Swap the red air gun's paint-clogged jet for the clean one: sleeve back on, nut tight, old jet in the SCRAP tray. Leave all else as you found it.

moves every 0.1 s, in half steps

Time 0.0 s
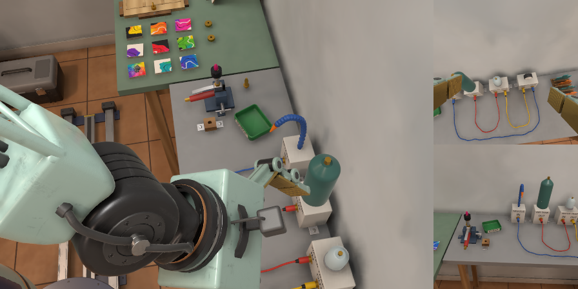C560 R522652286557582507489517402176e406487279

R500500500500500500460
R497504515504504501460
R491512538509510504460
R485520568514516509460
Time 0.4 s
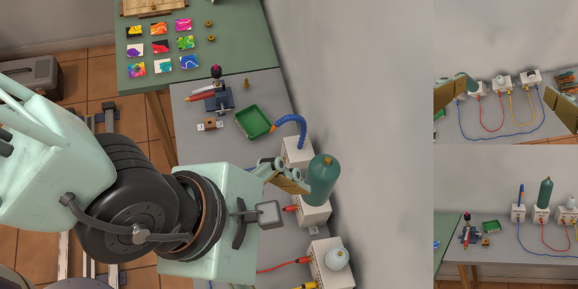C560 R521654291556583508484520403155e406487280

R481528591519524513460
R476532607522528516460
R476538613524528516460
R474540615524528516466
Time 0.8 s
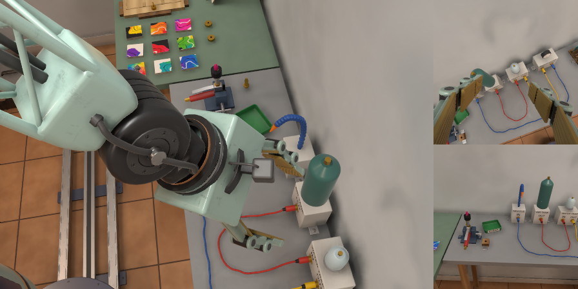C560 R517659312549587510462531413097e409488289

R472542616522528516500
R470544618520530517500
R469544620520530517500
R468546618517530515500
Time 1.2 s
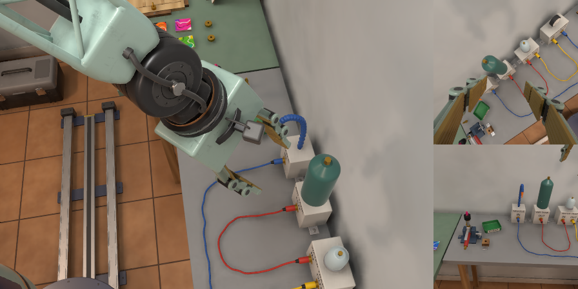C560 R513666334541591511440536428085e414492300

R468544618515530515500
R468542618515532515500
R470540618515534515500
R472540614514534518500
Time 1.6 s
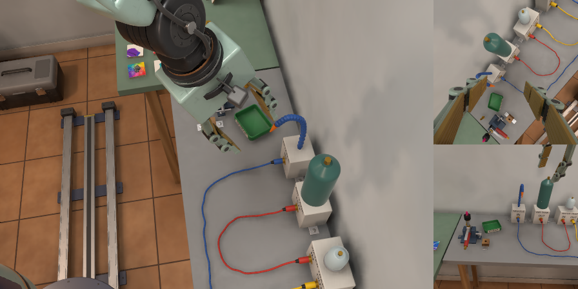C560 R507673358534594510421534449085e419497314

R472538614513534516500
R474536613511536516500
R473534611511536516500
R476534613511538516500
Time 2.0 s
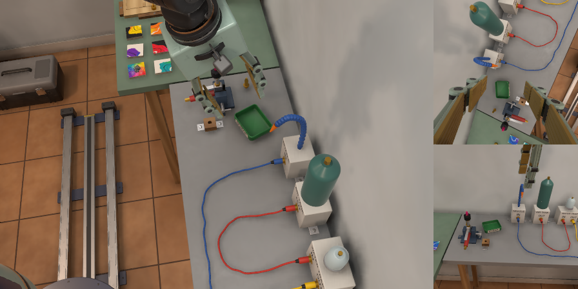C560 R502681381526596507407527474085e423503330

R477536611509538516500
R475534609507540515500
R477534611507540515500
R477534611507540513500
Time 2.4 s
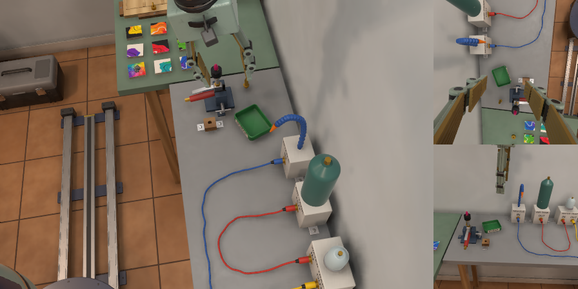C560 R497687403517598504401517503085e427513346

R477534609507542515500
R477534609505542515500
R479532610503542514500
R479534608503544514500
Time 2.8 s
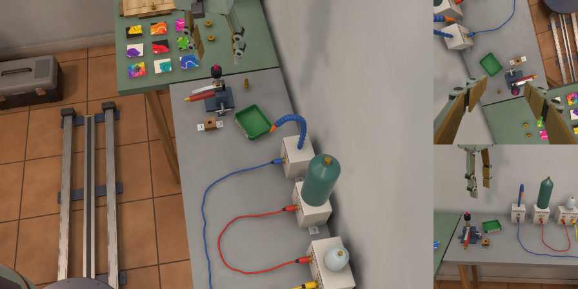C560 R492694426508600500406507534085e429524362

R480536604503544514500
R483538587504546511500
R489544565504548507500
R493544538503544504500
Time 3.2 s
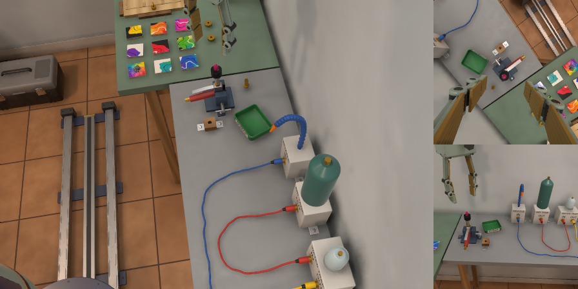C560 R489702442500600498422501563085e432537375

R499540515504538501500
R502526500504524501500
R501510496504510499500
hold
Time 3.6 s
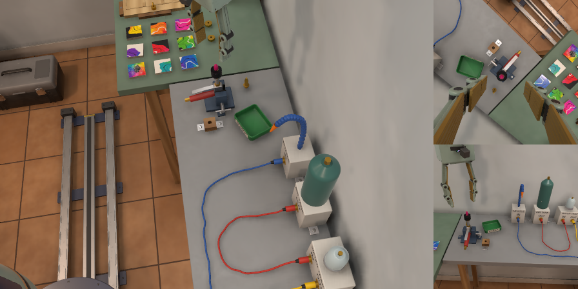C560 R489707443500600500433500574085e434541378

hold
hold
hold
R503520495500500500463
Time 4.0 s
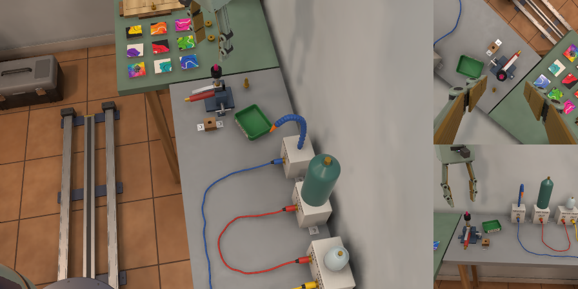C560 R489707443500600500432500574085e434541377

R506542491500500500460
R510564488500500500460
R509570486500500500460
R506568489
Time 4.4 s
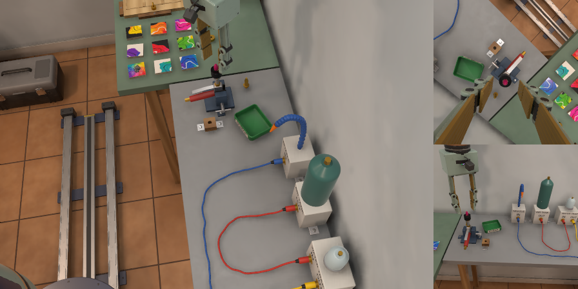C560 R491720441500600500432500574050e438547380

R503562495
R500546498
R500532500
R500516500
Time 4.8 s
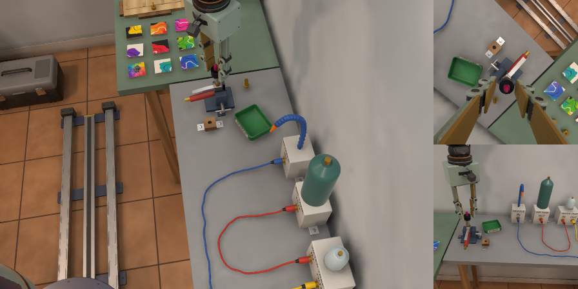C560 R491729440500600500432500574043e441553383

hold
hold
R500500500500500500460
R500500500500500500460
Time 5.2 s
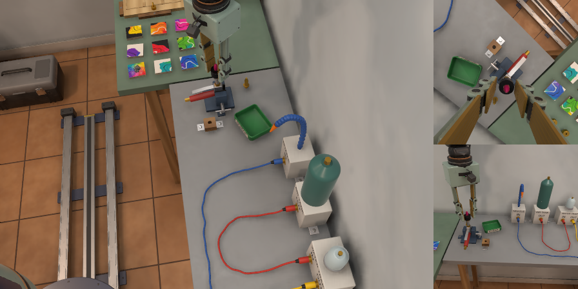C560 R491729440500600500432500574036e441553383

R500500500500500500460
R500498498500500500468
hold
hold
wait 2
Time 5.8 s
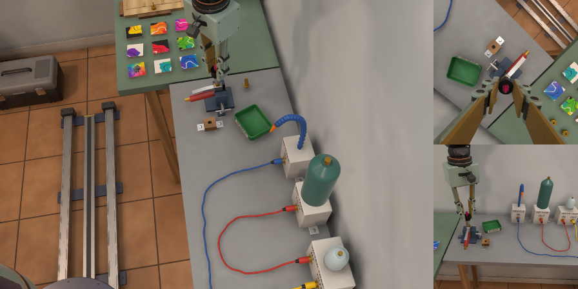C560 R490729441500600500432500574030e441554383

R502498498500466500500
R502498498500434500500
R502498498500416500500
R502498498500414500500
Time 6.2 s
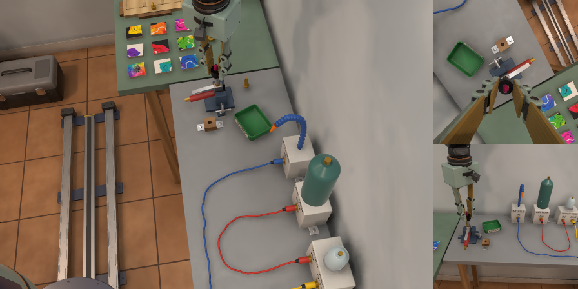C560 R490729441500600500410500544030e441554383

R502498498500414500500
R502498498500414500500
R502498498500414500500
R502498498500414500500
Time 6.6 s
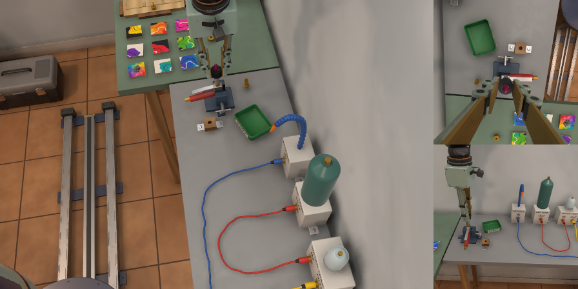C560 R490729441500600500401500484030e441553383

R502498498500416500500
R502498498500416500500
R504498497498414500500
R504498497498414498500
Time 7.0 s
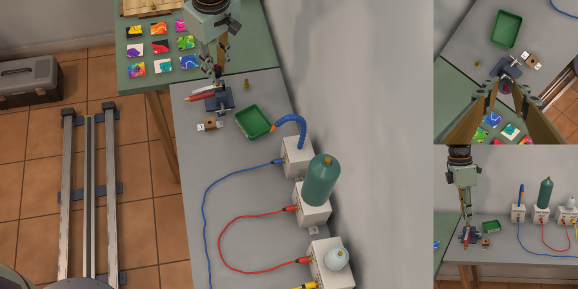C560 R490729441499600500428500431030e442553383

R504498497500414498500
R502498498500414500500
R502498498500414500500
R504498497500414498500
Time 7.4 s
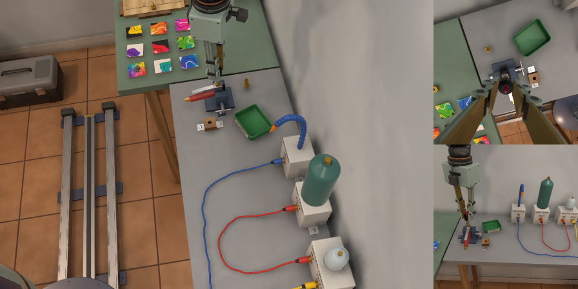C560 R490729440499600500480500402030e442553383

R504498497500414498500
R504498499500414500500
R502498500500414500500
R502498500500420498510
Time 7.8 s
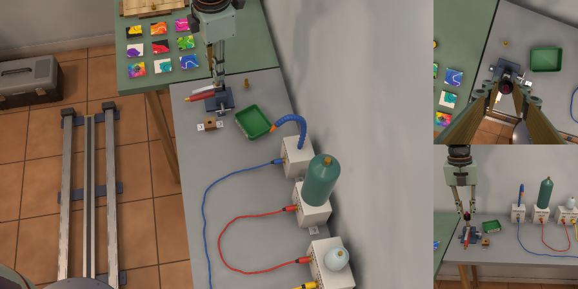C560 R490729440499600500540500408030e442554383

R502498500502448498509
hold
R502500498500496500500
R500500500498506500500
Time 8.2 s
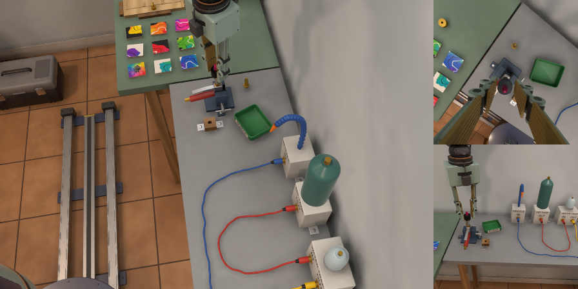C560 R491729440500600500560500420040e442553383

R500500500498536500500
R500500500500566500500
R500500500500584500500
R500500500500586500500
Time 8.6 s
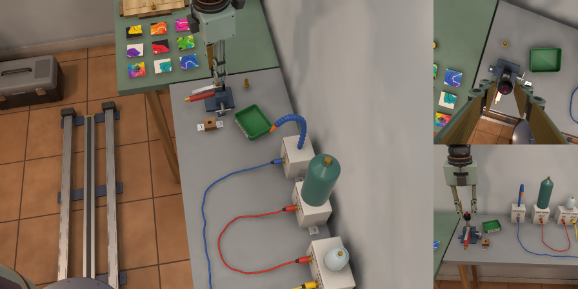C560 R491729440500600500525500403040e442553383

R500500500500586500500
R500500500500586500500
R500500500500588500500
R500500500500588500500
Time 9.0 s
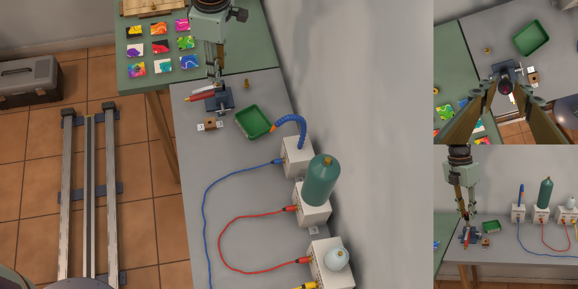C560 R491729440500600500463500407040e442553383

R500500500500586500500
R500500500500586500500
R500500500500586500500
R500500500500586500500
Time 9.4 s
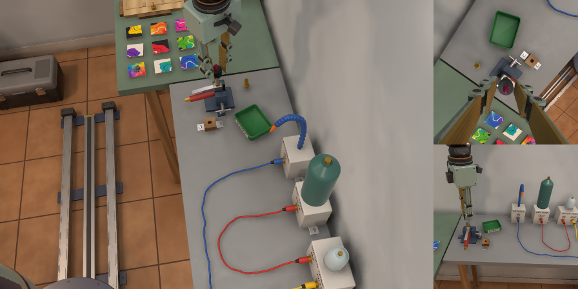C560 R491729440500600500416500446040e442553383

R500500500500586500500
R500500500498586500500
R500500500498586500500
R500500500500586500500
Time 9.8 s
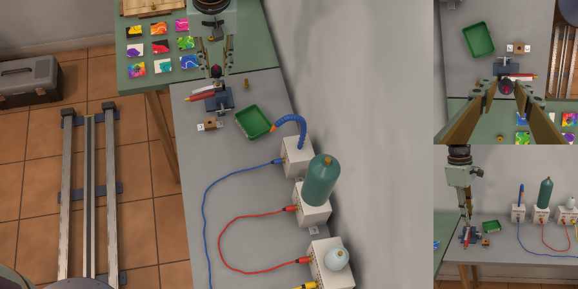C560 R491729440500600500400500505040e442553383

R500500500500586500500
R500500500500586500500
R500500500500586500500
R500500500500588500500
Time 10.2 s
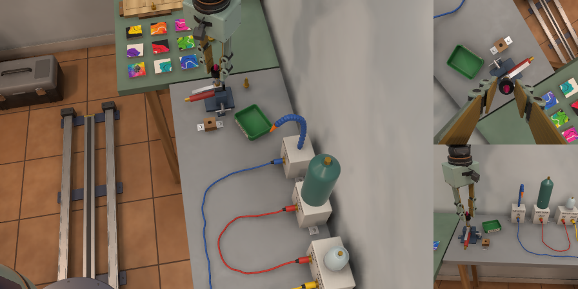C560 R491729440500600500422500562040e442553383

R500500500500588500500
R500500500500586500500
R500500500500586500500
R500500500500586500500
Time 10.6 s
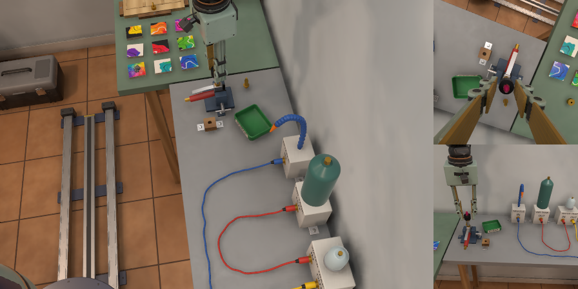C560 R491729440500600500473500596040e442553383

R500500500500586500500
R500500500500586500500
R500500500500586500500
R500500500500586500500
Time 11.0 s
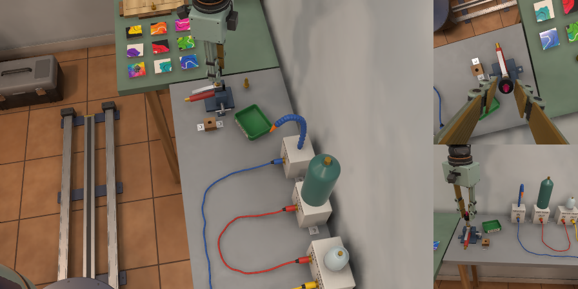C560 R491729440500600500534500594040e441553383

R500500500500586500500
R500500500500586500500
R500500500500586500500
R500500500500586500500
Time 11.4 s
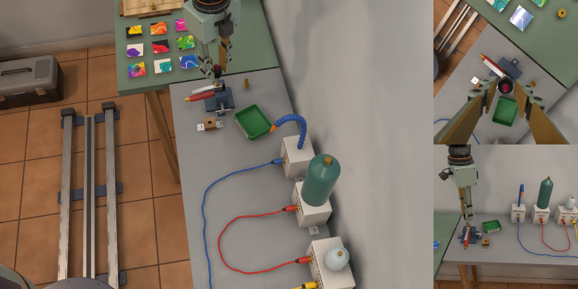C560 R491729440500600500583500556040e441553383

R498500500500586500500
R500500500500586500500
R500500500500588500500
R500500500500588500500
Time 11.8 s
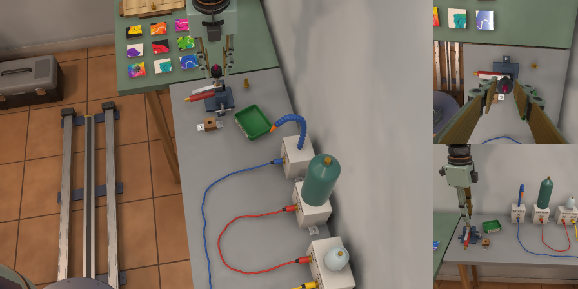C560 R491729440500600500600500497040e441553383

R500500500500586500500
R500500500500566500500
R500500500500534500500
hold
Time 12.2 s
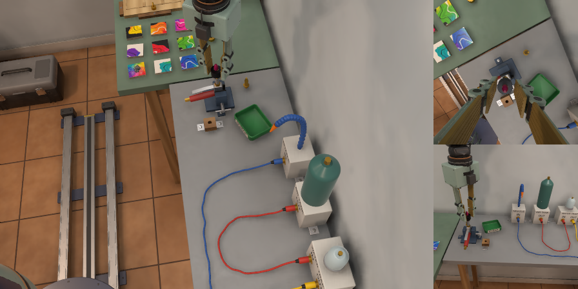C560 R491729440500600500588500453040e441553383

hold
hold
R500498500500500500460
R500500500
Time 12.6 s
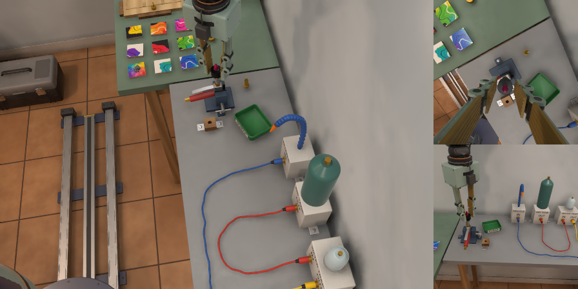C560 R491729440500600500588500453040e441553383

hold
hold
hold
hold
R502500500500480500500
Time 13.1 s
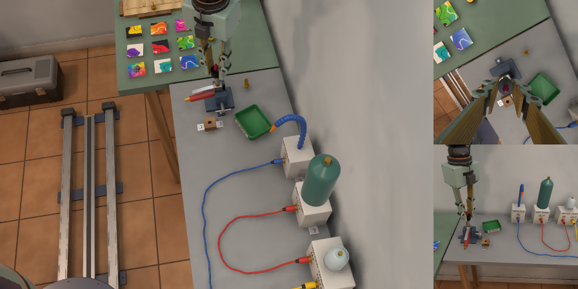C560 R490729440500600500588500453030e441553383

R502500500500448500500
R502500500500422500500
R502500500500414500500
R502500500500412500500
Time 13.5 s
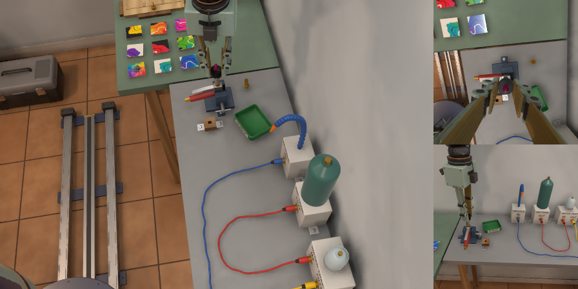C560 R490729440500600500600500497030e441553383

R502500500500412500500
R502500500500412500500
R502500500500412500500
R502500500500412500500
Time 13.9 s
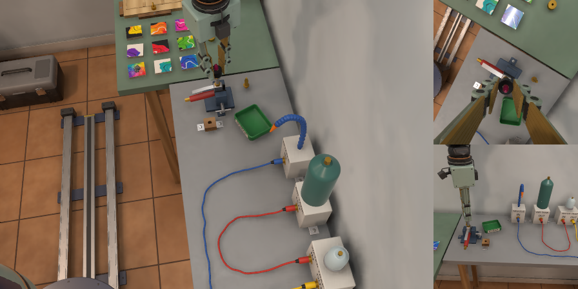C560 R490729440500600500583500556030e441553383

R502500498500412500500
R502500498500412500500
R502500500500412500500
R502500500500412500500
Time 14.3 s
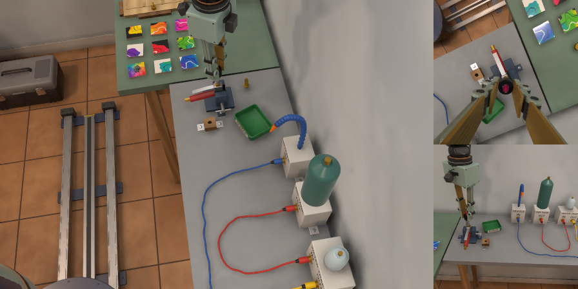C560 R490729440500600500534500594030e441553383

R502500500500412500500
R502500498500412500500
R502500498500412498500
R502500498500412498500
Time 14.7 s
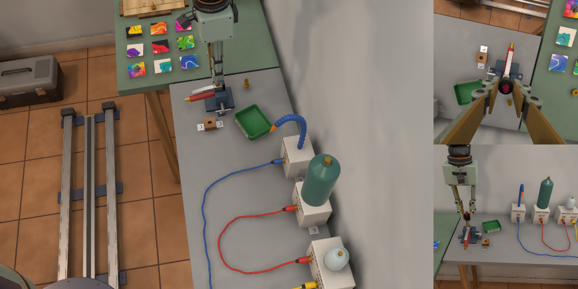C560 R490728440500600500473500596030e441553383

R502500498500412500500
R502500500500412500500
R502500498500414500500
R502500498500412498500
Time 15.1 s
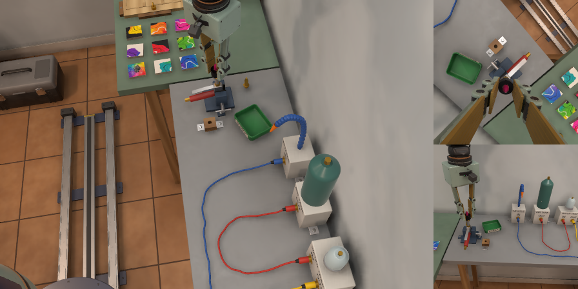C560 R490728440500600500422500563030e441553383

R502500498500412500500
R502500498500412500500
R502500498500412500500
R502500498500412500500
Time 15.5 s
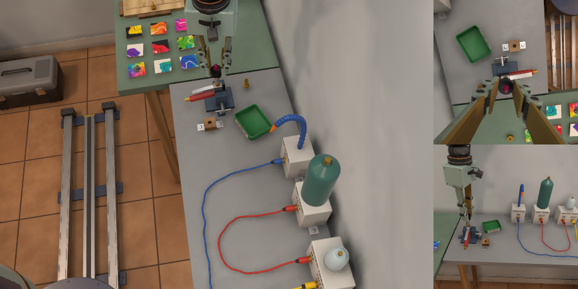C560 R490728440500600500400500505030e441553383

R502500498500412500500
R502500498500412500500
R502500498500412500500
R502500498500414500500
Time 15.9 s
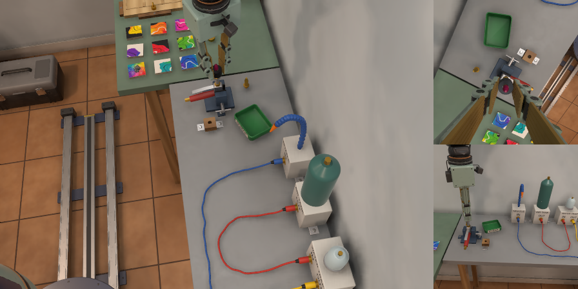C560 R490728440499600500416500446030e441553383

R502500498500414498500
R502500498500412498500
R502500498500412500500
R502500498500412500500
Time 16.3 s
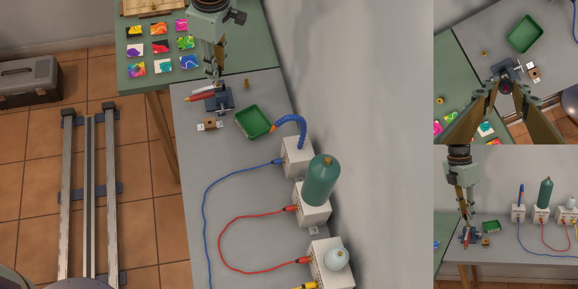C560 R490728440500600500463500407030e441553383

R502500498500412500500
R502500498500412498500
R502500498500412498500
R502500498500412498500
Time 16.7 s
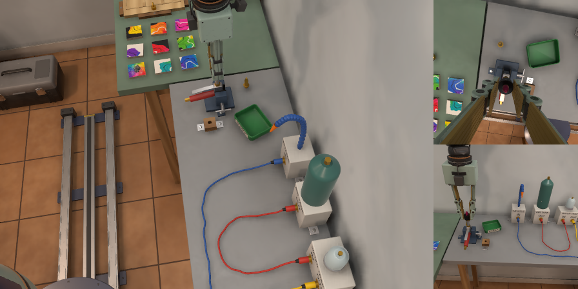C560 R490728440500600500524500403030e441553383

R502500500500418500510
R502500500500446500509
hold
hold
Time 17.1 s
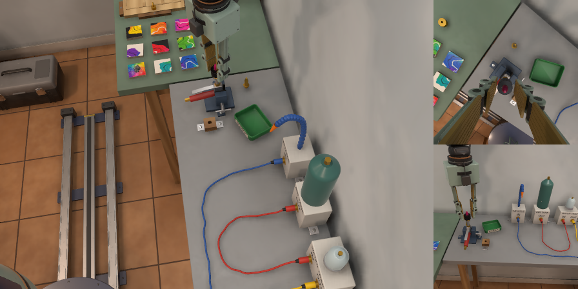C560 R491728440500600500560500420040e441553383

R500500500500506500500
R500500500500534500500
R500500500500566500500
R500500500500584500500
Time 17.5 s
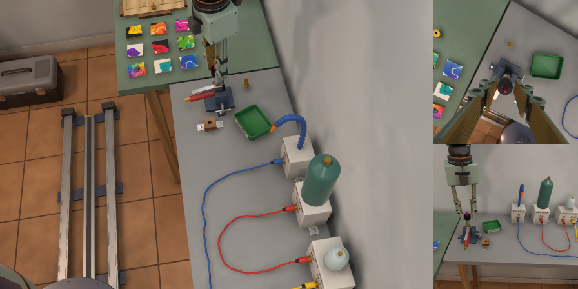C560 R491728440500600500540500408040e441553383

R500500500500588500500
R500500500500588500500
R500500500500588500500
R500500500500586500500
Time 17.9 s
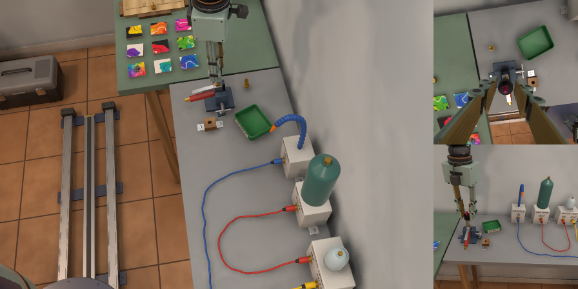C560 R491728440500600500478500402040e441553383

R500500500500586500500
R498500500500586500500
R500500500500586500500
R500500500500586500500
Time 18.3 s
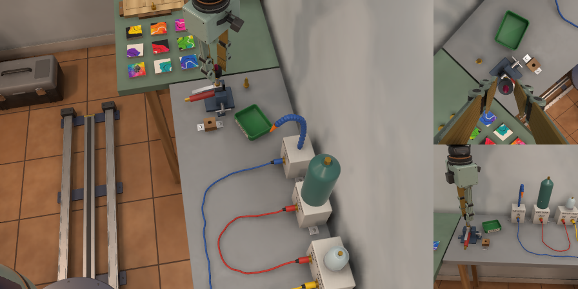C560 R491728440500600500425500433040e441553383

R500500500500586500500
R498500500500586500500
R500500500500586500500
R500500500500588500500
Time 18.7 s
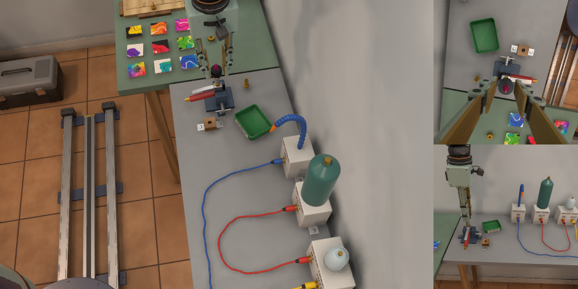C560 R490728440500600500401500489040e441553383

R500500500500588500500
R500500500500586500500
R500500500500586500500
R500500500500586502500
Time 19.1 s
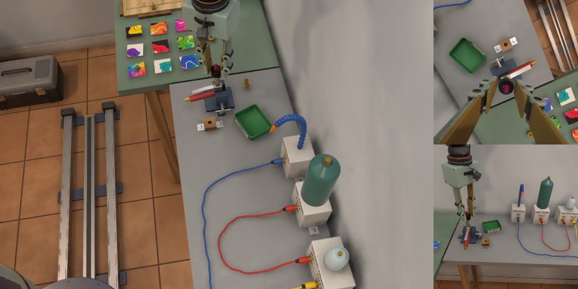C560 R491728440500600500413500549040e441553383

R498500500500586502500
R500500500500586500500
R500500500500586500500
R500500500500586500500
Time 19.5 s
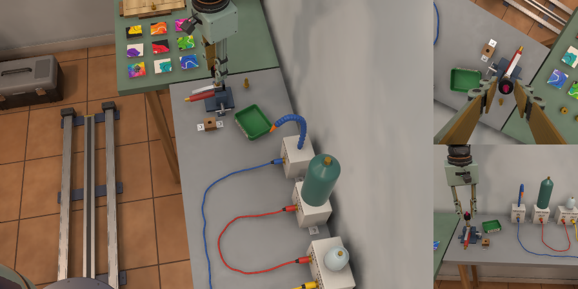C560 R490728440500600500458500591040e441553383

R500500500500586500500
R500500500500586500500
R500500500500586500500
R500500500500588500500
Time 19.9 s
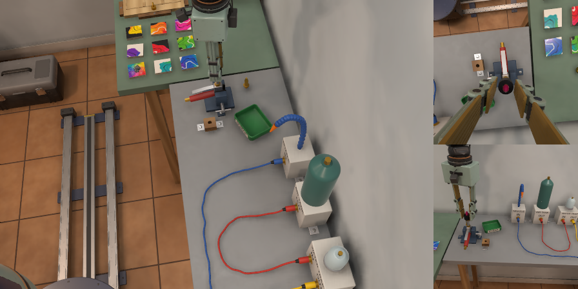C560 R491728440500600500519500598040e441553383

R498500500500586500500
R500500500500586500500
R500500500500586500500
R500500500500586500500
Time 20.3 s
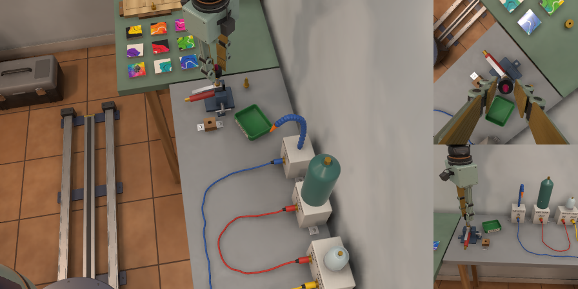C560 R490728440500600500573500568040e441553383

R500500500500586500500
R500500500500586500500
R500500500500586500500
R500500500500586500500
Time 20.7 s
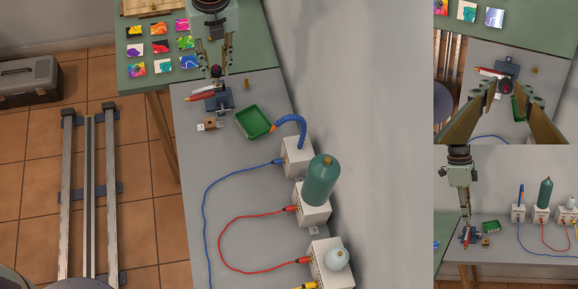C560 R490728440500600500599500514040e441553383

R500500500500588500500
R500500500500588500500
R500500500500568500500
R500500500500534500500
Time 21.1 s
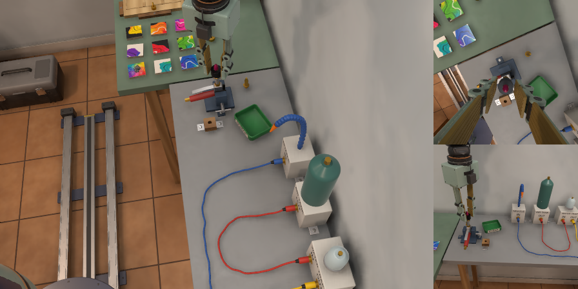C560 R490728440500600500590500456040e441553383

hold
hold
R500500500500498500460
hold
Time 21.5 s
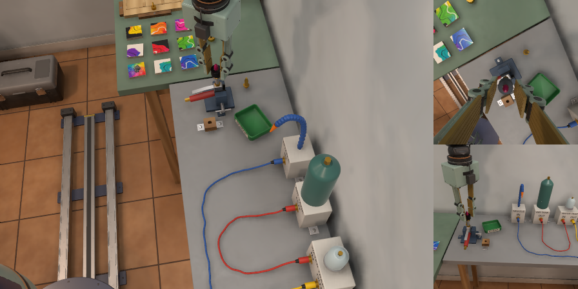C560 R490728440500600500588500453040e441553383

hold
hold
hold
hold
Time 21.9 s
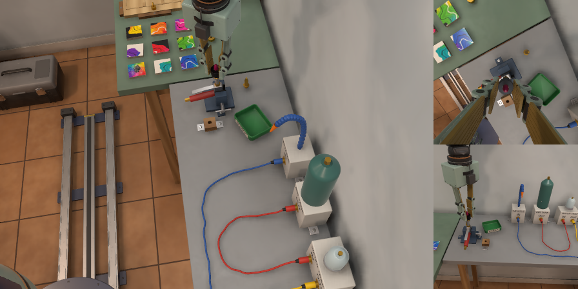C560 R490728440500600500588500453030e441553383

R500500500500494500500
R500500500500466500500
R500500500500434500500
R500500500500416500500
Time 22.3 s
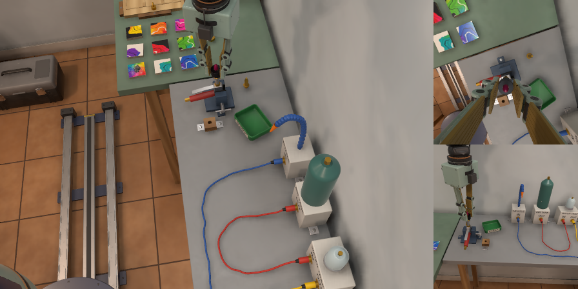C560 R490728440500600500597500475030e441553383

R500500500500414500500
R500500500500414500500
R500500500500414500500
R500500500500414500500
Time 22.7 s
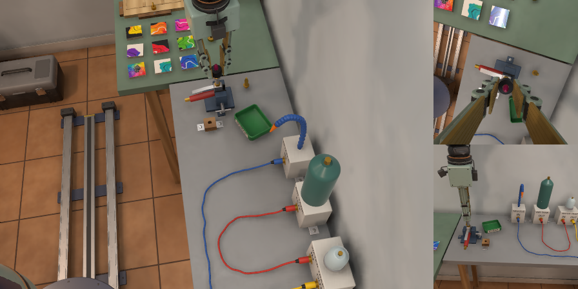C560 R490728440500600500593500536030e441553383

R500500500500414500500
R500500500500412500500
R500500500500412500500
R500500500500414500500
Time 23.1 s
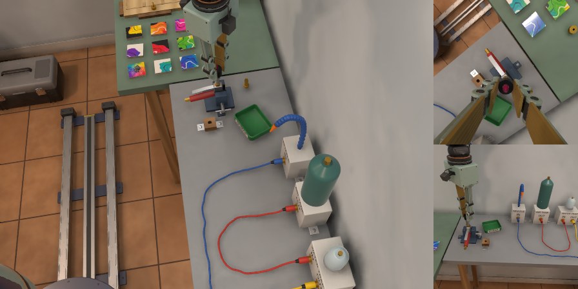C560 R490728440500600500554500584030e441553383

R500500500500414500500
R500500500500414500500
R500500500500414500500
R500500500500414500500
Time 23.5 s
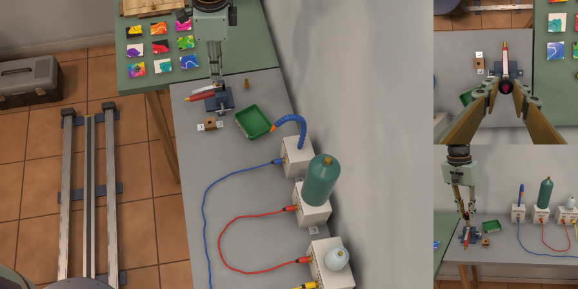C560 R490728440500600500496500600030e441553383

R500500498500414500500
R500500498500412500500
R500500498500412500500
R500500498500414500500
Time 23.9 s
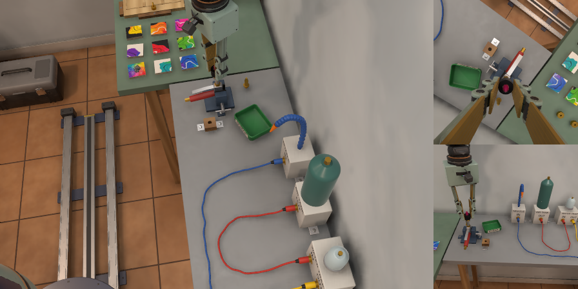C560 R490728440500600500438500578030e441553383

R500500498500414500500
R500500498500414500500
R500500498500414500500
R500500498500414500500
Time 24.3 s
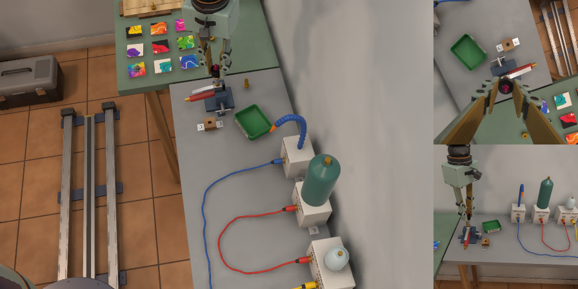C560 R490728440500600500404500528030e441553383

R500500498498414500500
R500500498498414500500
R500500498498414500500
R500500498500414500500
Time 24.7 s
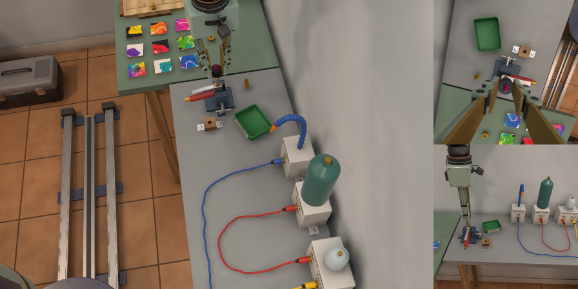C560 R490728440500600500406500467030e441553383

R500500498500412500500
R500500498500414500500
R500500498500414500500
R500500498500414500500
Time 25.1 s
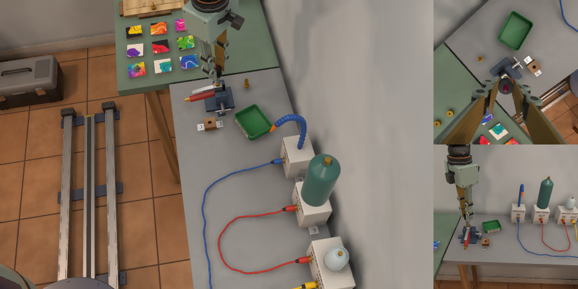C560 R490728440500600500443500418030e441553383

R500500500498414500500
R500500500498412500500
R500500500500414500500
R500500498500414500500
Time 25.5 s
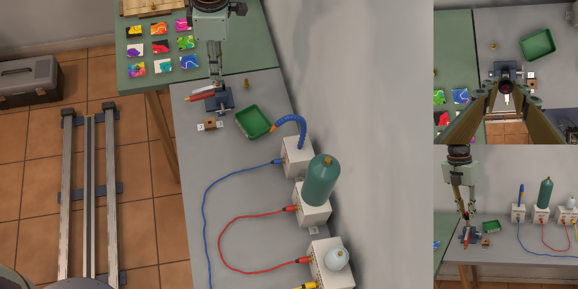C560 R490728440500600500502500400030e441553383

R500500500500414500500
R500500500500412500500
R500500500500432500510
R500500500500466500509
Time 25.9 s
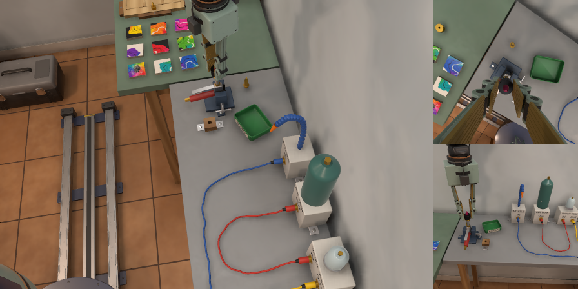C560 R490728440500600500556500417030e441553383

hold
R500500500500500500500
hold
hold
R500500500500518500500
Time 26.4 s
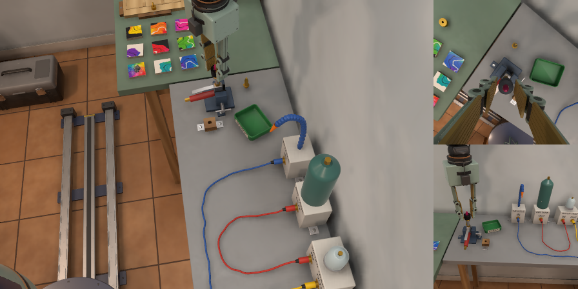C560 R490728440500600500560500420040e441553383

R500500500500552500500
R500500500500578500500
R500500500500586500500
R500500500500586500500
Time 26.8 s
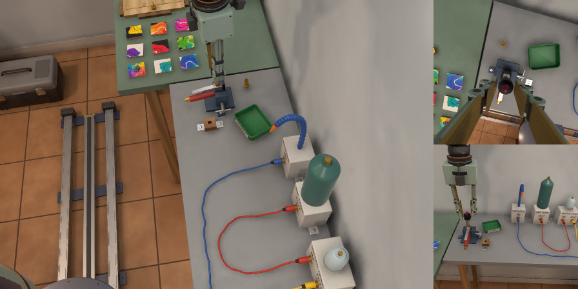C560 R490728440500600500517500401040e441553383

R500500500500588500500
R500500500500586500500
R500500500500586500500
R500500500500586500500
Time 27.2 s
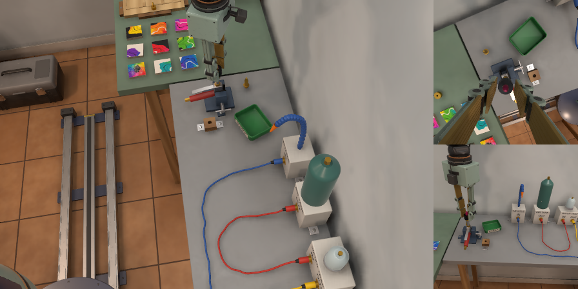C560 R490728440500600500456500410040e441553383

R500500500500586500500
R500500500500586500500
R500500500500586500500
R500500500500586500500
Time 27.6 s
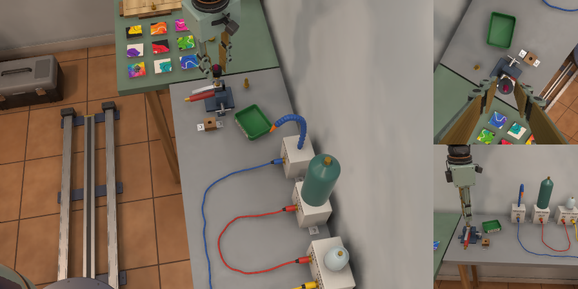C560 R490728440500600500412500452040e441553383

R500500500500586500500
R500500500500588500500
R500500500500586500500
R500500500500586500500
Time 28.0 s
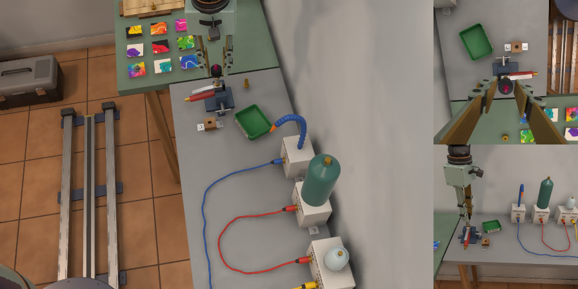C560 R490728440500600500401500513040e441553383

R500500500500586500500
R500500500500586500500
R500500500500586500500
R500500500500588500500
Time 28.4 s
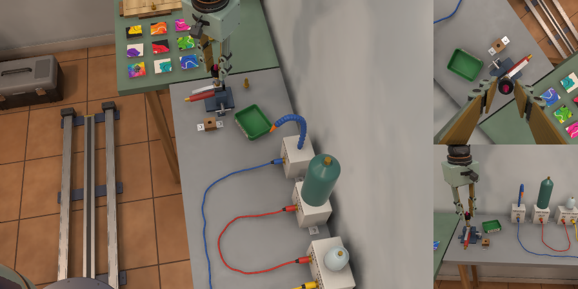C560 R490728440500600500427500568040e441553383

R500500500500586500500
R500500500500586500500
R500500500500586500500
R500500500500586500500
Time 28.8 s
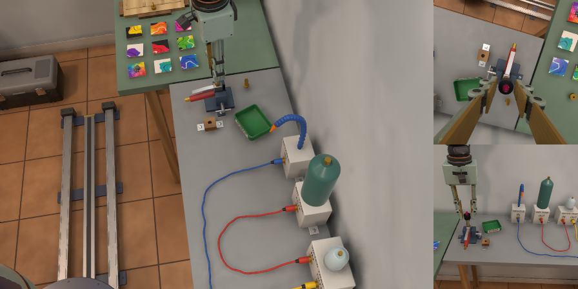C560 R490728440500600500481500598040e441553383

R500500500500586500500
R500500500500586500500
R500500500500586500500
R500500500500586500500
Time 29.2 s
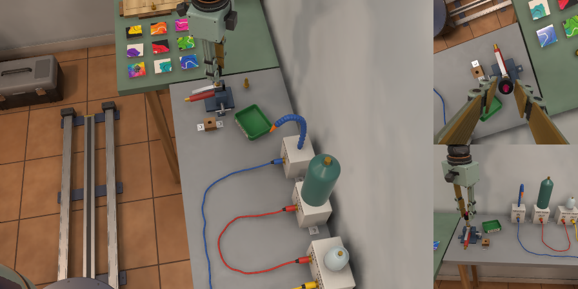C560 R490728440500600500541500591040e441553383

R500500500500588500500
R500500500500586500500
R500500500500586500500
R500500500500586500500
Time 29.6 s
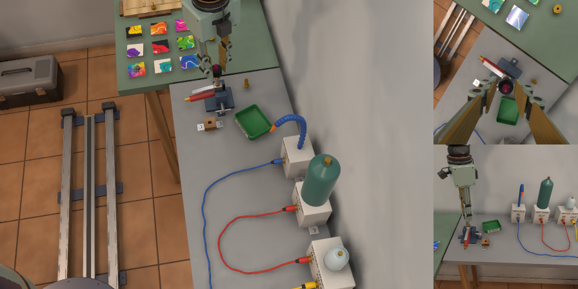C560 R490728440500600499587500550040e441553383

R500500500502586500500
R500500500500586500500
R500500500500586500500
R500500500500586500500
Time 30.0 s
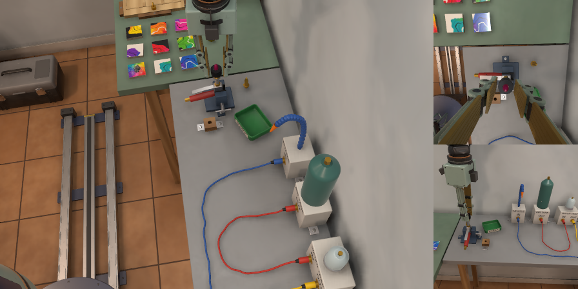C560 R490728440500600500599500490040e441553383

R500500500500580500500
R500498500500552500500
R500500500500520500500
hold
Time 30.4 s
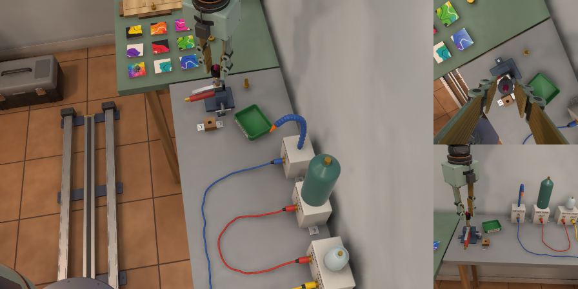C560 R490728440500600500588500453040e441553383

hold
R500502500500500500460
hold
R500500500
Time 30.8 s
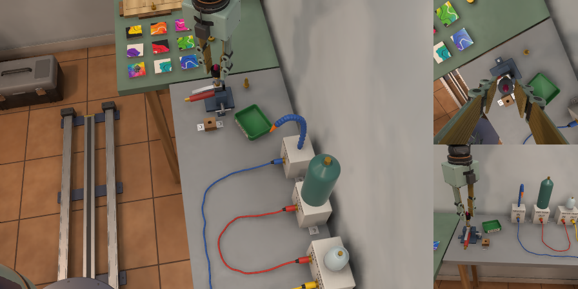C560 R490728440500600500588500453036e441553383

hold
hold
hold
R500498500500494500500
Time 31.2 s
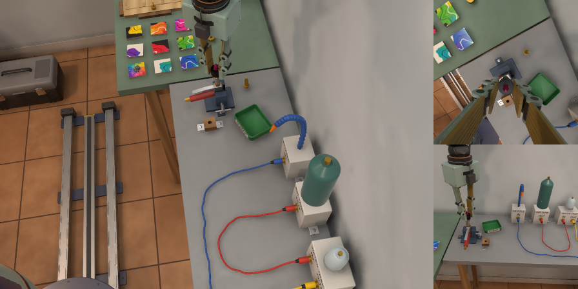C560 R490728440500600500588500453030e441553383

R500498500500464500500
R500498500500434500500
R500498500500416500500
R500498500500414500500
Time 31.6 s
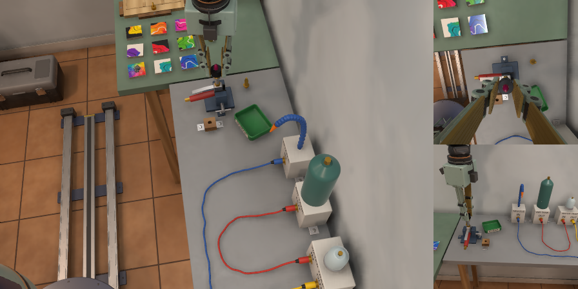C560 R490728440500600500600500498030e441553383

R500498500500414500500
R500498500500414500500
R500498500500412500500
R500498500500414500500
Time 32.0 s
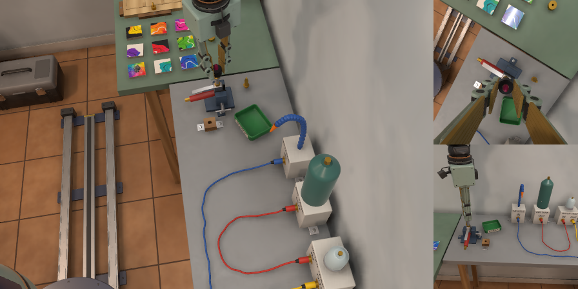C560 R490728440500600500582500557030e441553383

R498498500500414500500
R498498500500414500500
R498498500500414500500
R498498500500412500500
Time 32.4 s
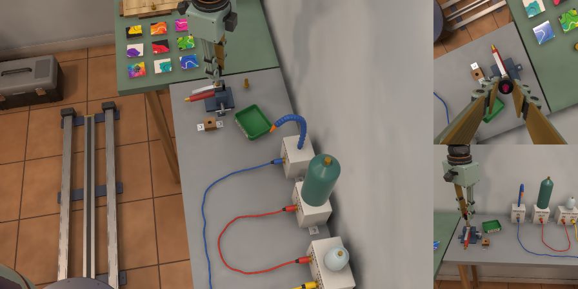C560 R490728440500600500534500594030e441553383

R498498500500412500500
R498498500500414500500
R498498498500414500500
R498498498500414500500
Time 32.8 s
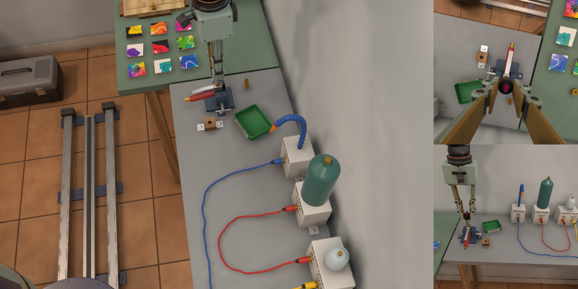C560 R490728440500600500472500596030e441553383

R498498498500414500500
R498498498500414502500
R498498498500414500500
R498498498500414500500
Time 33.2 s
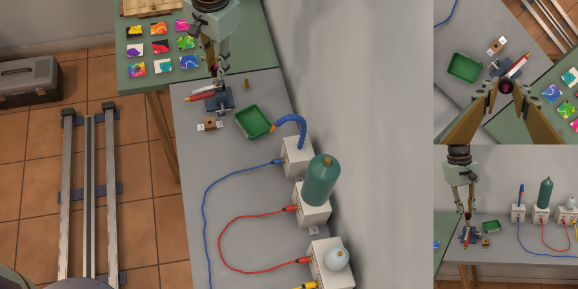C560 R490728441501600500422500562030e441553383

R498498498500414500500
R500498498498412500500
R500498498498412500500
R500498498498414500500
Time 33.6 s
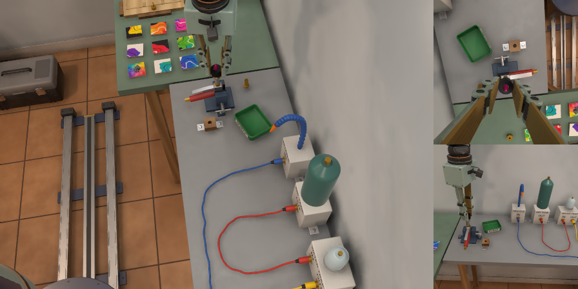C560 R490728441500600500400500504030e441553383

R500498498500414500500
R500498498500414500500
R500498498498414500500
R500498498498412498500
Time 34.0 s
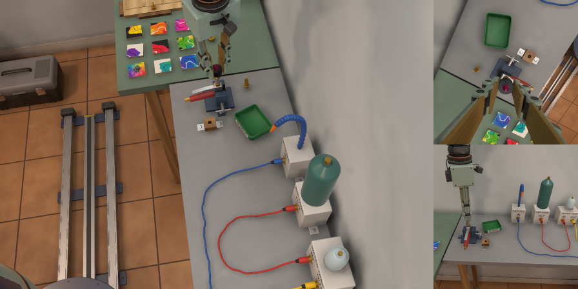C560 R490728441500600500416500446030e441553383

R500498498500412500500
R500498498500414500500
R500498498500414500500
R500498498500414498500
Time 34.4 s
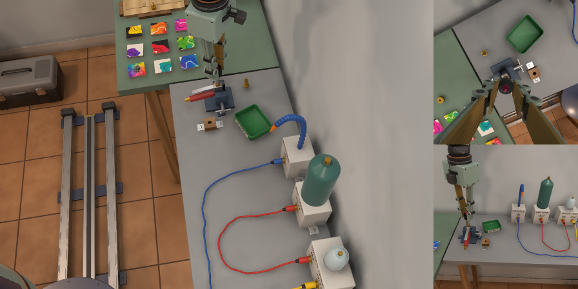C560 R490728440500600500464500407030e441553383

R502498498500414500500
R500498500500414500500
R500498500500414500500
R500498500500412500500
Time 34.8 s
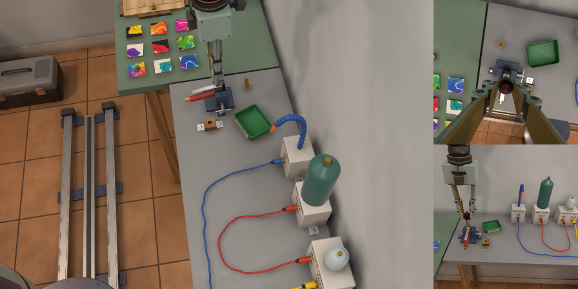C560 R490728440500600500525500403030e441553383

R502498500500414500500
R502498500500432500510
R500498500500466500509
hold
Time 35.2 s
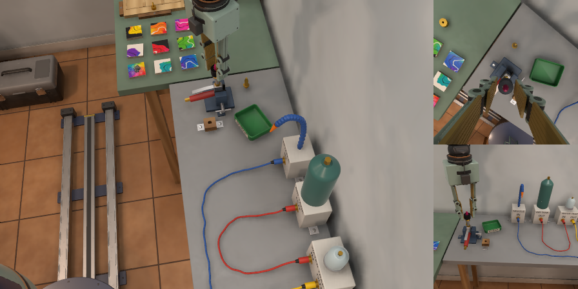C560 R490727440500600500560500420041e441553383

R500500500500500500500
R500502500500518500500
R500502500500552500500
R500500500500576500500
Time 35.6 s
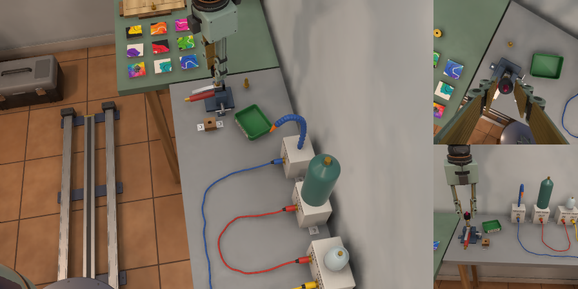C560 R490728440500600500540500408040e441553383

R500500500500586500500
R500500500500586500500
R500500500500586500500
R500500500500584500500
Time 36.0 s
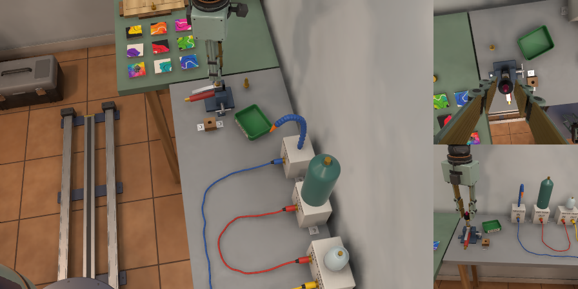C560 R490728440500600500479500402040e441553383

R500500500500584500500
R500500500500584500500
R500500500500586500500
R500500500500586500500
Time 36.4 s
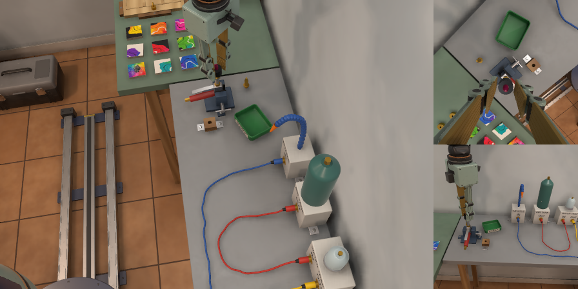C560 R490728440500600500427500432040e441552383

R500500500498584500500
R500500500498584500500
R500500500500586500500
R500500500500584500500
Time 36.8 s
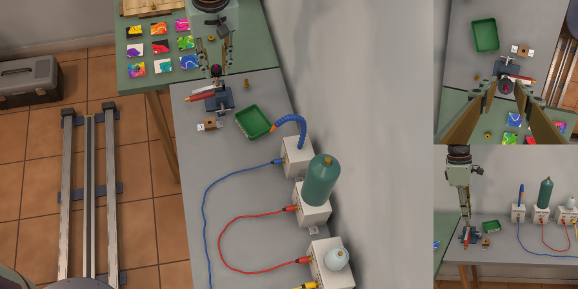C560 R490727440500600500401500486040e441553383

R500498500500584500500
R500502500500584500500
R500500500500586500500
R500500500500586500500
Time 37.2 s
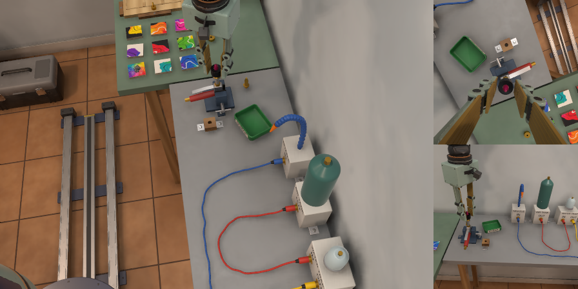C560 R490727440500600500411500546040e441553383

R500500500500584500500
R498500498500584500500
R500500500500586500500
R500500500500586500500
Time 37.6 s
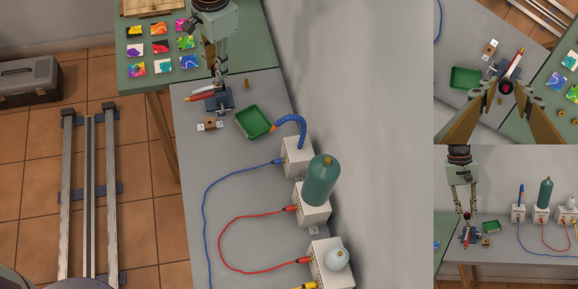C560 R490728440500600500453500589040e441552383

R500500500500584500500
R500500500500584500500
R500500500500584500500
R500500500500584500500
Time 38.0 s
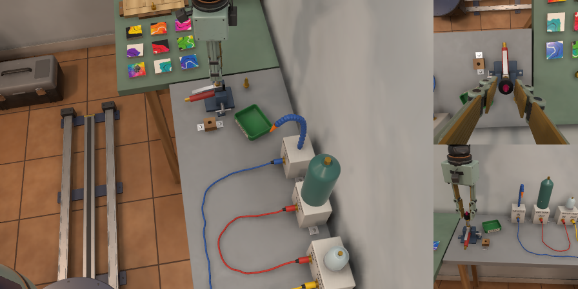C560 R490728440500600500512500599040e441552383

R500500500500586500500
R500500500500586500500
R500500500500584500500
R500500500500584500500
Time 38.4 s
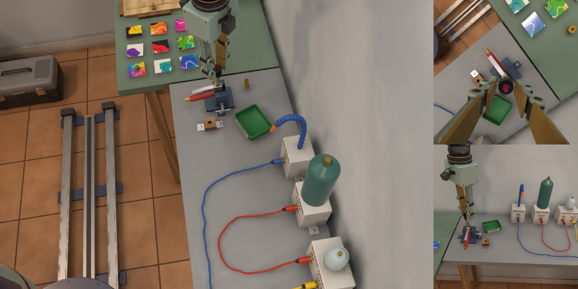C560 R490727440500600500567500574040e441552383

R500500500500584500500
R500502500500586500500
R500500500500586500500
R500498500500586500500
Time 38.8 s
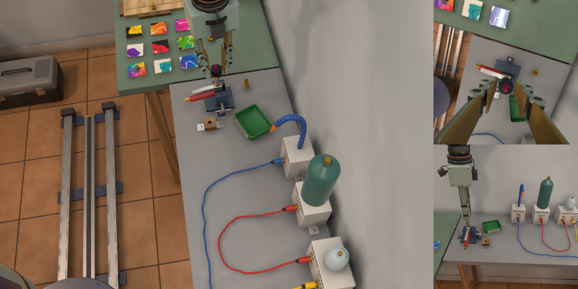C560 R490728440500600500598500521040e441553383

R500500500500584500500
R500500500500576500500
R500500500500546500500
R500500500500518500500
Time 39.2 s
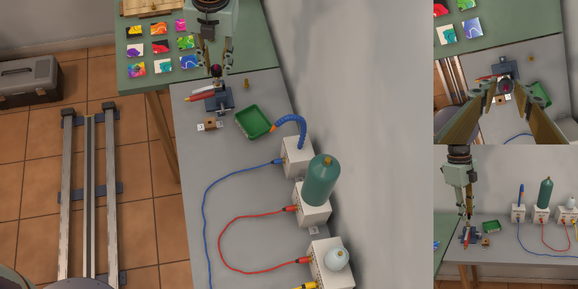C560 R490728440500600500598500478040e441553383

hold
hold
R500500500500498500460
hold
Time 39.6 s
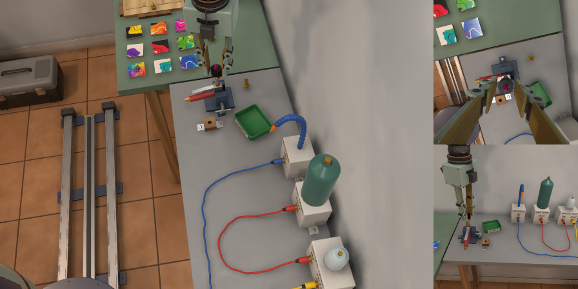C560 R490727440500600500598500478040e441552383

hold
hold
hold
hold
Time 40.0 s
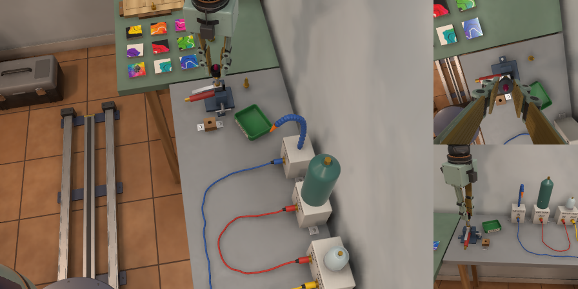C560 R490727440500600500598500478030e441552383

R500500500500492500500
R500500500500464500500
R500500500500432500500
R500500500500416500500
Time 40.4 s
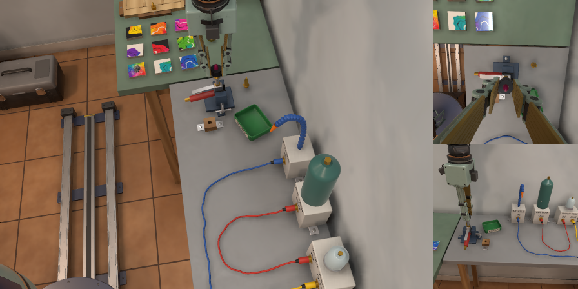C560 R490727440500600500599500510030e441552383

R500500500500414500500
R500500500500416500500
R500500500500416500500
R498500500500416500500
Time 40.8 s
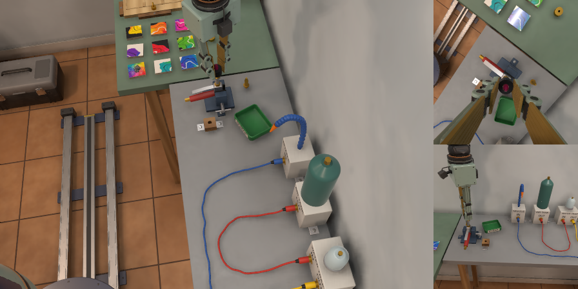C560 R490727440500600500576500565030e441552383

R498500500500414500500
R498500500500414500500
R498500500500414500500
R498500500500416500500
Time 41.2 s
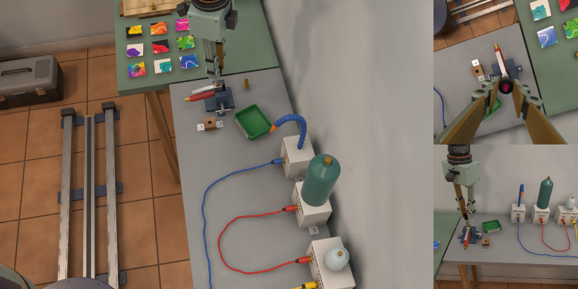C560 R491727440500600500524500597030e441552383

R498500500500416500500
R498500500500414500500
R498500498500414500500
R498500498500414500500
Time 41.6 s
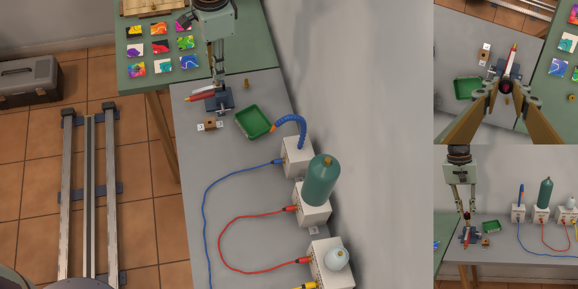C560 R491727440500600500464500593030e441552383

R498500498500416500500
R498500498500416500500
R498500498500416500500
R498500498500414500500
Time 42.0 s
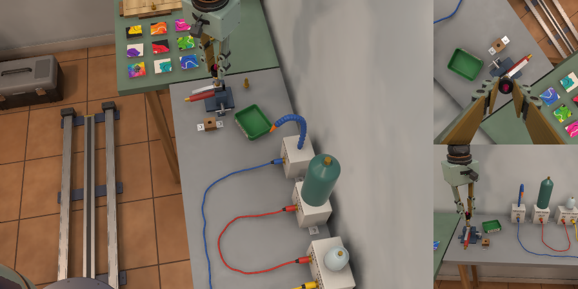C560 R490727441500600500417500556030e441552383

R498500498500414500500
R500500498498414500500
R500500498498416500500
R500500498500416500500
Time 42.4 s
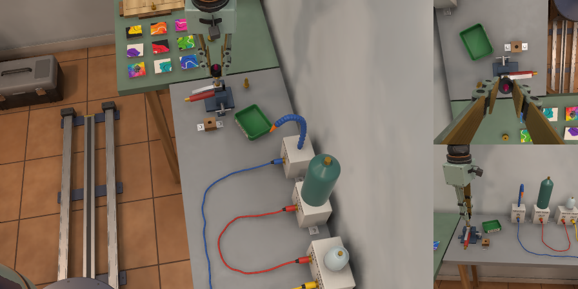C560 R490727441500600500400500498030e441552383

R500500498500414500500
R500500498500414500500
R500500498498416500500
R500500498500416500500
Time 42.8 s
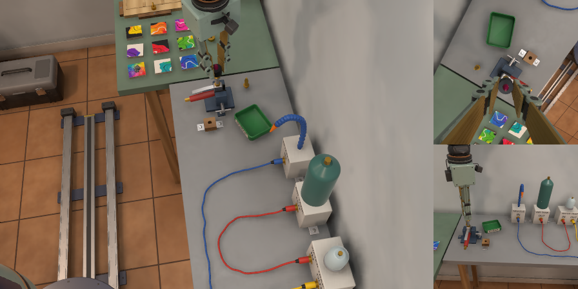C560 R490727441500600500419500441030e441552383

R500500498500416500500
R500500498500414500500
R500500498498414500500
R502500498500414500500
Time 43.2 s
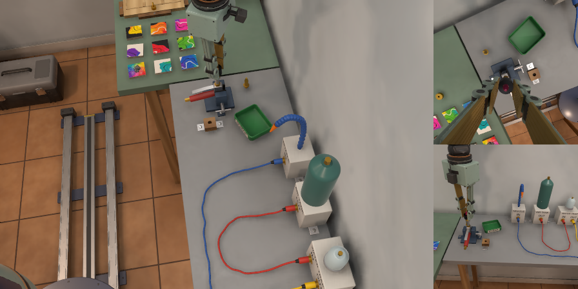C560 R490727440500600500469500405030e441552382

R502500498500416500500
R502500500500416498500
R500500500500416498500
R500500500500414498500
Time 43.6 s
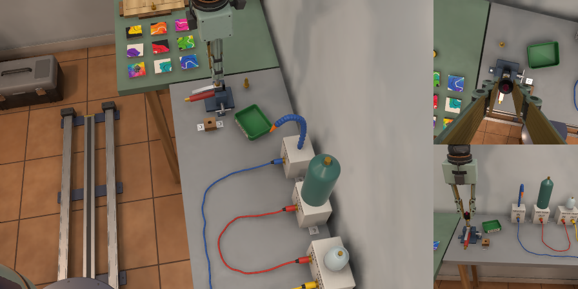C560 R490727440500600500528500404030e441552382

R500500500500416500500
R500498500500440500500
R500494500500472500500
hold
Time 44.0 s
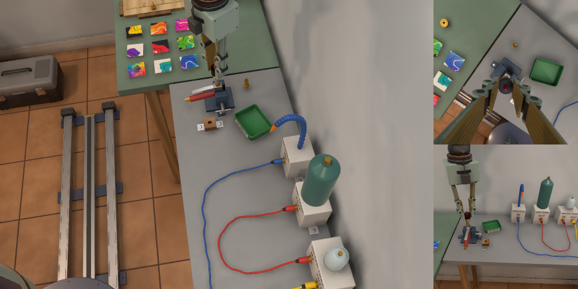C560 R490726440500600500560500420030e441552382

hold
hold
R500478500
R500454500
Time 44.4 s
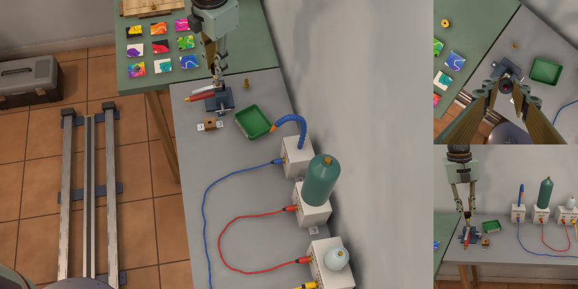C560 R490724440500600500560500420030e440551382

R502434498
R504434489498502500500
R516452458498510502500
R527474429498518502500
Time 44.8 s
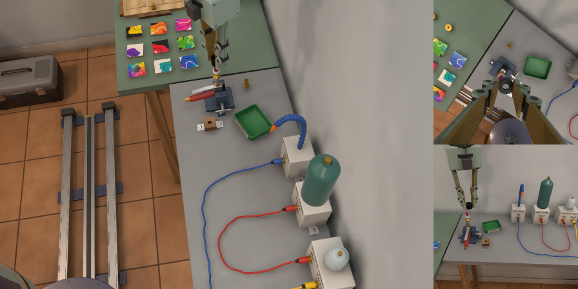C560 R492712435501600500556500417030e437542376

R525516409500528502500
R510550408500534502500
R497576413498536500500
R493586422496536499500
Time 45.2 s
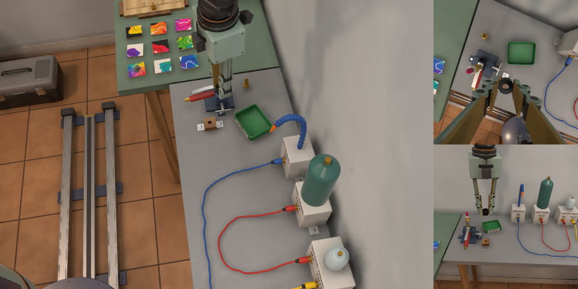C560 R494723417499600501535501406030e444541369

R488590429498536498500
R486590429498536498500
R486590427498536498500
R487588433498534500500
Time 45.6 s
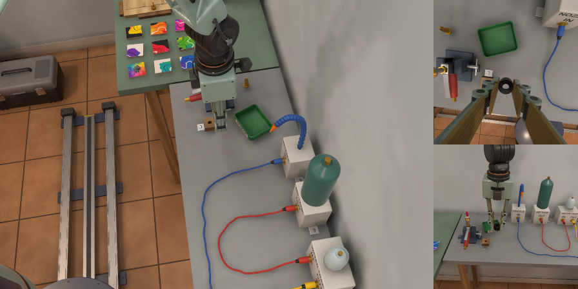C560 R491742402500600500510500400030e452549369

R489584443498528500500
R491576457500522500500
R495562476500512498500
R498548490
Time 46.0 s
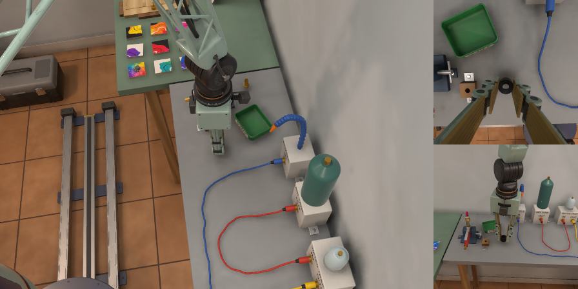C560 R490757395500600500496500400030e460559369

R500532498
R500522500500500500500
hold
R500502500
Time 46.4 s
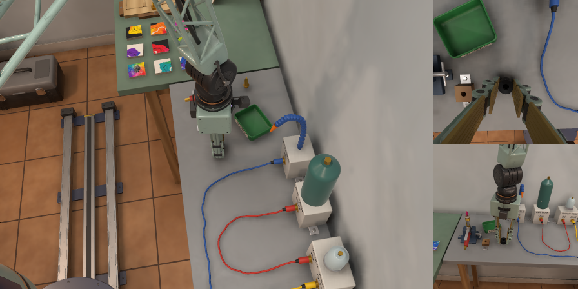C560 R490760395500600500496500400030e462563371

hold
hold
R500502500500500500514
hold
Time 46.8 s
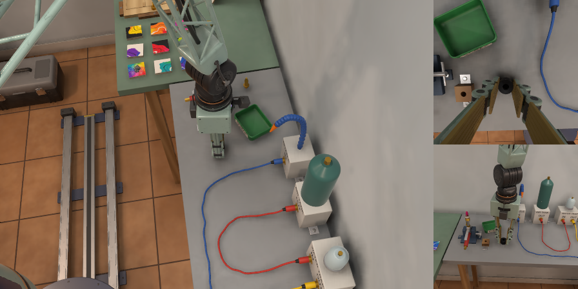C560 R490760395500600500496500400032e462564371

hold
hold
hold
hold
R500486500
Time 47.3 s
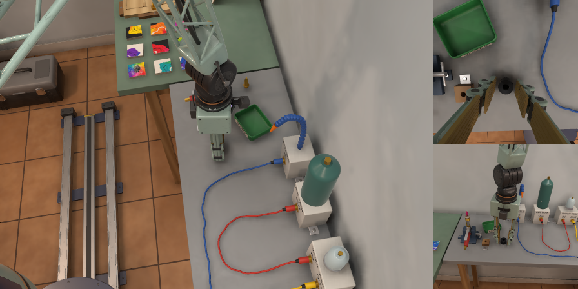C560 R490761395500600500496500400044e462564371

R500464500
R499446504499498496486
R496442513498496492500
R496454519500494488500
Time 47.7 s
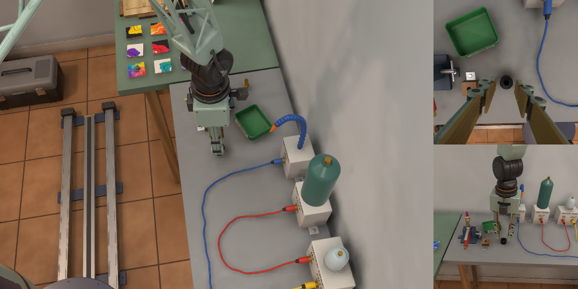C560 R490751396503600500498500400036e457556369

R494468522499492486500
R494480520499492486500
R496486521499492486500
R497488517500494488500
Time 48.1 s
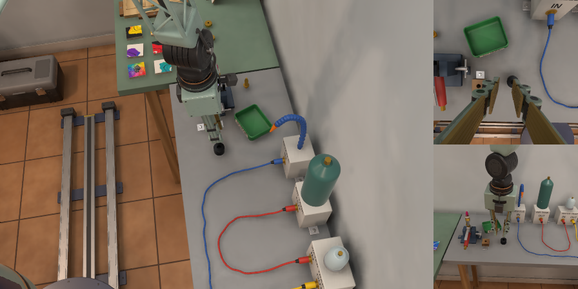C560 R488746400513599501503500400030e450551373

R497488515500494490500
R497488515500496490500
R497488515500496490500
R497488515500494490500
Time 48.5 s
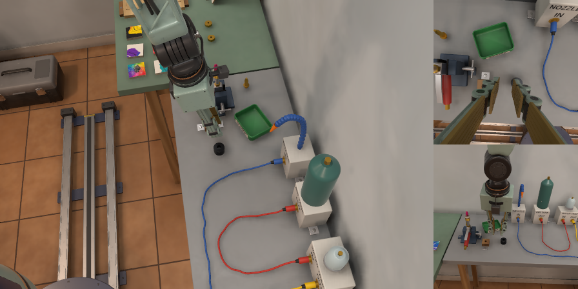C560 R488744403520598501507500400030e445549375

R497488515500494490500
R495488515500494488500
R497486517502494487500
R496484521501494485500
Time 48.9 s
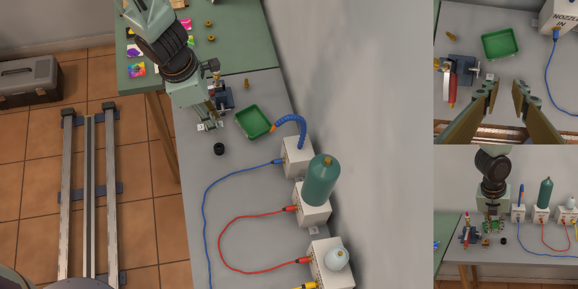C560 R487741406527596503511500401030e441547378

R494480524503492483500
R494478530502490479500
R491470536505486475500
R491464545506484470500
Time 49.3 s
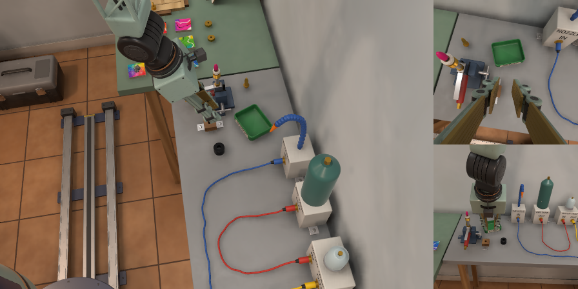C560 R486737412540591507518500402030e434545382

R488458551508482466500
R489456555509480464500
R487458556511480461500
R487458556513480461500
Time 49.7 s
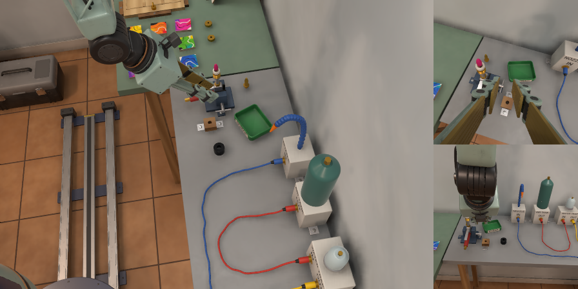C560 R483728423558579519532500405030e423545389

R487456556515480462500
R488458551515480464500
R490466541513484471500
R492478530510490478500
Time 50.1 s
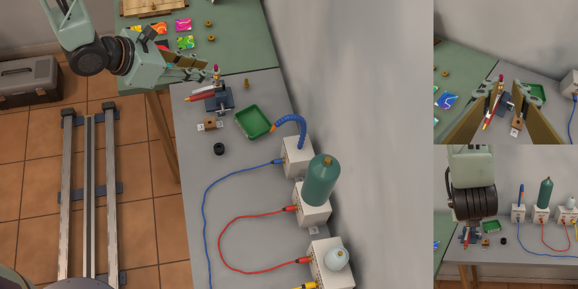C560 R480719433571562535544500410030e417549397

R497488515506494487500
R502496502503498493500
R504500497
hold
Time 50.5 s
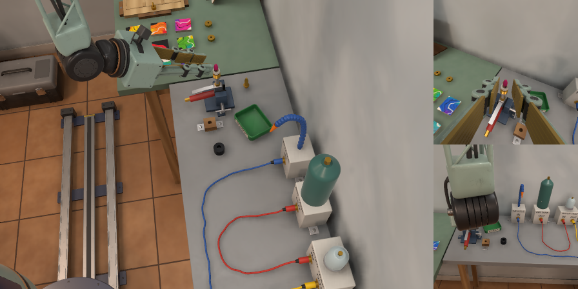C560 R480717435573557538546500411030e416551399

R500502500
hold
R502502500
hold
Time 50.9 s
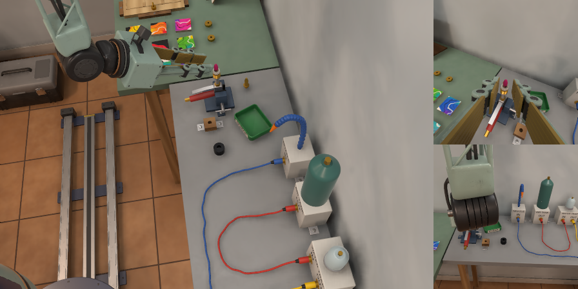C560 R480718435573556538546500411030e416552399

R502502500
hold
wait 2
R511508504500500500496
R523518512
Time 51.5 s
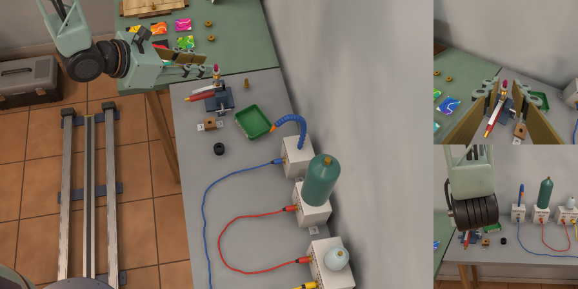C560 R481718435573556538546500411030e417553399

R532526516
R532524518
R527518513
R520514510
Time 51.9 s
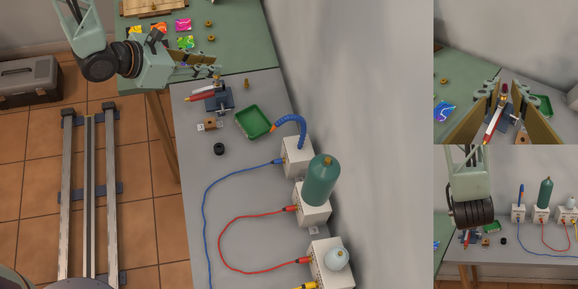C560 R487723439574556537546500411026e421558400

R509506506
hold
hold
R500500498500500500474
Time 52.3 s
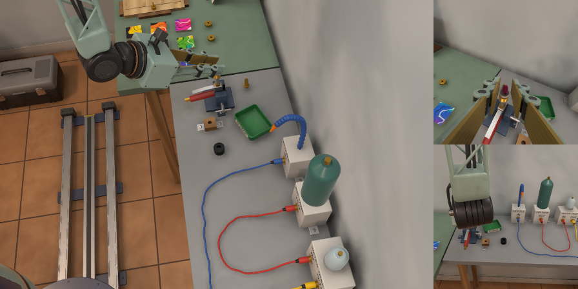C560 R489724439573556538546500411026e422559400

hold
R500500500
hold
hold
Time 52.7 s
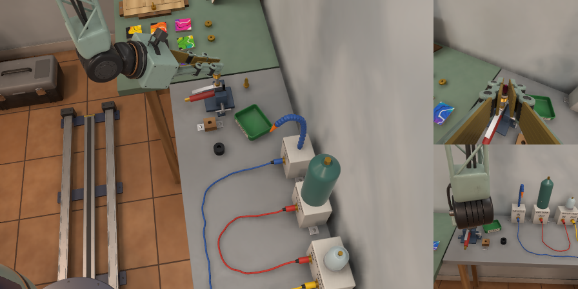C560 R489724439573556538546500411010e422559400

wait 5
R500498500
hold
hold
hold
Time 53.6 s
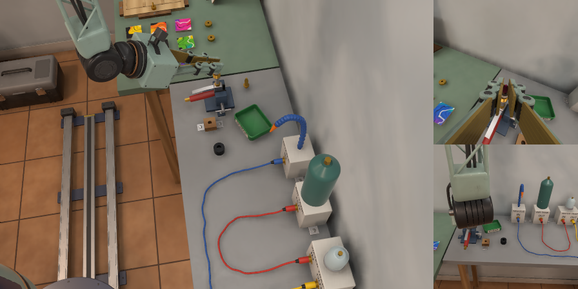C560 R489724439573556538546500411010e422558400

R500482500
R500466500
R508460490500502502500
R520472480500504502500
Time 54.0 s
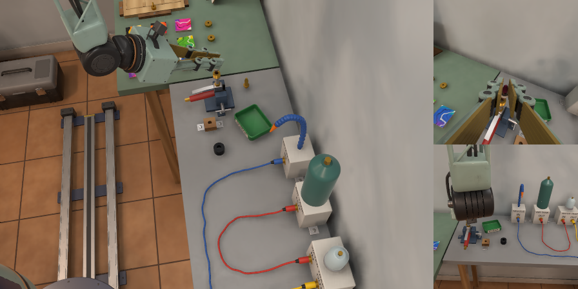C560 R489718438573557537545500411012e421553397

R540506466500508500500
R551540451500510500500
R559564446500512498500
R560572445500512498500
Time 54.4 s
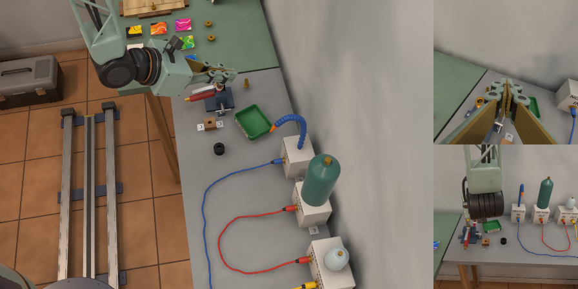C560 R500726429576557532539500408000e430558395

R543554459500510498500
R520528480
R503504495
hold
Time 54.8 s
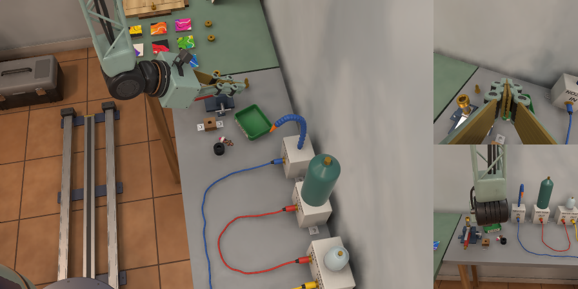C560 R504731425577556530536500407000e436565396

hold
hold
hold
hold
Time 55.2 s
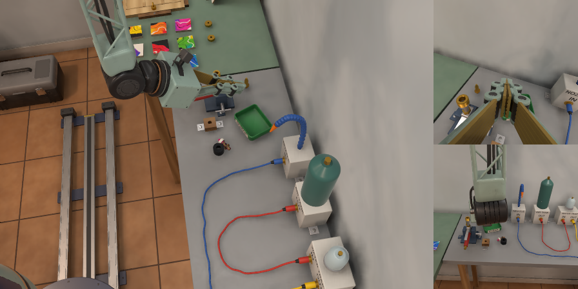C560 R504731425577557529536500407000e436565396

R497502486498516509530
R493506473494534520500
R486506468493544526500
R484506471495546527500
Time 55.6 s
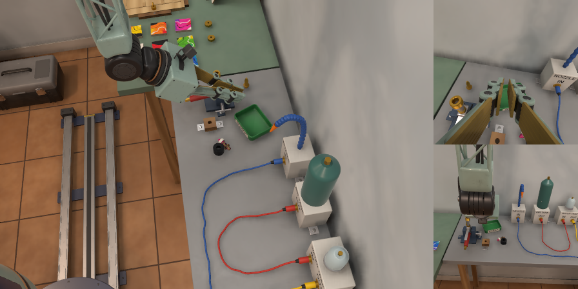C560 R503732419574567511515500401018e431560396

R486506470497544527500
R486504472497542527500
R487506474499542525500
R490506480502542522500
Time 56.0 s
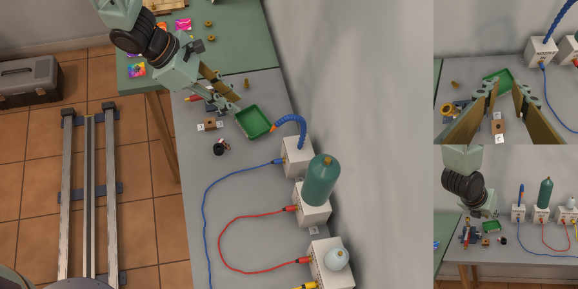C560 R500734414562578491485500401030e429555394

R492506481504542522500
R492506481504544520532
R492508481506546519500
R493510483508548519500
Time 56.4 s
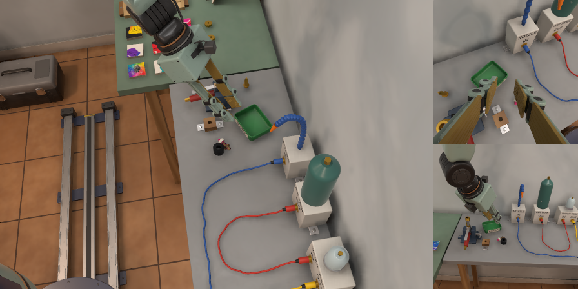C560 R498735410546586477455500411047e431554391

R493508483509552516500
R493508483511556516500
R490510482513562516500
R492510479515566515500
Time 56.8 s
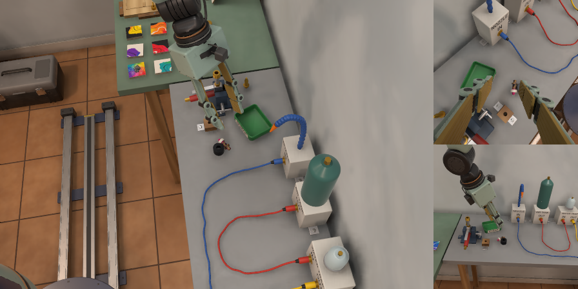C560 R496737406526592470423501436062e438556388

R492512481519570515500
R495514483521572512500
R495514483520572508500
R495512483520574506500
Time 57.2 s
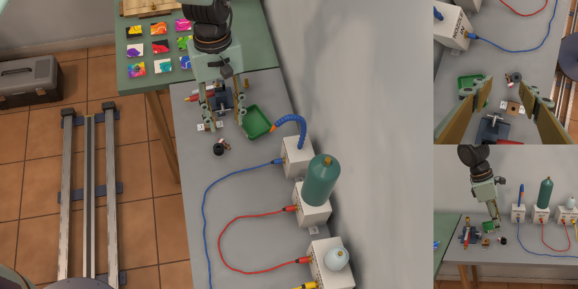C560 R495739403506597475402501482062e447557381

R493512485521574504500
R495512483521574502500
R493514483520572498500
R495516485520572496500
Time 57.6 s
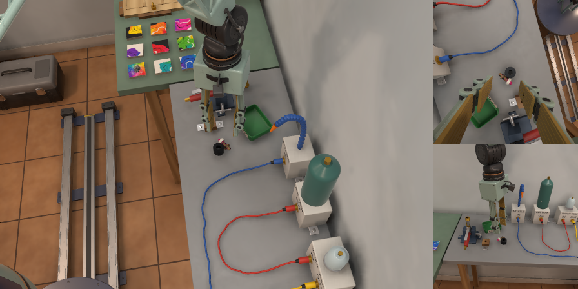C560 R494742401497599488406501534062e454555373

R495524487519570494500
R496532491517566493500
R497536495511552494500
R498532498507532496500
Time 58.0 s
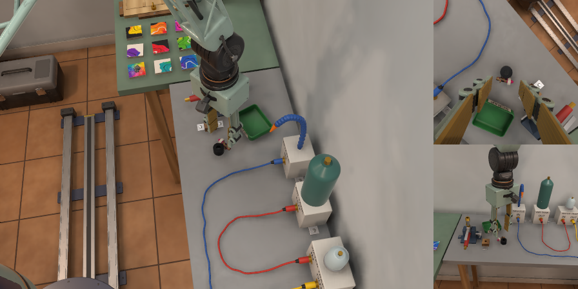C560 R493748399499600499429500570062e457555369

R500524498504514497500
hold
R500500500500500500500
hold
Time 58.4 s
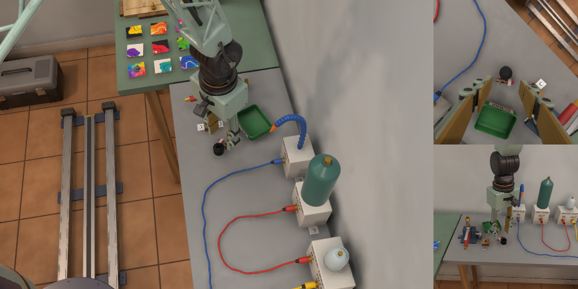C560 R493750399500600500431500573062e458557369

R500500500500500500497
R500512500
R502526500500502500500
R504538499
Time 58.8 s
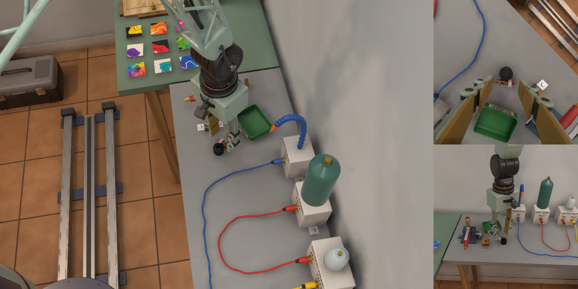C560 R493754399500600500432500573059e459559370

R504536499
R502532500
R500526500
R500516500
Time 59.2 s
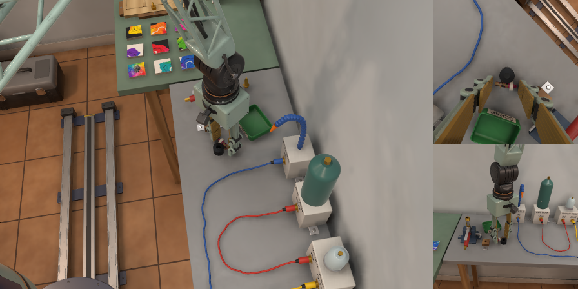C560 R494760399500600500432500573059e462565372

hold
R500502500
R500500500500500500481
hold
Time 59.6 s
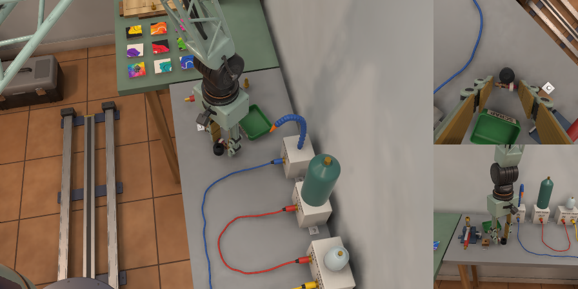C560 R494761399500600500432500573054e462565372

R500500500
hold
hold
hold
R503482504500500500490
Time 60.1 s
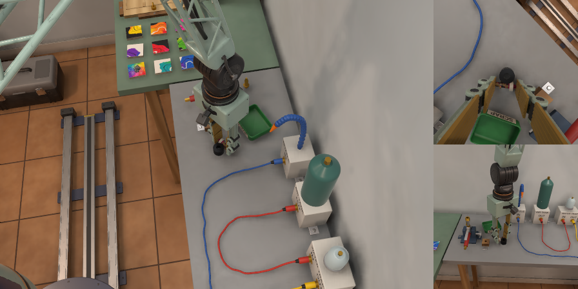C560 R494760399500600500432500573045e462565372

R508462509500498500500
R515448513500486500500
R517452515500470500500
R520468517498450500500
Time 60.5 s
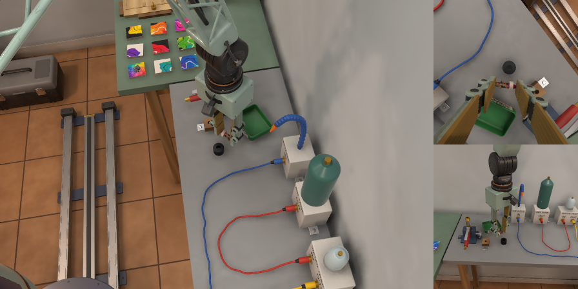C560 R497751401500600500422500563045e460559370

R520482517500434500500
R520494517500428500500
R520496517500426500500
R519496515500428500500
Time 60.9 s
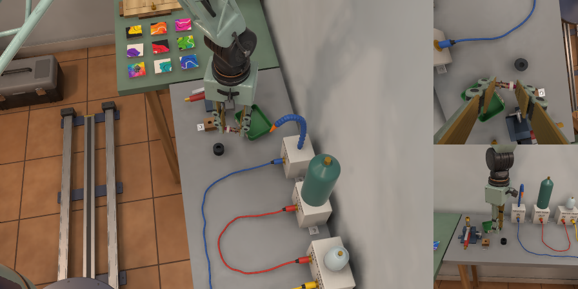C560 R501749405499600499401499515045e460560370

R519498515502428498500
R519498515502428498500
R517498515502426498500
R517498515500426500500
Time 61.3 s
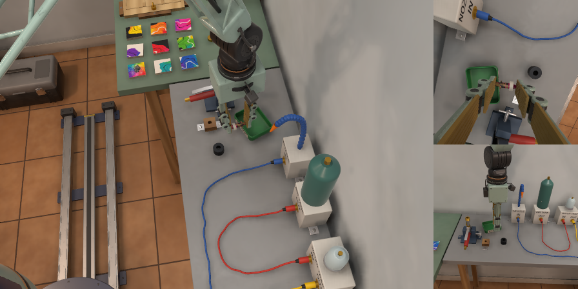C560 R505749408500600500407500464045e460561370

R517498515500426500500
R519498515502428500500
R520496517502428498500
R519496515502428498500
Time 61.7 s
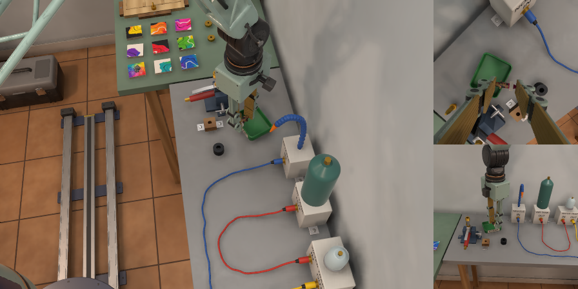C560 R508748411500600500438500422045e461563371

R518496517500426498500
R519496515500426500500
R517498515500428500500
R519498515502428500500
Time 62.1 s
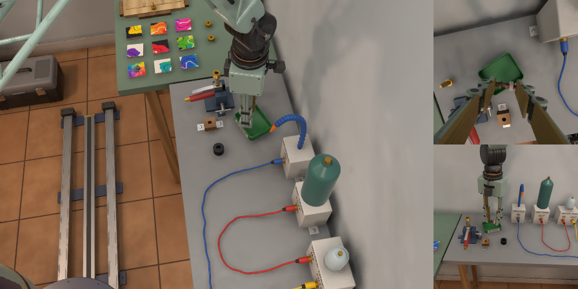C560 R512748414500600500486500401045e462565372

R517500515502426500500
R517502513500428498500
R514508511500434498500
R510516508502448498500
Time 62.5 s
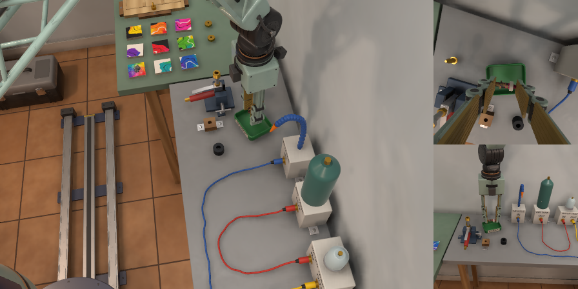C560 R515749417500600500534500406045e463567372

R505520505502466500500
R500514500502482500500
R500506500
hold
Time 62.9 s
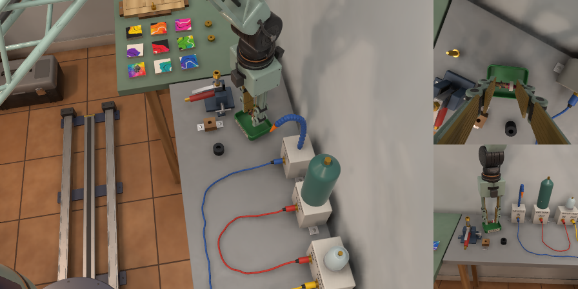C560 R516751417500600501545501411045e464569373

hold
R498516500498500500500
R498530500
R498540500
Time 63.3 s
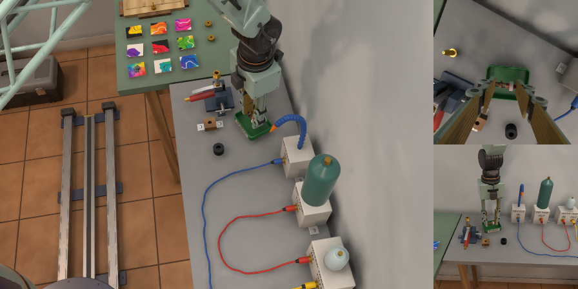C560 R516755417500600500545500411045e465572374

R500532500500500500500
R500520500
R500516502
hold
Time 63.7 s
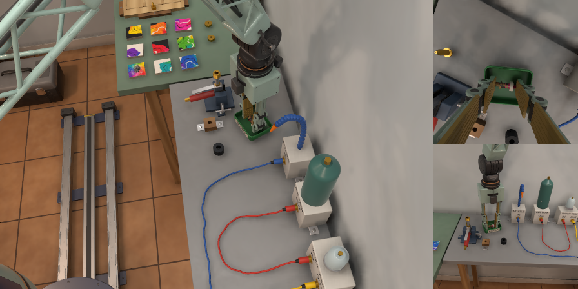C560 R515760417500600500545500411045e466576375

R500502500
R500502500
hold
R500502500500500500510
R500502500500500500506
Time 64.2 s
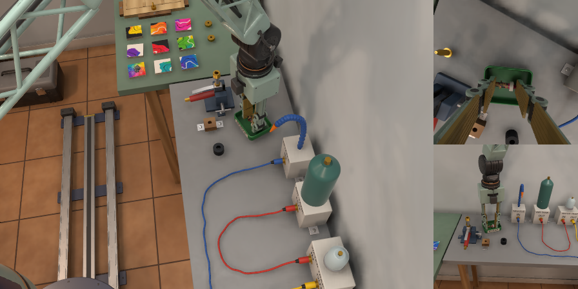C560 R515760417500600500545500411045e466576375

hold
hold
R500496500
R500476500
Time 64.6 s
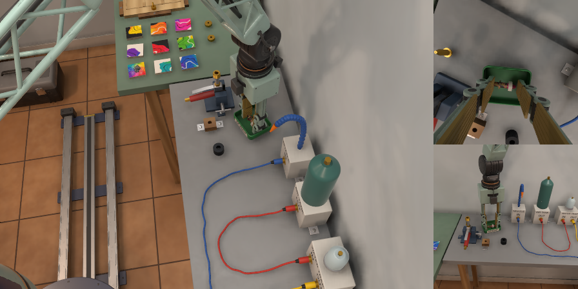C560 R515760417500600500545500411051e466576375

R500454502
R498438511503508493500
R494440522506516487500
R490450531506522480500
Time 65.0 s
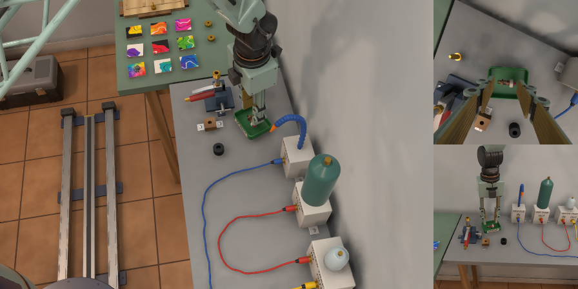C560 R515749419505600502540500408051e461567374

R490462531506524480500
R491474528504522481500
R493476526505518483474
R493480524503516485500
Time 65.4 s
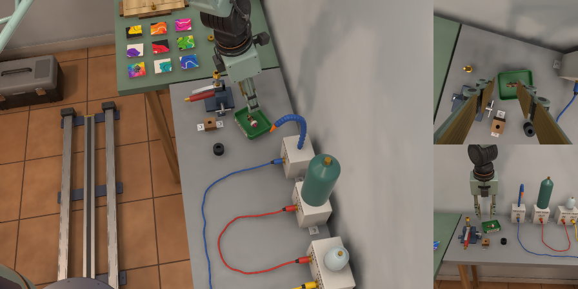C560 R513742425519598505526500403051e453559377

R496484521504516487500
R496482519501516485500
R496482519501516485500
R494482520501514485500
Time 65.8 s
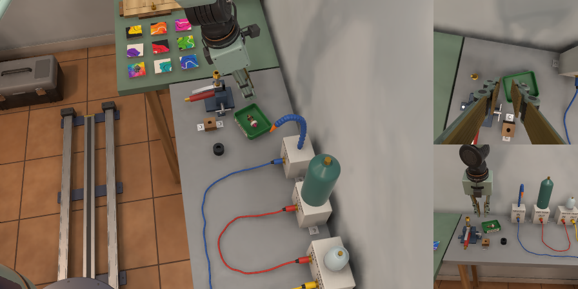C560 R512739429528596504515500401025e447557381

R494482520501516485500
R492480522501518484500
R493476528500520480500
R492470532499526476500
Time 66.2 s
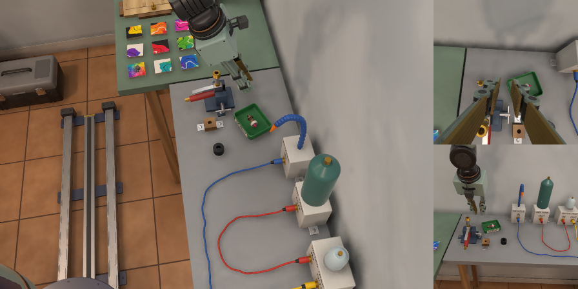C560 R511735434539592501503500400025e440555386

R491462538498530470500
R487458547495536466500
R485458550493538463500
R486462552488540462500
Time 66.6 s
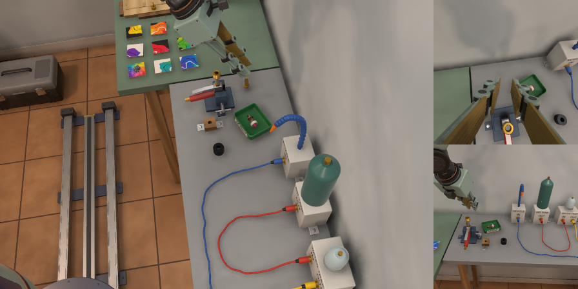C560 R509726442556582488479500402025e427558397

R485470550486542460500
R483484550484542460500
R483502548482540463500
R483526540484532469500
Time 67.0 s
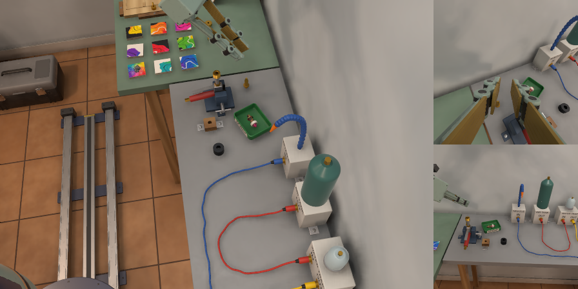C560 R506722453567565463452500412025e417577414

R486550531485526474500
R491566524486522478500
R490578520488518482500
R493586516489514484500
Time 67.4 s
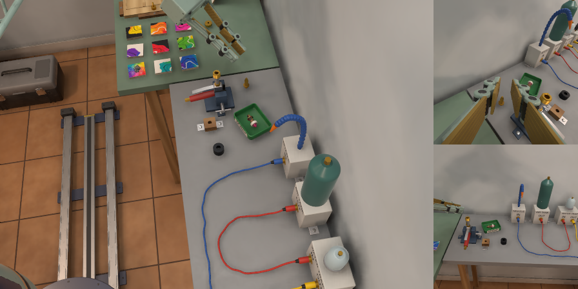C560 R504733459566552446437499422025e414608425

R494586509491508487500
R495584507495504493500
R496566501
R498548498500498498500
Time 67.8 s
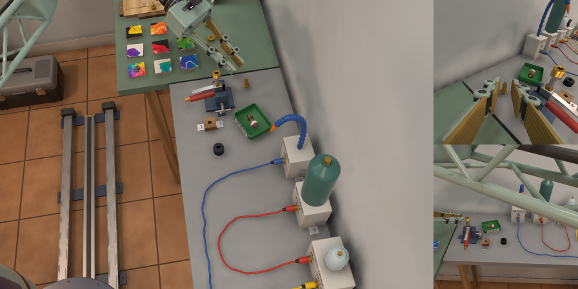C560 R503749461566546440433499426025e414632429

R500528500
hold
hold
hold
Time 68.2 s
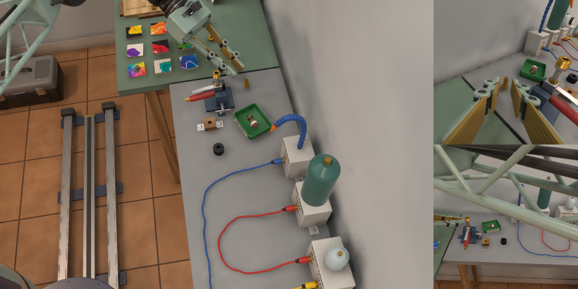C560 R503752461567545441434500425025e413636429

R509508492500500500495
R519514482
R524516477
R523512481
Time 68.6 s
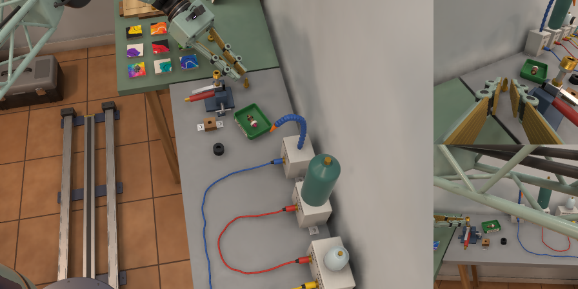C560 R506754458567545440433500425020e416636428

R519512484
R519514484
R515512485
R510508490
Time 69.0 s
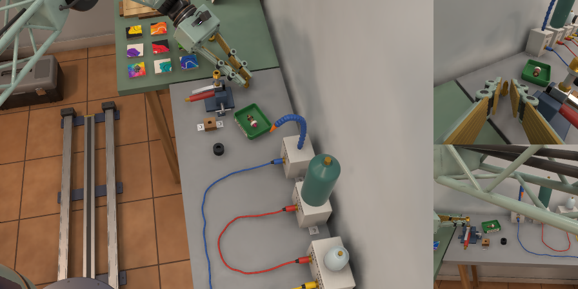C560 R510757455567545440433500425020e418637427

R505504495
hold
R500500500500500500479
hold
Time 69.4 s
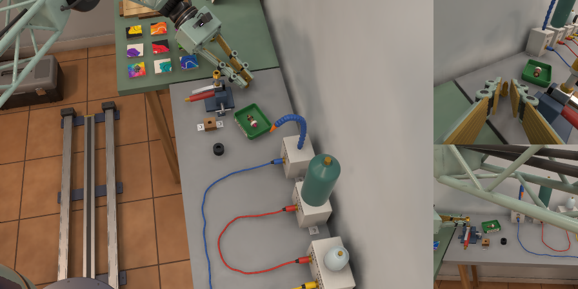C560 R510757454567545440434500425020e419637427

hold
hold
hold
hold
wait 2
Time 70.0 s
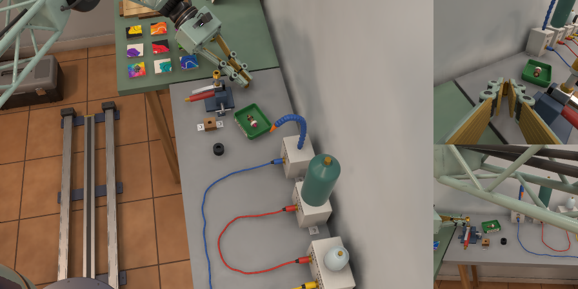C560 R510757454567545440434500425010e419637427

R500480500
R500460500
R500444500502498502500
R498440498500496502500
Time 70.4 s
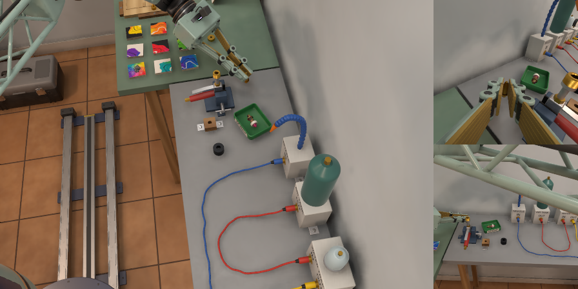C560 R510749454568545442435500424010e419630427

R491434494500488502500
R482428489500478500500
R477426486500468500500
R475428485498464502500
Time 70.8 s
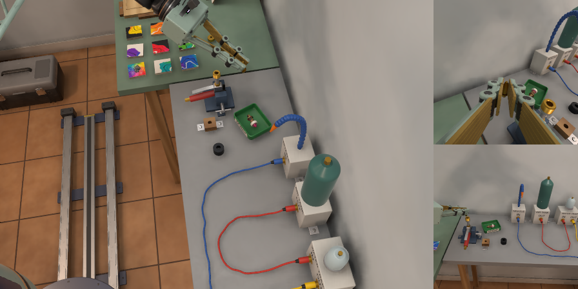C560 R507735452578545457451501413010e414605425

R472434481498462502500
R469440480498458502500
R466450480498454500500
R466462480498452500500
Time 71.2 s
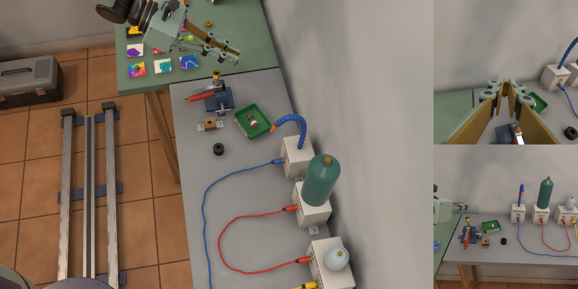C560 R500723448588545485483501401010e409579418

R466470480498452500500
R467478478498452502500
R467484478498452502500
R467488480498452500500
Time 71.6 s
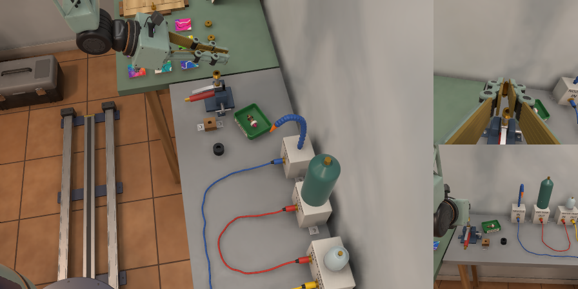C560 R492719443588545517519500402010e409565411

R470490482500452500500
R475492485500458500500
R481492487500466500500
R489496494500480500500
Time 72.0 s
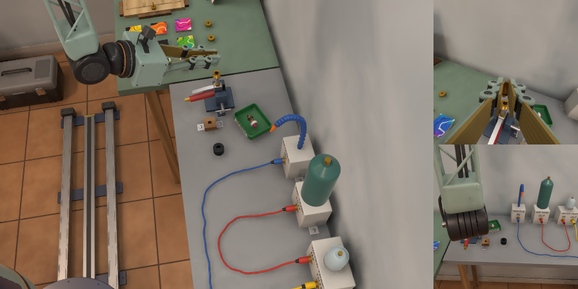C560 R487717440580546539544500410010e417561405

hold
hold
hold
hold
hold
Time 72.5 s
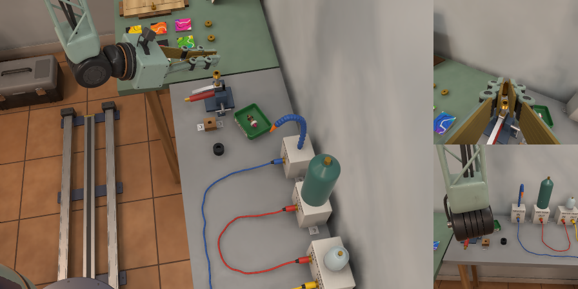C560 R487717440579545541546500411010e419561404

R502502500
R502506498
R504510497
R504512497
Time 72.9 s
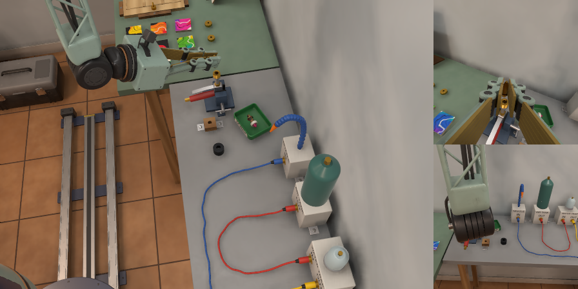C560 R487719440579545541546500411010e419562404

R504512497502500500500
R502510498
R504510497
R504512497500500498500
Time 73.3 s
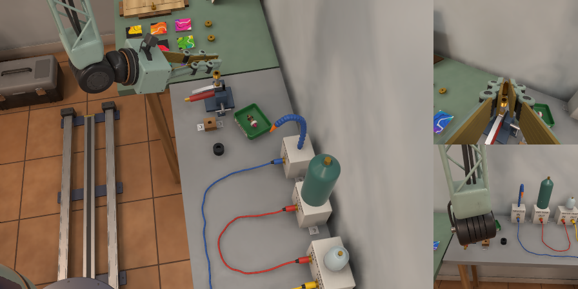C560 R488721439579545541546500411010e421565405

R502512498
R500512498
R500512500
R500512500
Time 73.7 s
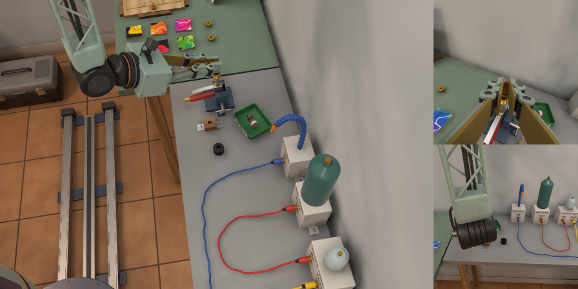C560 R488724439580544541546500411010e421568407

R500512500
R500512500
R500514500
R500512500
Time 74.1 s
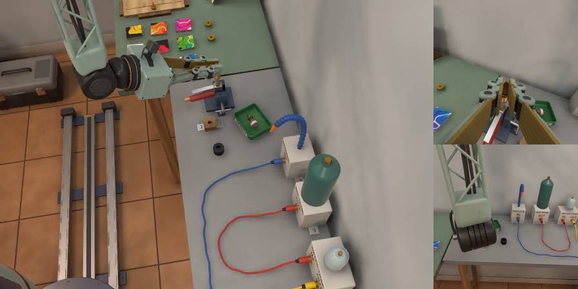C560 R488726439580544541546500411010e422570408

R500506500
hold
R500502500
hold
R500502500500500500515
hold
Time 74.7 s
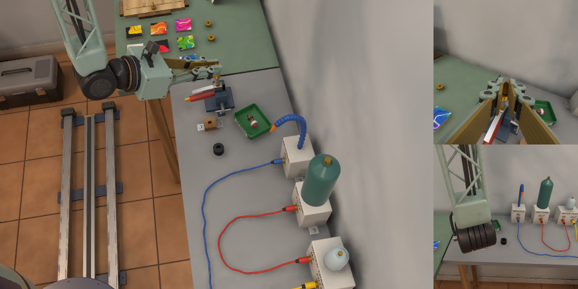C560 R488726439580544541546500411010e422571408

hold
hold
R498498498
R486486493
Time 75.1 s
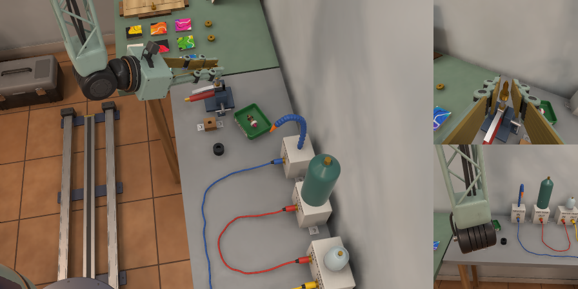C560 R488727439580544541546500411025e422571408

R474470483500502502500
R468460472497510507500
R474462462493522516500
R491474457489536525500
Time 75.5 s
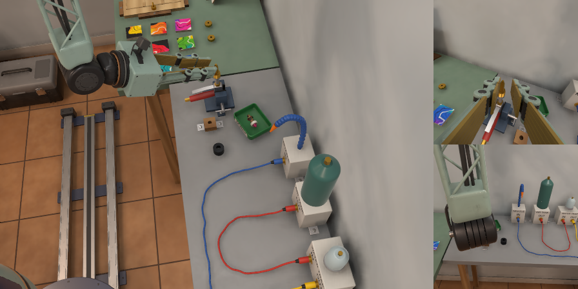C560 R482720434580549535540501408025e415561406

R509488453488546531500
R521502461491550535500
R522506469492548534500
R524510475496544533500
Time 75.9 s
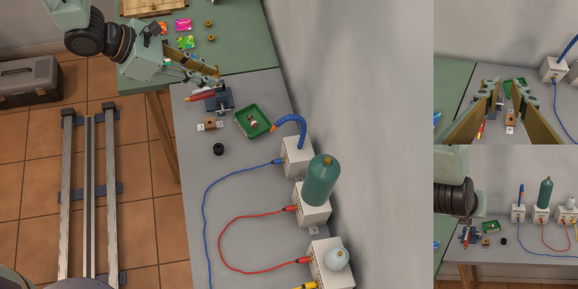C560 R486719425575566507509500400025e412547398

R526514478498540531500
R529518482500536529500
R529520484503536528500
R532522486505536527500
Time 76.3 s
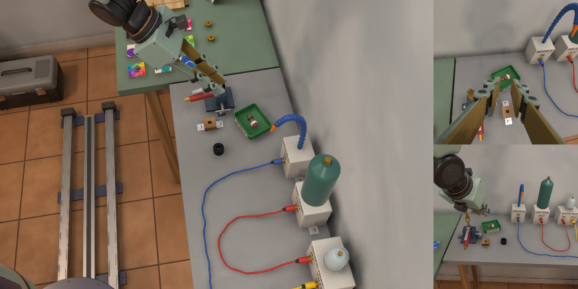C560 R491722421560580489482500402025e419545393

R536526485507536527500
R536526487509536525500
R536528487511536524500
R538530486513536524500
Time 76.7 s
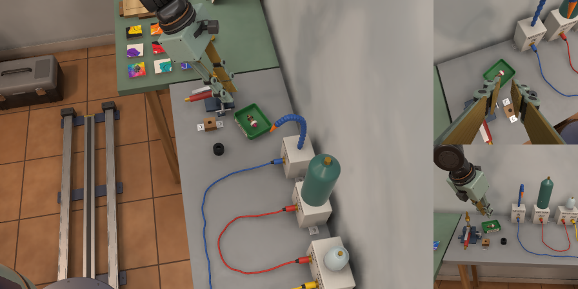C560 R498728419541589481457500410025e430549388

R540534488515536526500
R544536487517540525500
R546538487522544526500
R551542488525548526500
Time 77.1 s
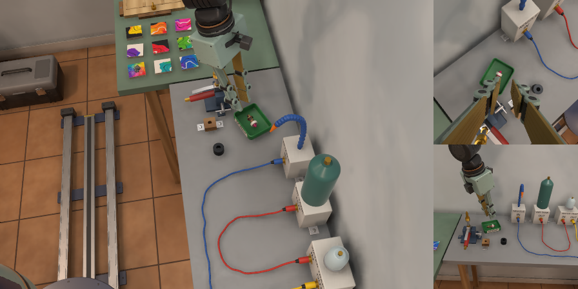C560 R507735416519597482434499425025e446556381

R553546488529548523500
R543556489526544519500
R529562490523538514500
R513554495516528507500
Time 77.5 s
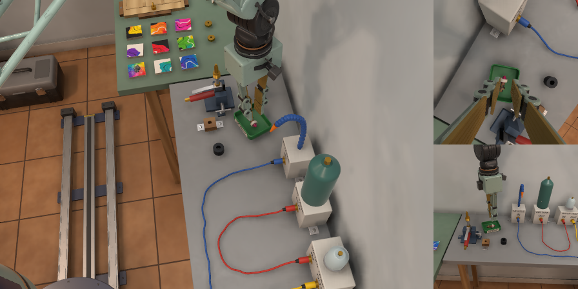C560 R516746415501600495414499450025e462566373

R501540496511516504500
R498522498506508501500
hold
hold
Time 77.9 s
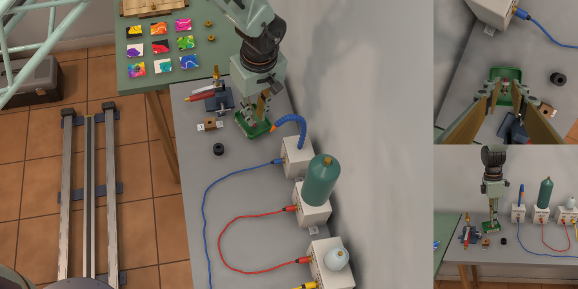C560 R517751414499600500410499457025e465570372

hold
R500514502500494500500
R500526502500490500500
R500534502500490500500
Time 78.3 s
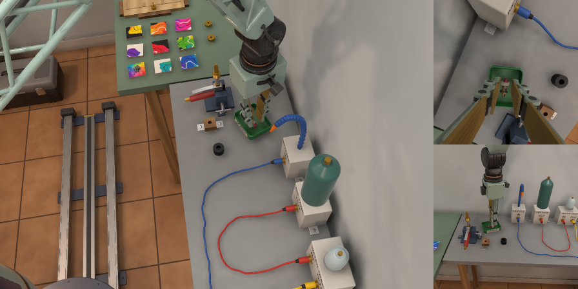C560 R517754414499600500411499454025e466572372

R500530500
R500524500
R500522500
hold
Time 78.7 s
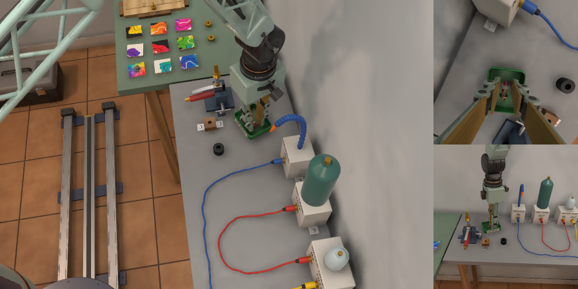C560 R517759414499600500412499452025e467576373

hold
hold
R500500500500500500489
hold
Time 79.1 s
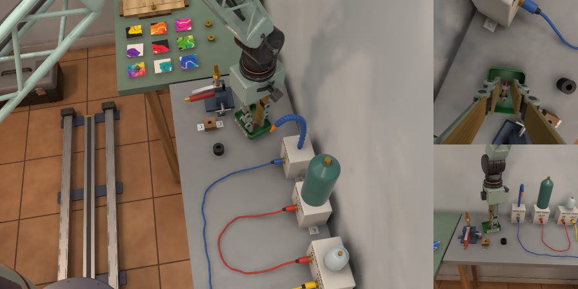C560 R517760414499600500412499452025e467576374

hold
hold
hold
R502500500500500500492
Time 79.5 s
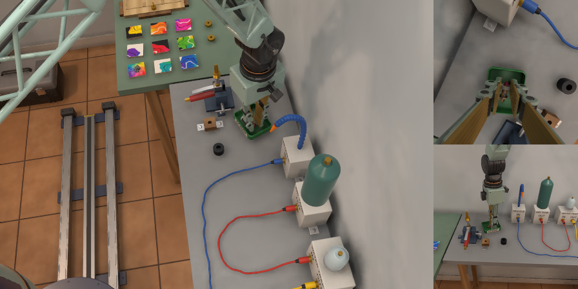C560 R517760414499600500412499452019e467576374

hold
R500500500
hold
hold
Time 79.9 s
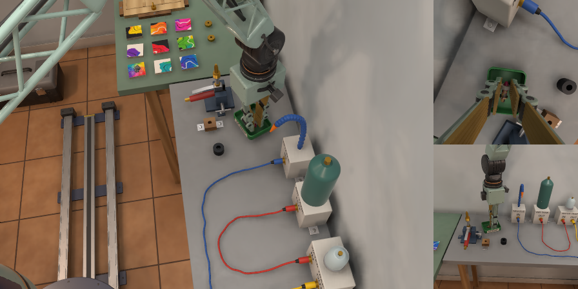C560 R517760414499600500412499452019e467576373

R500500500500500498500
R498498500493500495500
R498496502486500493500
R498494502480500490500
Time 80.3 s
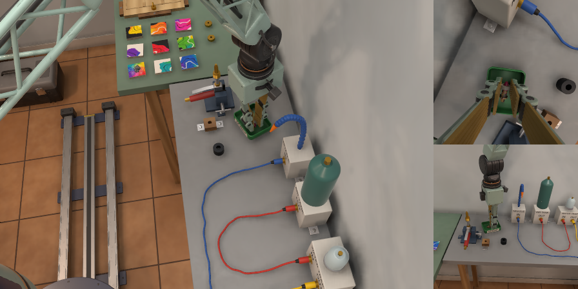C560 R517759414502600496412500452019e466576376

R500496500477500488500
R502494498479498488500
R505494493484498489500
R506494491
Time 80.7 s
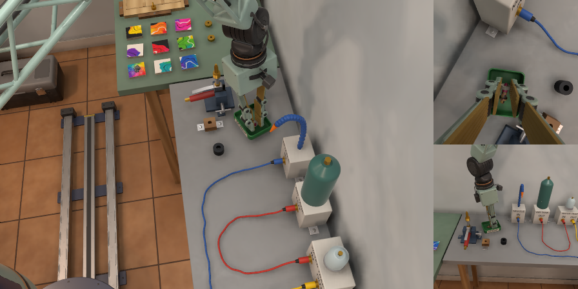C560 R517758414509598483413499451019e461578382

R506496489
R506498487
R504498489
hold
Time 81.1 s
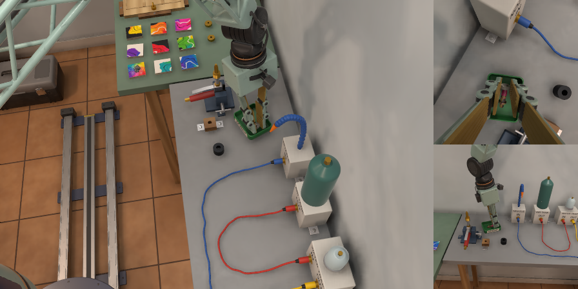C560 R518758412510598482413500451019e461577381

R502500498
hold
hold
hold
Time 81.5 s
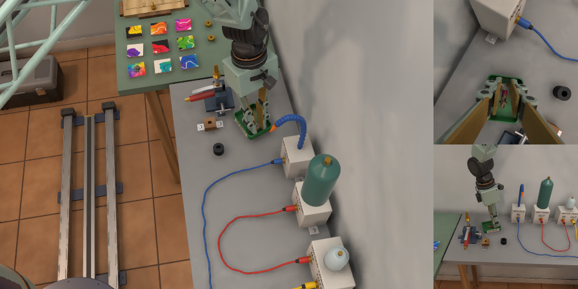C560 R518758411510598482413500451019e461577381

R500480502
R499458504498500498500
R491438508493494495500
R484436511484486493500
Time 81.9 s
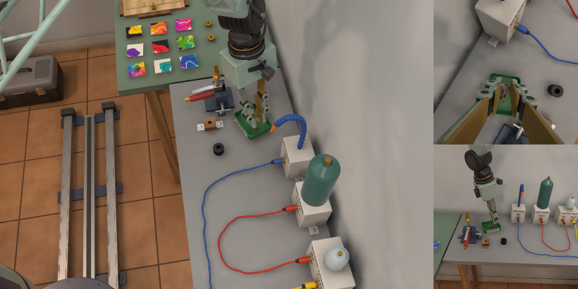C560 R517749412512597480414501449019e458572381

R477434519477478486500
R472434524470472482500
R473436528469468476500
R473440526468468474500
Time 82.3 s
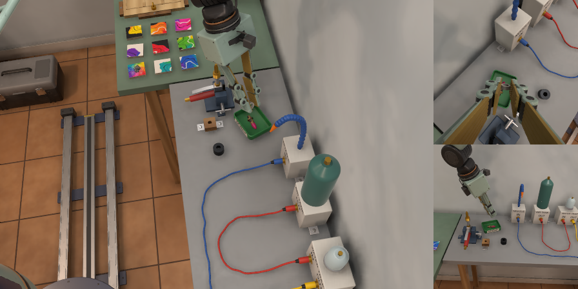C560 R512735417529590468426500432019e445564388

R473448526470468471500
R471454526474468471500
R471460528475470468500
R471464528477468468500
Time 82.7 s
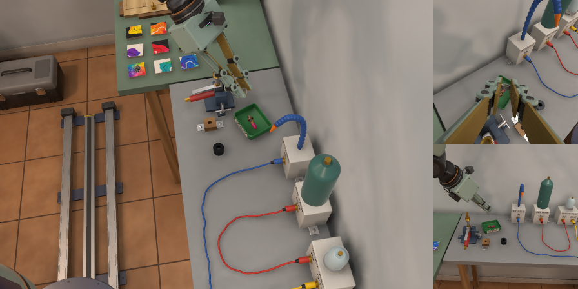C560 R506726422553576463443501418019e429562398

R471470528477468466500
R471474526479468465500
R469476529482468463500
R469480529484466462500
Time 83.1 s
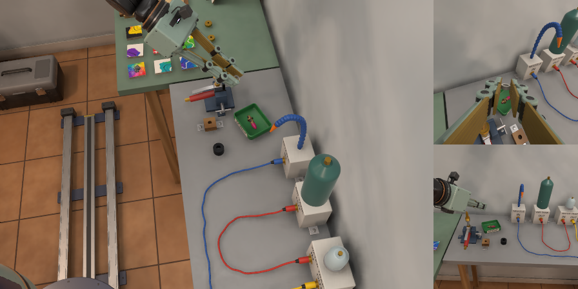C560 R500720427577557470463500407019e416564407

R469482529486466462500
R469484529488468462500
R469486529492468461500
R471486528494468460500
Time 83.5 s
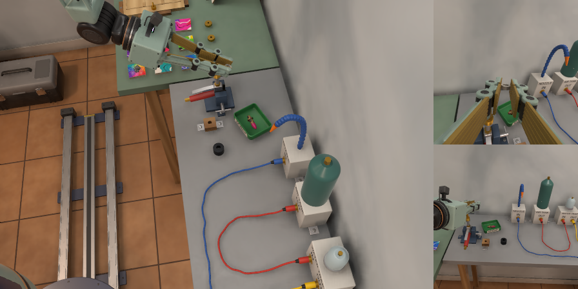C560 R494717433593534487486500401019e406572416

R471486528496466460500
R469488529496468460500
R469494529500468459500
R471502528502470461500
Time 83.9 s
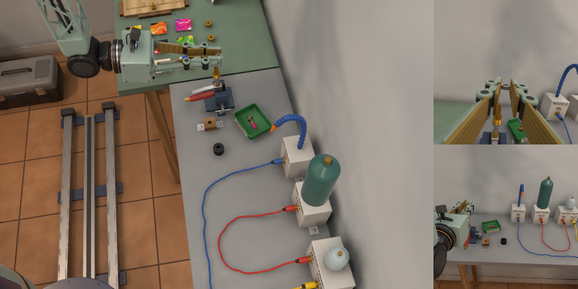C560 R488714439599510508508500400019e402586424

R481516518503478473500
R491526508
hold
R500508498
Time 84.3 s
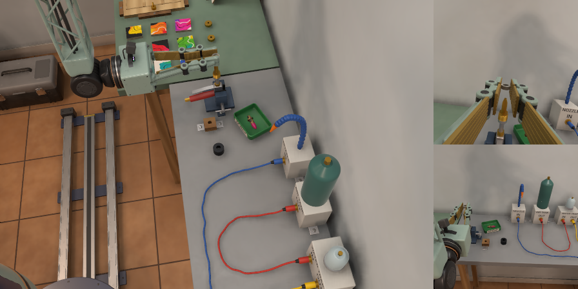C560 R487718441599500515515500401019e403599428

R500502498
hold
R500500500500500500500
R500500500
R500508498
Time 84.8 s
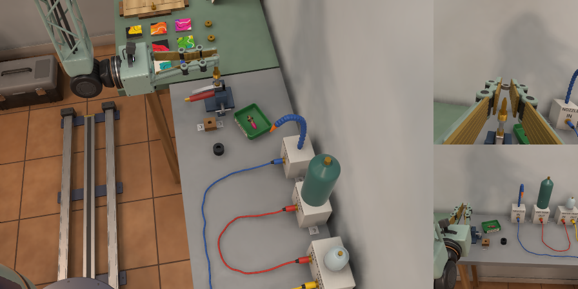C560 R486718441599501515515500401019e403599428

R499524496
R499532496
R500532498
R500530498
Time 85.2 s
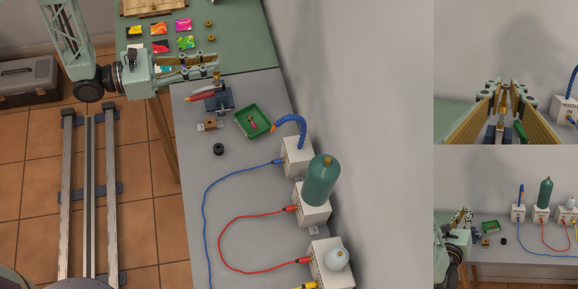C560 R486723440599500515515500401019e403605429

R500528500
R500526500
R500522500
R498516500
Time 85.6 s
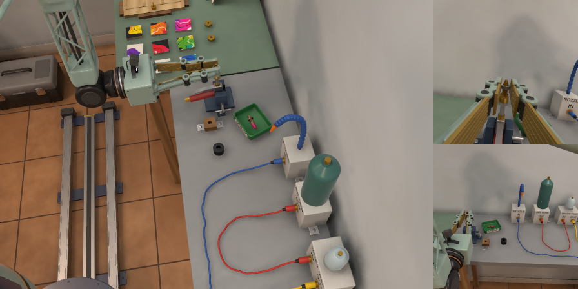C560 R486729440599500515515500401019e404610430

hold
hold
hold
R502500500500500500510
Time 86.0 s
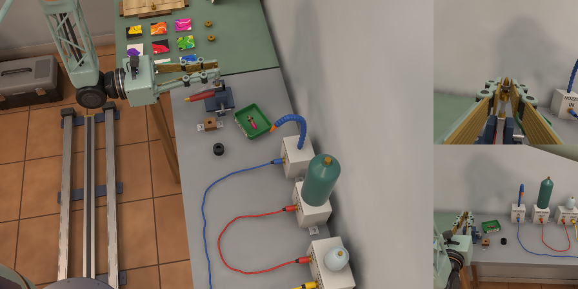C560 R486729440599501515515500401019e404611430

R502500500500500500509
R500500500
hold
R491492498
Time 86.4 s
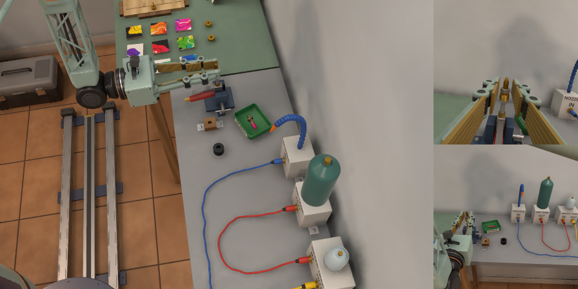C560 R486729440599501515515500401028e404611430

R477480496
R466470492499500506520
R467470486497504517500
R480476480495506527500
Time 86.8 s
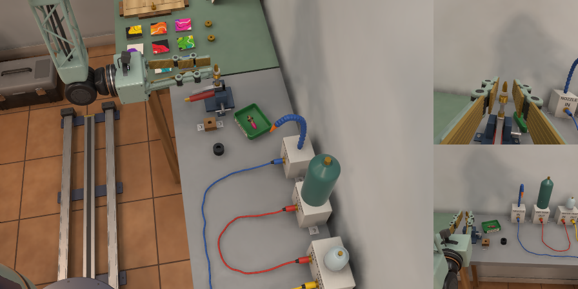C560 R481724438599505515515500401038e399602430

R487484478495506536500
R491492477496506540500
R495496476496506540500
R499500476494506540500
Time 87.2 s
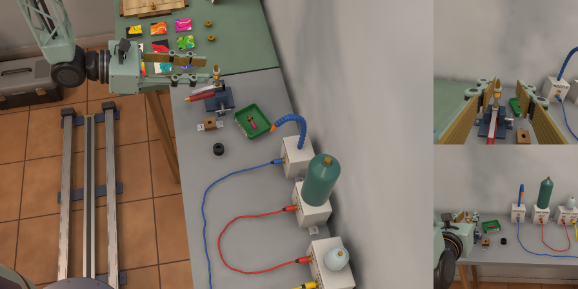C560 R478722434595529512512500401048e398580422

R504504471494508542500
R506506468496506542500
R506510466496506542500
R509514464496506542500
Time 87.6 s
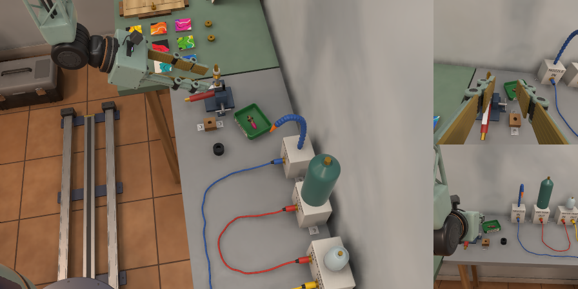C560 R479724427584553507508500400048e404561411

R511516463496506542500
R511518461498504541500
R513520461498504539500
R514520456498504539500
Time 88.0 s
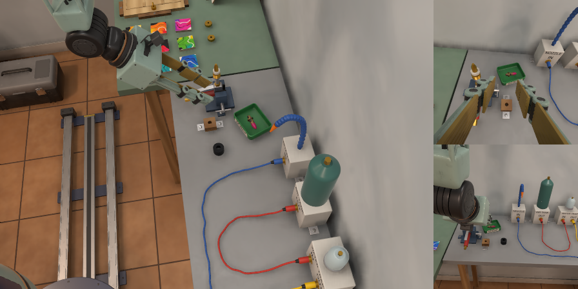C560 R481727420568573503505500400048e414549398

R516522458498504541500
R515524454500504541500
R515524454500506541500
R514524458499504537500
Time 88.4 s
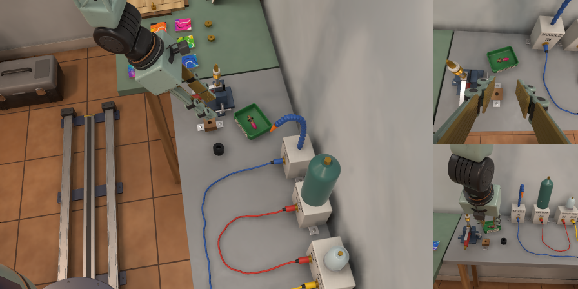C560 R484732411547588500501499400048e427543386

R514520467500504533500
R511518471501502526500
R510512478500502520500
R506512480501502516500
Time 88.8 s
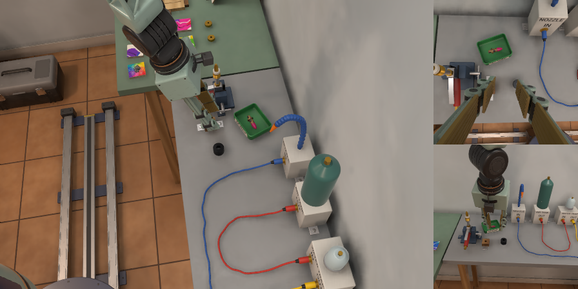C560 R486736405530596499500500400048e437543377

R505510485501502514500
R505510483500502512500
R505508485500502512500
R505508485500502512500
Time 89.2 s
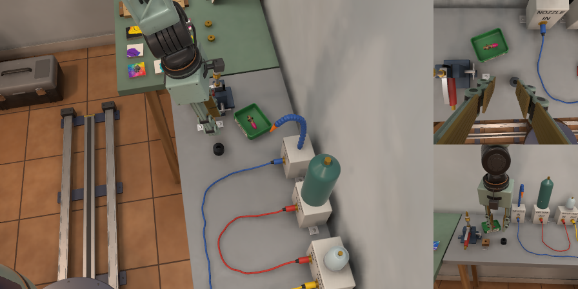C560 R487737402521598500498500400048e442543373

R505508485500500512500
R503510485500500512500
R503512483500502512500
R505514483501502514500
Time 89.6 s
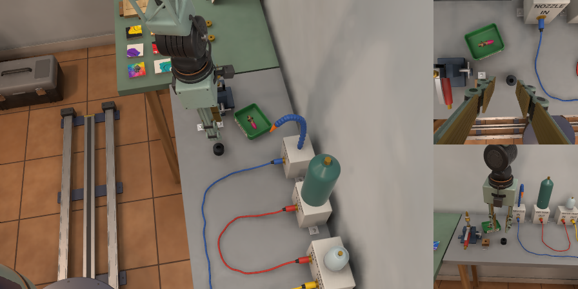C560 R488739399513599499497500400048e447545370

R507516482501502514500
R507524482501502516500
R503538485501502516500
R504546489500500512500
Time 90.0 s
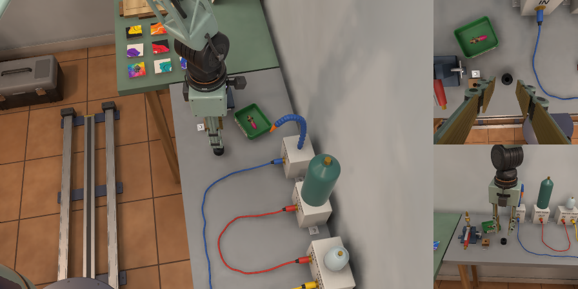C560 R489744395502600500496500400048e454550367

R501540494
R500526498
hold
hold
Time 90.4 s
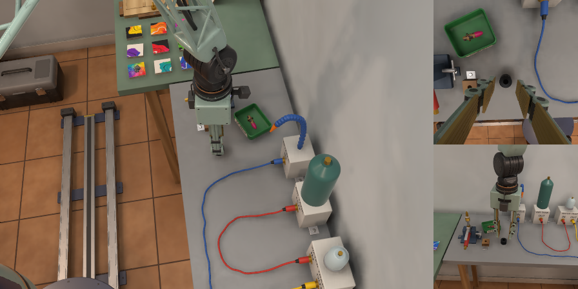C560 R490750394500600500496500400048e458555368

hold
hold
R500514500500500500496
R500528500
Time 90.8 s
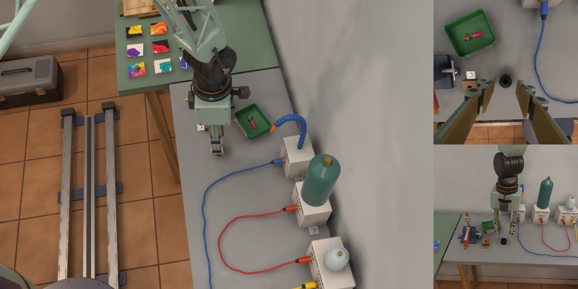C560 R490751394500600500496500400048e458556368

R500540500
R498542500
R498532500
R500524500
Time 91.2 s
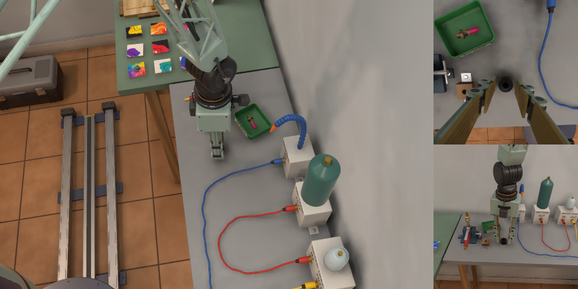C560 R489759394499600500496500400044e461562371

hold
hold
hold
R500500500500500500460
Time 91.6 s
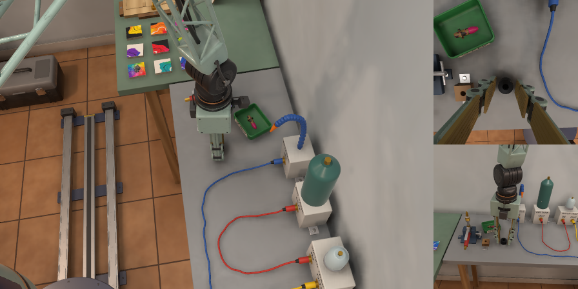C560 R489760394500600500496500400044e462563371

R500502500500500500460
R500500500500500500460
R500500500500500500468
hold
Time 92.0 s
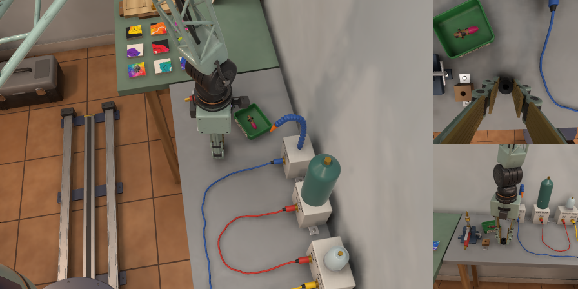C560 R489760394500600500496500400030e462563371

hold
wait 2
R500478500
R499456504
R500432518500494500500
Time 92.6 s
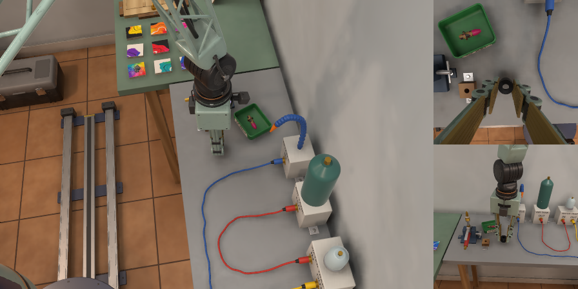C560 R489754395500600500496500400030e460560370

R499424535500488500500
R500418553498480502500
R500418563498478502500
R503420569498476500500
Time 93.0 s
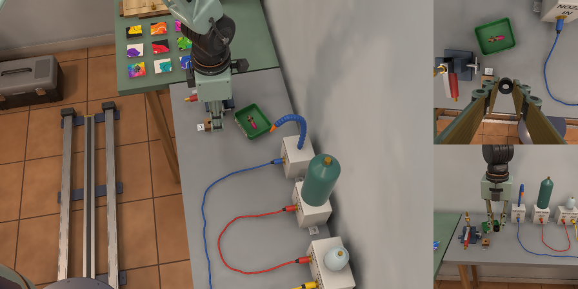C560 R490738406500600499510499400030e451549369

R501420569500474500500
R500418569502474500500
R501420569502476502500
R501422569500476502500
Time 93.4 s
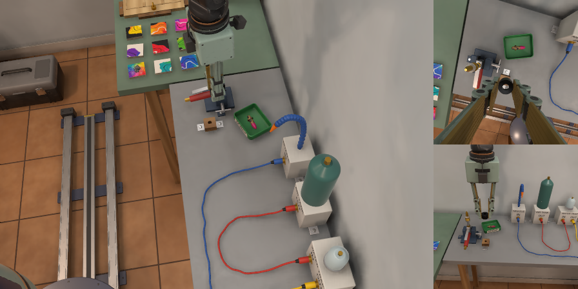C560 R490721420500600499528499404030e442541371

R502424571500474502500
R501434577502472500500
R499452580502470500500
R501494567502470500500
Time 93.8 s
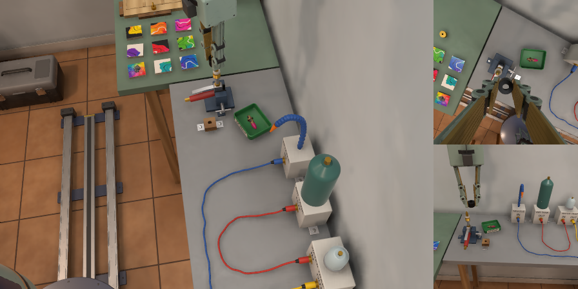C560 R490708436500600499547499412030e436539374

R502532551502474502500
R501548526502478502500
R502536508504482499500
R500518500504490497500
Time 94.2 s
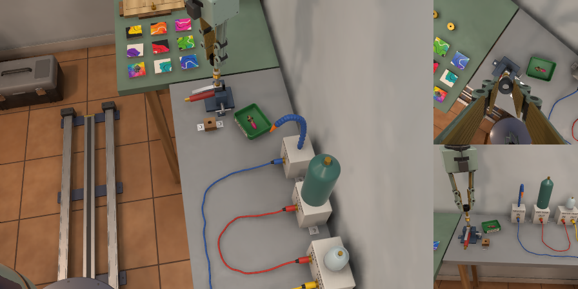C560 R490716440500600499560500420030e438546379

R500506498
hold
hold
R500502500
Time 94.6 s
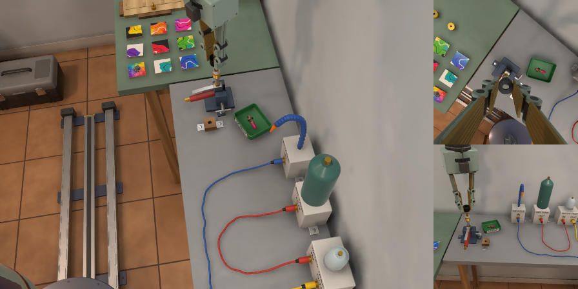C560 R490716440500600500560500420030e438545379

R500506500
R500510500
R500512500
R500512500
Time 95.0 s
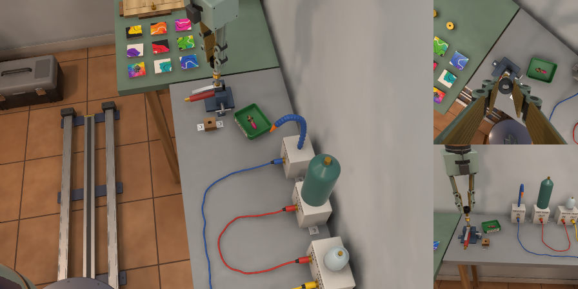C560 R490718440500600500560500420030e438546380

R500512500
R500512500
R500514500
R500514500
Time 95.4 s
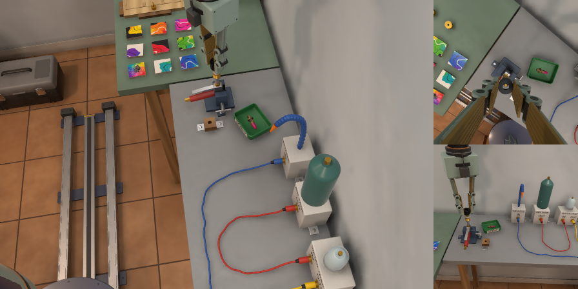C560 R490721440500600500560500420030e439548380

R500512500
R500510500
R500512500
R500512500
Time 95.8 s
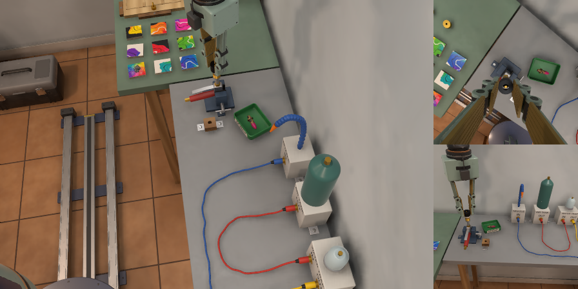C560 R490723440500600500560500420030e440550381

R500512500
R500510500
R500512500
R500512500
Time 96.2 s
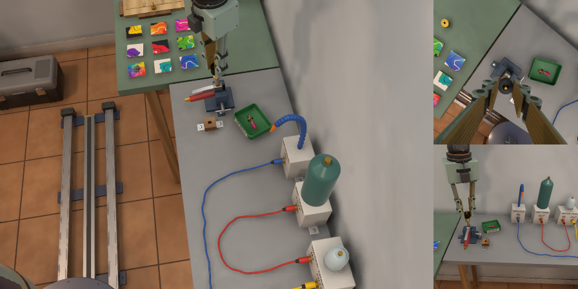C560 R490726440500600500560500420030e440551382

R500512500
R500512500
hold
hold
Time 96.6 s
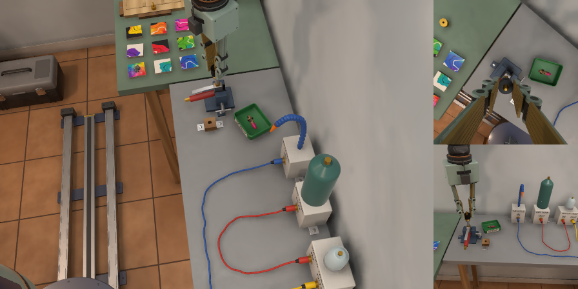C560 R490727440500600500560500420030e441552383

R500504500500534500500
R500504500500568500500
R500504500500586500500
R500504500500588500500
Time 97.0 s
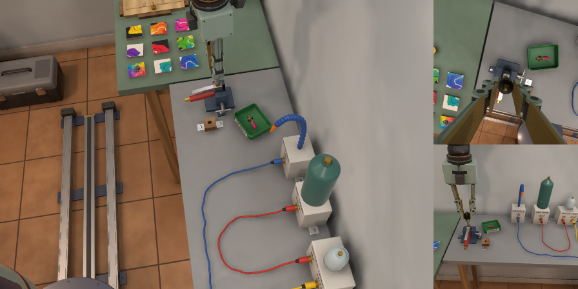C560 R490727440500600500518500402030e441552383

R500504500500588500500
R500504500500588500500
R500504500500588500500
R500504500500588500500
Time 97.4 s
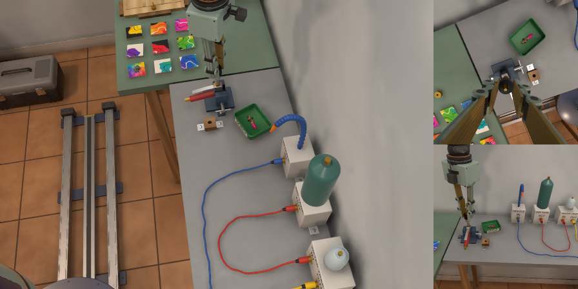C560 R490727440500600500457500410030e441552383

R500504500500588500500
R500504498500588500500
R500504498500588500500
R500504498500588500500
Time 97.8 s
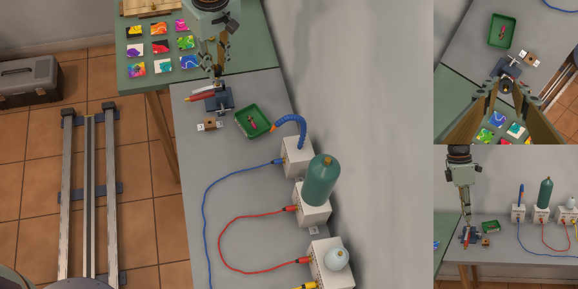C560 R490727441500600500413500451030e441552383

R498504498500588500500
R498504498500588500500
R498504498500588500500
R498504498500588500500
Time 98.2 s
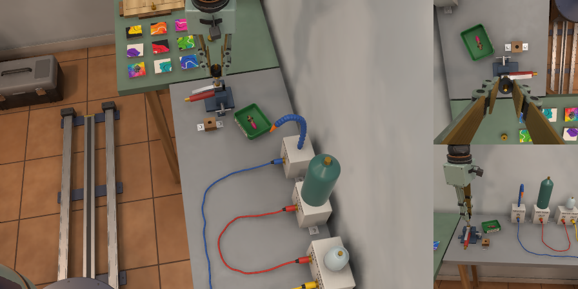C560 R490727441500600500401500512030e441552383

R498504498500588500500
R498504498500588500500
R498504498500588500500
R498504498500588500500
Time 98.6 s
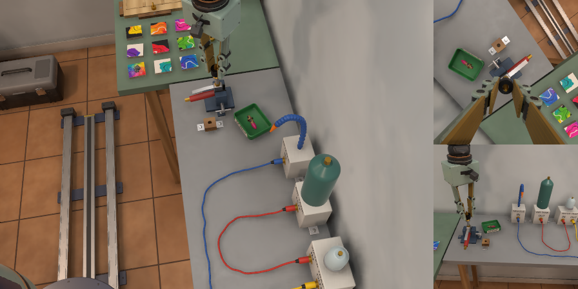C560 R490727440500600500426500567030e441552383

R498504498500588500500
R498504498500588500500
R498504498500588502500
R498504498500588502500
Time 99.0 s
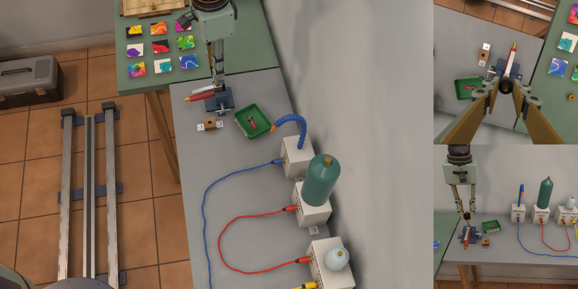C560 R490727440500600500479500598030e441552383

R498504498500588500500
R498504500500588500500
R498504500500588502500
R498504500500588502500
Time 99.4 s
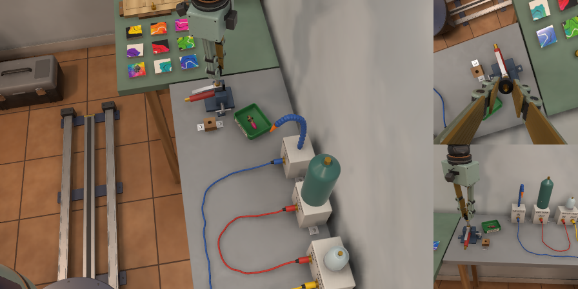C560 R490727440500600500540500592030e441552383

R498504500500588502500
R498504500500588500500
R498504500500588500500
R498504500500588500500
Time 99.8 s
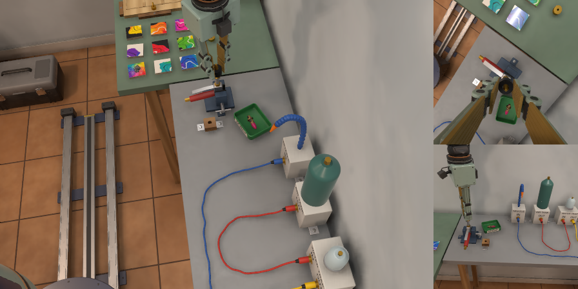C560 R490727440500600500586500551030e441553383

R498504500500588502500
R498504500500588502500
R498504500500588500500
R498504500500588500500
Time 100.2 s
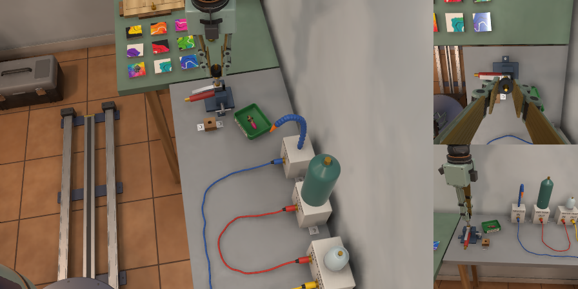C560 R490727440500600499600500491030e441553383

R498504500500588500500
R498504500500570500510
R498504500500536500500
hold
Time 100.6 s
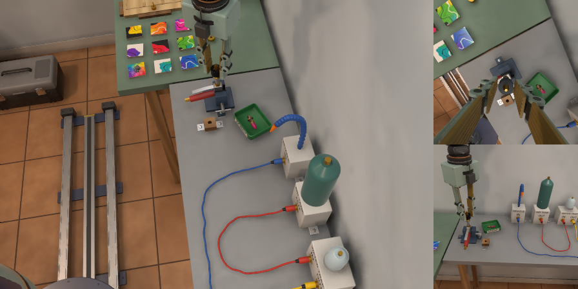C560 R490728440500600500589500454040e441553383

hold
R500500500500480500500
R500500500500448500500
R500500500500424500500
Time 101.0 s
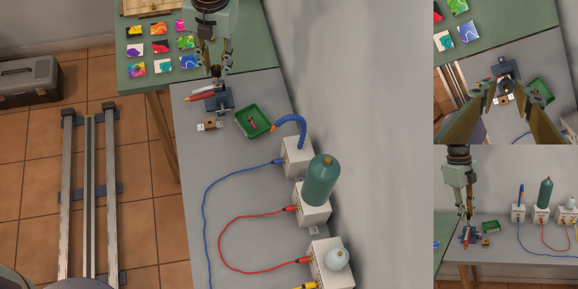C560 R490728440500600500597500475040e441553383

R500498500500414500500
R500500500500412500500
R500500500500414502500
R500500500500414502500
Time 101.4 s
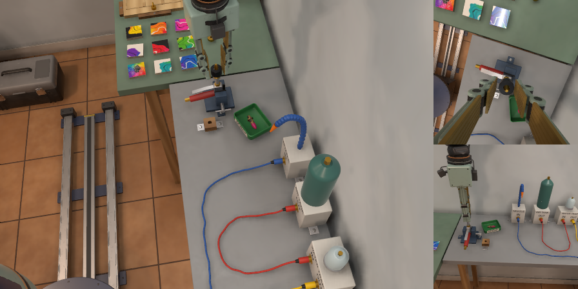C560 R490728440500600500593500537040e441553383

R502500500500414500500
R500500500500414500500
R500500500500414500500
R500500500500412500500
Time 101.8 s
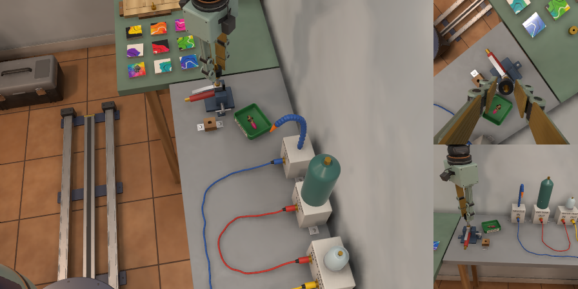C560 R490728440500600500554500584040e441553383

R500500500500414500500
R500498500500414500500
R500500500500414500500
R500500500500414500500
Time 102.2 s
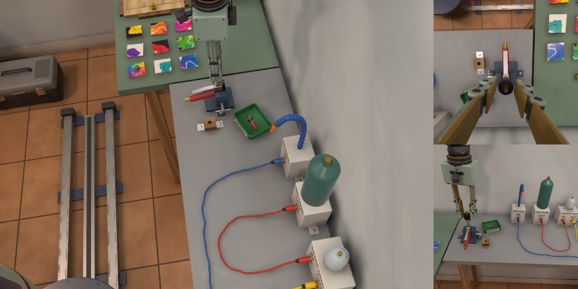C560 R490728440500600500495500600040e441553383

R500500500500414502500
R500500500500414502500
R500500500500414500500
R500500500500414500500
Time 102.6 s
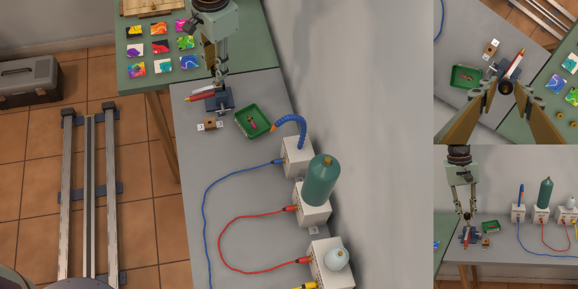C560 R490728440500600500438500578040e441553383

R500498500500414500500
R500498500500414500500
R500500500500412500500
R500500500500414500500
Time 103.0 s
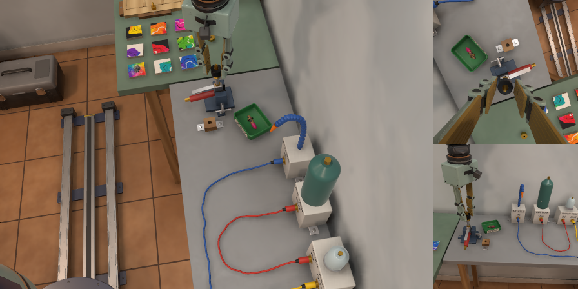C560 R490728440500600500404500526040e441553383

R500500500500414500500
R500500500500414500500
R500500500500414500500
R500500500500414500500
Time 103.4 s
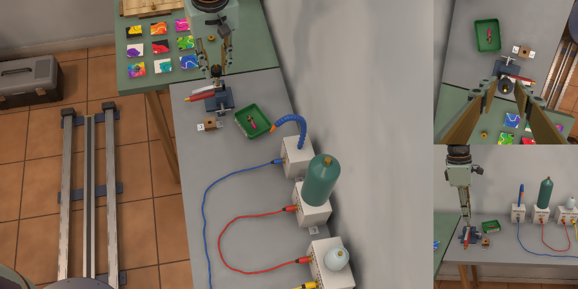C560 R490728440500600500406500466040e441553383

R500500500500414500500
R500500500500414500500
R500500500500414500500
R500498500500414502500
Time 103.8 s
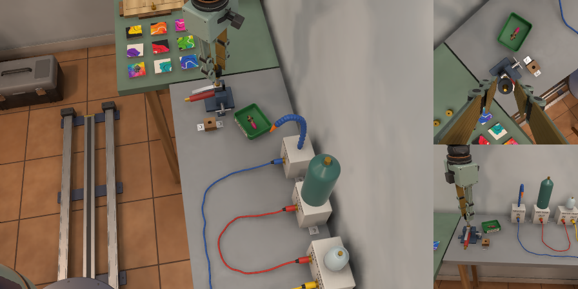C560 R490727440500600500444500417040e441553383

R500498500500414502500
R500500500500414500500
R500502500500412500500
R500500500500414500500
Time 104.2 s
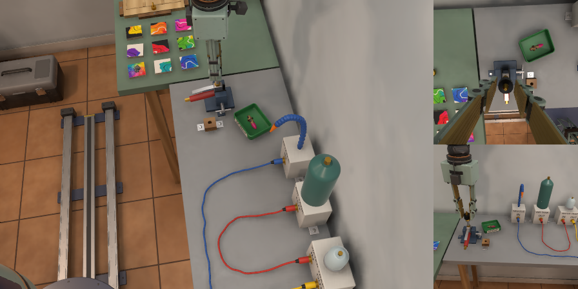C560 R490727440500600500503500400040e441553383

R500500500500414500500
R500498500502414500500
R500498500502420500500
R502500500500448500500
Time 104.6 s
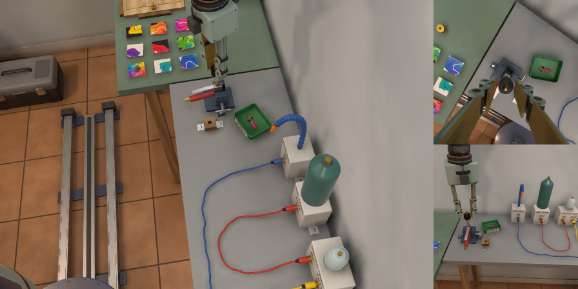C560 R490727440500600500557500418040e441552383

hold
R498500500
hold
R500500500500500500500
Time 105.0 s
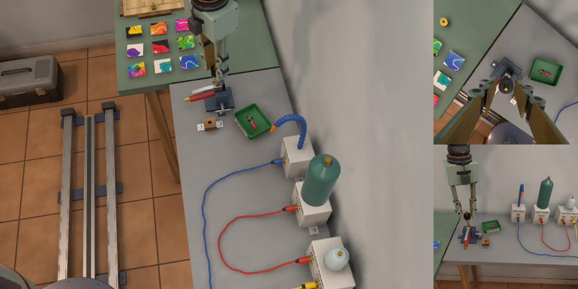C560 R490727440500600500560500420040e441552383

hold
R500502500500500500460
hold
R500500500
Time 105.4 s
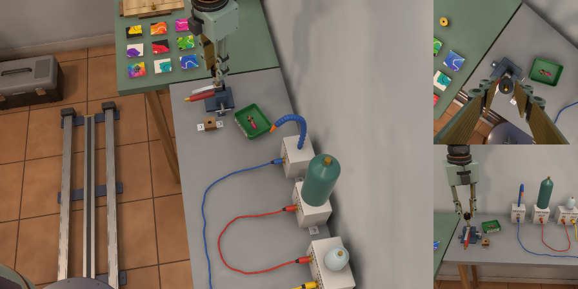C560 R490727440500600500560500420036e441552383

hold
hold
hold
R500500500500518500500
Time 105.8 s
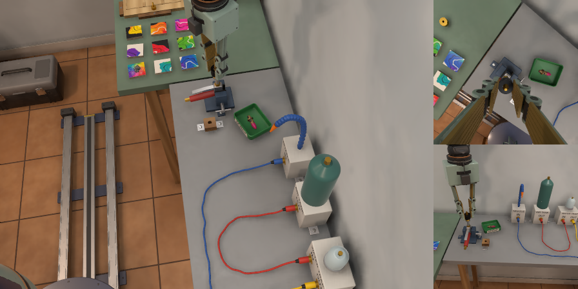C560 R490727440500600500560500420030e441552383

R500500500500552500500
R500500500500578500500
R500500500500586500500
R500500500500586500500
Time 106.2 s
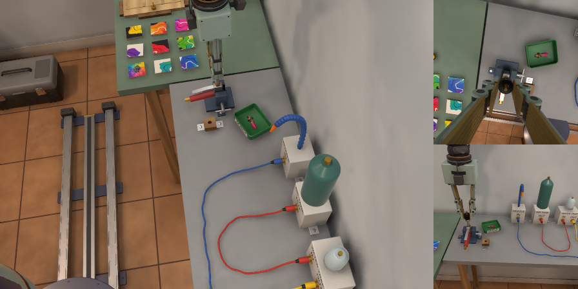C560 R490727440500600500510500400030e441553383

R500500500500586500500
R500500500500586500500
R500500500500586500500
R500500500500586500500
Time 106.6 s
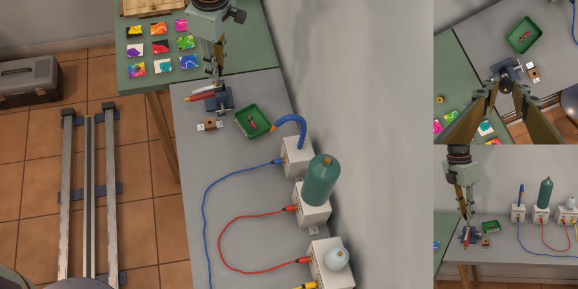C560 R490728441500600500450500413030e441553383

R500500498500586500500
R500500498500586500500
R500500498500586500500
R500500498500586500500
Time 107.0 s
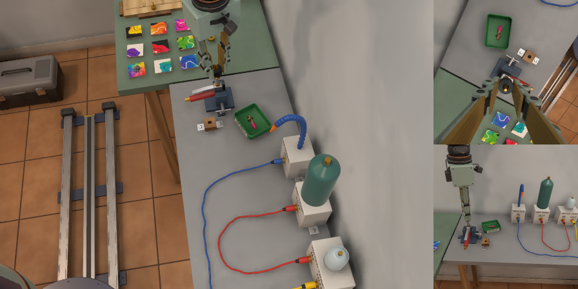C560 R490728441500600500409500458030e441553383

R500500498500588500500
R500500498500588500500
R498500498500586500500
R498500498500586500500
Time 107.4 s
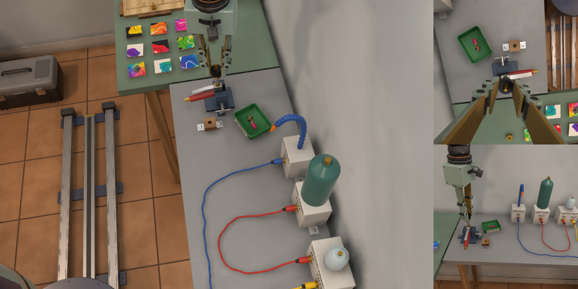C560 R490728441500600500402500519030e441553383

R498500498500586500500
R498500498500586500500
R498500498498586500500
R498500498498588500500
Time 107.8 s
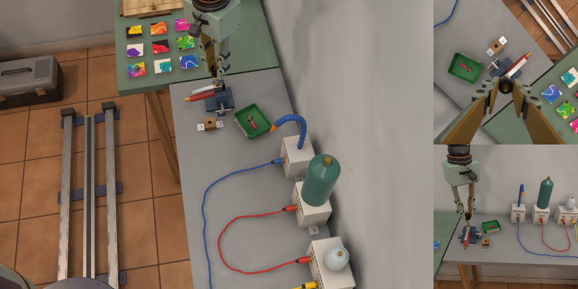C560 R491728441500600500432500573030e441553383

R498500498500586500500
R498500498500586500500
R498500498498586500500
R498500498500586500500
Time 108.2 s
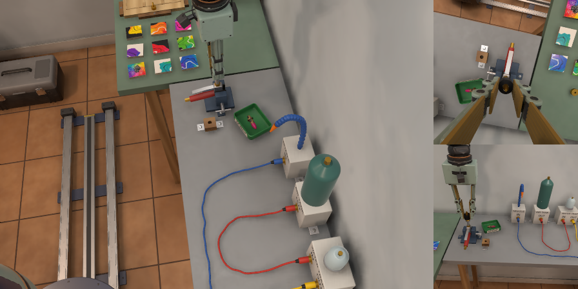C560 R491728440500600500487500599030e441553383

R496500499500588500500
R496500499498588500500
R496500501500586502500
R498500500500586502500
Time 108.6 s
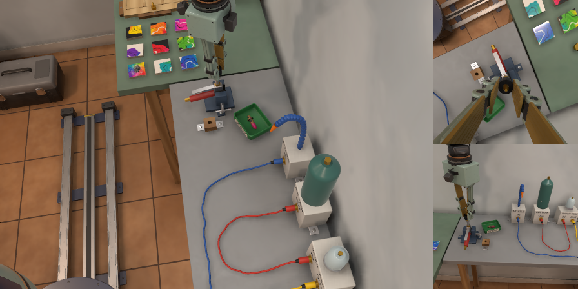C560 R491728440500600500548500588030e441552383

R498500500500586502500
R498500500500586500500
R498500500500586502500
R496500501500586502500
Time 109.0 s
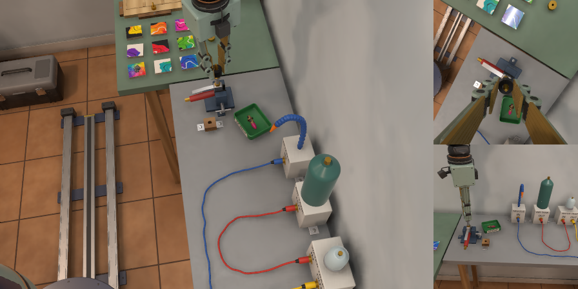C560 R490728440500600500590500544030e441553383

R498500500500586500500
R498500500500586500500
R498500500500588502500
R498500500500586500500
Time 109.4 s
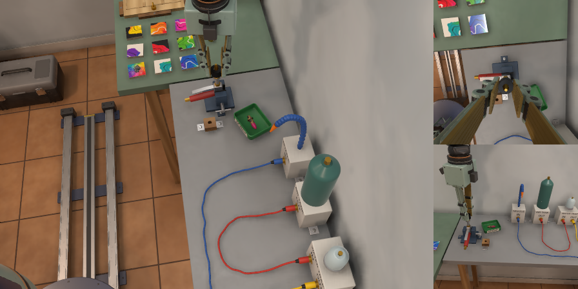C560 R490728440500600500598500483030e441553383

R498500500500580500510
R498500500500552502500
hold
R500500502500502500500
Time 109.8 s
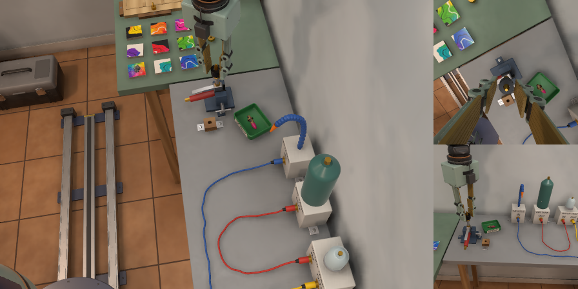C560 R490728440499600500589500454040e441553383

R500500500500494500500
R500500500500466500500
R500500500500434500500
R500500500500416500500
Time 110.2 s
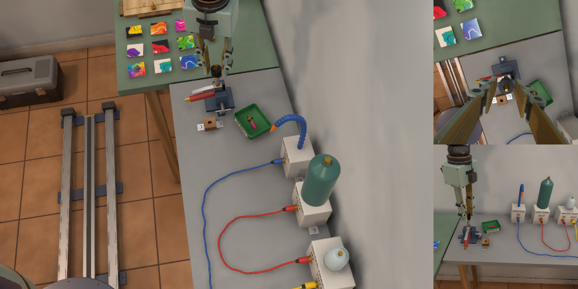C560 R490728440500600500598500483040e441553383

R500500500500412500500
R500500500500412500500
R500500500500412500500
R500500500500414500500
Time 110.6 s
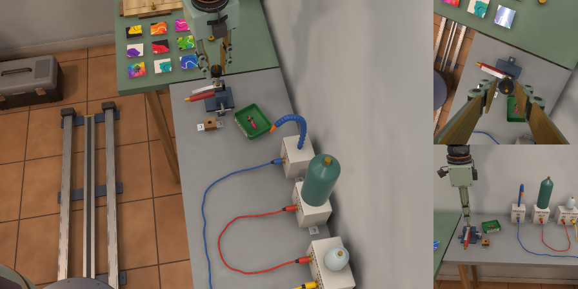C560 R490728440500600499590500544040e441553383

R500500500500414500500
R500498500500414500500
R500500500500414500500
R500500500500414502500
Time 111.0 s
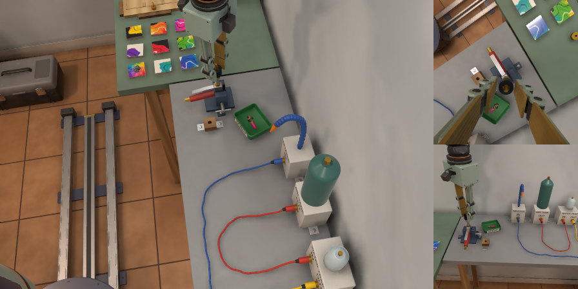C560 R490728440500600500548500588040e441553383

R500500500500414502500
R502500500500414500500
R500500500500414500500
R500500500500412500500
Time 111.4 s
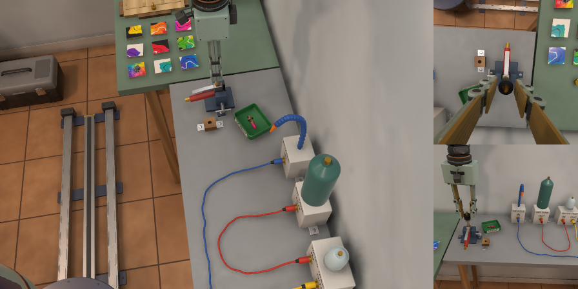C560 R490728440500600500487500599040e441553383

R500500500500412500500
R500500500500414500500
R500500500500414500500
R500500500500414500500
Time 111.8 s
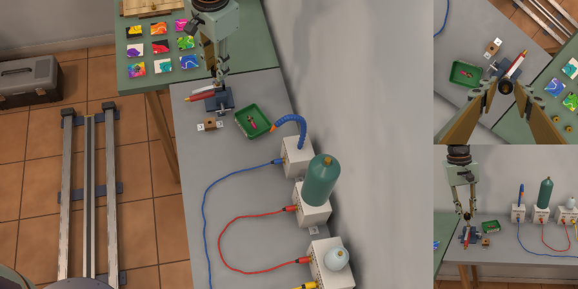C560 R490728440500600500431500573040e441553383

R500500500500414500500
R500500500500414500500
R500500500500414500500
R500500500500414500500
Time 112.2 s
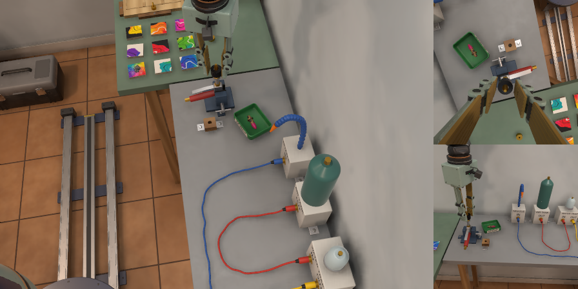C560 R490728440500600500402500519040e441553383

R500500500500414500500
R500502500500414500500
R500500500500414500500
R500500500500412500500
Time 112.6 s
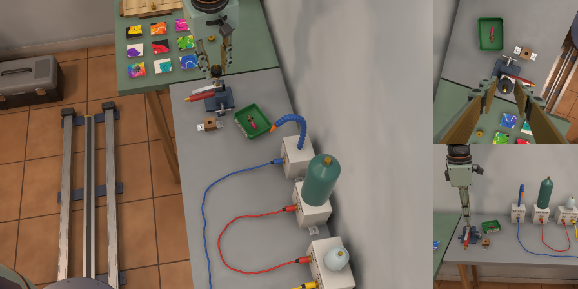C560 R490728440500600500409500458040e441553383

R500500500500412500500
R500500500500414500500
R500500500500414500500
R500500500500414500500
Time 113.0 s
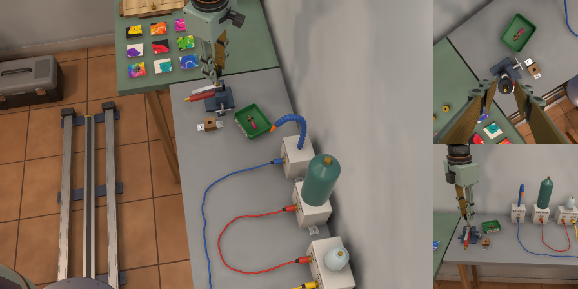C560 R490728440500600500451500413040e441553383

R500500500500414500500
R500500500500414500500
R500500500500414500500
R500500500500414500500
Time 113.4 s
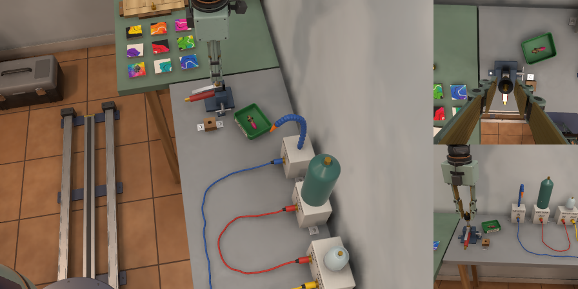C560 R490728440500600500510500401040e441553383

R500500500500414500500
R500500500500414500500
R500500500500432500500
R500498500500464500500
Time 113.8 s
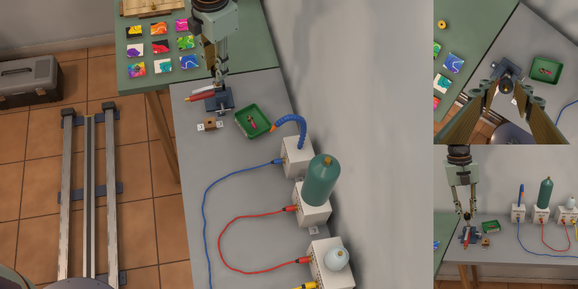C560 R490728440500600500560500420040e441553383

R500500500
hold
hold
R500500500500502500460
hold
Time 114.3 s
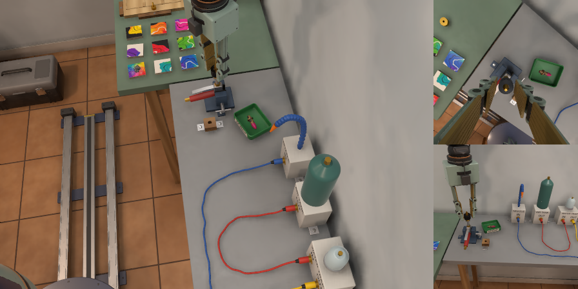C560 R490728440500600500560500420039e441553383

hold
hold
hold
hold
R500500500500518500500
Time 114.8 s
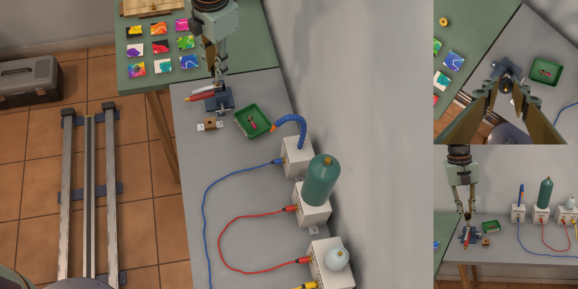C560 R490728440500600500560500420030e441552383

R500500500500552500500
R500500500500578500500
R500500500500586500500
R500500500500586500500
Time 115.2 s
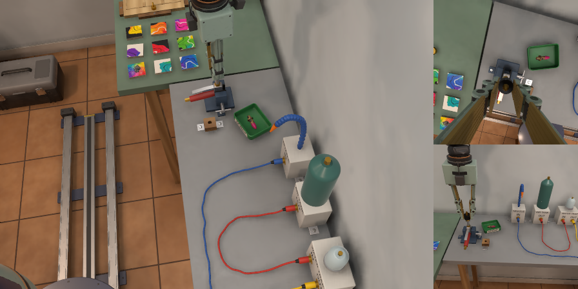C560 R490728440500600500517500402030e441553383

R500500500500586500500
R500500500500586500500
R500500500500586500500
R500500500500586500500
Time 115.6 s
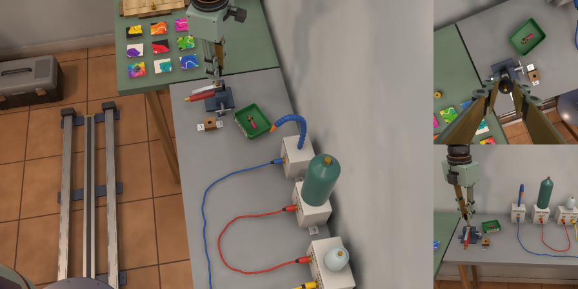C560 R490728440500600500457500410030e441553383

R500500498500586500500
R500500498500586500500
R500500498500588500500
R500500498500588500500
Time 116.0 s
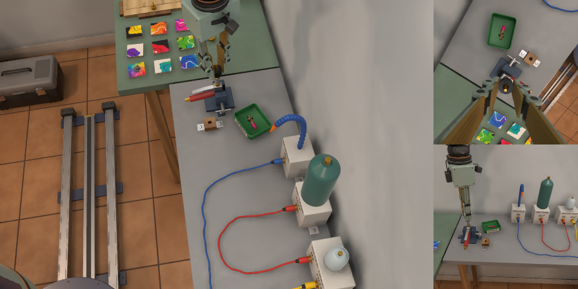C560 R490728441500600500412500452030e441553383

R500500498500586500500
R500500498500586500500
R498500498500586500500
R498500498500586500500
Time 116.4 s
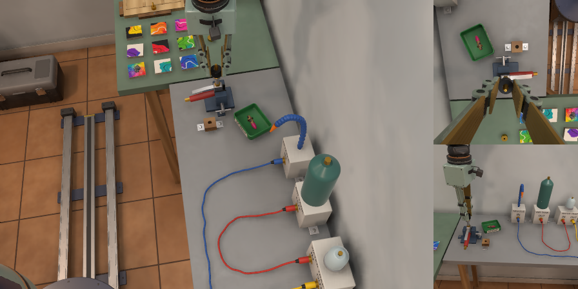C560 R490728441500600500401500512030e441553383

R498500498500588500500
R498500498500588500500
R498500498500586500500
R498500498500586500500
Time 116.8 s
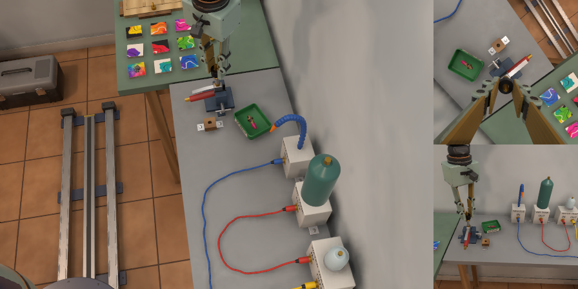C560 R490728441500600500426500568030e441553383

R498500498500586500500
R498500498500586500500
R498500498500586500500
R498500498500586500500
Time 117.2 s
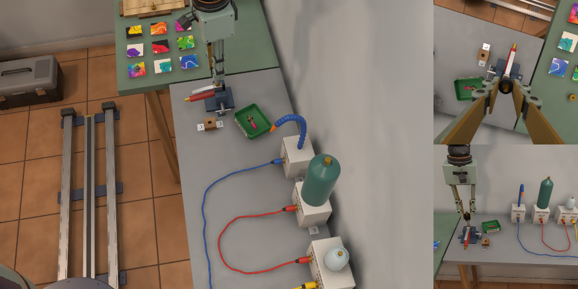C560 R491728440500600500479500598030e441553383

R498500498500588500500
R498500498500586500500
R496500501500586500500
R496500501500586500500
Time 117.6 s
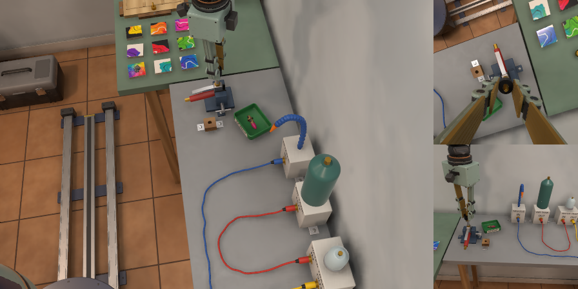C560 R490728440500600500540500591030e441553383

R498500500500586500500
R498500500500588500500
R498500500500588500500
R498500500500586500500
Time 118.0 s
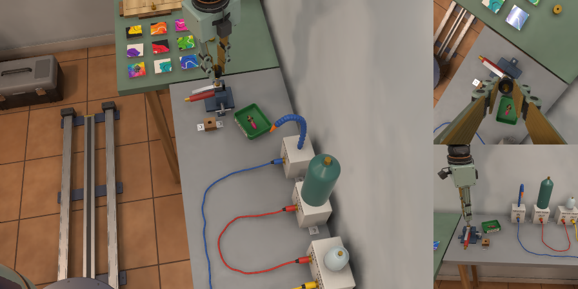C560 R490728440500600500586500550030e441553383

R498500500500586500500
R498500500500586500500
R498500500500588500500
R498500500500586500500
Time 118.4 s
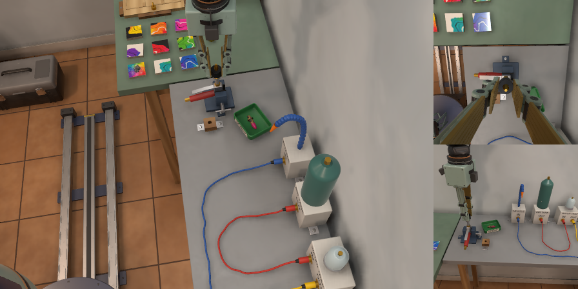C560 R490728440500600500600500490030e441553383

R498500500500580500510
R498500500500552500500
hold
R498500500500502500500
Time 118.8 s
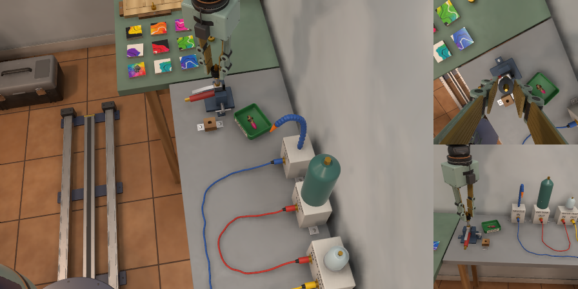C560 R490728440500600500589500453040e441553383

R500500500500494500500
R500500500500466500500
R500500500500434500500
R500500500500416500500
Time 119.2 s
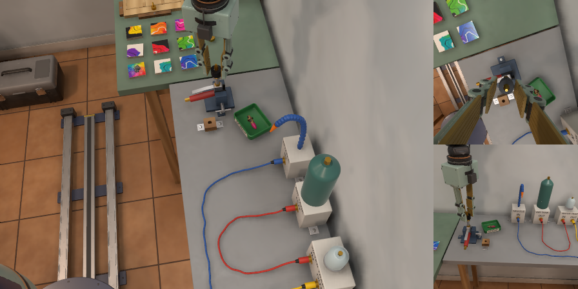C560 R490728440500600500597500475040e441553383

R500500500500412500500
R500500500500412500500
R500500500500412500500
R500500500500414500500
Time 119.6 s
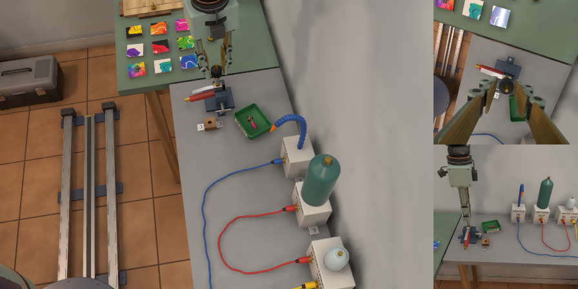C560 R490728440500600500593500537040e441553383

R500500500500414502500
R500500500500414502500
R502500500500414500500
R500500500500414500500
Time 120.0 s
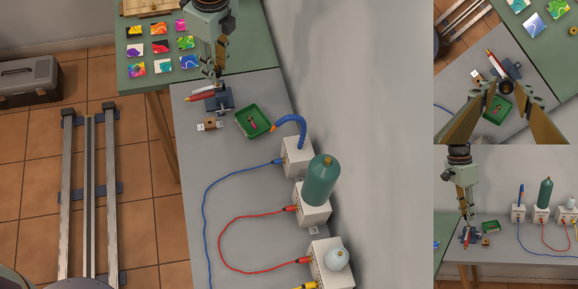C560 R490728440500600500554500584040e441553383

R500500500500414500500
R500500500500414500500
R500500500500414500500
R500500500500414500500
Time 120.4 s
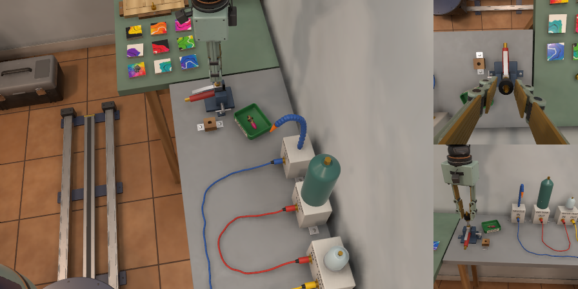C560 R490728440500600500495500600040e441553383

R500500502500414500500
R500500500500414500500
R500500500500414500500
R500500500500414500500
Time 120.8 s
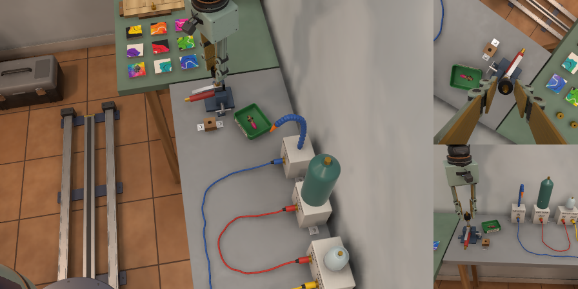C560 R490728440500600500438500578040e441553383

R500500500500414500500
R500500500500412500500
R500500500500412500500
R500500500500414500500
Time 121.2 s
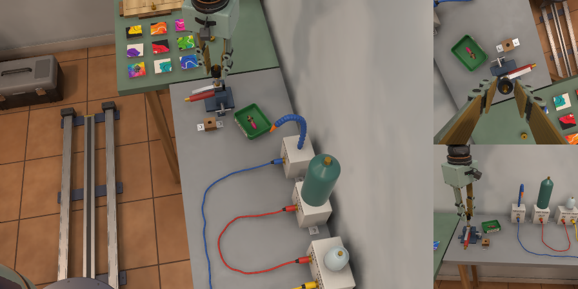C560 R490728440500600500404500526040e441553383

R500500500500414500500
R500500500500414500500
R500500500500414500500
R500500500500414500500
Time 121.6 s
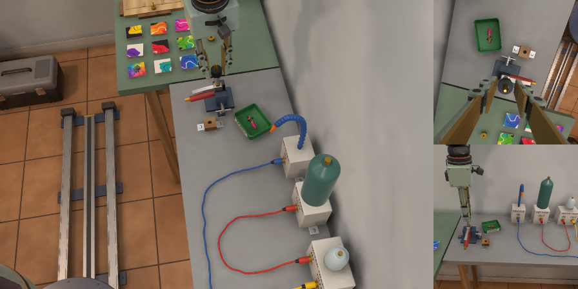C560 R490728440500600500406500465040e441553383

R500500500500414500500
R500500500500414500500
R500500500500414500500
R500500500500414500500
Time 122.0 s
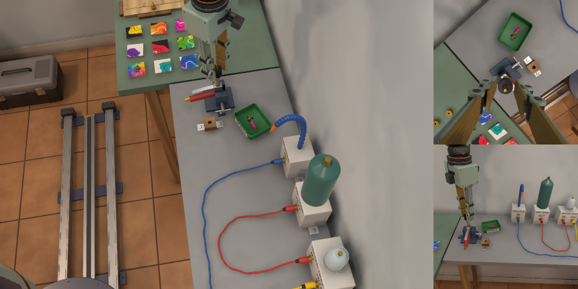C560 R490728440500600500444500417040e441553383

R500500500500414500500
R500500500500414500500
R500500500500414500500
R500500500500414500500
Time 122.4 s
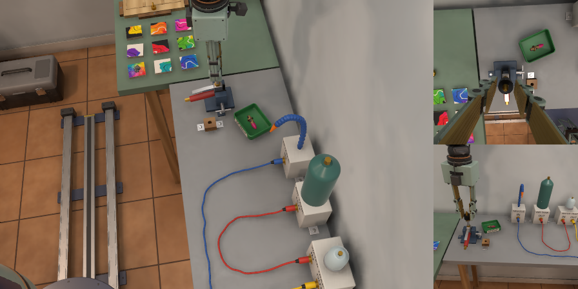C560 R490728440500600500503500400040e441553383

R500500500500414500500
R500500500500414500500
R500500500500432500500
R500500500500464500500
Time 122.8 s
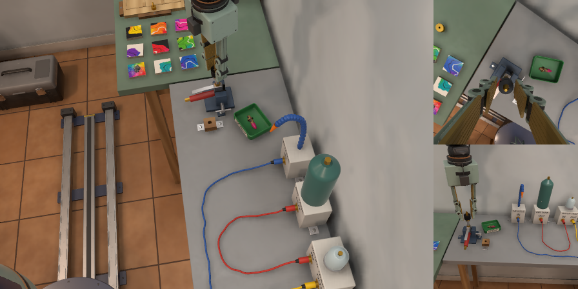C560 R490728440500600500557500418040e441553383

hold
hold
R500500500500502500460
hold
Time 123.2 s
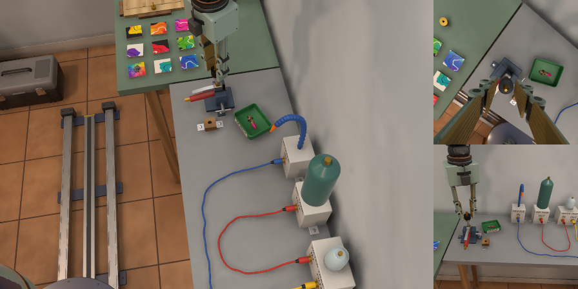C560 R490728440500600500560500420040e441553383

hold
hold
hold
hold
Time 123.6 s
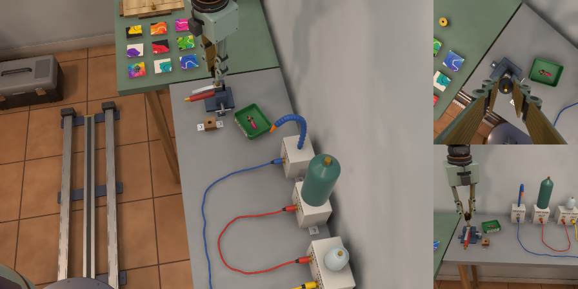C560 R490728440500600500560500420030e441553383

R500500500500506500500
R500500500500534500500
R500500500500566500500
R500500500500584500500
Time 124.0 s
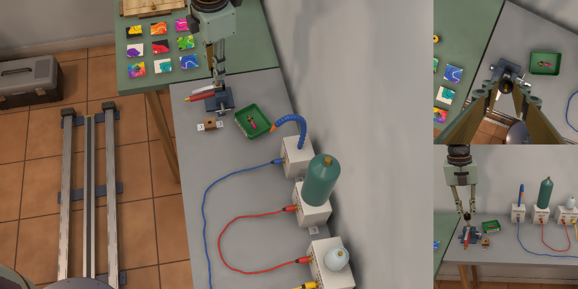C560 R490728440500600500533500406030e441553383

R500500500500586500500
R500500500500586500500
R500500500500586500500
R500500500500586500500
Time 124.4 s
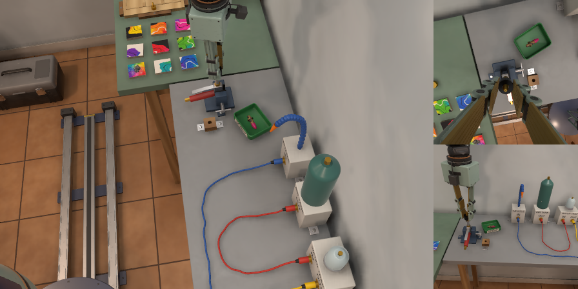C560 R490728440500600500472500404030e441553383

R500500500500588500500
R500500500500588500500
R500500498500586500500
R500500498500586500500
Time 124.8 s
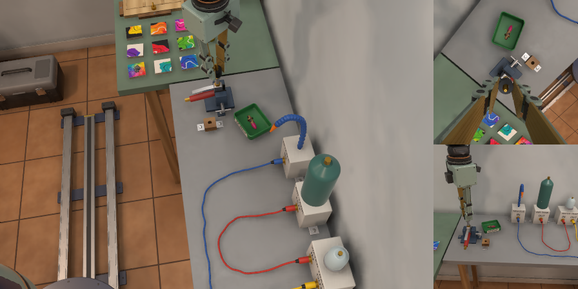C560 R490728441500600500421500439030e441553383

R500500498500586500500
R498500498500586500500
R498500498500586500500
R498500498500588500500
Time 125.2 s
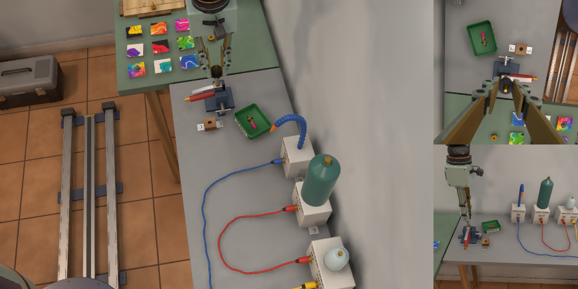C560 R490728441500600500400500496030e441553383

R498500498500588500500
R498500498500586500500
R498500498500586500500
R498500498500586500500
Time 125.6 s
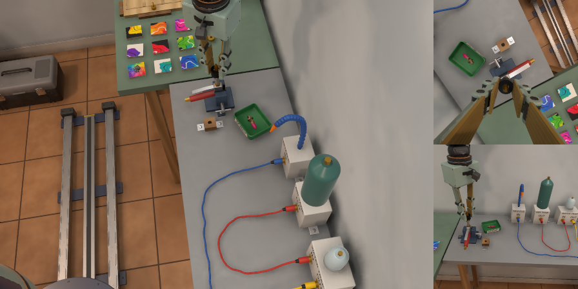C560 R490728441500600500417500555030e441553383

R498500498500588500500
R498500498500586500500
R498500498500586500500
R498500498500586500500
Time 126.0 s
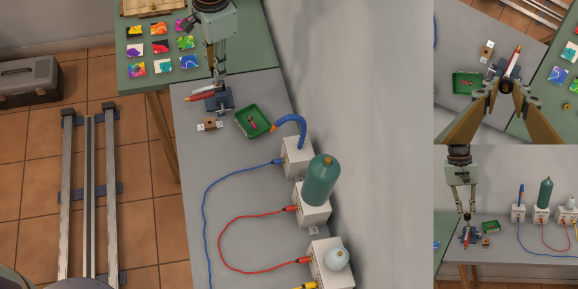C560 R490728440500600500465500594030e441553383

R498500498500586500500
R498500498500586500500
R498500498500588500500
R498500500500588500500
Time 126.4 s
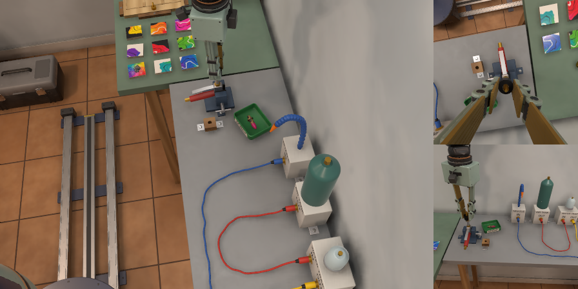C560 R490728440500600500526500597030e441553383

R498500500500586500500
R498500500500586502500
R498500500500586502500
R498500500500586500500
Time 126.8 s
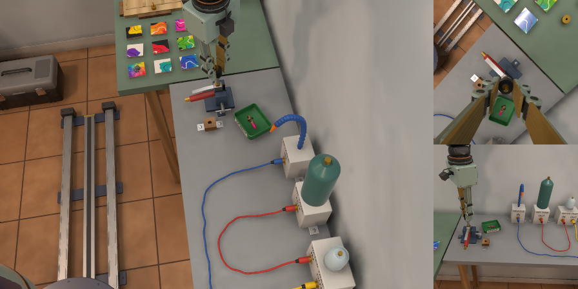C560 R490728440500600500577500563030e441553383

R498500500500586500500
R498500500500588500500
R498500500500588502500
R498500500500586502500
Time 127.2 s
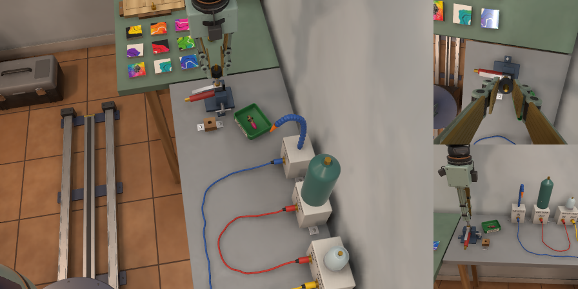C560 R490728440500600500600500506030e441553383

R498500500500586500500
R498500500500586500500
R498500500500568500510
R498500500500534500500
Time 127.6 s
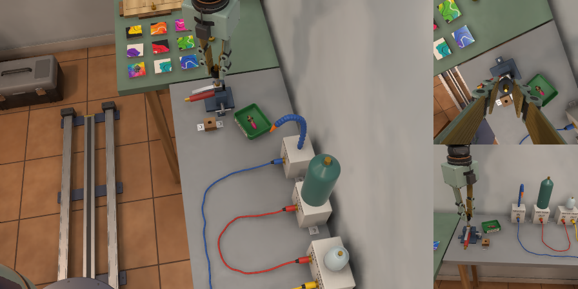C560 R490728440500600500589500455033e441553383

hold
R500500500500500500500
R502500500500482500500
R502500500500450500500
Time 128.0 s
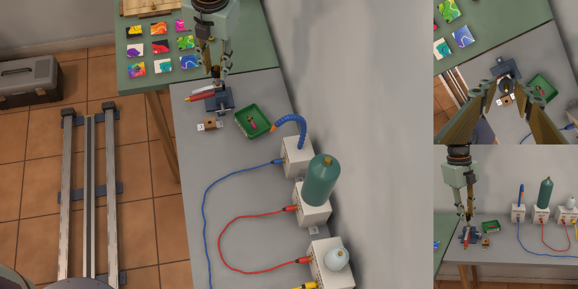C560 R490728440500600500592500461040e441553383

R500500500500424500500
R500500500500414500500
R500500500500414502500
R500500500500416502500
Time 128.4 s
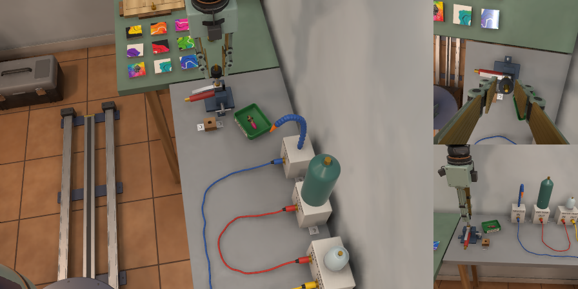C560 R490728440500600500598500521040e441553383

R500500500500416500500
R500500500500416500500
R500500500500416500500
R500502500500414500500
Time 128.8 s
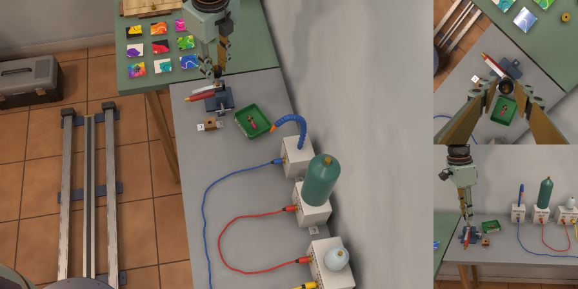C560 R490729440500600500569500573040e441553383

R500500500500414500500
R500500500500416500500
R500500500500416500500
R500500500500416502500
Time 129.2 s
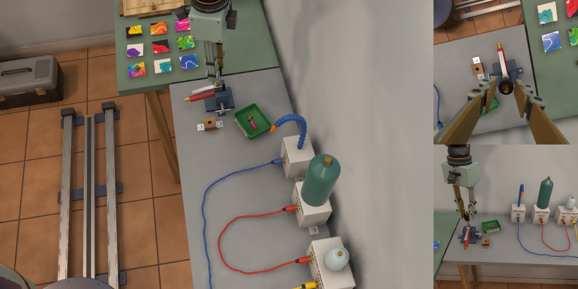C560 R490729440500600500514500599040e441553383

R500500500500416500500
R500500500500416500500
R498500500500416500500
R500498500500416500500
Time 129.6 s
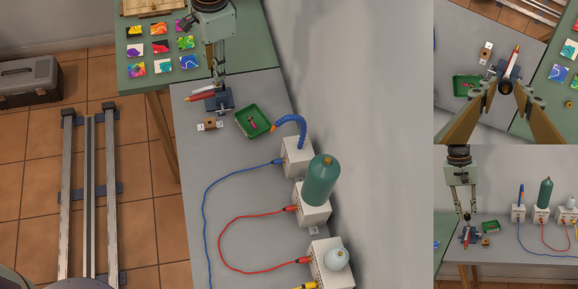C560 R490728440500600500455500589040e441553383

R502500500500416500500
R500500500500428500500
R500500500500458500500
hold
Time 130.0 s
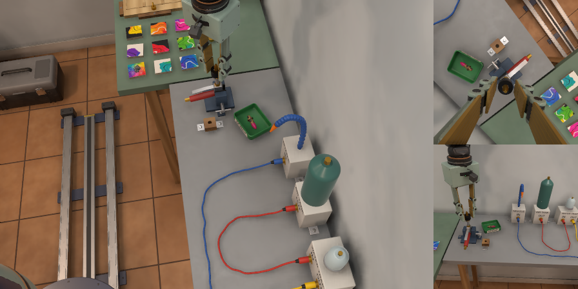C560 R490728440500600500423500564040e441553383

hold
hold
R500502500500500500460
hold
R500500500
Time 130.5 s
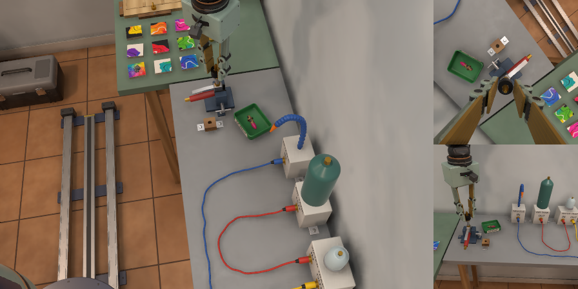C560 R490729440500600500423500564031e441553383

hold
hold
hold
R500500500500514500500
R500500500500546500500
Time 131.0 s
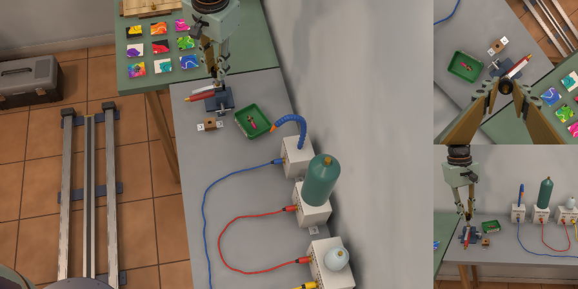C560 R490729440500600500425500566030e441553383

R500500500500574500500
R500500500500586500500
R500500500500586500500
R500500500500586500500
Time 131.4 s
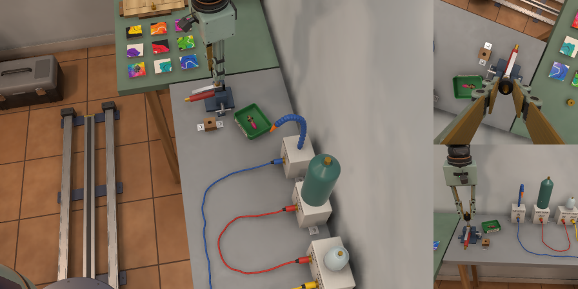C560 R490729440500600500473500596030e441553383

R500500500500586500500
R500500500500588500500
R500500500500588500500
R500500500500568500500
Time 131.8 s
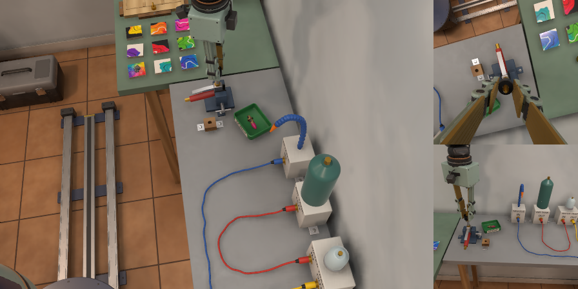C560 R490729440500600500534500594030e441553383

R500500498500534500500
hold
hold
R500500498500534500500
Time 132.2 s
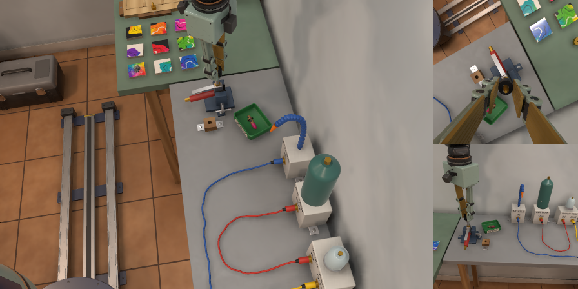C560 R490729441500600500548500588030e441553383

R500500498500568500500
R500500498500586500500
R500500498500584500500
R500500498500586500500
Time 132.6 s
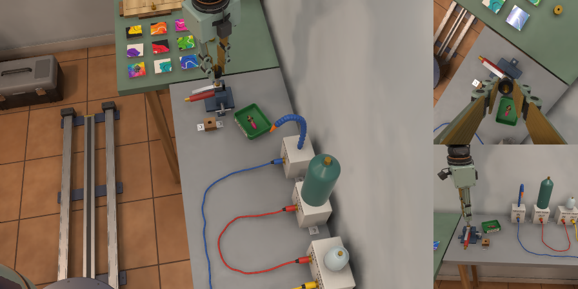C560 R490729440500600500586500551031e441553383

R498498498500588500500
R498498500498586500500
R498500500500568500500
R500500500500486500500
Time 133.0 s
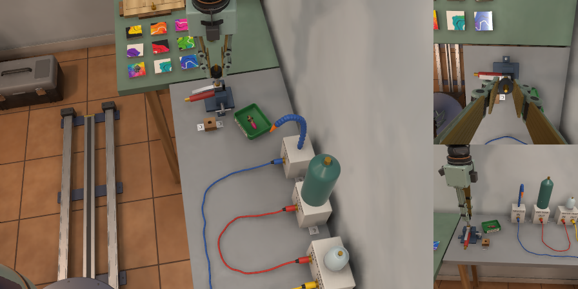C560 R490729440500600500600500497031e441553383

hold
R500500500500474500500
hold
hold
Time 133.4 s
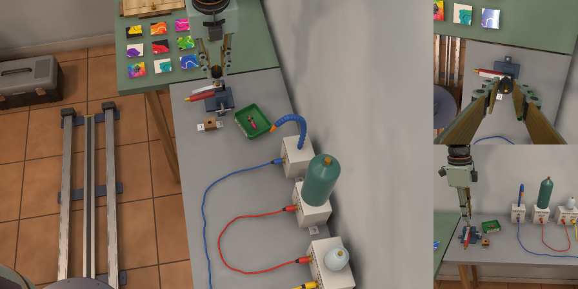C560 R490729440500600500599500514030e441553383

R498500500500500500516
hold
hold
hold
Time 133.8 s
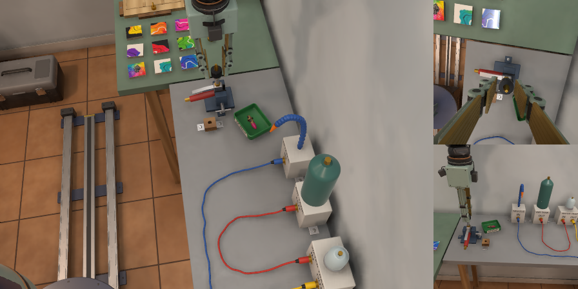C560 R490729440500600500599500514046e441553383

hold
hold
R500496500
R500476500
R500452500
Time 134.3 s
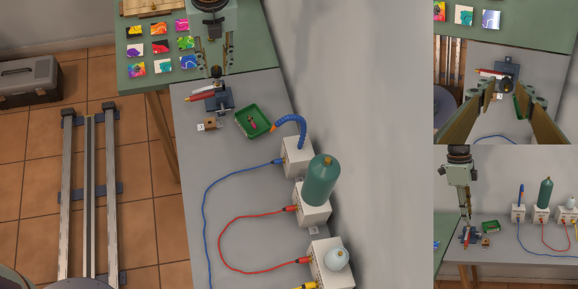C560 R490726440500600500599500514046e441552382

R500432498504502499500
R498430492508504500534
R496446482519506504500
R495466474530508506500
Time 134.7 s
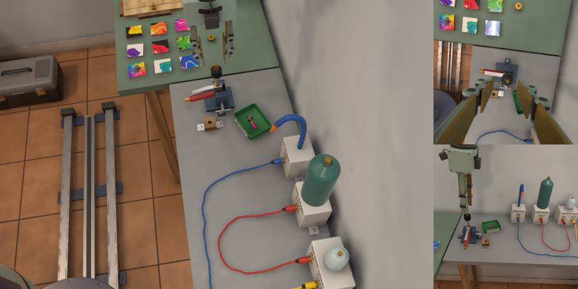C560 R489713438500600509599499511060e438541375

R498486472532510506500
R499494474529510504500
R498498480525508503500
R498500480521506502500
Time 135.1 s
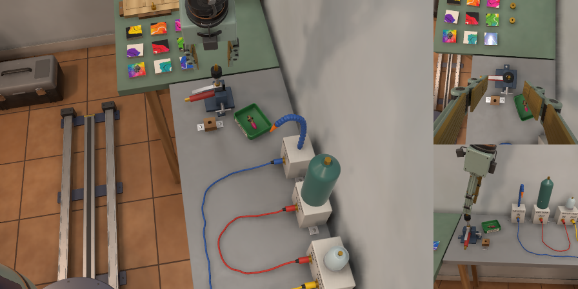C560 R489712433500596529600499505080e440534364

R497498484519504502500
R497500486517506503500
R497500486517506503500
R497498484517504503500
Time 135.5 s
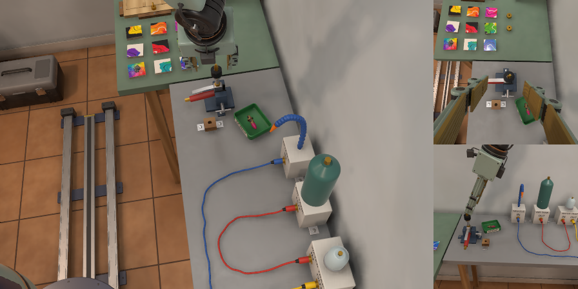C560 R488712430500592540600499501080e443532359

R499500484518504500500
R499502484518506500500
R497500484520506500500
R496498482523506502500
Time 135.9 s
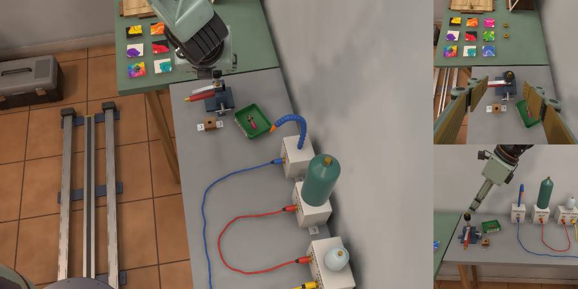C560 R487711427502585552600499497080e447532354

R498498480525508501500
R497498476529508500500
R497498472534510497500
R496500468538512497500
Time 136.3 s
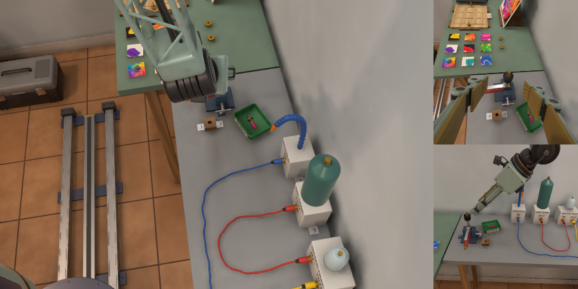C560 R487711422508573568599499489080e454534348

R496498468538512497500
R497498472534508497500
R498498482524506497500
R498500492514502499500
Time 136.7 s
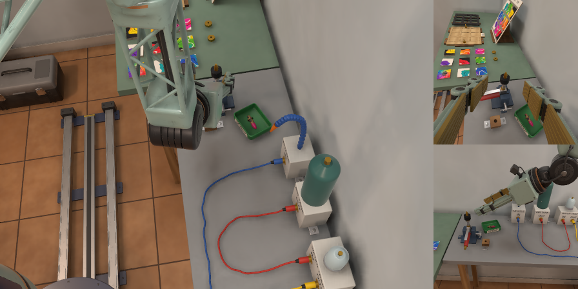C560 R486711417515558580598499483080e465543344

hold
hold
hold
hold
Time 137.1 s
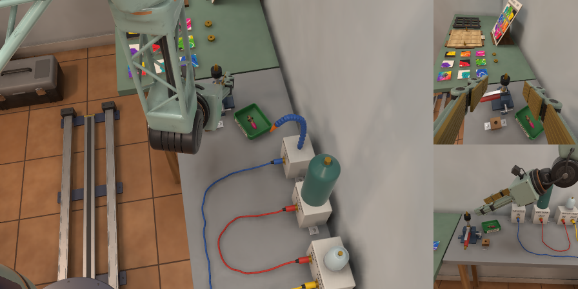C560 R486711417514557581599500483080e466545344

hold
hold
hold
hold
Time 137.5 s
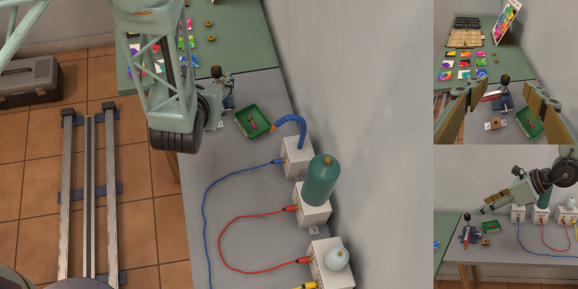C560 R486711417514557581599500483080e466545344

hold
hold
hold
hold
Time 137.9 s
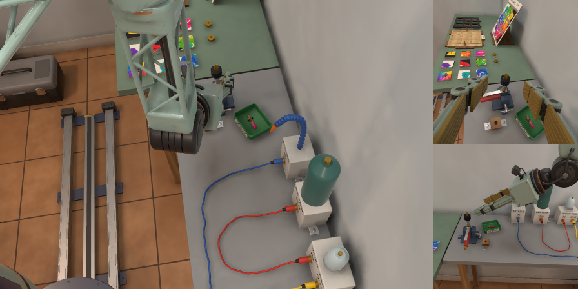C560 R486711417514557581599500483080e466545344

done
